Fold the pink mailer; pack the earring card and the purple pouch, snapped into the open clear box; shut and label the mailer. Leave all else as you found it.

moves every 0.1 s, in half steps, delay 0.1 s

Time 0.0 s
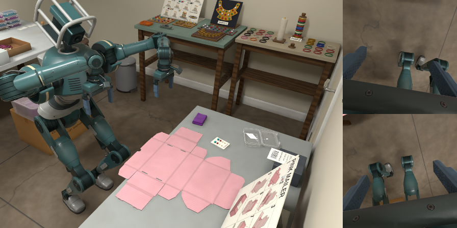C535 R431666496500600500439500421110e366625462 L497690571499600499439499421110e490646645

hold
R500496500 L500496500
R500486500e500486500 L500486500e500486500
R500472500e500472500 L500472500e500472500
R500460500e500460500 L500460500e500460500
R500452500e501456502 L500452500e500456500
R500448500e501454502 L500448500e499454498
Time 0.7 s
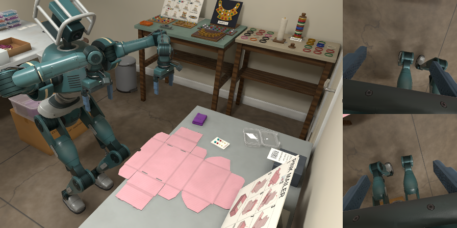C535 R431659495500600500439500421110e366617462 L497683571499600499439499421110e490638645

R500452500e500456500 L500452500e500456500
R500454500e500456500 L500454500e500456500
R500456500e500456500 L500458500e500456500
R500458500e500456500 L500458500e500458500
R500460500e500456500 L500458500e500458500
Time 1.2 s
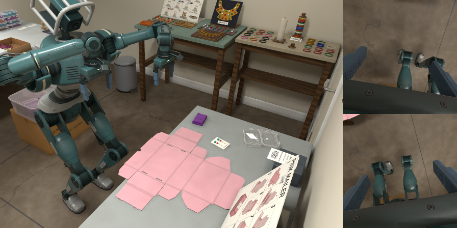C535 R431646495500600500439500421110e366605462 L497671571499600499439499421110e490627645

R500458500e500456500 L500458500e500456500
R500456500e500456500 L500458500e500456500
R500456500e500456500 L500456500e500456500
R500458500e500458500 L500456500e500456500
R500460500e500460500 L500460500e500458500
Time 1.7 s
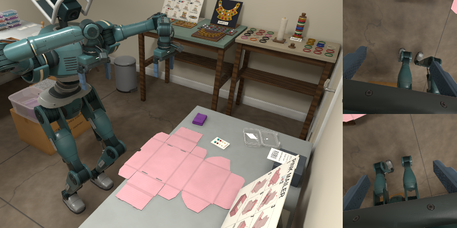C535 R431635495500600500439500421110e366594462 L497659571499600499439499421110e490615645

R500468500e499462498 L500468500e500462500
R500482500e500472497 L500482500e501474502
hold
hold
hold
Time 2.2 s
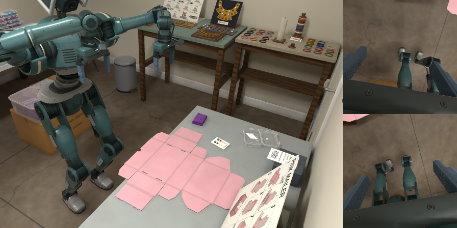C535 R431629496500600500439500421110e366588462 L497654571499600499439499421110e490609645

hold
hold
hold
R501500504503502500500
R503500513509504498500
R505502522513508497500
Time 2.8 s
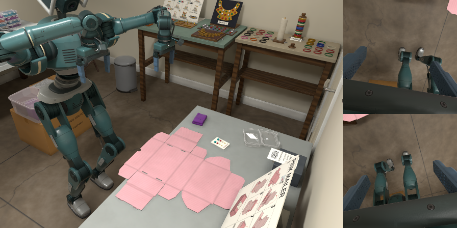C535 R432629497501600502438502422110e366589462 L497654571499600499439499421110e490609645

R507504530520514496500e493502498
R509502539527518495500e493502498
R512498549533522496500e492504496
R514494558539526497500e493508495
R518488563546532499500e491510492
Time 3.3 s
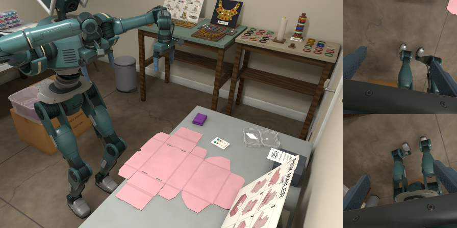C535 R435629508507596527426523437110e365590461 L497654571499600499439499421110e490610645

R522478567552538501500e488510492
R526466569559544503500e488512492
R531454568565550509500e485514492
R537440560571554514500e485514492
R545428548576558520500e484514490
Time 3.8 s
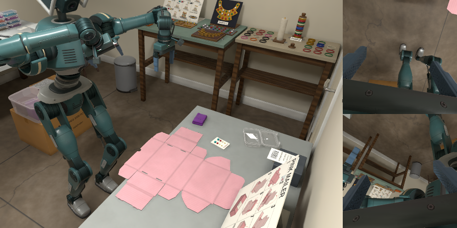C535 R442619526523570568408539491110e362592459 L497654571499600499439499421110e490610645

R550418532580560525500e484516490
R557414512588564531500e481518490
R566412489593566537500e481518490
R573416463598566543500e482518491
R575428440603566549500e485518492
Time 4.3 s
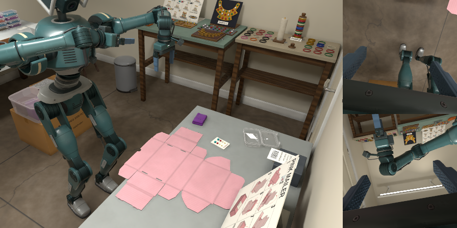C535 R458597527555519581419488558110e357596457 L497653571499600499439499421110e490610645

R577448423607564557500
R576472416611558561500
R574500420613554565500
R569526430612548566500
R559546443608544564500
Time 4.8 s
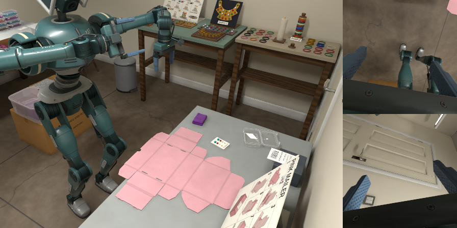C535 R477592507589495546481406527110e359600456 L497653571499600499439499421110e490609645

R549562449605544561500e528508503
R540576457600544558500
R528586461597546555500
R516598466594548554500e527514501
R502610467592552554500e527508504
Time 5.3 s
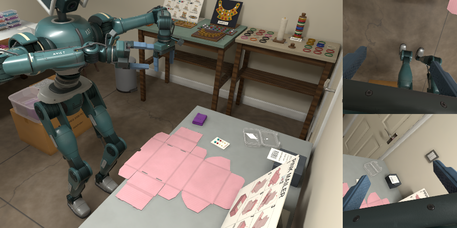C535 R487613495597520511523425437110e366604456 L497653571499600499439499421110e490610645

R486620470586558556500e524508504
R465630474580562559500e524514504
R445634478570564562500e517514502
R429628483558560561500e514512501
R416616492548556561500
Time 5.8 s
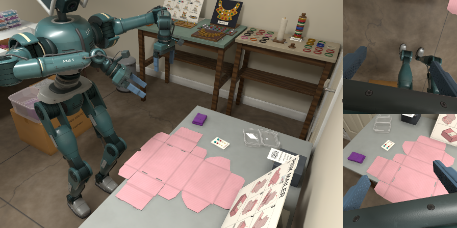C535 R476647489573567492495493400110e371607456 L497653571499600499439499421110e490609645

R408602499540552561500
R404586504532546557500
R408568508525538552500
R414552512520532549500
R422540513516528544500
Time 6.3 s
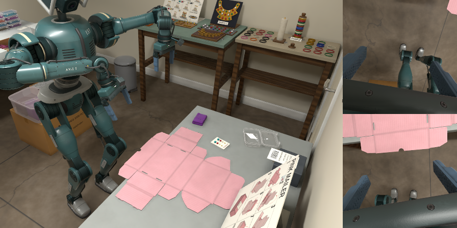C535 R452668490528596494455508411110e372610456 L497653571499600499439499421110e490609645

R432528512512524537500
R444520510510518531500
R455512509508514525500
R468508508504510517500
R481504505502504512500
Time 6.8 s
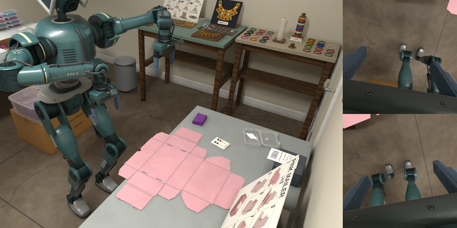C535 R438673493502600500440501420110e372611456 L497653571499600499439499421110e490609645

hold
hold
L474520469
L450538437
L438548422502500499500
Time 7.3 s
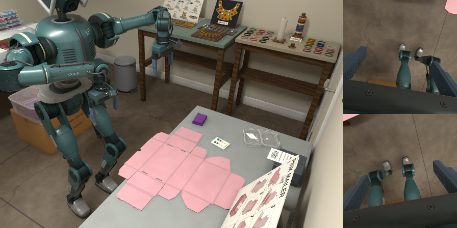C535 R437673493500600500440500420110e373611456 L492657565499600499439499421110e492610639

L439546423e514500423
L440546425e510500419
L440546425e506504417
L439548423499500498500
L444544429
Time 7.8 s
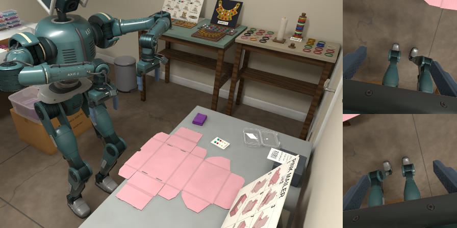C535 R437673493500600500440500420110e373611456 L476670544500600500439500421110e495611617

L464526457
L487508485500500500500
hold
hold
hold
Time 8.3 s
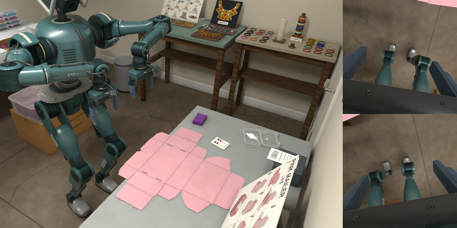C535 R437673493500600500440500420110e373611456 L472673539500600500439500421110e494612609

hold
B502498501
B510494504
B520487507
B531479511
B539473514
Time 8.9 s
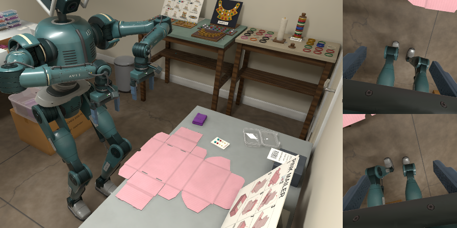C535 R442673486500600500441500419110e378611448 L475673533500600500441500419110e497612604

B546470517
B549468518
B551467519
B549467519
B546470517
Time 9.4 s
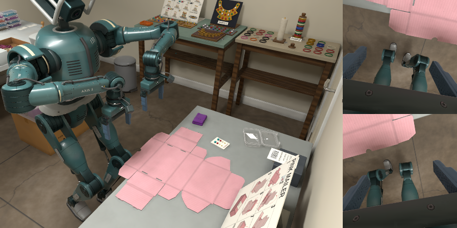C535 R459673462500600500447500415110e397611420 L489673510500600500446500416110e505612583

B541473515
B533479512
B523485509
B512492505
hold
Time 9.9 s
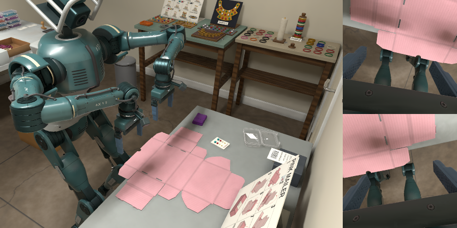C535 R470674447500600500450500413110e410611403 L498673497500600500450500414110e512612571

hold
hold
hold
hold
hold
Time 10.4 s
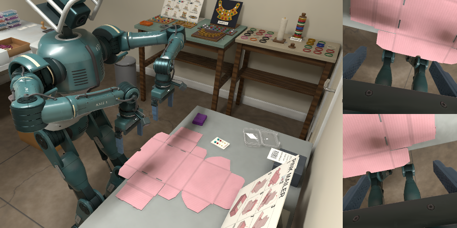C535 R469673448500600500450500413110e410611403 L498673498500600500450500414110e511612571

hold
L513530479
L525562458
L529578447
R505506496500500500460 L531576446
R521526478500500500460 L532574448499502498500
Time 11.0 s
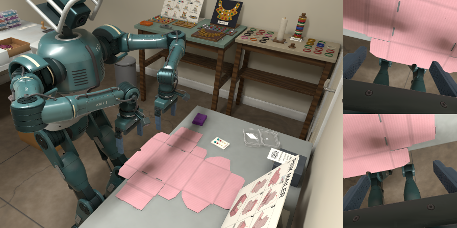C535 R470673448500600500450500413110e410611403 L503685489500600501450500414110e512620561

R540552457500502500460 L532574448e492536447
R551568445500502500460 L531576446
R554568443500500500460 L529578447
R552564444500500500460e525528511 L522582464
R551566445499502498460 L513582479
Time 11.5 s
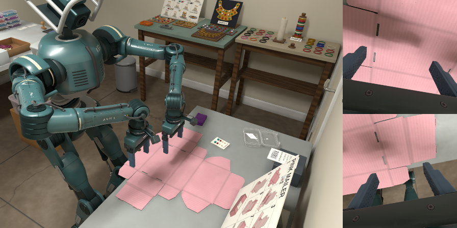C535 R481688436499600500450500413069e415620405 L510706476500600500449500414110e508631547

R551566445500502497460 L507562489499502498500
R552568444500502497460 L502536496
R554566443499500498460 L502522499
R549562449499500498463 L500518500
R530538467 L500512500
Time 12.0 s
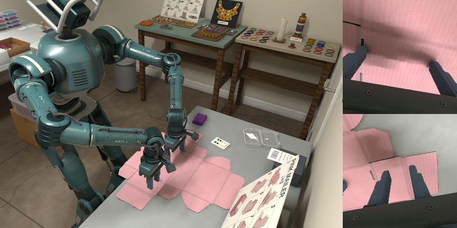C535 R494705421500600500449500414024e424631411 L512718474500600500448500414110e506638544

R513514487
hold
hold
L500504500
L500510500
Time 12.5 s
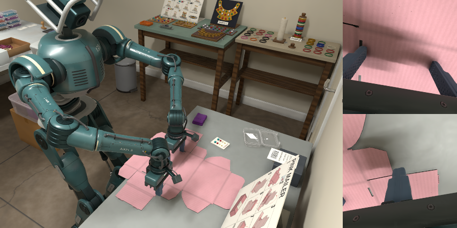C535 R497708418500600500449500414000e425633412 L512719474500600500448500414110e506638545

L500516500
L500520500
L500524500
L501526502
hold
hold
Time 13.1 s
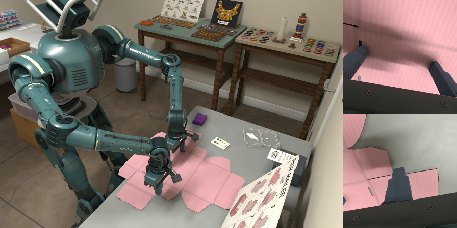C535 R497708418501600500449500414000e425632412 L512719474500600499448499414109e506638545

R506526501 L500528500
R508546501501500502500 L500532500
R507550502e513520515 L500534500
R506538501 L501538502
R503524500
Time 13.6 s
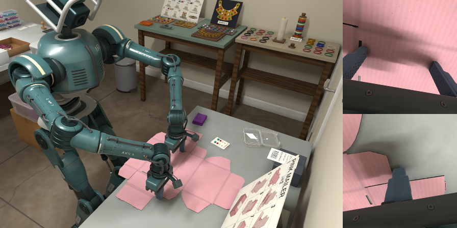C535 R498716419500600500449500414000e428637415 L512719474500600499448499414109e506638545

R506512501
R511504507
R513504513
R510504512
R509500508
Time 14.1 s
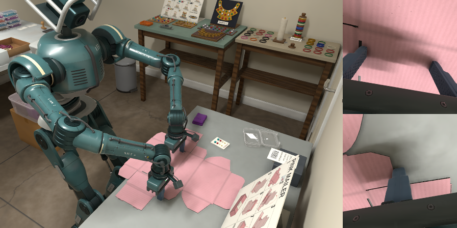C535 R498717420500600499448499414000e429637416 L512719474500600499448499414109e506638545

R509492508 L500538500
R509482508
R512472511509500495500
R513470515516500492500
R517472520521500488500
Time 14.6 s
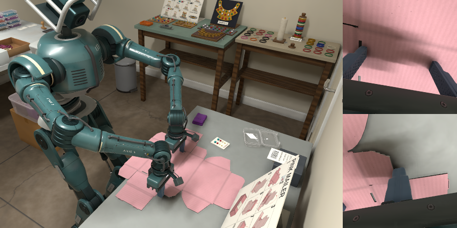C535 R499712421502600503448504415000e427635414 L512719474500600499448499414109e506638545

R518478522523500486500
R515488518 L500540500
R512500511507498496500
hold
hold
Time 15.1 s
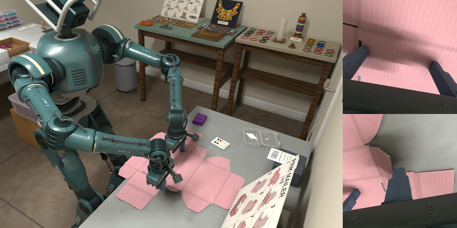C535 R500707423508599512449515415000e424635412 L512719474500600499448499414109e506639545

R521500529511500494500
R535494552518500490500e509504508
R541500562516500492500e522506518
R538506552509500495500
R532516548
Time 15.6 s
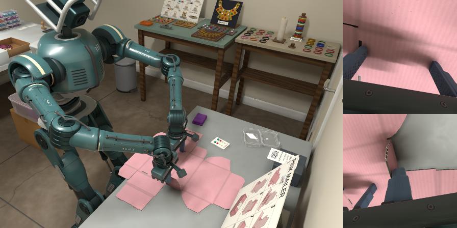C535 R507706434513597521450525417000e428636415 L512719474500600499448499414109e506638544

R529526544
R527532535
R524532529
R518530522
R511526514
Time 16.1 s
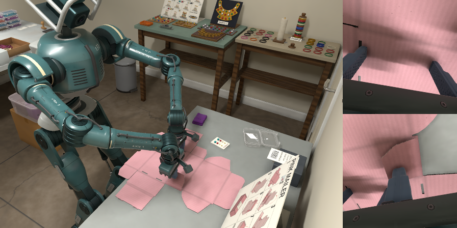C535 R513712444513597522450526417000e434640422 L512719474500600499448499414109e506638544

R505518503
R503506497
R496486485
R489466471
R479460453e471472462
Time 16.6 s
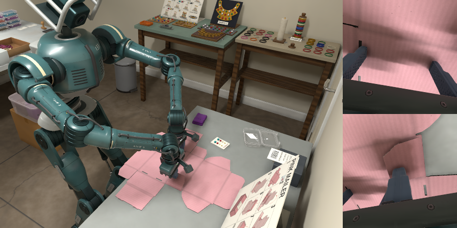C535 R511710442514597522450526417000e433639420 L512719474500600499448499414109e506638544

R471466443e463474458
R469472440e465476461
R469478447501498502500
R459482469498484501500
R445486496496470498500
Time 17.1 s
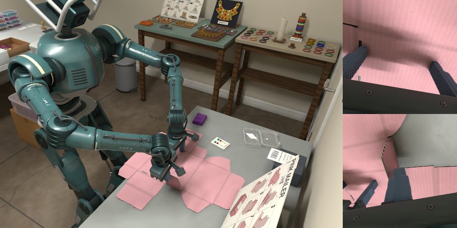C535 R502702430513597522454525415000e423634410 L512719474500600499448499414109e506638544

R439488511494462499500
R439492514494460499500
R440496519494462499500
R441500523494462499500e469484481
R445504530493462501500
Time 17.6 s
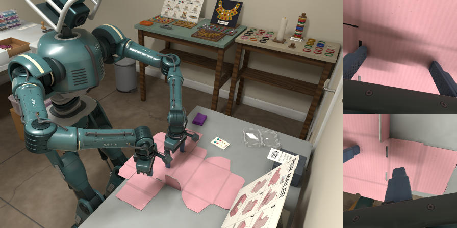C535 R485699435508598519487520403000e411630403 L512719474500600499448499414109e506638544

R447508533494462499500
R447510533494460499500
R447512533494462499500
R448512535494462499500
R450512537494462499500
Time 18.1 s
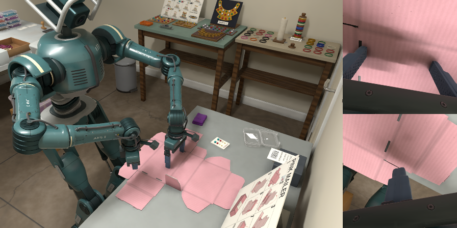C535 R470701445503599514522513403000e406629400 L512719474500600499448499414109e506638544

R455512540494462499500
R460512546493462501500e511496504
R469514554493460501500e527496511
R483514558494460499500e541498518
R493518560494462499500e546508521
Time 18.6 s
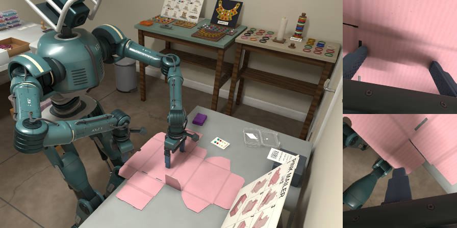C535 R460703458500600508555507416000e410629402 L512719474500600499448499414109e506638544

R501516561494462499500e556508529
R510516562494462499500
R515516563494462499500
R517516561494462499500
R515516555494464499500
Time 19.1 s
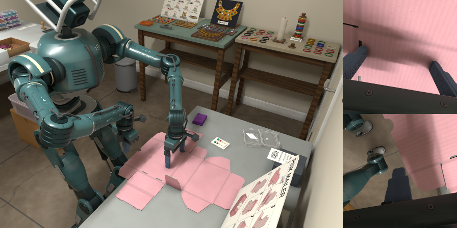C535 R461707475499600502580502440000e426631412 L512719474500600499448499414109e506638544

R510512534496478498500
R506506511
hold
R503502497
R503506497
R505526496503498500500
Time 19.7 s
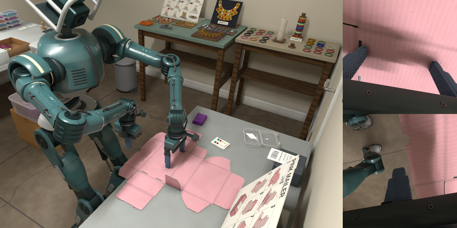C535 R462708480500600500586499448000e430632416 L512719474500600499448499414109e506638544

R505546493
R505550493
R505540496
R506524498
R507510496
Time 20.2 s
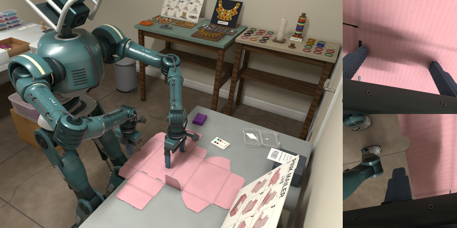C535 R463717479500600501586500449000e430638417 L512719474500600499448499414109e506638544

R514504491
R518502487
R517498489
R514492491
R512484493498502494500e503478497
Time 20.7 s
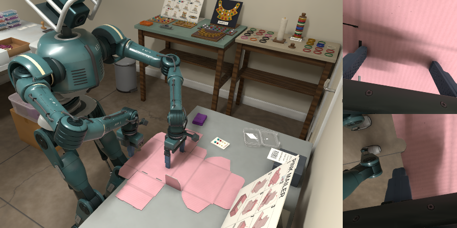C535 R464717478500600501586501449000e429638417 L512719474500600499448499414109e506638544

R513478494493502488500e506478501
R516474492488500479500e504476499
R518470490485500473500
R523470486482500468500
R527474485482500468500
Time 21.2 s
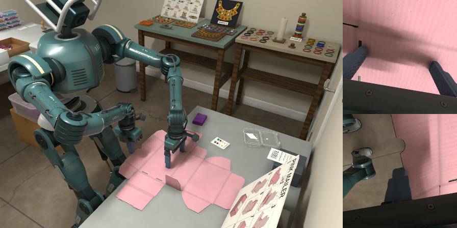C535 R466711478514599492585484449000e431632417 L512719474500600499448499414109e506638544

R523484486488500479500
L500542503
hold
hold
R524498488504500486500
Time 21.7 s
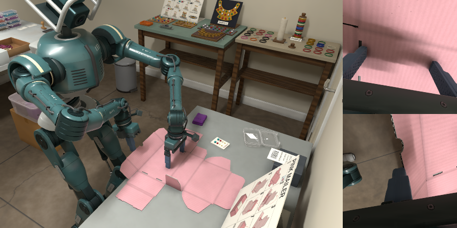C535 R467708476526596485582471451000e432631417 L512719474500600499448499414109e506638544

R534492482509502477500
R546490477517502480500
R552492472523500494500
R554494465525498508500
R554496458524496519500
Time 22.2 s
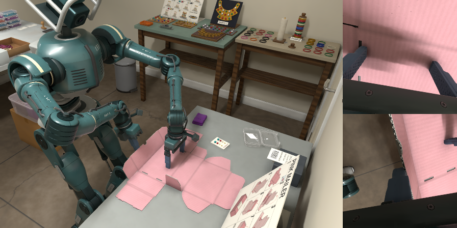C535 R475705473535594499579470447000e423630410 L512719474500600499448499414109e506638544

R551504455522494526500
R546512452520494527500
R538518458516496523500
R530524464511496519500
R521520475e513504510
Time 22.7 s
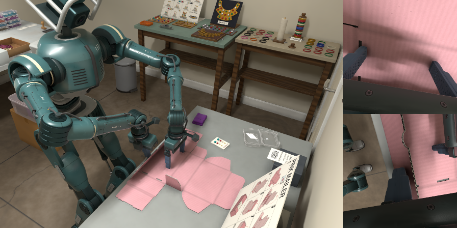C535 R485706464514597518586497448000e423631410 L512719474500600499448499414109e506638544

R508512485
R482492497
R454478507
R432486518
R425506516497502500500
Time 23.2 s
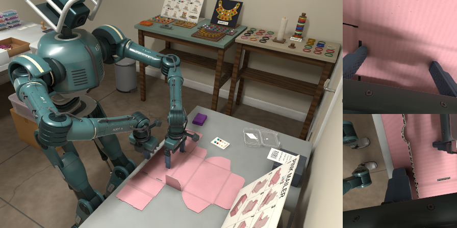C535 R480704465511598519586500449000e419628407 L512719474500600499448499414109e506639544

R434520495491504492500
R448526475483504483500
R457526463480506475500
R463524458478506474500
R471522449477506475500
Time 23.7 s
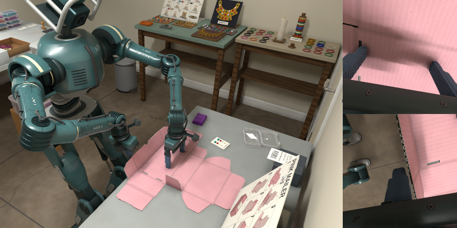C535 R464709461526596506582481447000e407630401 L512719474500600499448499414109e506639544

R487518443478506477500e459510485
R514504444487504485500
R543488454
R561482467
R568482485
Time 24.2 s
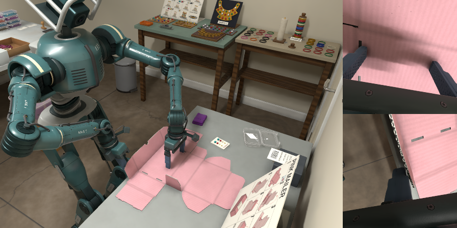C535 R466709448539592493577463447000e402628399 L512719474500600499448499414109e506638544

R567486509
R561490530
R547498544e561500530
R529506551500500500500
R514510551
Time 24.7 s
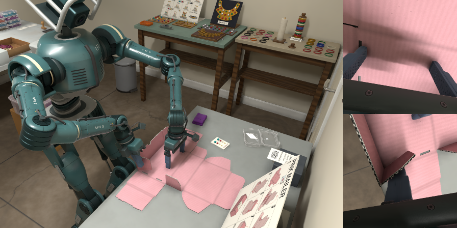C535 R480706454539592493577463448000e416628406 L512719474500600499448499414109e506638544

R500514544
R491512533
R491510523
R495508512
R500502500
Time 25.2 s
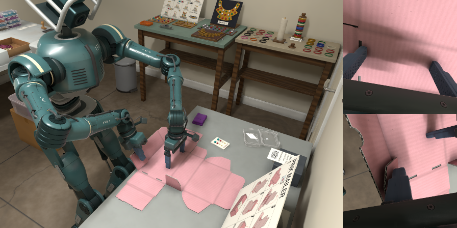C535 R479708464539592493577463448000e421631409 L512719474500600499448499414109e506638544

R508490478
R511476460
R501470448
R485470447
R476474458
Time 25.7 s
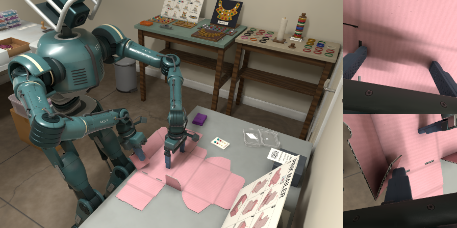C535 R478703456539592493577463448000e413626404 L512719474500600499448499414109e506638544

R474478472
R483488486
hold
hold
hold
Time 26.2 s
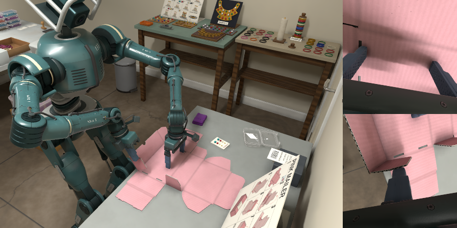C535 R473698452539592493577463448000e407624401 L512719474500600499448499414109e506638544

hold
R505504496
R506506495
R507506496e505492503
R507506496e503496500
R505504496e500498500
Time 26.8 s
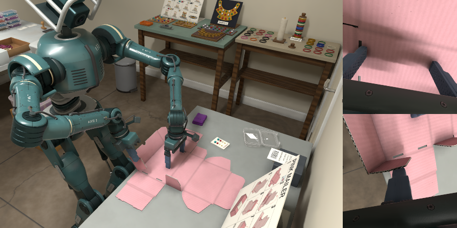C535 R474699452539592493577463448000e408623401 L512719474500600499448499414109e506638544

hold
hold
R530478501502500512540 L502506512499498496460
R558458507504498523540 L503474526495498491460
R576466526505498527540 L508468556491498489460
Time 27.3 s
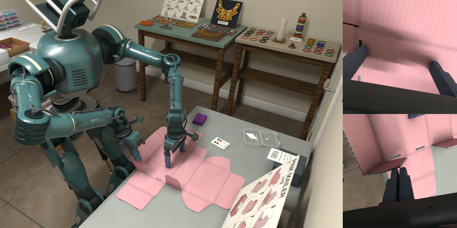C535 R480695451532595494580470448011e413619404 L512717476502600497449499414100e508637548

R573496544505498527540 L511476582490500491460e527468595
R560536544506498526540 L514496595491500492460
R544568534507498528500 L515500597491498492460
R521590522506498526500 L514502598490498491460
R505596512505498525500 L511500598490500491460
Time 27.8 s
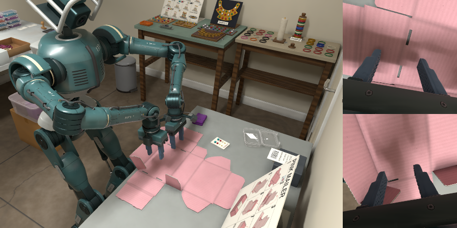C535 R493705461507600500585494448056e433627418 L515714500512599487450495414055e512632576

R498576504502498514500e519542526 L505504597491500492460
R498550501e509522514 L495504595491500492460
R500522500 L471504584491498492463
R497510500500500500500 L447508570491498492500
L428510542491500492500e478508552
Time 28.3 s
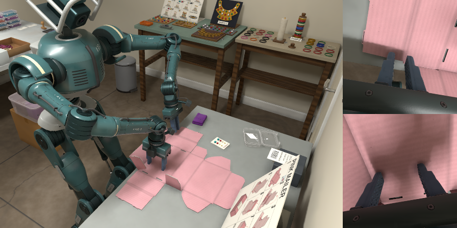C535 R493716462500600501586500449060e436633422 L510714523520596479450491414010e505632603

L421510511491500492500
L429508465490498491500
L449508436491498492500
L472506448493500495500
L491502479
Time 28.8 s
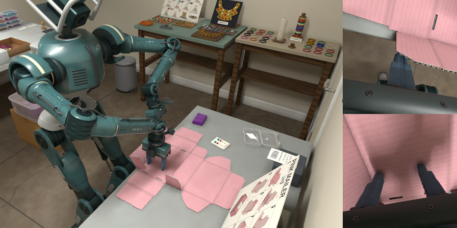C535 R493716461500600501586500449060e436633422 L495716516526592471450488415000e507639597

hold
hold
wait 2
R498500501
R497498503 L501502502
hold
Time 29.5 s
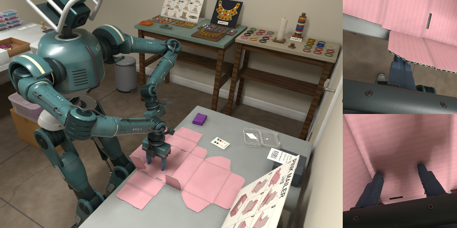C535 R492716462500600501586500449060e436633422 L495716516526592471449487415000e507639597

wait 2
R500502500
R500506500
R500512500
R500516500
R498520501
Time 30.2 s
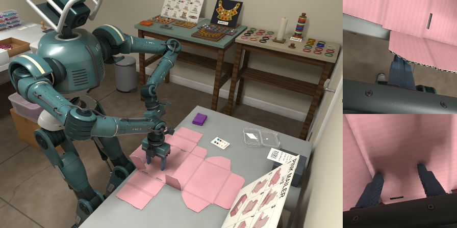C535 R492716462500600500586500449060e436633422 L495716516526592471449487415000e507639597

R498520501
hold
hold
R498522501 L529488481e508482491
R498526501 L554474465
R498528501 L557470453
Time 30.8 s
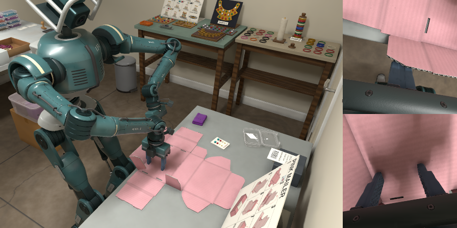C535 R493717462501600500586499449060e436633422 L500713513527592471449487415000e508636595

R498532501 L541478446
R498536501 L522482435
L502486433
L481496440e509504435
R498538501 L465502446e506506438
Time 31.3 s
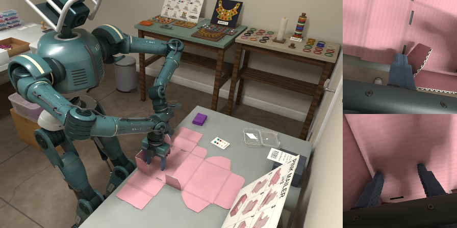C535 R493717462500600500586499449060e436634423 L503709498526592471449487415000e511635581

L461510465
L462514482
L467512491
L476510496
L489508499
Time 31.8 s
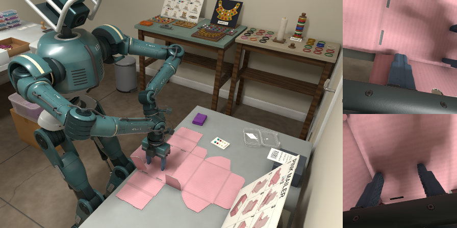C535 R493717462501600500586499449060e436634423 L494711493527592471450487415000e511638573

L500504500
L519490505
L537476511
L543468524
L539468538
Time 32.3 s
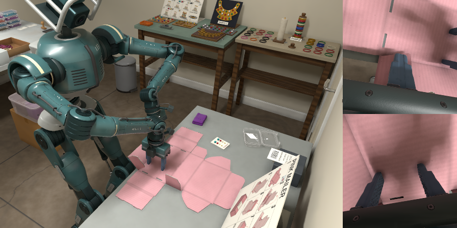C535 R493717462501600500586499449060e436634423 L498707496526592471449487415000e511635578

L526470541e497470549
L519478539503500503500
L545498535509500508500
L581516532517502514500
L599526516521502519500
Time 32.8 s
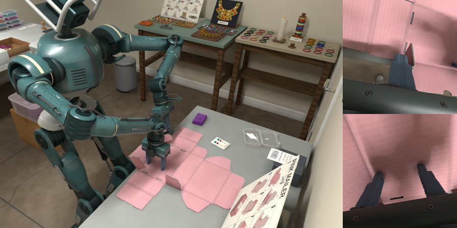C535 R493717462501600500586499449060e436634423 L509703506522595476449490414000e510629589

L602526498521502519500
L600524479521502519500
L597522469522502518500e509506414
L592520463520502517500e505508405
L584520464518502516500
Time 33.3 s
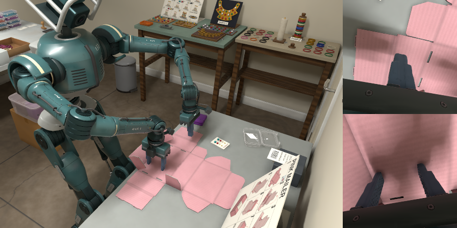C535 R493717462501600500586499449060e436634423 L535709502505600494449497414000e512630572

L561516473513500510500
L531510487
hold
L504504502500500500500
hold
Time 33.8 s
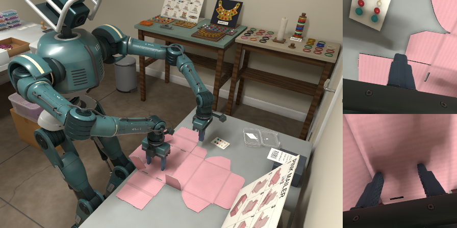C535 R493717462501600500586499449060e436634423 L542711499500600500449500414000e511633562

hold
L508504501
L515506503
L515518503
L506540498
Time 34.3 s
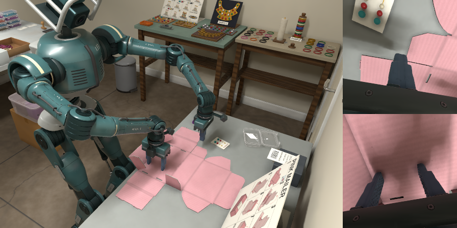C535 R493717462501600500586499449060e436634423 L544712499500600500449500414000e511633562

L502550496
L502546493
L503530495
L501514494
L498508491
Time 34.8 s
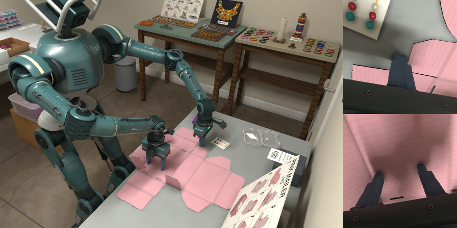C535 R493717462501600500586499449060e436634423 L543720499500600500449500414000e510638559

L494508484500500500500
L492508481
L494506484
L497498490
L497490490
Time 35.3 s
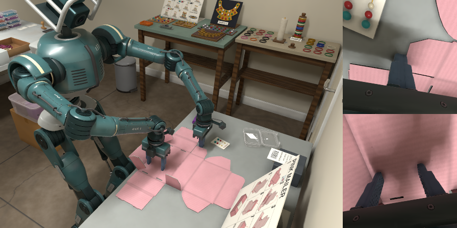C535 R493717462500600500586499449060e436634423 L543719498501600501449501414000e510638558

L494478487495500504500e504482507
L492472484488502507500e506482516
L489472478482502513500
L485476473479502515500
L487486475482500513500
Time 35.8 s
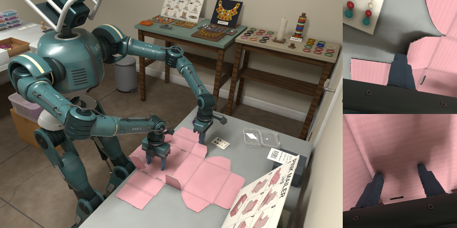C535 R493717462500600500586499449060e436634423 L542712496495600491449490414000e511635562

L489498481
hold
hold
L493508485497502503500
L480502467491502508500
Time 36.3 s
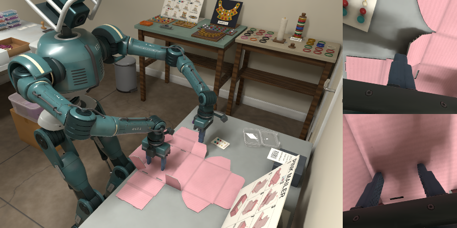C535 R493717462501600500586499449060e436634423 L541710494493599488450486415000e511635564

L467496444483502511500
L459504432483502511500
L470506442
L473516449497500503500
L474524454e492508462
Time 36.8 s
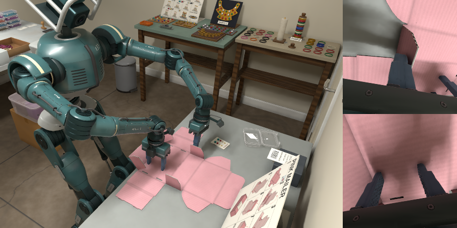C535 R493717462501600500586499449060e436634423 L533710481488597478450475417000e510638558

L480530460e491508464
L485530466
L490530475
L494528484
L501518492
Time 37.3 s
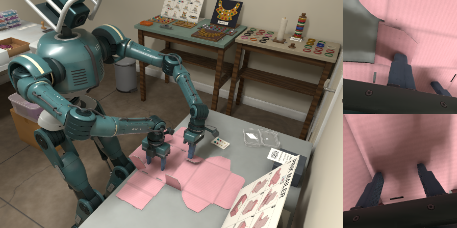C535 R493717462501600500586499449060e436634423 L528717473487597478450475417000e507641550

L503506497
L510486509
L518466524
L530460543
L536466553
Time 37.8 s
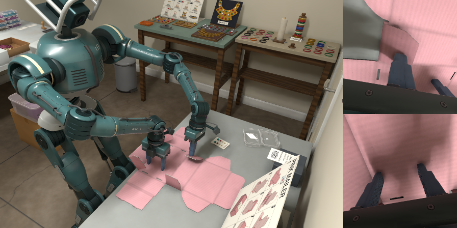C535 R493717462501600500586499449060e436634423 L531711478488597478450475417000e509638556

L538472555
L535474546501500502534
L533472512512500495500e501472486
L529470476523500486500e493464435
L519480463522500482500
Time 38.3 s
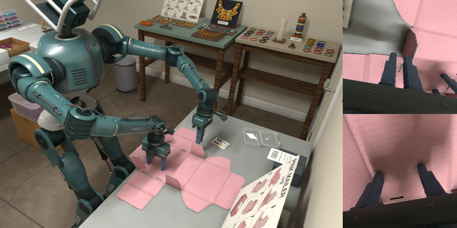C535 R493717462501600500586499449060e436634423 L539702485492599485449483415022e511632557

L511494473516498482500
L506502479512498483500
L503506479510500484500
L503526485507500489500
L506548492
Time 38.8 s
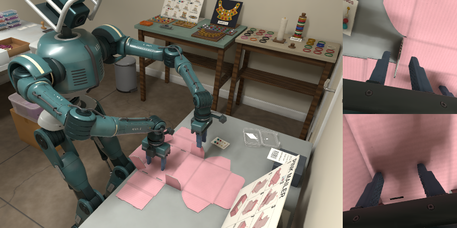C535 R493717462501600500586499449060e436634423 L540703479506600496449500414034e508630548

L506564495
L505562493
L502542493
L503518497
L503506497
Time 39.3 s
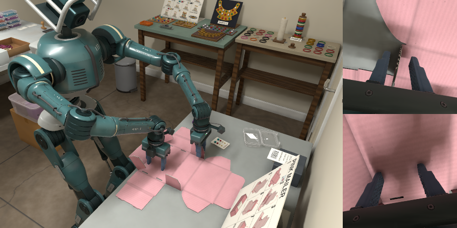C535 R493717462501600500586499449060e436634423 L540714478507600496449500414034e506636544

L503504497501500502495
hold
R498538501 L503504497500500500495
hold
L504504499500500500495
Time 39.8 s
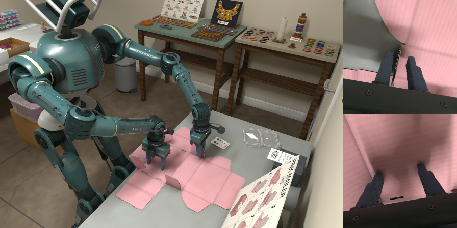C535 R493717462501600500586499449060e436634423 L540714478507600496449500414024e506636544

hold
L504506499501500502495
hold
L502506499500500500496
L502504499500500500500
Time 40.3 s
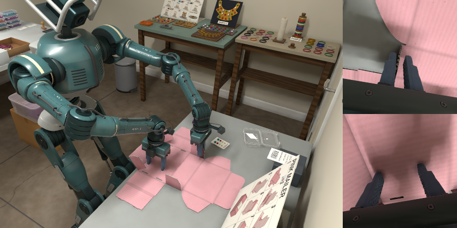C535 R493717462501600500586499449060e436634423 L540714478507600497449500414010e506636544

L504504499500500500497
hold
L503504497501500502497
hold
hold
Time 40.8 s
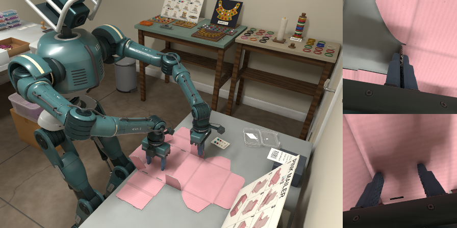C535 R493717462501600500586499449060e436634423 L540714478507600497449501414002e506636544

hold
hold
L504504499500500503504
L505506496
hold
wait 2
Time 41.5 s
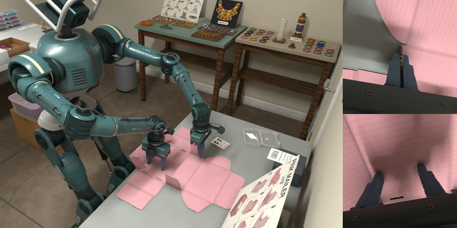C535 R493717462501600500586499449060e436634423 L540714478507600497449501414002e506636544

hold
L502498499499500498500
L497490503496500495500e512480521
L489484506495500494500
L483478511496500495500
L475474513496500495504
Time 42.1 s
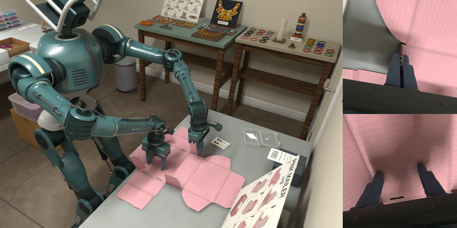C535 R493716462500600500587500450060e436634422 L539712479514599493449501414003e509633550

L470474514496502495500
L466480515495502494500
L464486517495504494500
L462492516498504494504
L460498518498504494500
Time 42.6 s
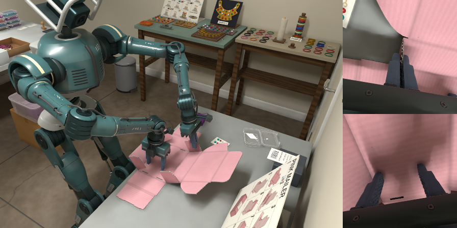C535 R492717462500600500587500451060e436634423 L532707484524596486450500413003e511628560

L460506518498504494500
L458514519497504497500
L460522520499504496500e502500514
L461528519499506496500
L464534517500506497500
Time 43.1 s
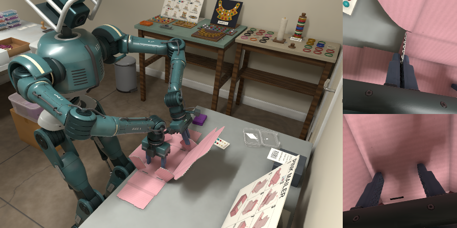C535 R492717462501600500587500451060e436634423 L525707488535592480450499413003e512627567

L470540514502504499500
L481546508
L493550501
L502546499
R499540498
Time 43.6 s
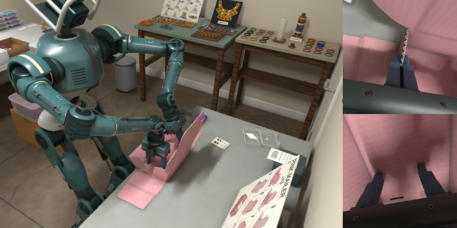C535 R493717462501600500587499451060e436634423 L521710490537590478451500413003e512629568

R499542498
hold
hold
R494500499501504502510 L506534495
R488458505
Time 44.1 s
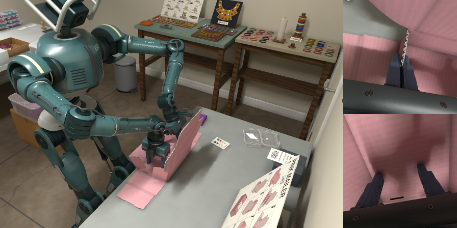C535 R492716462500600500587500450061e436634422 L521711489537590478450499414003e512630568

R480420517501504502500e490448482
R469410531501504502500e489442483
R452436545e491456486
R438470551e494476492
R446522542e500504500
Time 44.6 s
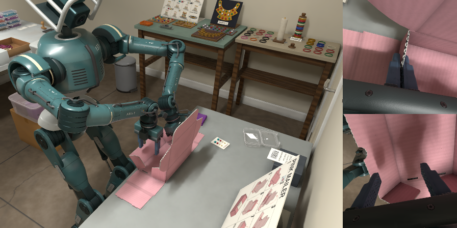C535 R481699471500600501585501448070e433623418 L522711489537590478449499414002e512629567

R468560524500502500460
R492554506500502500460
R512522493499500498460
R520506486497500497460
R521504488497500497460
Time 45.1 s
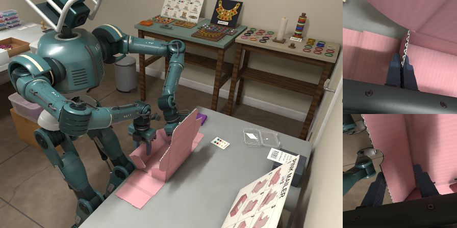C535 R478707473501600500585499447039e434627419 L522712489536590478449499414002e512630568

R524506485497500497461
R524508485497500497500
R514506491
R507504496499500498500 L503524503504500502500
L505532503499500493500
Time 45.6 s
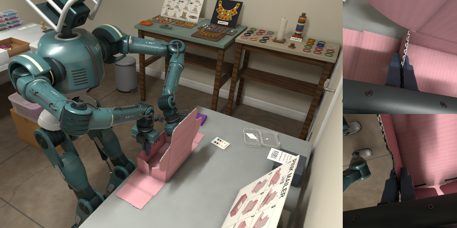C535 R483708471504600498584495447003e434627420 L522712489537590478449499414002e512630568

L507540502493502482500
L510546502491502479500
L511548501491500479500
R496504501503498503500 L510548502496500485500
L507550505
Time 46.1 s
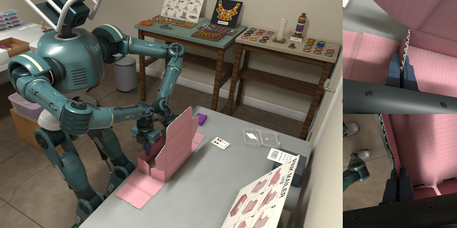C535 R483708471504600497584495446002e434627420 L522713488550581469449499414003e512635569

hold
R496504501501496502522
hold
hold
hold
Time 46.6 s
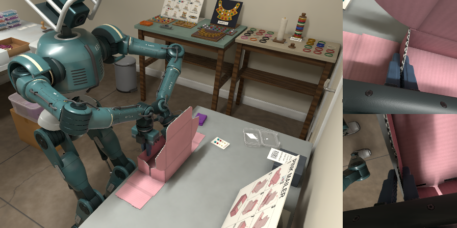C535 R482708471504600497585495447021e434627420 L522714488552580469449499414003e511635569

R504502499501500502500
hold
R504500499
R504488499
R505470496
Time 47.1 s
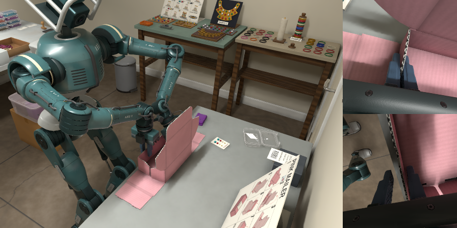C535 R482707471504600498585496447024e434626420 L523714488552580469448500414002e511635569

R501444489
R495430478501502502476e476452478
R486448465501516502500 Le497518490
R477480454501530502500
R474496446501538502500
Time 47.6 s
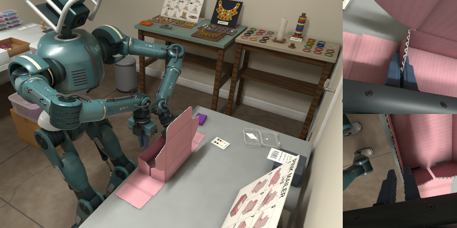C535 R479694465504600498578496438005e428618414 L523714488552580469448500414002e512635569

R472500445501540502500
R474500446500540503500
R474500446500538503500
R477500447501538502500
R478500445501538502500
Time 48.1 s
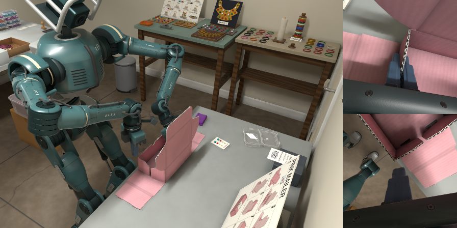C535 R471693451503600498552497414000e415618405 L523714488551580468448499414002e512635569

R480504444501538502500
R484508443501538502500
R487512443501538502500
R490514441501540502500e466500487
R493514441501540502500
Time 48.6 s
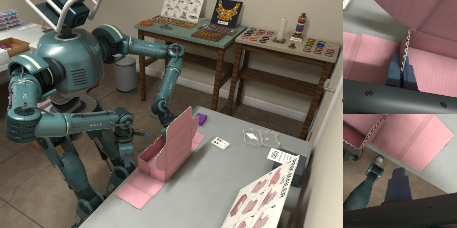C535 R465694436502600499518498402000e404618400 L523714488551580468448499414002e512635569

R493514441501538502500
R493516441501538502500
R493516441500538503500
R494520443500538503500
R497526446501538502500
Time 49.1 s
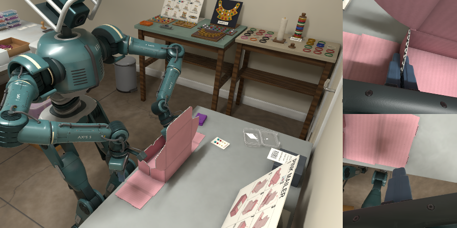C535 R463698421500600499483499401000e396620397 L523714488551580469448499414002e512635569

R503534451501538502500
R505542456501538502500
R509550464501538502500e511514501
R510550468500536500500e514518504
R510532481500524500500e510512502
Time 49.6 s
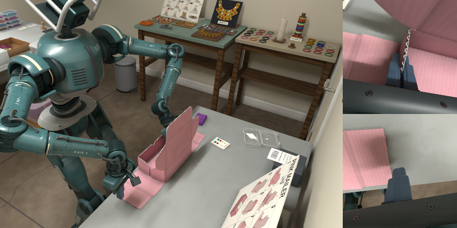C535 R463708410500600501450500413000e396625397 L523714488551580469448499414002e512635569

R505514493
hold
hold
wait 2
R506504498
hold
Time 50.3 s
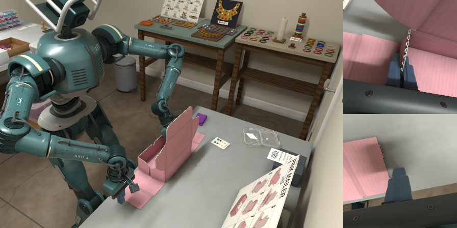C535 R464710410500600501447501415000e397625397 L523714488551580469448500414002e512635569

R506504498
hold
R504504499
hold
L501544507504500502490
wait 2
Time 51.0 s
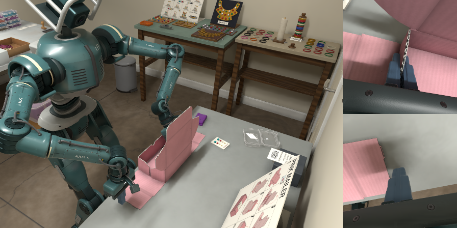C535 R464710409500600501447501415000e397626397 L523714488551580468448499414002e512635569

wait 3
R507496505500502500500
R510494509498504501500
R510516509
R508542506500500500500
R505550503
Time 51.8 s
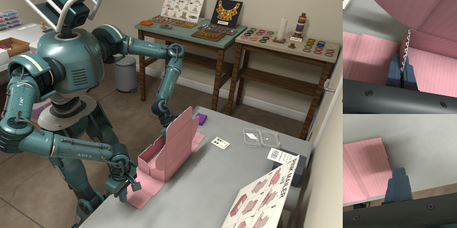C535 R465712411500600500446500416000e399627398 L523714488551580468448499414002e512635569

R505538503
R507522502
R505510503
R509504508
R514504514
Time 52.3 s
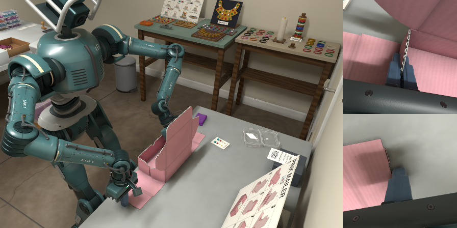C535 R466717413500600500446500416000e401630399 L523714488551580468448499414002e512635569

R513502513
R510498509
R509488508507500496500
R509478508514500491500
R512474511521500488500
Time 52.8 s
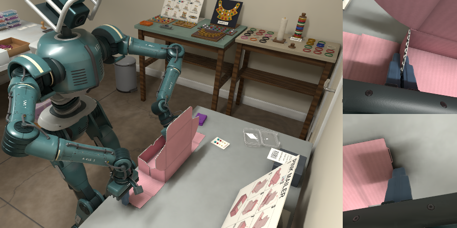C535 R467715414502600503445503416000e400629398 L523714488551580468448499414002e512635569

R513474513527500483500
R515474518532500479500e461502491
R518476522532500479500
R517486520523498486500
hold
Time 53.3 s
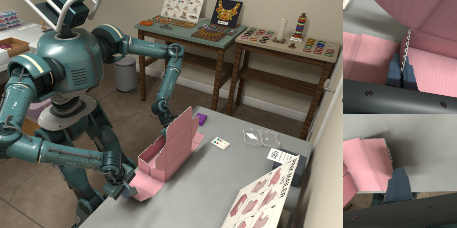C535 R468708416516596524448529420000e390629396 L523714488551580468448499414002e511635569

hold
R510506509
R512506511504500499500
R519498523515500490500
R525488534527500483515
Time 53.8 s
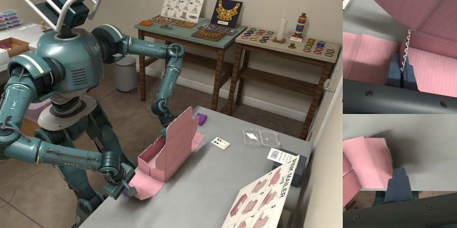C535 R469707417519594528449534421000e389630396 L523714488551580468448499414002e511635569

R528488537535500479500
R522490526535500479529
R520496525535500479500
R524502529532500479526
R525510534529500481500
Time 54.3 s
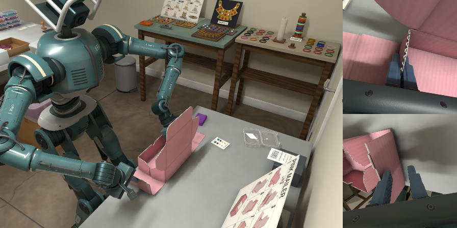C535 R474704425535577554458564436037e385637397 L523714488551580469448499414002e512635569

R529514538526500484521
R528520537523500486500e515532508
R527524535517500489506 L501544507
R525516534509500495500
R527504535
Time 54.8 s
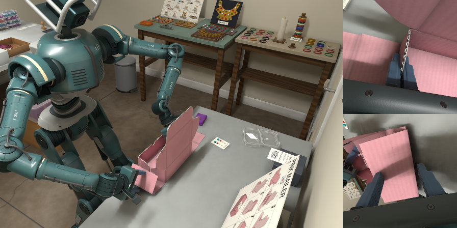C535 R480708435543562566466579448060e388645399 L523714488551580469448499414002e512635569

R523486531497500503500
R520472527495500504500
R520466525492500506500
R522470526489500509495
R523476528486500509500
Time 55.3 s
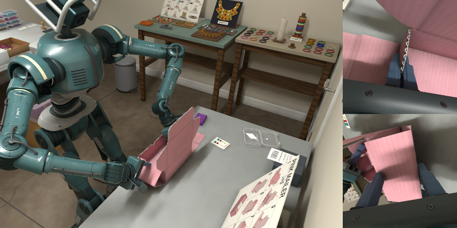C535 R484701441540568562463574443058e393640398 L523714488552579468449499414002e511635569

R523484528485500510494
R523492528483498511500e544464505
R523498528480500514497e549460509
R516506523473504512500e545456510
R510510518467508507500e540448511
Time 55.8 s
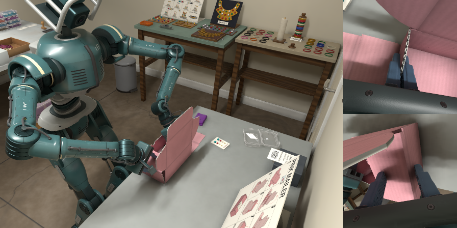C535 R489699449534581548456559432050e404630400 L523714488552579468449499414002e511635569

R506514516463510505500
R505516512461510503500
R505518506463510502500
R507518499463508499497
R509520495463508499500
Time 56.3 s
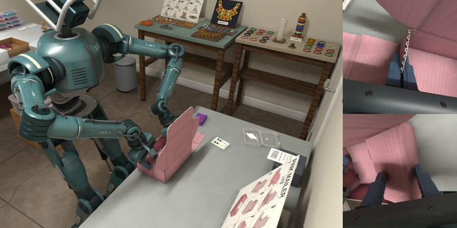C535 R490702451535592515449533420048e415619405 L523714488552579468448499414002e511635569

R512522493462506498495
R515526490461506496500e549490534
R515530487462504495495
R516532484468504496500
R516534484473502496500
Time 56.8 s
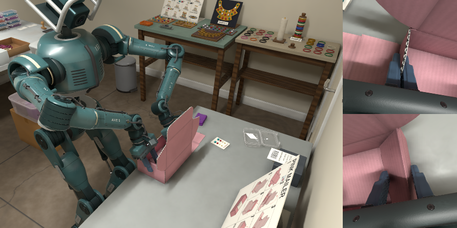C535 R492707449539590482446507416038e428618414 L523714488552579468448499414002e511635569

R513532487482500497500
R511526488489500499493
R505518488
R500510487498500501493e494514492
R497508484e490508491
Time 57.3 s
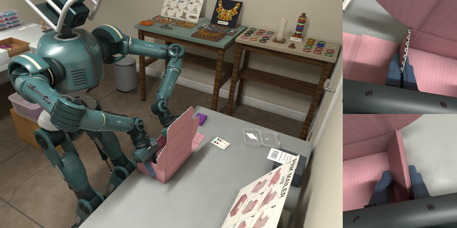C535 R493712447541587474446500416026e430622416 L523714488552579468448499414002e511635569

R497508484500500500493e491504492
R497506484
R500504487498502501493
R500504487492502506500
R501502492488500510494
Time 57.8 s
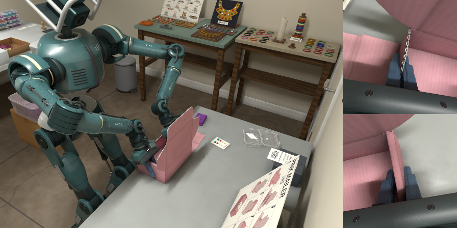C535 R493712446541587473446499416016e430622415 L523714488552579468448499414002e511635569

R501502492489500509500
R502504493494502505495
hold
hold
R502504496495500504496
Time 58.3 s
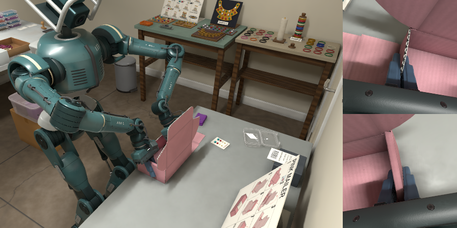C535 R492712445539587470446496416012e430622416 L523714488552579468448499414002e511635569

R503506497
R503512497
R503518497
R503520497
R503526497
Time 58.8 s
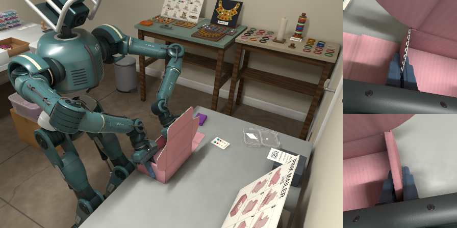C535 R492712445539587471446496416010e430622416 L523714488552579468448499414002e511635569

R504532499
R504538499 L499546508
R503538500
R502538499
hold
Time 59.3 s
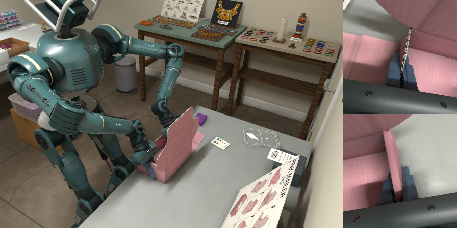C535 R493713445540587471446496416010e430623416 L523714488552579468448499414002e511635569

hold
R503538500
R503540500 L506508501501500502520
R503542500 L504510505505498503500
L502512506
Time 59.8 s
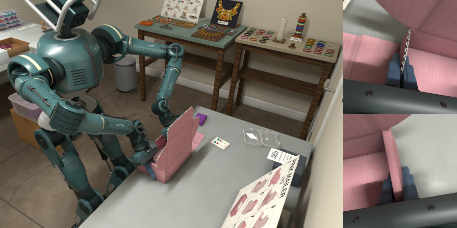C535 R493714445539587471446496416011e430624416 L523714488551580469449500414012e512635569

L499514506
R502538499 L498506504500500500500
R502540499 L494492505
R502542499 L491476508502500506500
L489462509511498517500e504460502
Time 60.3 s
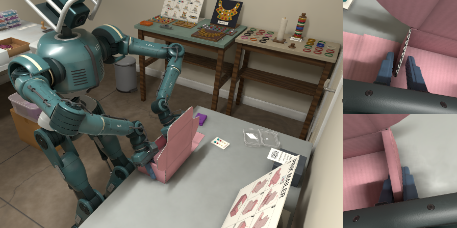C535 R493714445540587472447497415010e430624416 L521712489550581470449500414022e512633570

L492452506519498526500e505444496
L491448505521498532500e503446495
Re516524516 L495454519518498532493e500456510
L508472553515498527500
L521490584514500523493
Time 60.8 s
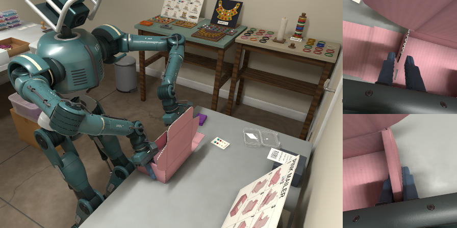C535 R493715445540587472447497415010e430624416 L519699496529594484450501414015e512622574

L525500596512500521494
L528504594511500519496
L537510589511500519497e487496563
L549518584513500518500e488500549
Re517522517 L558528576513498518500e491506533
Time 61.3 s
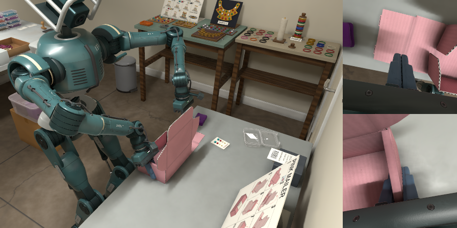C535 R493715445539587472447497415010e430624416 L527699520513599494449501414000e509621593

L556544565511498519500
R502542499 L545566548511500519500
L530568533510500515500
L514544514506500508500
hold
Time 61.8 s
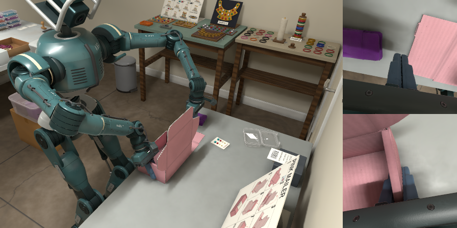C535 R493715445539587472447497415010e430624416 L536712532499600502450501414000e509626593

hold
L504504499
hold
hold
L506506498
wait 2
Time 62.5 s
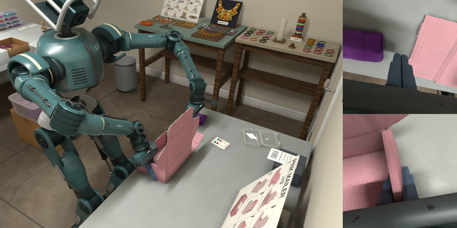C535 R493715445539588472447497415010e430624416 L536712532499600502450501414000e509626593

hold
L517498489497504500500
L525496480496508498500
L520518481497506500500
L507544486
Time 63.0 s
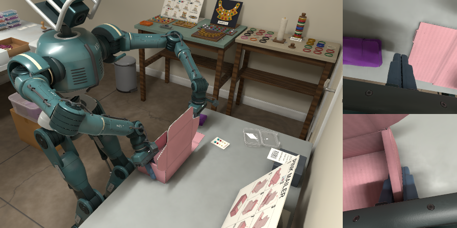C535 R493715445539588472447497415010e430624416 L539712529500600500447500415000e510627591

L502550493e503516485
L503540495e503510487
L503522495
L501510494
R502542499 L495510488
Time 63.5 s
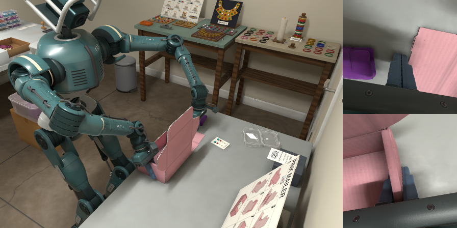C535 R493715445539588472447497415010e430624415 L539719529500600500447500415000e510630588

L492510481
L491508479
L494504487
L495494488494502505500
L494484487486502509500
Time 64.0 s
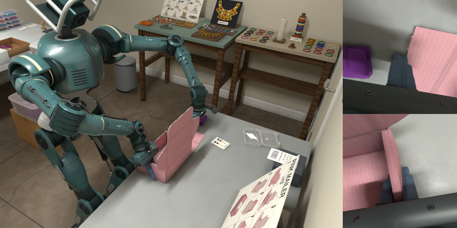C535 R493715445539588472447497415010e430624415 L538719527500600500447500415000e511630587

L493476485479500515500
L490476482473500520500
L486478477469502523500
L485480473468502521500
L485490476477500516500
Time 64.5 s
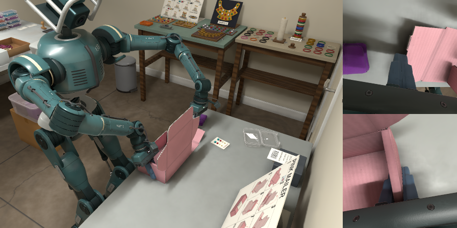C535 R493715445539588472447497415010e430624415 L537711525487597478448475418000e508631596

L489502481
hold
hold
L483500473485502513500
L475492461473502520515e497512505
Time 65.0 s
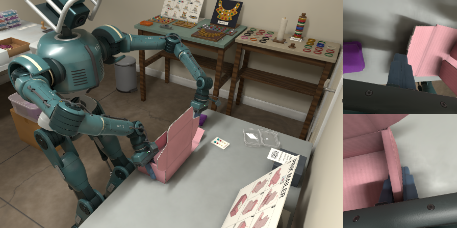C535 R493715445539588472447497415010e430624415 L536709524483594471450467420000e508631597

L473494458465502524500
L483496467467502522527
L485496473467502522500
L483500467467500522524
L480508460470500520500
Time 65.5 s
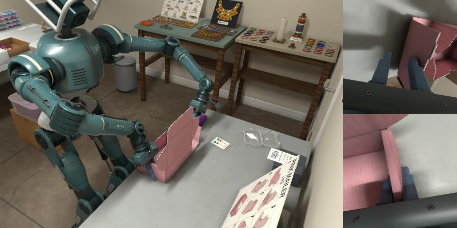C535 R493715445539588472447497415010e430624415 L530707515466577446459436435039e506638599

L477514457474500519519
L478520458479502515500
L481524464483502511506
L481518464491500508500e500514484
L479506463
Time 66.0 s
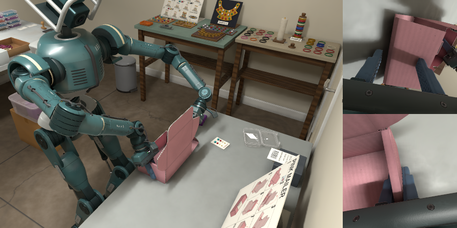C535 R493715445539588472447497415010e430624415 L524711506458562434467421448060e505646595

L484488469503500497500
L487474475506500495500
L486466470509502495500
L484470469512502495494
L483478467512500493500
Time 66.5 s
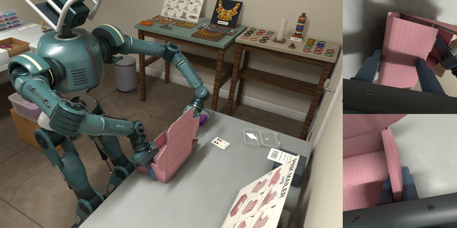C535 R493715445539588472447497415010e430624415 L520704499460567438464426443058e507641593

L484488469515500490494
L484494469519500489500
L486500470521500488500
L486506477520496481500e513458469
L490512485520492473500e509452480
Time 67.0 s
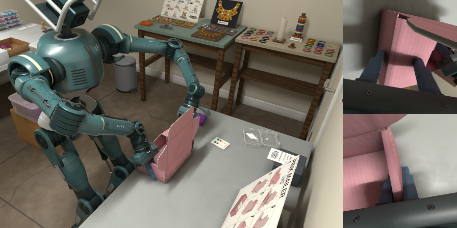C535 R493715445539588472447497415010e430624415 L515702492470581449456441432052e510632587

L492514491520488468500
L495516494519488466500
L501518494516490466500
L506520495516492466496
L512520495515492464500
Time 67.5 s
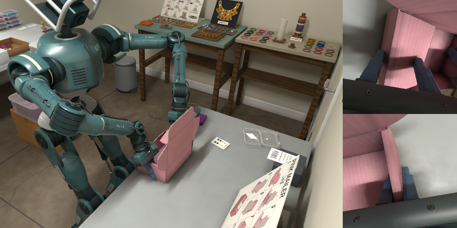C535 R493715445539588472447497415010e430624416 L513705490501592462449467420048e512622579

L515522493515492464495
L519526495512494464500
L522530492512496464495
L525532495509496467500
L525532492505498472500
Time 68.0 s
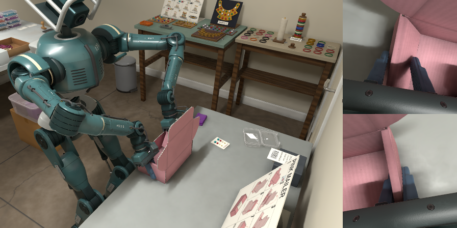C535 R493715445539588472447497415010e430624416 L516710489532590472446493416038e512622567

L521532493503498482500
L517528496502500490493
L516520500502500496500
L514510504502500499493e500494497
L512506508e500492500
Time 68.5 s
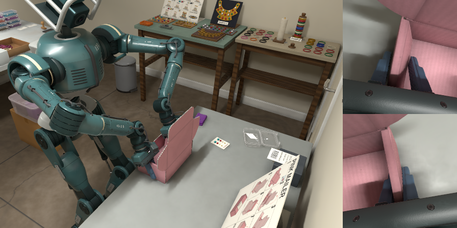C535 R493715445539588472447497415010e430624416 L519715488541587473446499416027e512625564

L514506514503498500493e501496507
L513506513e501498507
L512508511504498499493e501500507
L512508508509500495500e500498490
L509508505515500493494e497496474
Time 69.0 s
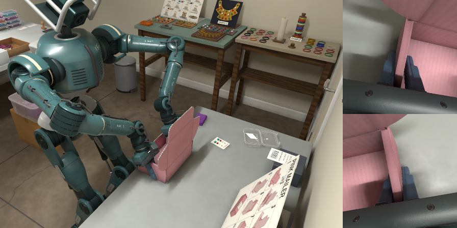C535 R493715445539588472447497415010e430624416 L520714490541587473446500416016e512624564

L509508505515498493500
L504508499507498496496
hold
hold
L504508499506498498509
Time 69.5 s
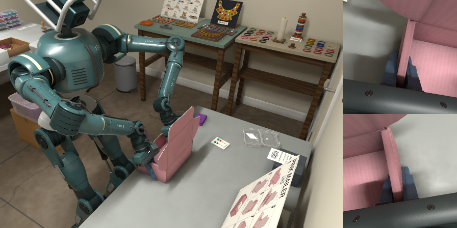C535 R493715445539588472447497415010e430624416 L520714490543587476446503416010e512624563

L504514499
L504518499
L504524499504500499509
L504530499
L503530497503498500509
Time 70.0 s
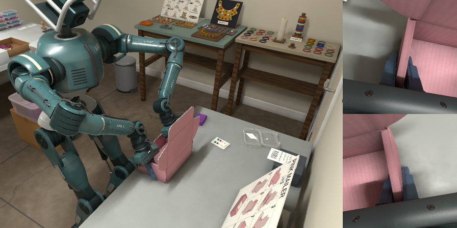C535 R493715445539588472447497415010e430624416 L520716490544587477446505416013e512625562

L503534497
L503536497
R499544496 L503538497
L505540496
L505540496502500496500
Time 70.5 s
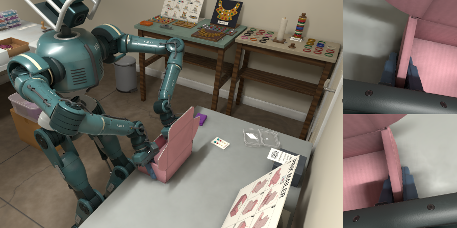C535 R493715445539588472447497415010e430624416 L520717491542588479446505416013e512625562

L506542498
hold
hold
R499526496491504502530e505524506 L506524501501500494527
R498512494e500520500 L503510503
R498508494e503516503 L504506505
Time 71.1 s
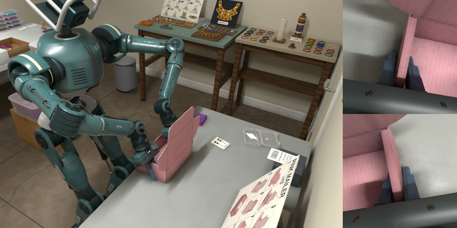C535 R493715445537588472447496416022e429626415 L520717491542589479446506416026e512625562

R499502496 L503502503
R496480501 L498484504
R492454506497500500500 L491460508499500498500
R491438510503502503500 L486442509498498504500
R489440512508504506500 L484442508500498510500e500458518
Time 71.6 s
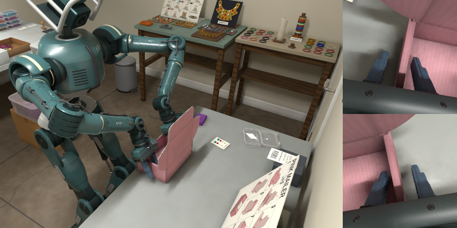C535 R491706446536588470446493416040e428622414 L519709492542588479446506416040e512621565

R489446512510504509500 L484446508502498514500e498458520
R484448508512502511500 L482450510504500517534e498466523
R451456497513500515500 L474464519511504522500e498470525
R417464481514500520500e436468460 L465476527516510526500e496474514
R399470472515498521500e419472456 L460482530520512527500
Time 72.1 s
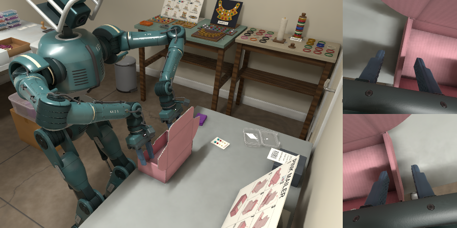C535 R480693446524595479445496417040e419613408 L513697497526595485444502417062e511611571

R396468472515498524500 L460480533521514529500
R397470473515498524500 L461480535523514531500
R397470473515498524500 L463480531520512527500
R396468472515498524500 L474488519514508517500
R404470475514498523500
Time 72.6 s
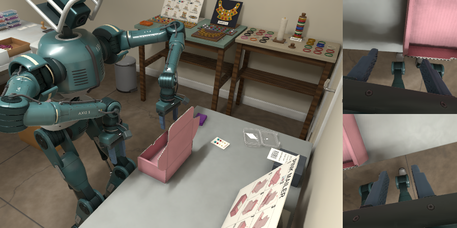C535 R453685438505600493448496415040e394609398 L503692504502600500434501425074e511609573

R439482486509498514500
R478496495
hold
hold
hold
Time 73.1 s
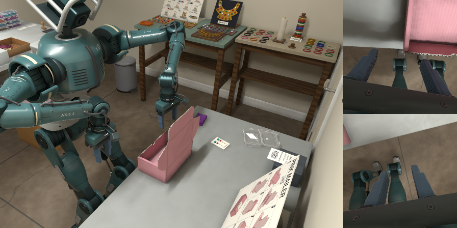C535 R445682437499600497449497414040e387609397 L503692504502600500434502425074e511609573

hold
R499500498 L498500501
R497498497 L496498501
hold
hold
R500502500
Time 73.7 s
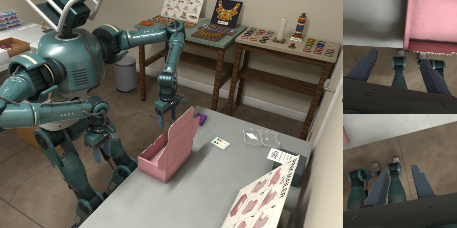C535 R445682436499600497449496414040e386609397 L503692504502600500434502425074e511609573

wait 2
B501503500
B504508499
B508515499
L501502502 B512522498
B514528498
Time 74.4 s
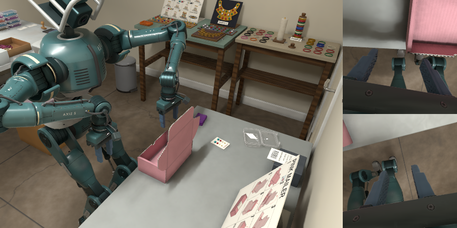C535 R449682439499600497448497414040e391609400 L506692506502600500434502425074e516609576

B516532498
B518534498
B518534497
B518534497
B516531498
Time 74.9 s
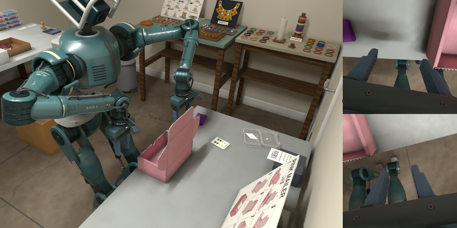C535 R464682449499600497448496415040e406609411 L523692516502600500433502426074e534609586

B514528498
B512523498
B509517499
B505509500
hold
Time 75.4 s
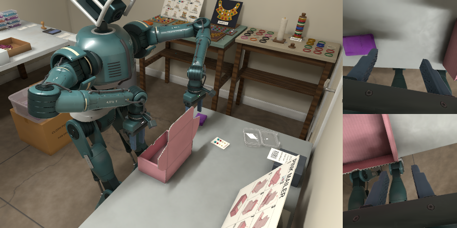C535 R476682456499600496447496415040e416609417 L535692523502600500433502426074e544609592

R497500500500500500500
hold
hold
hold
hold
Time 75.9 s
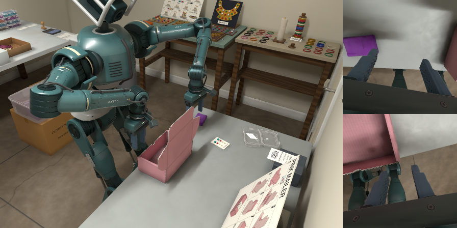C535 R476682456499600496447496415040e416609417 L535692523502600500433502426074e544609591

R468500462 L534476482
R437498425502502499500 L571458460
R421498407504502499500 L592468439500500503500
R420500410504502499500 L596500434e499520439
R423500410503502500500 L585548443500500503500e498538432
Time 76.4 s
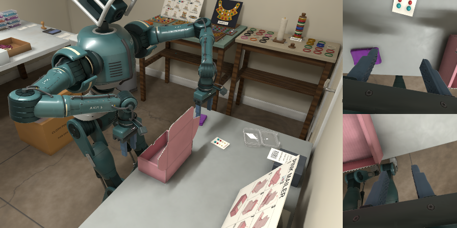C535 R463682441500600499446499416040e391617418 L550686514501600501433501426074e544610583

R427500415503502500500 L561578455498500501500
R452500446 L534562475
hold
hold
R500500500
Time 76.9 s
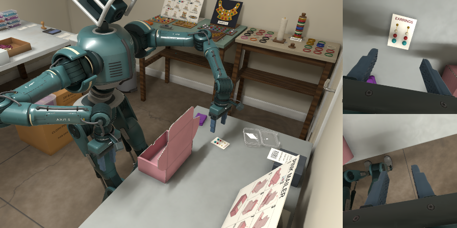C535 R451682427500600500445500416040e377622422 L561698506500600500433500426074e544618575

L502506499
L512534490
L523566481
L526586478499500498500
L520584483
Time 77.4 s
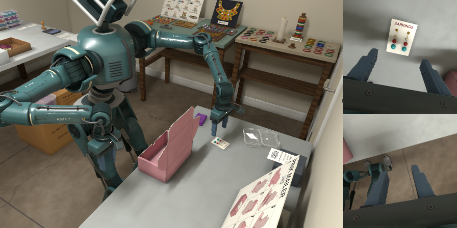C535 R451682427500600500445500416040e377622422 L564707504500600500433500426074e542626569

L511558491e490532475
L505532496
L502518499
L500516500
L500510500
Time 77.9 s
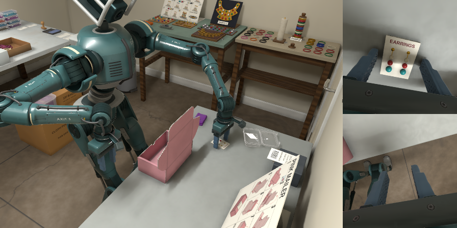C535 R451682427500600500445500416040e377622422 L566719502501600500433500426074e541632565

hold
hold
L500504500502500499476
hold
hold
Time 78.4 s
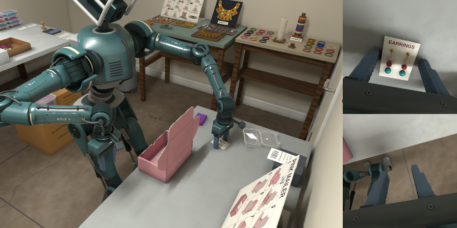C535 R451682427500600500445500416040e377622422 L565720502500600499433500426061e541632565

hold
hold
hold
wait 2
L498452507
L493400511
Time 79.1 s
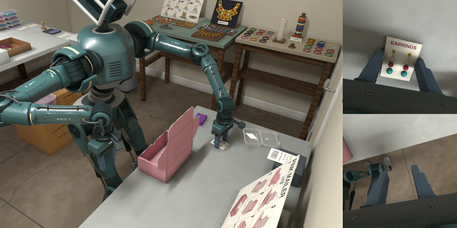C535 R451682427500600500445500416040e377622422 L565719502501600500433500426054e541630566

L489370509500498500500e512418534
L485372510
L474380519501496502500
L457394530501494502500
L430432547501494502500e501446561
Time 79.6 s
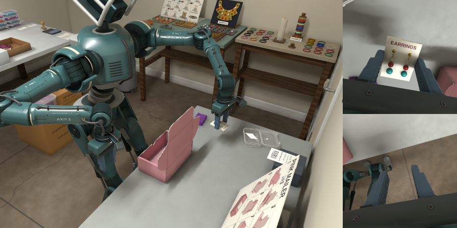C535 R451682427500600500445500416040e377622422 L561687505501600500434501425054e543611578

L404474556501494502500e500460562
L384498545501494502500e499474543
L374502521501494502500e496480511
L373502504500494500500e494484484
L372504497500494500500e492484465
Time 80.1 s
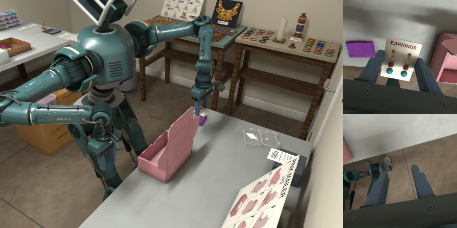C535 R451682427500600500445500416040e377622422 L534681515501600500438501421054e543603585

L371504492e488484448
L372504487501496502500e485484435
L379504467498494501500e475490414
L392506444498494501500e467498397
L411508418500494500500e456508388
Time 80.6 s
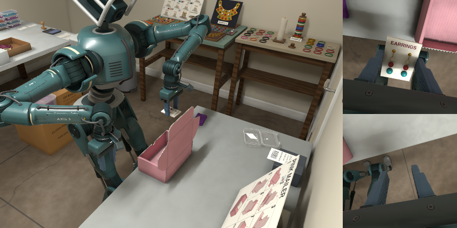C535 R451682427500600500445500416040e377622422 L501682509501600500442501418054e537600565

L432508396500494500500e449516389
L445510384498494501500e443522397
L458508390
L474506428497498500500
hold
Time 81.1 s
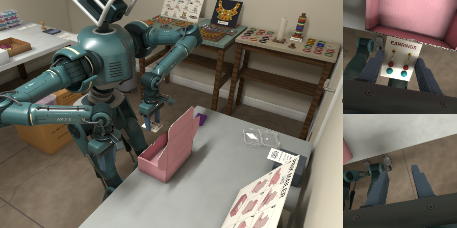C535 R451682427500600500445500416040e377622422 L485684483500600501446501416054e524605540

L503500497
hold
hold
hold
L516504469
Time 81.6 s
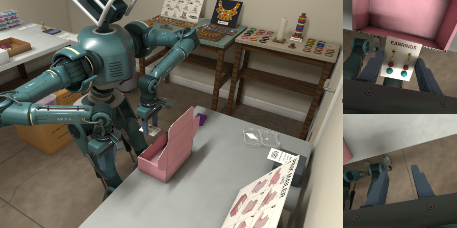C535 R451682427500600500445500416040e377622422 L485684481501600500447500416054e524605540

L532510435
L537516420
L536522424500500500500
L530540439
L524560454e472548469
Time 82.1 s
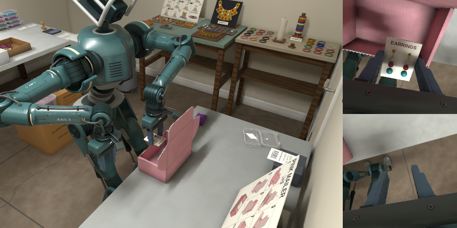C535 R451682427500600500445500416040e377622422 L493688465500600501447501415054e517615532

L514576473e479546481
L505584491e487548487
L502588499e492558496
L502582499e493566501
L500562500
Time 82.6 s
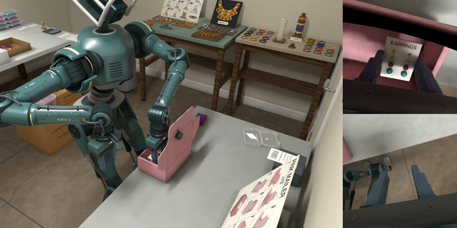C535 R451682427500600500445500416040e377622422 L495709461501600501447501415054e513630528

L500538500
L502520499
L500518500500500500510
L500512500
hold
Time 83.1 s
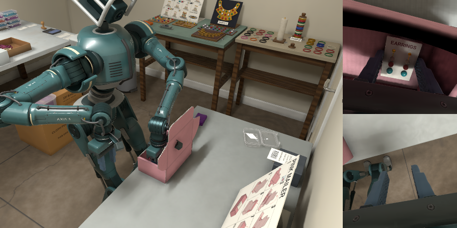C535 R451682427500600500445500416040e377622422 L495718461501600501447501415063e512635528

hold
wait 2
L501456502
L498410501
L495388504500498500500e522428511
Re500498500 L492400515501502502512e521432513
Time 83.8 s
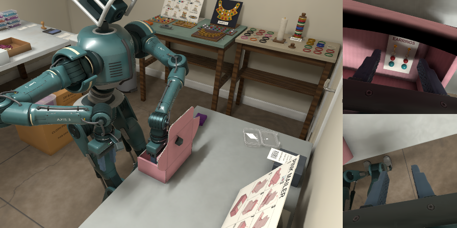C535 R451682427500600500445500416040e377622422 L495706461501600500447500415064e515626530

L510438549500518500500e549448543
L530480589500534500500e573468569
L544498612500542500500e581474589
L544500612500544500500e572478593
L542502613500544500500e565480600
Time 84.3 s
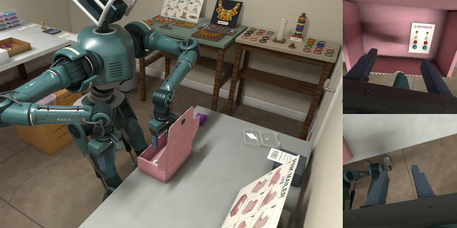C535 R451682427500600500445500416040e377622422 L500695480501600498428499430076e532616547

L542502613501544502500
L543502615501544502500
L542502613500544500500
L542502613500544500500e529490614
L544502612501544502500e519486617
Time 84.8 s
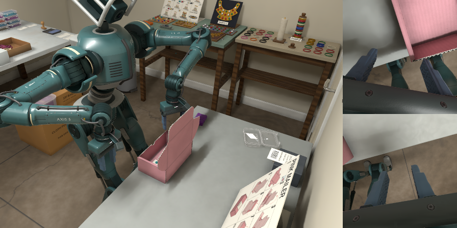C535 R451682427500600500445500416040e377622422 L511695509500600496407499464076e543613577

L551502608501544502500
L560502604500544500500
L569502593500544500500
L580502587500544500500
L588504578500544500500e477502597
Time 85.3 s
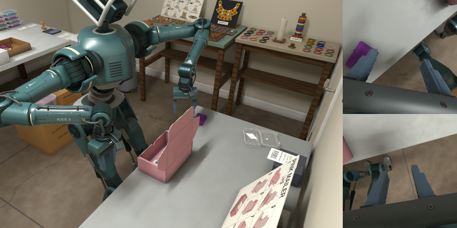C535 R451682427500600500445500416040e377622422 L526695536499600495400499503076e543613610

L593504571500544500500
L595504567500544500500
L589504564500540500500
L554502541499526498500
L521500516
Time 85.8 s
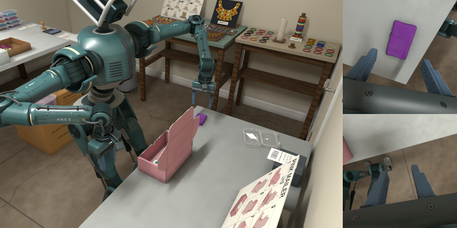C535 R451682427500600500445500416040e377622422 L550696554497600494408500539076e537615626

hold
hold
hold
hold
L485520482498500501500
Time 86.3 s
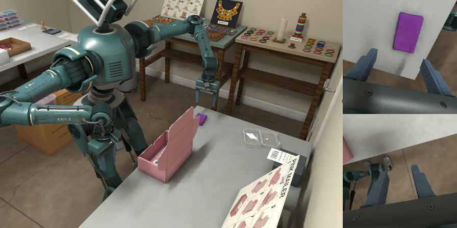C535 R451682427500600500445500416040e377622422 L551696555498600494409500541076e537615627

L473542465495500504500
L468552459494500502500
L470552460494498502500e518514459
L476558471494498502500
L487562482494498502500
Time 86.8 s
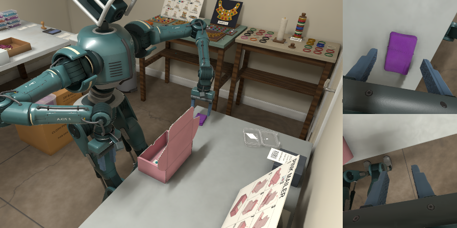C535 R451682427500600500445500416040e377622422 L544709546495599490409500541076e541620617

L494548492496500501500
L499526496
L499516498
L500514500
hold
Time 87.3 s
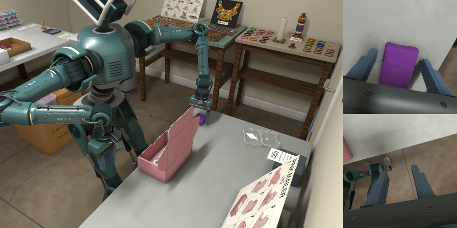C535 R451682427500600500445500416040e377622422 L543717544495599488409500540076e542624615

hold
hold
L500500500500500500468
hold
hold
hold
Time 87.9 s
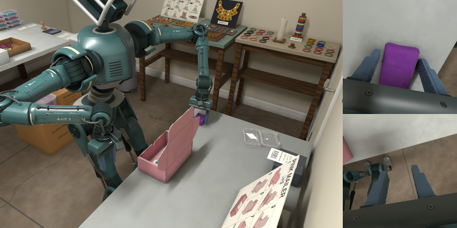C535 R451682427500600500445500416040e377622422 L543718545495599488409500540057e542624615

hold
hold
hold
hold
L507456505
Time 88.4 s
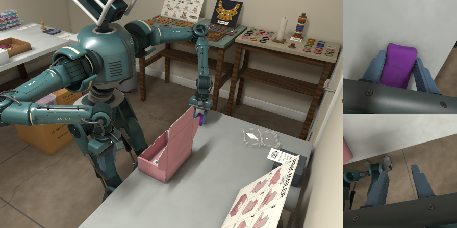C535 R451682427500600500445500416040e377622422 L543718545495599488409500540047e542624615

L516412510500496500500e487460534
L535398520498484501500e480456548
L551414530498470501500
L571442542500464500500
L586466551500462500500
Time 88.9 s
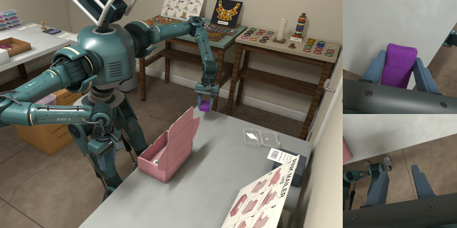C535 R451682427500600500445500416040e377622422 L554697551497599486403500523047e537616626

L593478556500462500500
L596480556500462500500
L596482556500462500500e493496511
L587486552500464500500e498494501
L555490532500478497500
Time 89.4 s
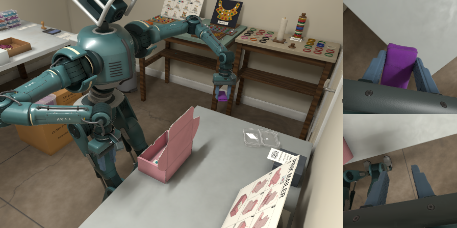C535 R451682427500600500445500416040e377622422 L578692566501599486401499489047e535616631

L520496512502492499500
hold
hold
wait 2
B502501495
B510504482
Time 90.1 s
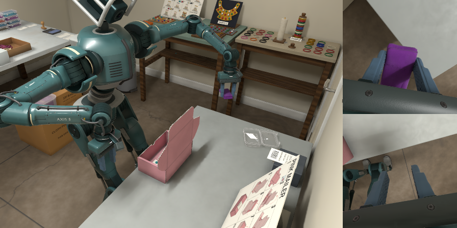C535 R451682427500600500445500416040e377622423 L581692567502599487401500486047e535616630

B520507465
B529510449
B534512439
B536513436
B533512441
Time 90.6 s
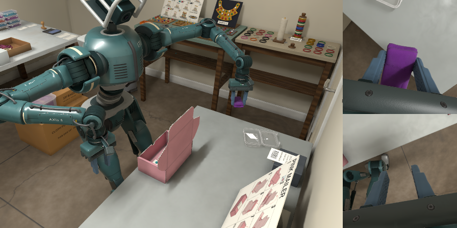C535 R445682422500600500432500426040e370622430 L595692539500599486400500502047e563616605

B527510453
B517506469
B507502487
hold
hold
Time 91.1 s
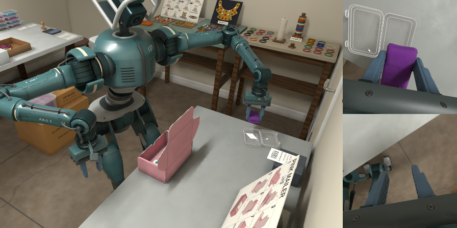C535 R439682418500600500424500435040e366622435 L603692516498599487401500514047e577616590

hold
hold
L500500500
hold
hold
L503520487487500503500
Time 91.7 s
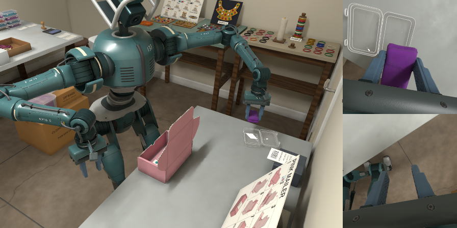C535 R439682418500600500424500435040e366622435 L603692516498599487401500514047e576616590

L506540476474500503500
L508550472467500504500
L505550472467500504500
L502550475467498504500
L501548479470498504500
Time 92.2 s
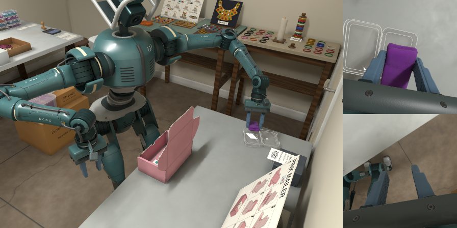C535 R439682418500600500424500435040e366622435 L604704510495592461401500513047e576623592

L501536489481500503500
L501522494493500501500
L499512496
L499512498500500500519
L500508500
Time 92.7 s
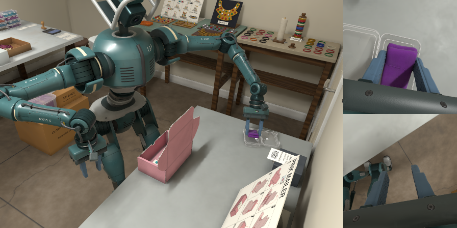C535 R439682418500600500424500435040e366622435 L604710508494588454401500513052e576627592

L502504499
hold
L499500498
hold
hold
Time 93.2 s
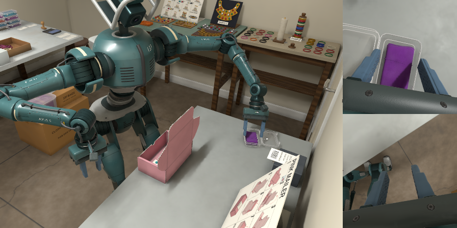C535 R439682418500600500424500435040e366622435 L605710508494588454401500513066e576627592

hold
L501486504
L501472507502500499480
L502476512513500497500e503478497
L502490514526500497500
L503496513533500496500
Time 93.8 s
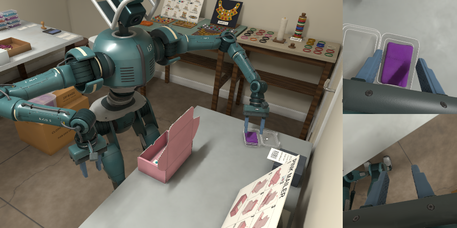C535 R439682419500600500424500435040e366622435 L605706510495591459401501513050e576624591

L503498516533500496500
L503496516533498496500
L504494517535498495500
L503492516535500495500
L502494514530500496500
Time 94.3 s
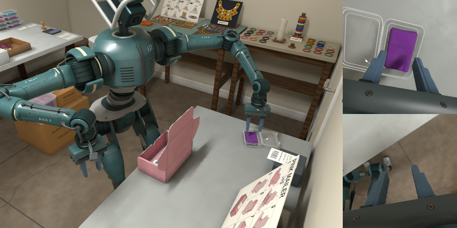C535 R439682418500600500424500435040e366622435 L605705514499599488401500513046e578620581

L502496509519500497500
hold
hold
hold
L499512493
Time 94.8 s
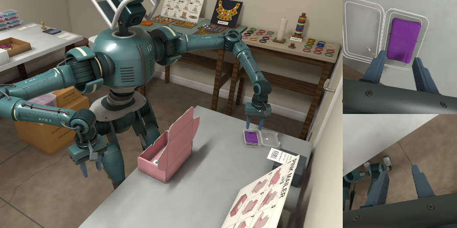C535 R439682418500600500424500435040e366622435 L606705515500600500401500513046e579619578

L498524486
L499530483502500499500
L499526483e501508476
L500520490e500502482
L499516496
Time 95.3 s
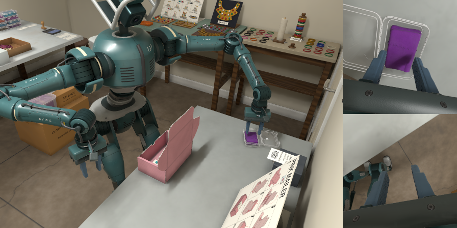C535 R439682418500600500424500435040e366623435 L605711512501600501401500513046e579621572

L499514498
L500514500500500500513
hold
L500504500
hold
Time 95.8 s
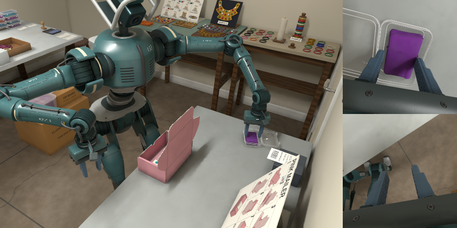C535 R439682418500600500424500435040e366623435 L605714512501600501401500513054e579622572

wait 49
L500504500
L497504500
L477506498500498500500
L454506494500494500500e502510514
L442506493500482500500
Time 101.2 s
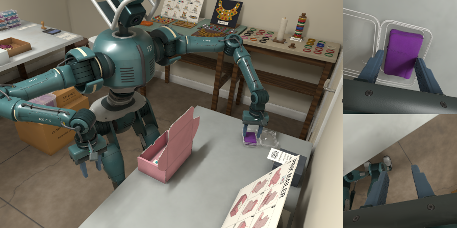C535 R439682418500600500424500435040e366622435 L600714511501600501401501511055e579622573

L442506493499472498500
L443506490499466498500
L443508490498466501500
L445508493498466501500
L451508494499464498500
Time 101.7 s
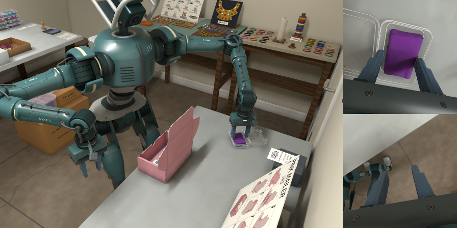C535 R439682418500600500424500435040e367622435 L586713509500600501401500483055e579622574

L468508496499464498500
L487508497497466500500e499498493
L497508500497478500500
L500508500499492498493
hold
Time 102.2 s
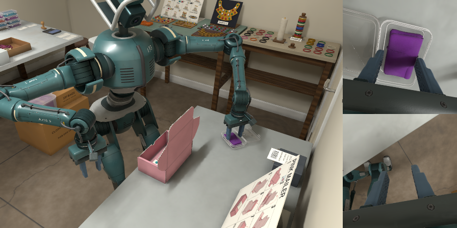C535 R439682418500600500424500435040e366623435 L582714508500600500408500462049e579622573

L502502499
hold
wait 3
L500498500
hold
L500498500
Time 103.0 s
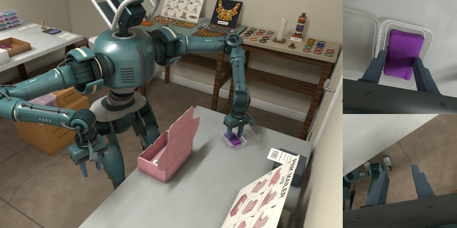C535 R439682418500600500424500435040e366623435 L582714508501600500408501462048e579622573

hold
hold
L500476500
L504454502500500503540
L527446511494500515540
L552452522490500529540
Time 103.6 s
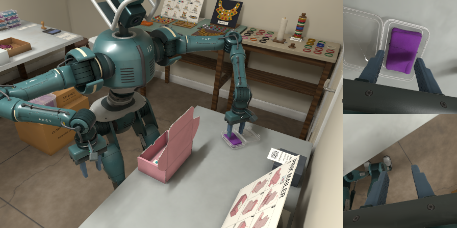C535 R439682418500600500424500435040e366623435 L584706509497600499408496462062e579620577

L571460529485500536540
L572476531484500537539
L559508524485500536500
L540536514486502533500
L519534505491502520500
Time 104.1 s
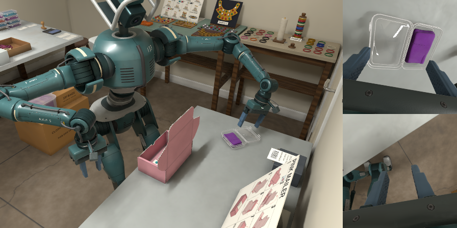C535 R439682418500600500424500435040e366623435 L600704516466593486414463464107e579626580

Le500504490
hold
hold
hold
hold
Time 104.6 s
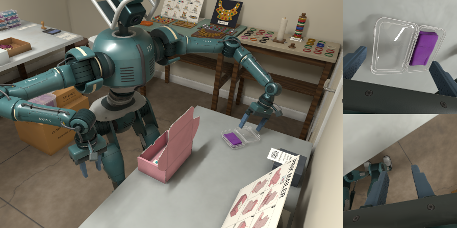C535 R439682418500600500424500435040e366622435 L601706516463592484415460465110e579627579

L503512500496500511500
L506522501493500519500
L496524498493500516500
L485514494
L481504493
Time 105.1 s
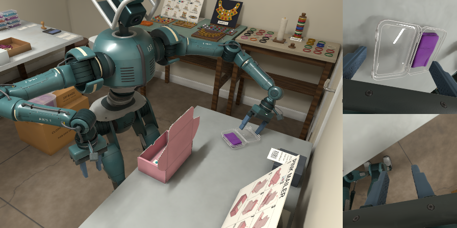C535 R439682418500600500424500435040e367622435 L600710516454587481420450467110e579631576

L482500494
L491488495
L499476498
L500462500500500503500
L494454499498500507500
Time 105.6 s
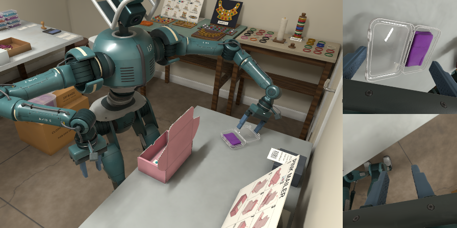C535 R439682418500600500424500435040e366622435 L598706515454587481420450467110e579629578

L487452497498500504500
L482456494502500499500e500474516
L471460490505500491500e499470521
L463466484506500485500e497472521
L455474483509500480500e497474518
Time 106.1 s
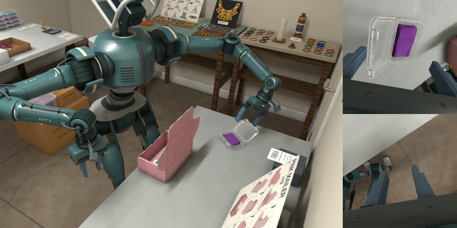C535 R439682418500600500424500435040e366622435 L592694512458589482418454466110e578623583

L448482478511500475500e498472507
L442494478511500473500
L440506477511500470500
L441518476513500469500
L443528475513500471500
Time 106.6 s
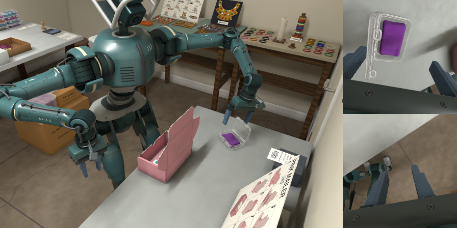C535 R439682418500600500424500435040e367622435 L577694506482598492409480463110e578617581

L447540477511498473500
L452548480509498477500e501494439
L460550484507500484500
L470548486504500489500
L478542492
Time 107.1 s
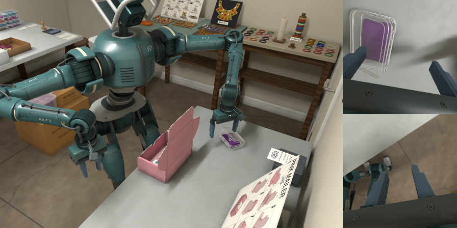C535 R439682418500600500424500435040e366622435 L565705501500600500408500461110e579617567

L485532494
L495522497500500500500
L499518498
L500516500
L500514500
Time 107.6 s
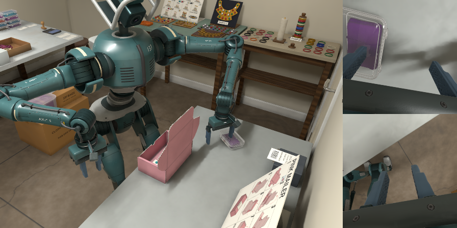C535 R439682418500600500424500435040e366622435 L563712500501600500408501461110e579620564

hold
L501504502
L501484502
L508462506500500503490
L533450530e501472551
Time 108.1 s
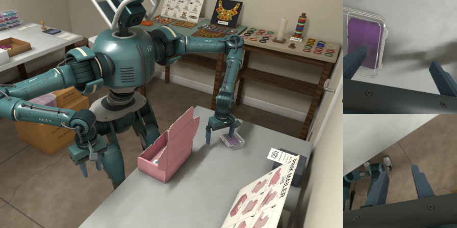C535 R439682418500600500424500435040e366622435 L564708501501600500408501461108e579619565

L560454557
L575456568
L571462566
L544476541
L516492516
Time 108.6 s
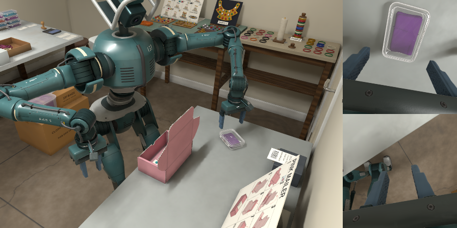C535 R439682419500600500424500435040e366623435 L579698515501600500408500461100e577616585

hold
hold
hold
hold
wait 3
L499524477
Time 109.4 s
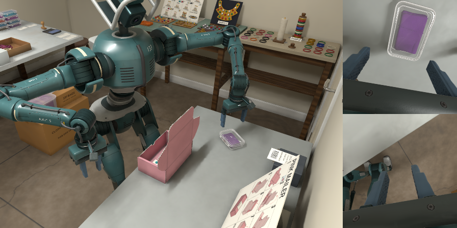C535 R439682418500600500424500435040e366623435 L580698515501600500408501461100e577616585

L498550457498502501500
L498566457e507516437
L501564470e504518452
L501548486
L501530494
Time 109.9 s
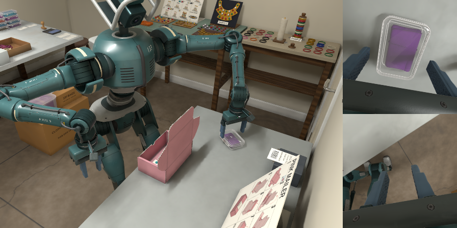C535 R439682418500600500424500435040e366622435 L579711507500600500407500462100e579620572

L502520499
L500518500
L500512500
L500504500
hold
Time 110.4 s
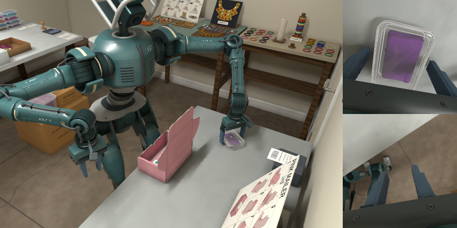C535 R439682418500600500424500435040e366622435 L579716507500600500408500462100e579622571

L500500500500500500473
hold
hold
hold
hold
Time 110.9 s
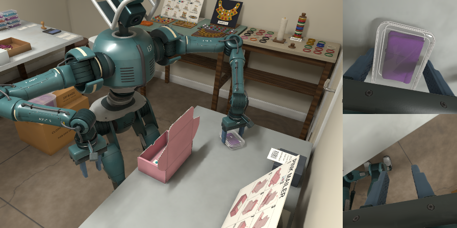C535 R439682418500600500424500435040e366622435 L579716507500600500408500462078e579622571

hold
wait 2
L498462501
L498424501
L500404500
L498414501e496462517
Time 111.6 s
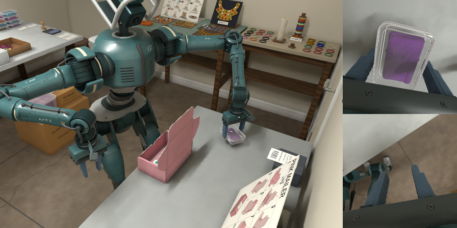C535 R439682418500600500424500435040e366622435 L579703507500600499407500462077e579618576

L500450500
L500490500
hold
hold
L500500500
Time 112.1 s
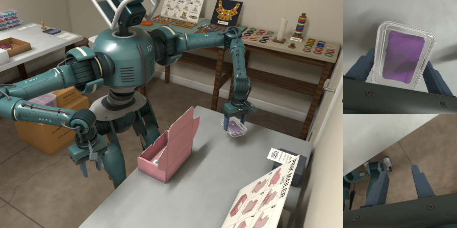C535 R439682418500600500424500435040e366622435 L579698507500600500407500462077e578614577

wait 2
B497497503
B492492507
B487485512
B482479517
B477474521
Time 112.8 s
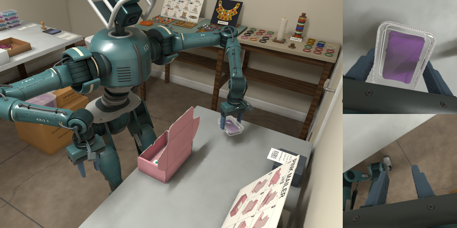C535 R436682418500600500426500433040e363622432 L573698511500600500409500459077e570614581

B473470525
B471466528
B469464530
B468463530
B468463530
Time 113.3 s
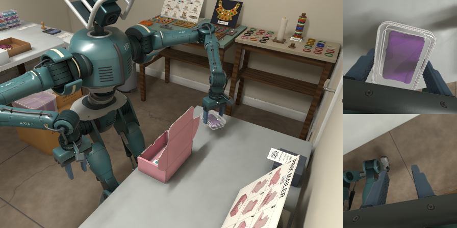C535 R425682416500600500433500426040e351622422 L552698522500600500413500450077e542614591

B469463530
B471466529
B473469526
B476473523
B480477519
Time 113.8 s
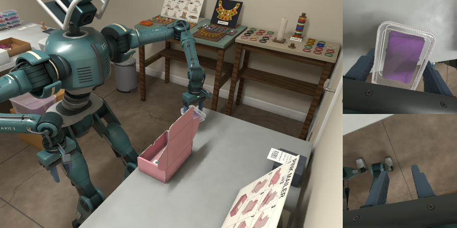C535 R415682413500600500441500419040e340622412 L530698532500600500419500441077e513614599

B485482515
B490488510
hold
hold
hold
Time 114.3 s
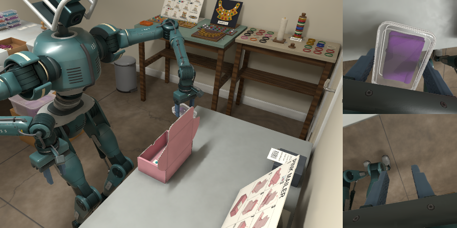C535 R412682411500600500444500417040e337622408 L523698534500600500421500439077e504614601

hold
hold
hold
hold
L482470476500496500500
L462442451500492500500
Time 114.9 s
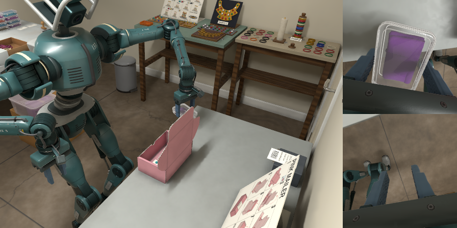C535 R412682411500600500444500417040e337622408 L523698534500600500421500439077e505614600

L446448428500486500500
L437474417500484500500e514476429
L434488414500482500500
L434486412500482500500
L433486413500484500500
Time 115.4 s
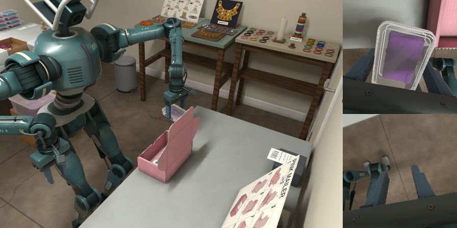C535 R412682411500600500444500417040e337622408 L508688513500600500430500428077e507608582

L436488413500484500500e497486409
L436488413499482498500e490482407
L436486413497482500500e486490408
L434486412498482501500e480494407
L438488419500484500500e476496411
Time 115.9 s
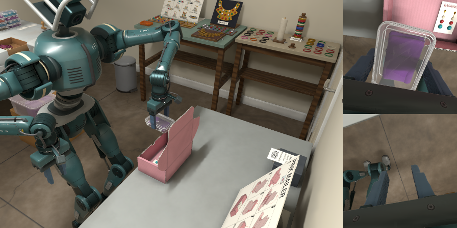C535 R412682411500600500444500417040e337622408 L491684490500600500442500418077e505605557

L459492448e482498444
L485496482e493498482
L500500500498500501500
hold
hold
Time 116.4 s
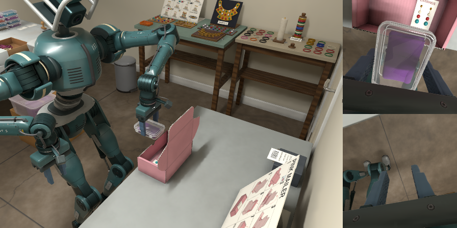C535 R412682411500600500444500417040e337622408 L484683481500600500447500415077e502605550

hold
L503498500
hold
hold
hold
L541508490
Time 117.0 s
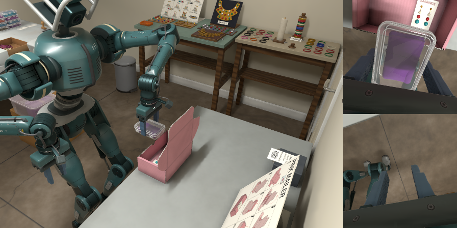C535 R412682411500600500444500417040e337622408 L484683481500600500447500415077e503605550

L580518480
L593532477
L583542478499500498500e501534486
L558564486e500542482
L532586492e499546483
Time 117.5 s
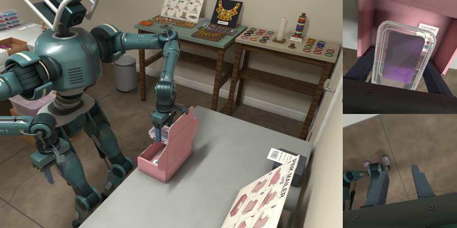C535 R412682411500600500444500417040e337622408 L503691476500600500447500415077e503614547

L515600496499500498500
L506596498
L499570498
L499538498
L500520500
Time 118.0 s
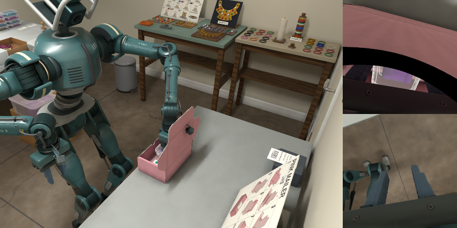C535 R412682411500600500444500417040e337622408 L506713476501600500447500415077e503626543

L500520500500500500513
L500512500
hold
L500500500
hold
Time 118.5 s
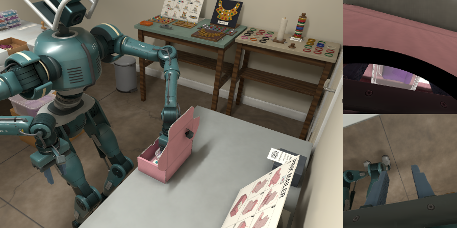C535 R412682411500600500444500417040e337622408 L506716476501600500448500415090e502627543

hold
hold
L498466501
Re500502500 L498430501e506452513
L495404504e507440518
L488402510500500500460e506440523
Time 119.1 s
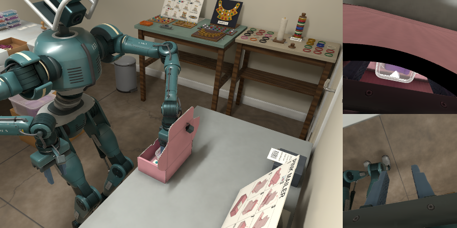C535 R412682411500600500444500417040e337622408 L506704476501600500447500415090e503620545

L481418521500500500460e506444529
L478438533500500500460e508456538
L478450542497506500460e511468551
R506498501500496500490 L483454542492514499460e511470561
R536492506501480494500 L496462548485528497466e513476585
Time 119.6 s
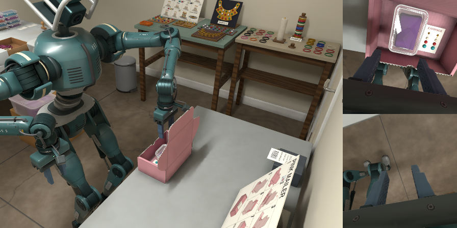C535 R412682411500600500445500417040e338622408 L501686484502600496443498418054e506608558

R573484512502462490500 L509472552478540495500e513490601
R589480517504452489500 L521484553473546496500e511508613
R592478517503450487500 L531490553473546496500e505518618
R589480517503450487500 L532494551472546495500e495522610
R589480517503450487500 L532494551472546495500
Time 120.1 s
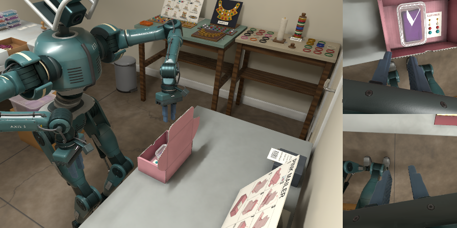C535 R434677415509600504482506402030e355615402 L506681498501596471416485448029e507610586

R589480517504450486500 L531496553472546495500
R589480517504450486500 L533496553472546495500
R588480518503450487500 L535494549472546495500
R589478517503450487500 L541492544472546495500
R587478517503450487500e576486507 L549492527472546495500
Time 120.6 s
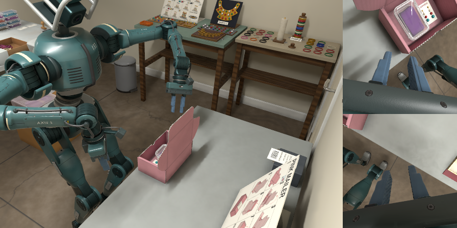C535 R457671420516598513529508405030e375612401 L516679511490586449402483490029e501619610

R587480517504452486500 L556492508472546495500
R589480517504450486500 L558494488471548493500
R588480518503450487500 L557494471469548494500
R587480517503450487500 L552494459471546493500e526524437
R587480517503452487500 L550494456471544493500e529526419
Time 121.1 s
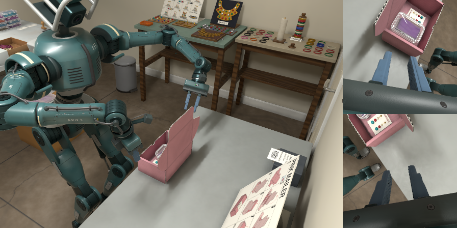C535 R480665424518595524569505428030e396611406 L531678508470571437407491534029e504626603

R587480517503460487500 L551494455476536494500e525522411
R581480516502470490500 L548496460483524496500
R550488510501484494500 L531496474492512496500
R518494503499494498500
R500498500
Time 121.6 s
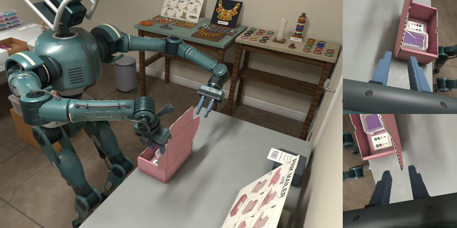C535 R496662427518594529584501446030e412613413 L540677500459564435415499553029e508630586

L501500502
L503502500
R500506500 L500504497
R503534510499498496500 L489522486
R509564521498496494500 L481540474499498498500
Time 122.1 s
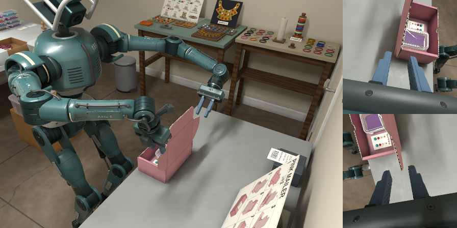C535 R496664428519594529584500446030e411614413 L539679499460565435415500552029e508631586

R509564521e506524501 L480542473
R508546516e508514504 L484530474
R506532511e508512504 L486522477
R505532509e505514503 L486520477
R504520505 L491514486
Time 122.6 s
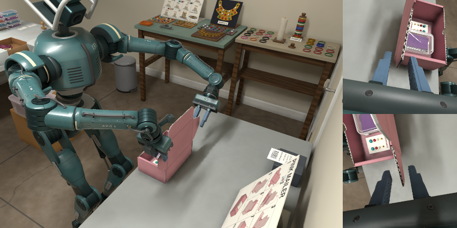C535 R498677432520594528585498447030e413619413 L535687493461564434414500552029e508635583

L496506495
hold
R500498500500500500497 L500500500500500500497
hold
R500500500500500500497 L500500500
L500500500500500500497
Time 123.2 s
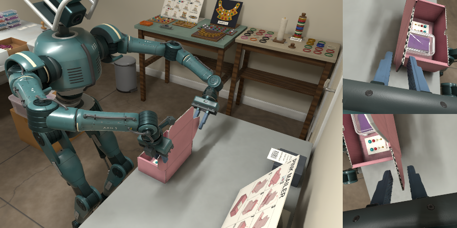C535 R499678433520594528585498447024e414619414 L534688492461564434414500552026e508635583

R500500500500500500497
L500500500500500500497
R500500500500500500497
L500500500500500500497
R500500500500500500497
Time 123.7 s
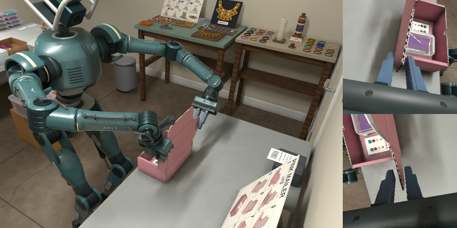C535 R499678433520594528585498447018e414619414 L534688492461564434414500552017e508635583

L500500500500500500497
R500500500500500500497
L500500500500500500497
R500500500500500500497
L500500500500500500497
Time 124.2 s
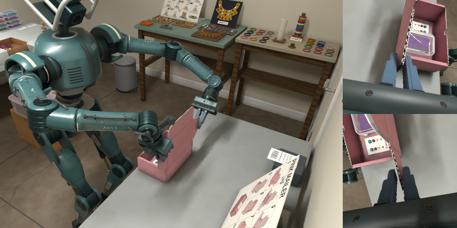C535 R499678433520594528585498447008e414619414 L534688492461564434414500552011e508635583

R500500500500500500497
L500500500500500500497
hold
hold
R500500500500500500497
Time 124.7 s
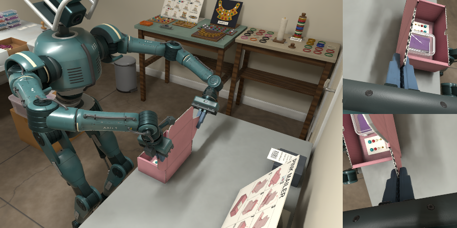C535 R499678433520594528585498447002e414619414 L534688492461564434414500552002e508635583

hold
hold
R500500500500500500507
hold
hold
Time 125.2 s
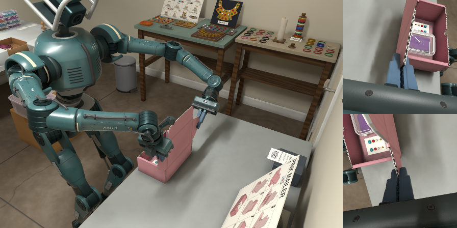C535 R499678433520594528585498447002e414619414 L534688492461564434414500552002e508635583

R501498502
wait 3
R500500500
hold
hold
R495500504500520500500 L494502502501480502500
R491500508500542500500 L488502505501460502500
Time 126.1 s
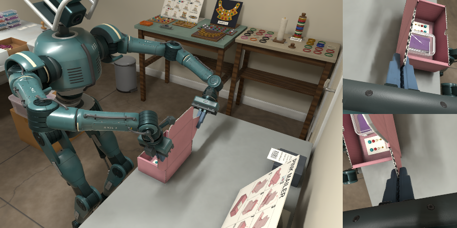C535 R498678433521594528582499442002e413619413 L534687492464564433412500547002e508635585

R489498512500550497500 L484504508500450500500e487478578
R491500510502550499500 L482504507502448499500
R493500511502552499500e485472494 L484504506503448500500
R493500511500550500500e490474498 L485506504501452502500
R495498509500538500500e494482499 L491506502501462502500
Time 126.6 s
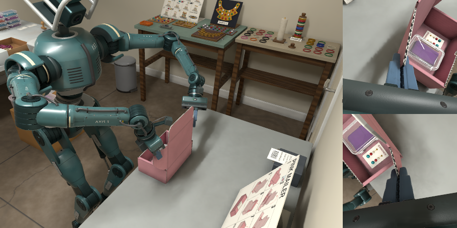C535 R496677436532593515548498412002e407613410 L530687493498564423400501503002e505627601

R497500505501526502500e498488501 L496506501503474500500
R500502503501520502500 L498506501503480500500
R500502503501520502500 L500506503503480500500
R498500504501520502500 L501506504503480500500e501460486
R498500504500522500500 L497508503504480502500
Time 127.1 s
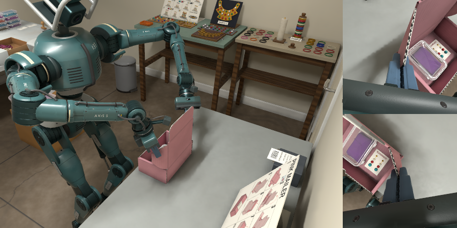C535 R495677437535593510529499404002e407611411 L527687493513563424401500483002e505616599

R498500504500524500500 L496508501503478500500
R498500504501524502500 L496506501503474500500
R499500506501524502500 L498506501503472500500
R499500508501532502500e510480509 L497508500503468500500
R499500511500542500500 L495508497500458500500
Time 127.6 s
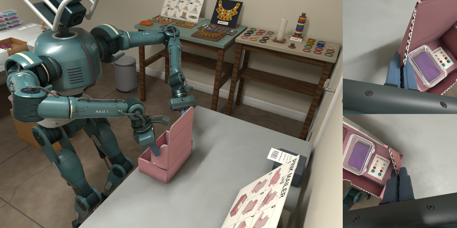C535 R495678439536593502507499400002e408608412 L525687492529564429407500462002e505625601

R499500511500550500500 L493506495500450500500
R500500513501552502500 L495506494501446502500
R503500510501552502500 L495506491503446500500
R503500510501552502500e530484527 L496504493502446499500e512520427
R505500509501552502500e531484528 L496504493502446499500
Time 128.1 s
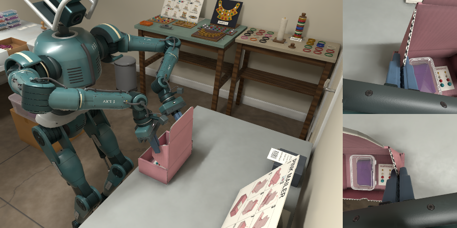C535 R496678443534593487463501407003e414604417 L522687490557564448433500425002e507635589

R505500509501552502500e533488530 L498504491502446499500
R502500506499542498507 L501504494500456497500
R495502504495524494500 L503506503496476493500
R487504503491508486500 L500510510493490485500
R481510505486504480500 L499514514488494476500
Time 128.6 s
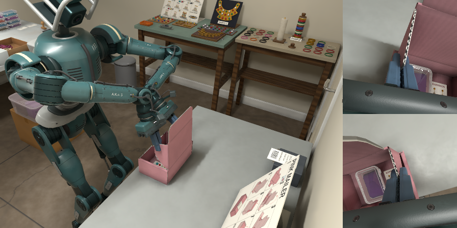C535 R496678446535591476439502421003e419601421 L520688488572559463455498411002e508639575

R478512508482504476500 L496516514484496472500
R478514508483502473500 L497518515483496470500
R478516508483502473500 L499518514484494469500
R479520507483504473500e512512505 L497518513483494467500e487536487
R479520507483504473500 L497520513482494468500e487536485
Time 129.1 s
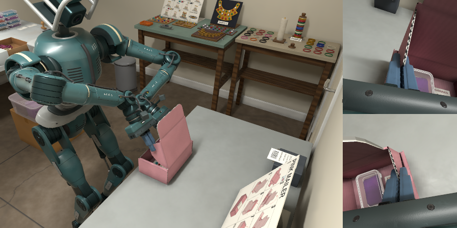C535 R491682449556574462440505420003e419602421 L517691489584532456454496411002e505648575

R482520507483502473500 L499520511482494468500
R485518504486502480523 L503518513488500473500
R491508502494502489500 L507510515502512480500
R483488514 L509502511508514488500
R461464528e493474501 L505500506506508495500
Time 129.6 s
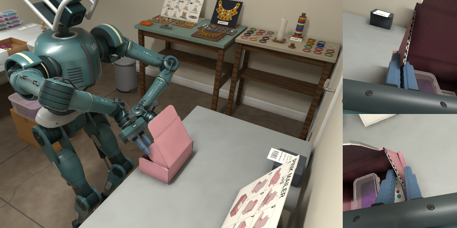C535 R487684451566561455440506420026e422607422 L516695492584514448447500415002e504652577

R449450524499490508500e474452493
R459450500494470521500e441434479
R469456479493456529500e407444457
R473458470493452532500e394462450
R480456473493450532500e397476458
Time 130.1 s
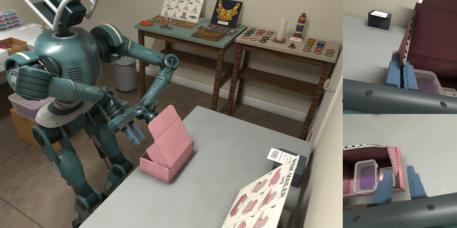C535 R477672450564571470464494407026e405594415 L517694492584514447447501415002e504651578

R491452476491450533500e417476475
R506450479491450533500e443484488
R520450483491450533500e473482499
R528454490493448532500
R534456498493448532500
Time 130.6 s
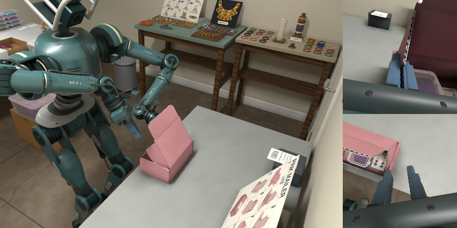C535 R479659445550586490512483402026e392589412 L517694492584514447447501415002e504651578

R539462504493448532540
R541470512493450532540
R543480524493448532540
R544490534493448532540
R543500540491450533535
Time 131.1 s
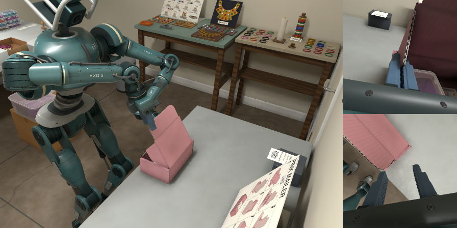C535 R490652449524597502559487420054e409590420 L517694492584514447447501415002e504651578

R540506542491450530500
R539510543493456526500e582516567
R539510543494466521500
R541510544495478512500
R544510544
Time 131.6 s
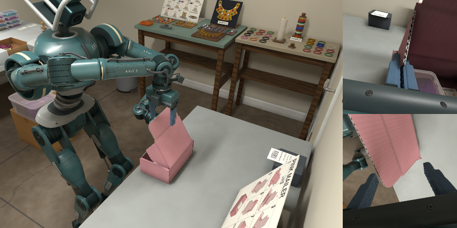C535 R501654461501600500584499446080e430595437 L517694492584514447447501415002e504651578

R535508533500498500500
hold
R504500502
hold
hold
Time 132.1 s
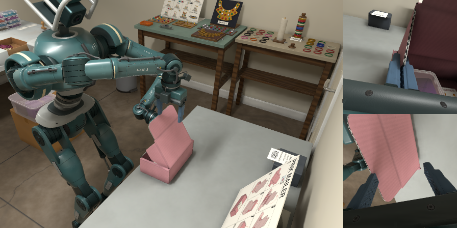C535 R505655465501600500585499447080e434597442 L517694492584514447447501415002e504651578

R509518505498496501500
R513536510498492501500
R502540514
R485534513e494500489
R479534512
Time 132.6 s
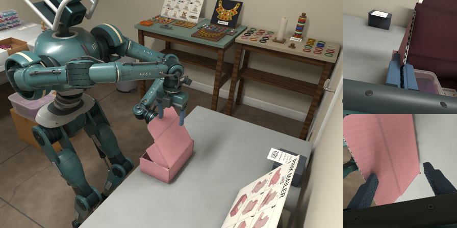C535 R506661468500600500586500450079e435600443 L517695492584514447447501415002e504651578

R482538510
R484544508
R485546507500500500494
R493546504
R497542500499500498483
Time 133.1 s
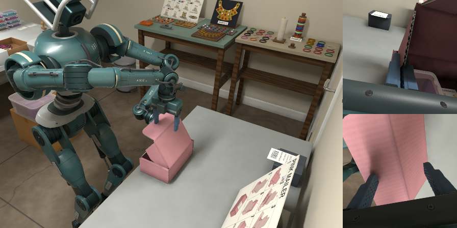C535 R502671470500600500586501450080e435603440 L517695492584513447447501415002e504651578

R502536499
R503532497500500500467
R503528497503500503500
R505522496503500503471e509512508
R507516496496500493500
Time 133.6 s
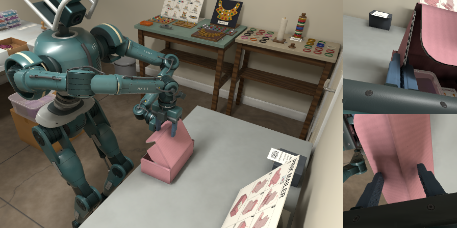C535 R502678470498600502587502450051e436607440 L517695492584514448447502415002e504651578

R509512495489500483490
R505512496489500481492
R505510496490500482500
hold
R500504500497500497500
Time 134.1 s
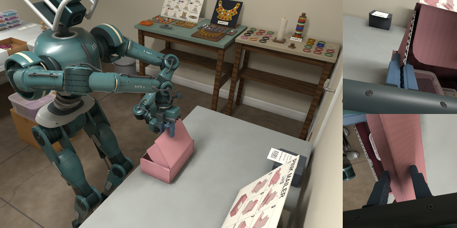C535 R504679469512599494586486451035e434603439 L517695492584513448447502415002e504651578

hold
hold
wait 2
L499500498498500501514
hold
hold
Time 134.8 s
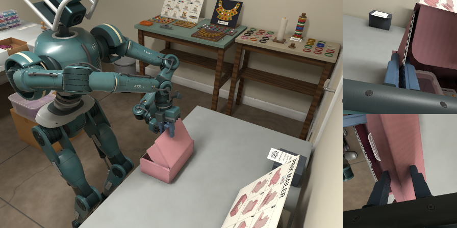C535 R504679469512599493586486451035e434603439 L516694492584513448447501415015e504651577

hold
L486498511
L459494529e498504510
L436492542e496508511
L425492547e488526520
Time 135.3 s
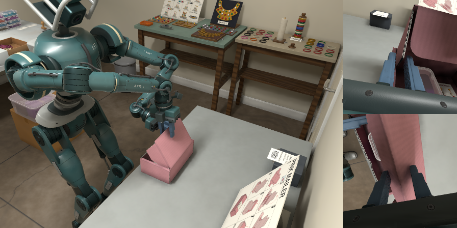C535 R504679469512599493586486451035e434603439 L509693497584514448447501415016e504652579

R496508501496500495500 L448492551e486526543
R488516505490502485500 L494494559
R485522507485502476500 L530494564
R484526508485500473500e492470506 L540496563
R484528508484500474503e497470515 L542496564
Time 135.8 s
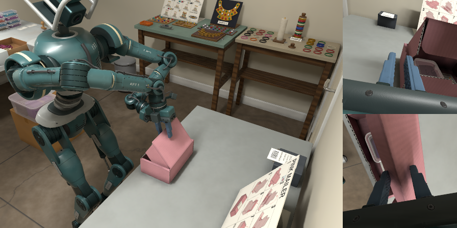C535 R501683470527595484582469452035e432598439 L507691512584513448447501415016e501651595

R484528508485500476500e504480520 L542496564
R485528507486500477500e506492516 L531498550
R487528506486500477500e508510506 L515498524
R488530507488500479500e511524501
R489528506489500481500
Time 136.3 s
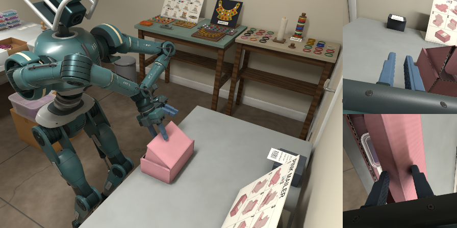C535 R498689472547584473573446458039e434598442 L513690522584513448447501415016e499645607

R491522505495500491509
R491510505505500509500
R493502504514500523500
R491500505516500528500
R491500505515500527508
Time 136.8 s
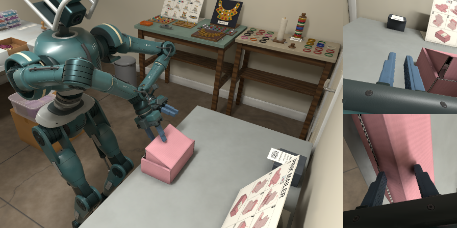C535 R495692473540589477577454455048e434599440 L513690522584513448447501415016e499645607

R491502505514500523500
R494500505512500521500
R493502504511500519500e499510493
R491506505512500521511e501512494
R486512509514500523500
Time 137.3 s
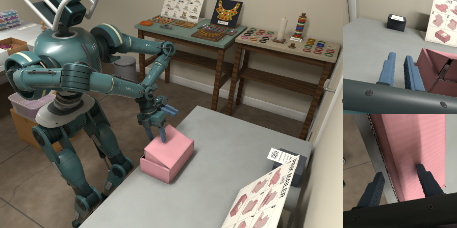C535 R493692475522597487584474451065e433602438 L513690522584513448447501415016e499645607

R486516509514500523505
R488522507514500523500
R491522505511500519500
R494520502507500515500
R496518501505500509500
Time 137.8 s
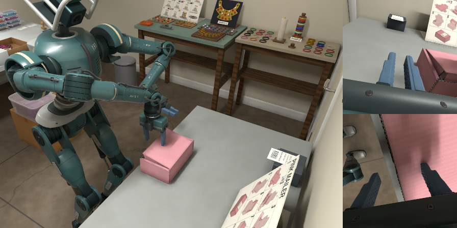C535 R491696476505600497586494450070e435609437 L513691522584513448447501415016e499645607

R496520501
R497516500
hold
hold
hold
R500470500 L516472494504502499534
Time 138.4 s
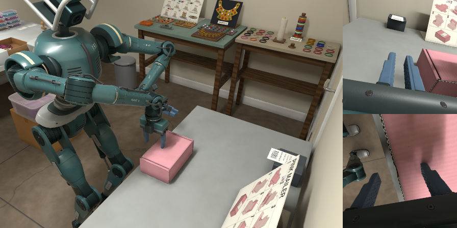C535 R491698476504600498586496450070e435611436 L513690522584513448447501415016e499645607

R496438495500502503500e488462495 L535448489510502497500
R480426483500512500500e473448480 L554450487525506492500
R459438466500524500500e458450465 L565468485539510488500
R445464452501536502500e449462454 L568486488547510484500
R436486444501546502500e444470451 L565498490548510486500
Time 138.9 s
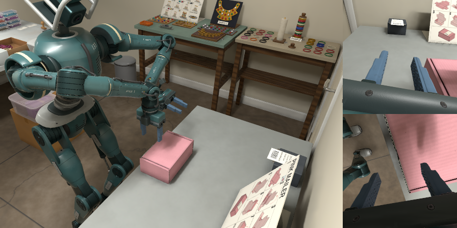C535 R485684472503600498580496440070e427601430 L525681519582519446443522421050e500634611

R430496441501550502500e439474452 L565504493548512486500
R429498442500552500500 L563506495548512486500e503476500
R429498442500552500500 L564506496550512485500e504484492
R430498444501550502500 L565504493547512484500e508478488
R430498441501550502500e425504453 L569504492547510484500e512476477
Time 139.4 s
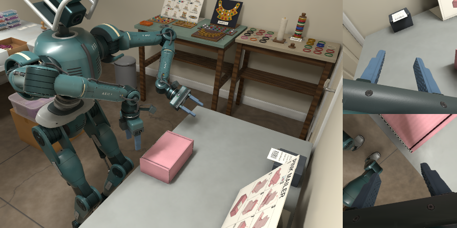C535 R466683457502600498545497411070e409594418 L542683518580531449442560446050e501627610

R430496441501550502500e415520448 L569504492550510485500e512484474
R430496444501550502500e410532448 L568502491550510485500
R430498444501550502500e407532457 L569502492548512486500e514484467
R430498444501550502500e405538464 L572504492548512486500e513488466
R432498442500550500500e402534472 L570504494547510484500e515492462
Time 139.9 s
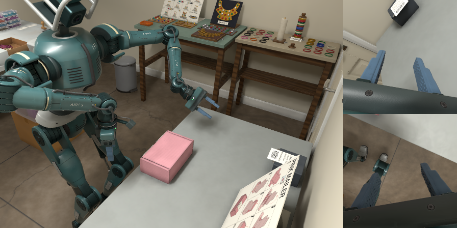C535 R448683441501600499500499400070e385602405 L561684515579542456448584484050e504623602

R430498441500552500500e398538481 L570500491548510483500e514490454
R429498442501552502500e396542487 L566500492545510486500e510492455
R429498442501550502500 L542500494529508491500e507496474
R435498447500546503500 L514500498
R458498468500530503500
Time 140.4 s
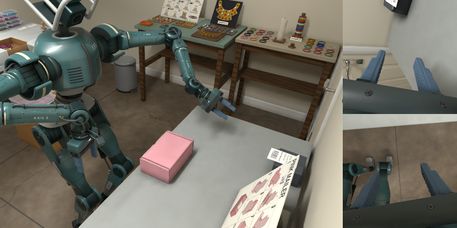C535 R429682426501600500455501411070e358612402 L576685513581547464457589519050e507621593

hold
hold
hold
B501500499
B509502496
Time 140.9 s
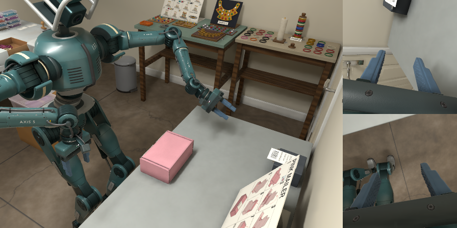C535 R426682424500600500447500415070e355613403 L576685514581546464458589519050e507621594

B523505489
R503502497500500500500 L504504499 B538508481
B550509475
B555510473
R500500500 B554510473
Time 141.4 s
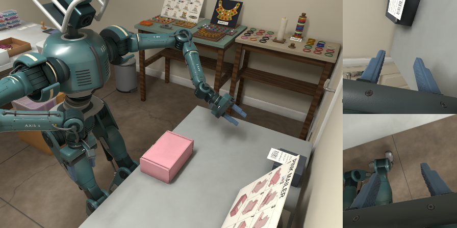C535 R435682415500600500442500418070e365613398 L590685496579546459459589521050e530621578

B546509476
B534506482
B518503491
hold
hold
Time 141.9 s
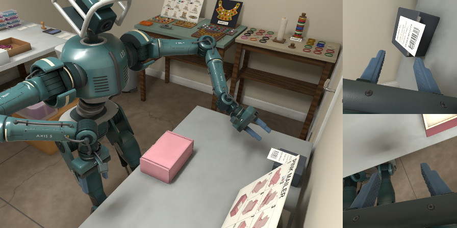C535 R445682405500600500437500422070e373613393 L605685476576547455460588524050e547621564

hold
hold
hold
hold
L500504497499500498486
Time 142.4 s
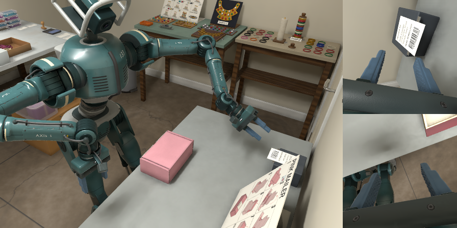C535 R445682406500600500437500422070e372613394 L604685477576546454460589524050e546621565

L503526487494500489500
L504548476488498479500
L501560470484498474500
L503558469483498473500
L514548467486498477500
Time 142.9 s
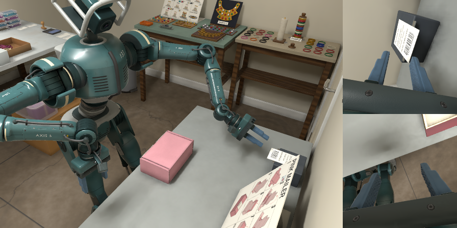C535 R445682406500600500437500422070e372613394 L605695472582531452473595515036e546637557

L529536466493500485500e490546441
L535518471496500493500
L529506481
L516500492
hold
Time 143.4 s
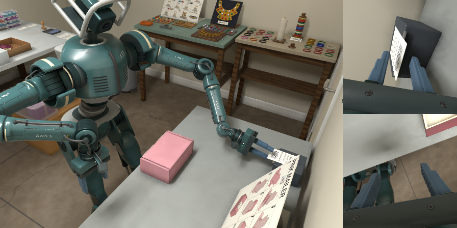C535 R445682406500600500437500422070e372613394 L612701465585521452482598510036e544644547

hold
L500500500500500500464
hold
hold
hold
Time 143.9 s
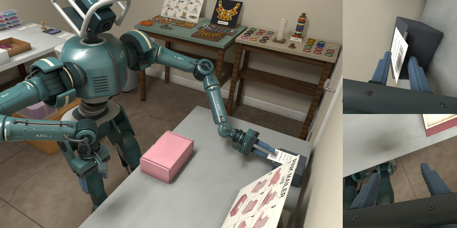C535 R445682406500600500437500422070e372613394 L613701465585521452482598510021e544644547

hold
hold
hold
hold
L498480501
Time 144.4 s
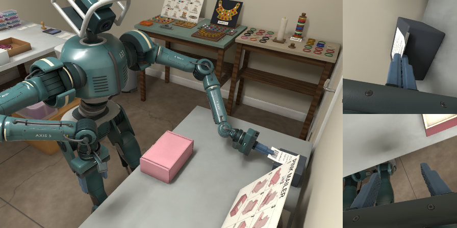C535 R445682406500600500437500422070e372613394 L613701465585520452483598510000e544644547

L494456502
L484442508
L473446517e509458536
L468452521
L470456520
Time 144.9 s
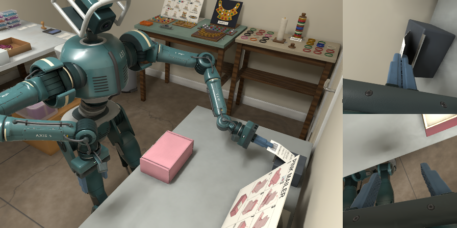C535 R445682406500600500437500422070e372612394 L609689468585521452482598510000e546634555

L479474512
L493490504
hold
L503500500
R509498498500502500460 L493500498
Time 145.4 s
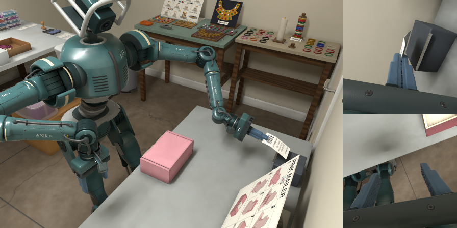C535 R445682406500600500437500422070e372612394 L605684469585520452482598510000e546632558

R550490485500510500460 L452496480500506500500
R596482472500518500460 L408494462501510502500e501496489
R622478466500522500463 L385494452500512500500e501498479
R625476466500522500500 L381492451500514500500e500500472
R622474466500522500500 L379492452500514500500e499502464
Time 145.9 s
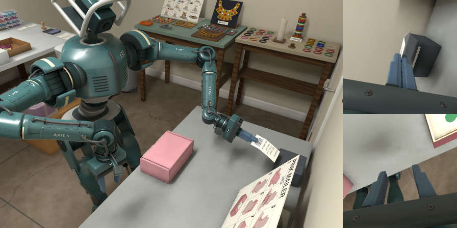C535 R465678400500600500428500431034e396606391 L586683462581521446483598511000e546632555

R617476468499522498500 L379492452500514500500e497506456
R574486480 L382492452500512500500e495510450
R528494493500504497500 L381490451500512500500e492512444
R500500497 L379490452502514499500e489514439
L379490452502514499500e485514435
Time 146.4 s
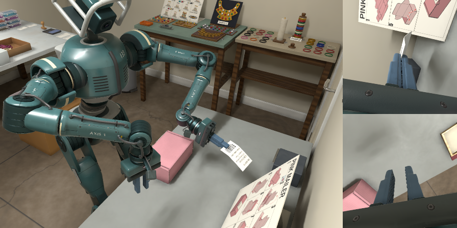C535 R484674395500600500420500440020e411604393 L555680449574521436484598513000e545635541

L382492452500514500500e478514427
L382492452500512500500e474518425
L379490452500512500500e468516420
L381492453500514500500e460518421
L382492452499514498500e456516422
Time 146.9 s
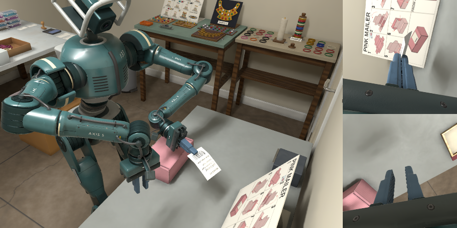C535 R484674394500600500420500440020e410604393 L523677436566521428486598516000e537639521

L382492452500514500500e448516421
L379490452500514500500e442516424
L388490455500512500500e441514432
L430494472500508500500
L475498492
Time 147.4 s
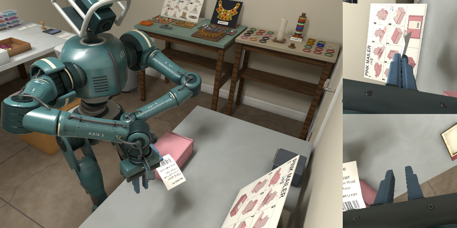C535 R484674394500600500420500440020e410604393 L493675424557521421488598517000e523643503

hold
hold
hold
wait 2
R499500498
hold
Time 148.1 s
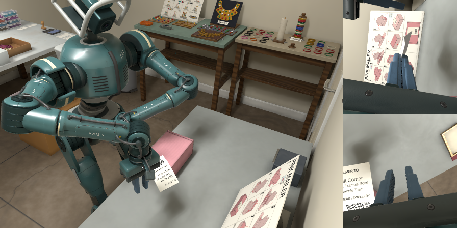C535 R484674394500600500420500440020e410604393 L492675424557521420488598517000e524643503

hold
hold
B496500504
B487499516
B475499532
B463498548
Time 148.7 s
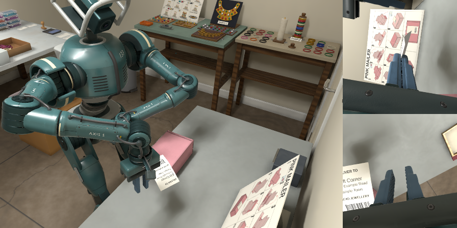C535 R485675398500600500422501438020e412604395 L493675427559521422487598517000e520643511

B454497559
B448495567
B446495569
L499500498 B447495567
B453496560
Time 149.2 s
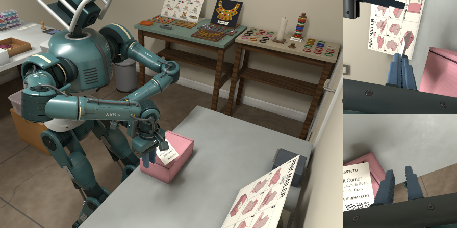C535 R488674429500600500438500421020e418604410 L489675459575521437484598513000e496643548

B462497549
B474499534
R502502499 B488500518
hold
hold
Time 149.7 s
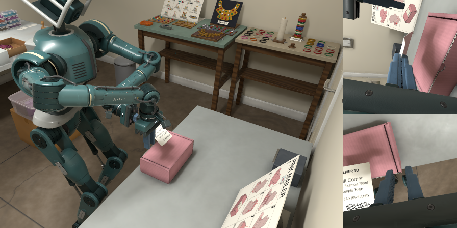C535 R487674447500600500449500414020e421604417 L484675477583521448482598511000e483643562

hold
hold
hold
hold
R528512518 L509520492500498500500
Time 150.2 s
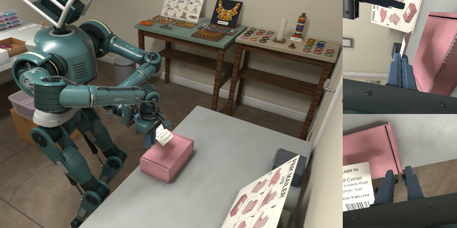C535 R488674446500600500449500414020e421604417 L485675477583521448482598511000e483643562

R556522539 L517538486
R571530551 L520548483500496500500
R571530548500498500500 L520548483500496500500
R567532546 L517546483500496500500
R560538541 L517546486500496500500
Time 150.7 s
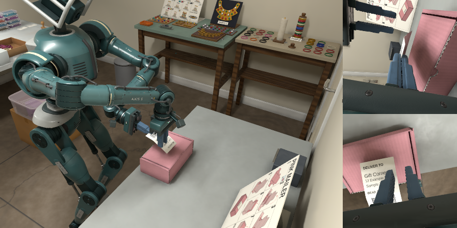C535 R502680456500600500450500414020e437610429 L489685473584521451482598511000e480649559

R543558530e540530542 L514550489e486520486
R521572513 L509548492500498500500
R507556502 L505530496500498500500
R500532500
R500520500
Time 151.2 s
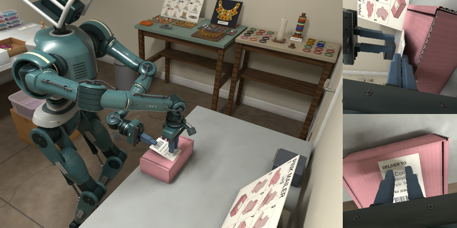C535 R510694461500600500450500414020e444617436 L492696471586521453482598510000e477653557

R500518500 L498500501
R500510500
R500504500
hold
hold
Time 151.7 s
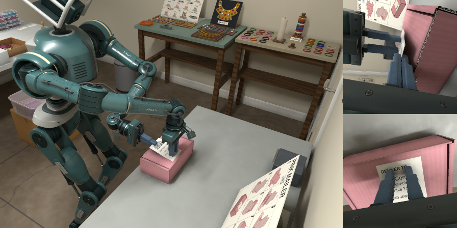C535 R510697461500600500450500414020e444619436 L491696471586521453482598510000e477653557

hold
hold
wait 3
R500502500
R500506500
R500510500
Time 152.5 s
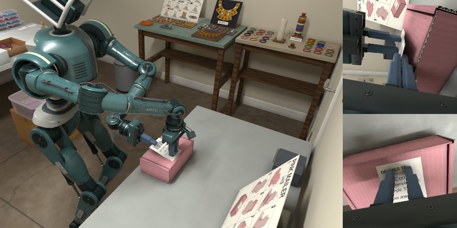C535 R510697461500600500450500414020e444619436 L491696471586521453482598510000e477653557

R500512500
R500514500
hold
R502510499
hold
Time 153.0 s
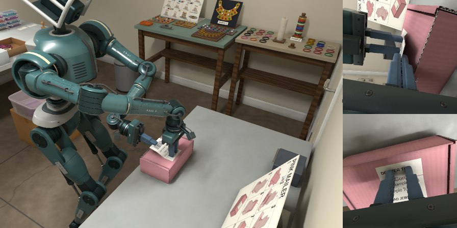C535 R510698461500600500450500414020e444620436 L492696471586521453482598510000e477653557

hold
L500500500500500500516
hold
hold
hold
L482500510
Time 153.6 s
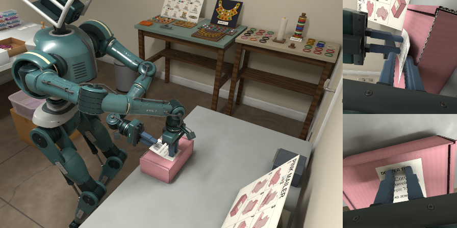C535 R510698461500600500450500414020e444620436 L491696471586521453482598510016e477653557

L449498529
R497498500 L447492555504500505500
R491480502 L486482577509498514500e533476553
R476470509 L526474588512498521500
R455480524 L546472589513498525500
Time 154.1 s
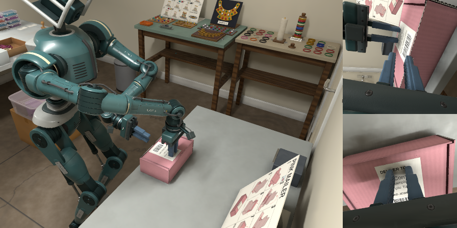C535 R509696462500600500450500414020e442617434 L485693484584528454476596514016e483650568

R454502526 L554476587513500525540
R473518515 L561478582514500523540e530442605
R491524505 L562480581514498523538e522438604
R495526504 L561480580512498524500e510438603
R497522503 L561480582513500525500
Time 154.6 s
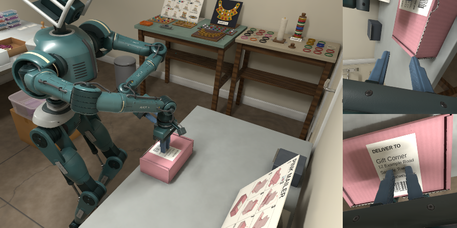C535 R501698466500600500450500414020e440617432 L499687506576550458456586524045e490636596

L561480582515500524500
L547484563510500518500
L524492529
R497498503
R493476504 L502502499501498502500
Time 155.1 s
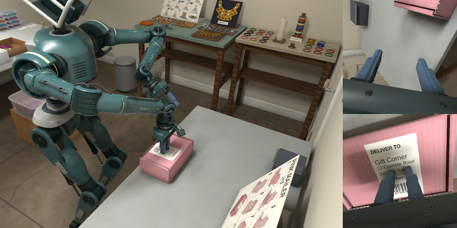C535 R501699466501600500450500414020e440617431 L509683520567564462444577531060e487628612

R481468511e492474494
R459478523e485470489
R456502526
R473518515
R489526506
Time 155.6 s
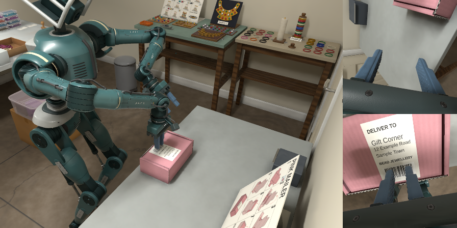C535 R494695470500600500450500414020e438613429 L510683520567565463443576531060e487628611

R497528503
R498522501 L500500500
hold
hold
hold
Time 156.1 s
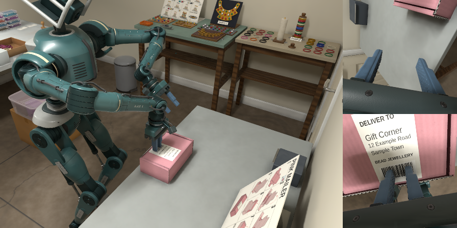C535 R493699471501600500450500414020e438615429 L510683520567564463443576531060e487628611

R497488500
R496450498
R487424485
R468426462e455458465
R450444443498500501540e438462453
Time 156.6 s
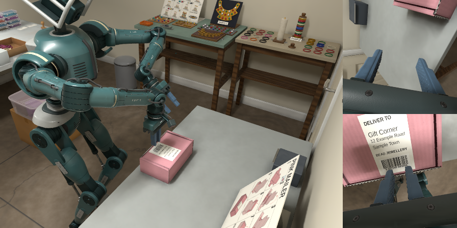C535 R490687467500600500450500414020e433608425 L510683520567565463443576531060e487627611

R442460434
R440470430
R438470429
R438470429
R438468429e414498462
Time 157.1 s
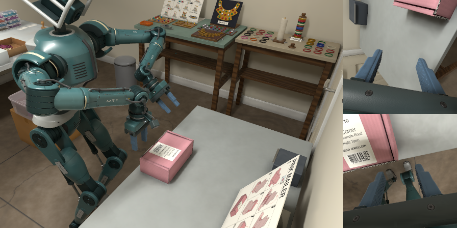C535 R474677449500600500450500414060e412605411 L510683520567565463443576531060e487628611

R451476444e431498474
R475488474
hold
hold
hold
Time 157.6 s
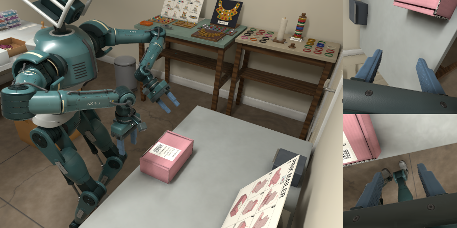C535 R468674442500600500450500413060e403605408 L510683520567565463443576531060e487627611

hold
hold
hold
hold
hold
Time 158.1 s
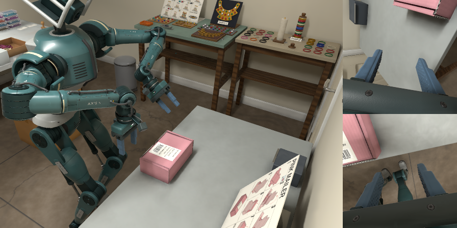C535 R468674442500600500450500414060e403605408 L510683520567565463443576531060e487627611

hold
hold
hold
hold
hold
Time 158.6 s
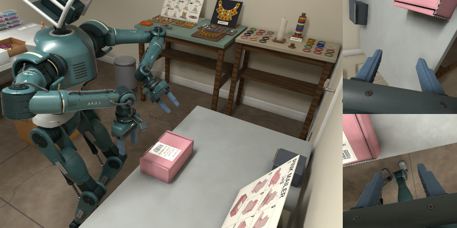C535 R468674442500600500450500414060e403605408 L510683520567565463443576531060e487627611

done
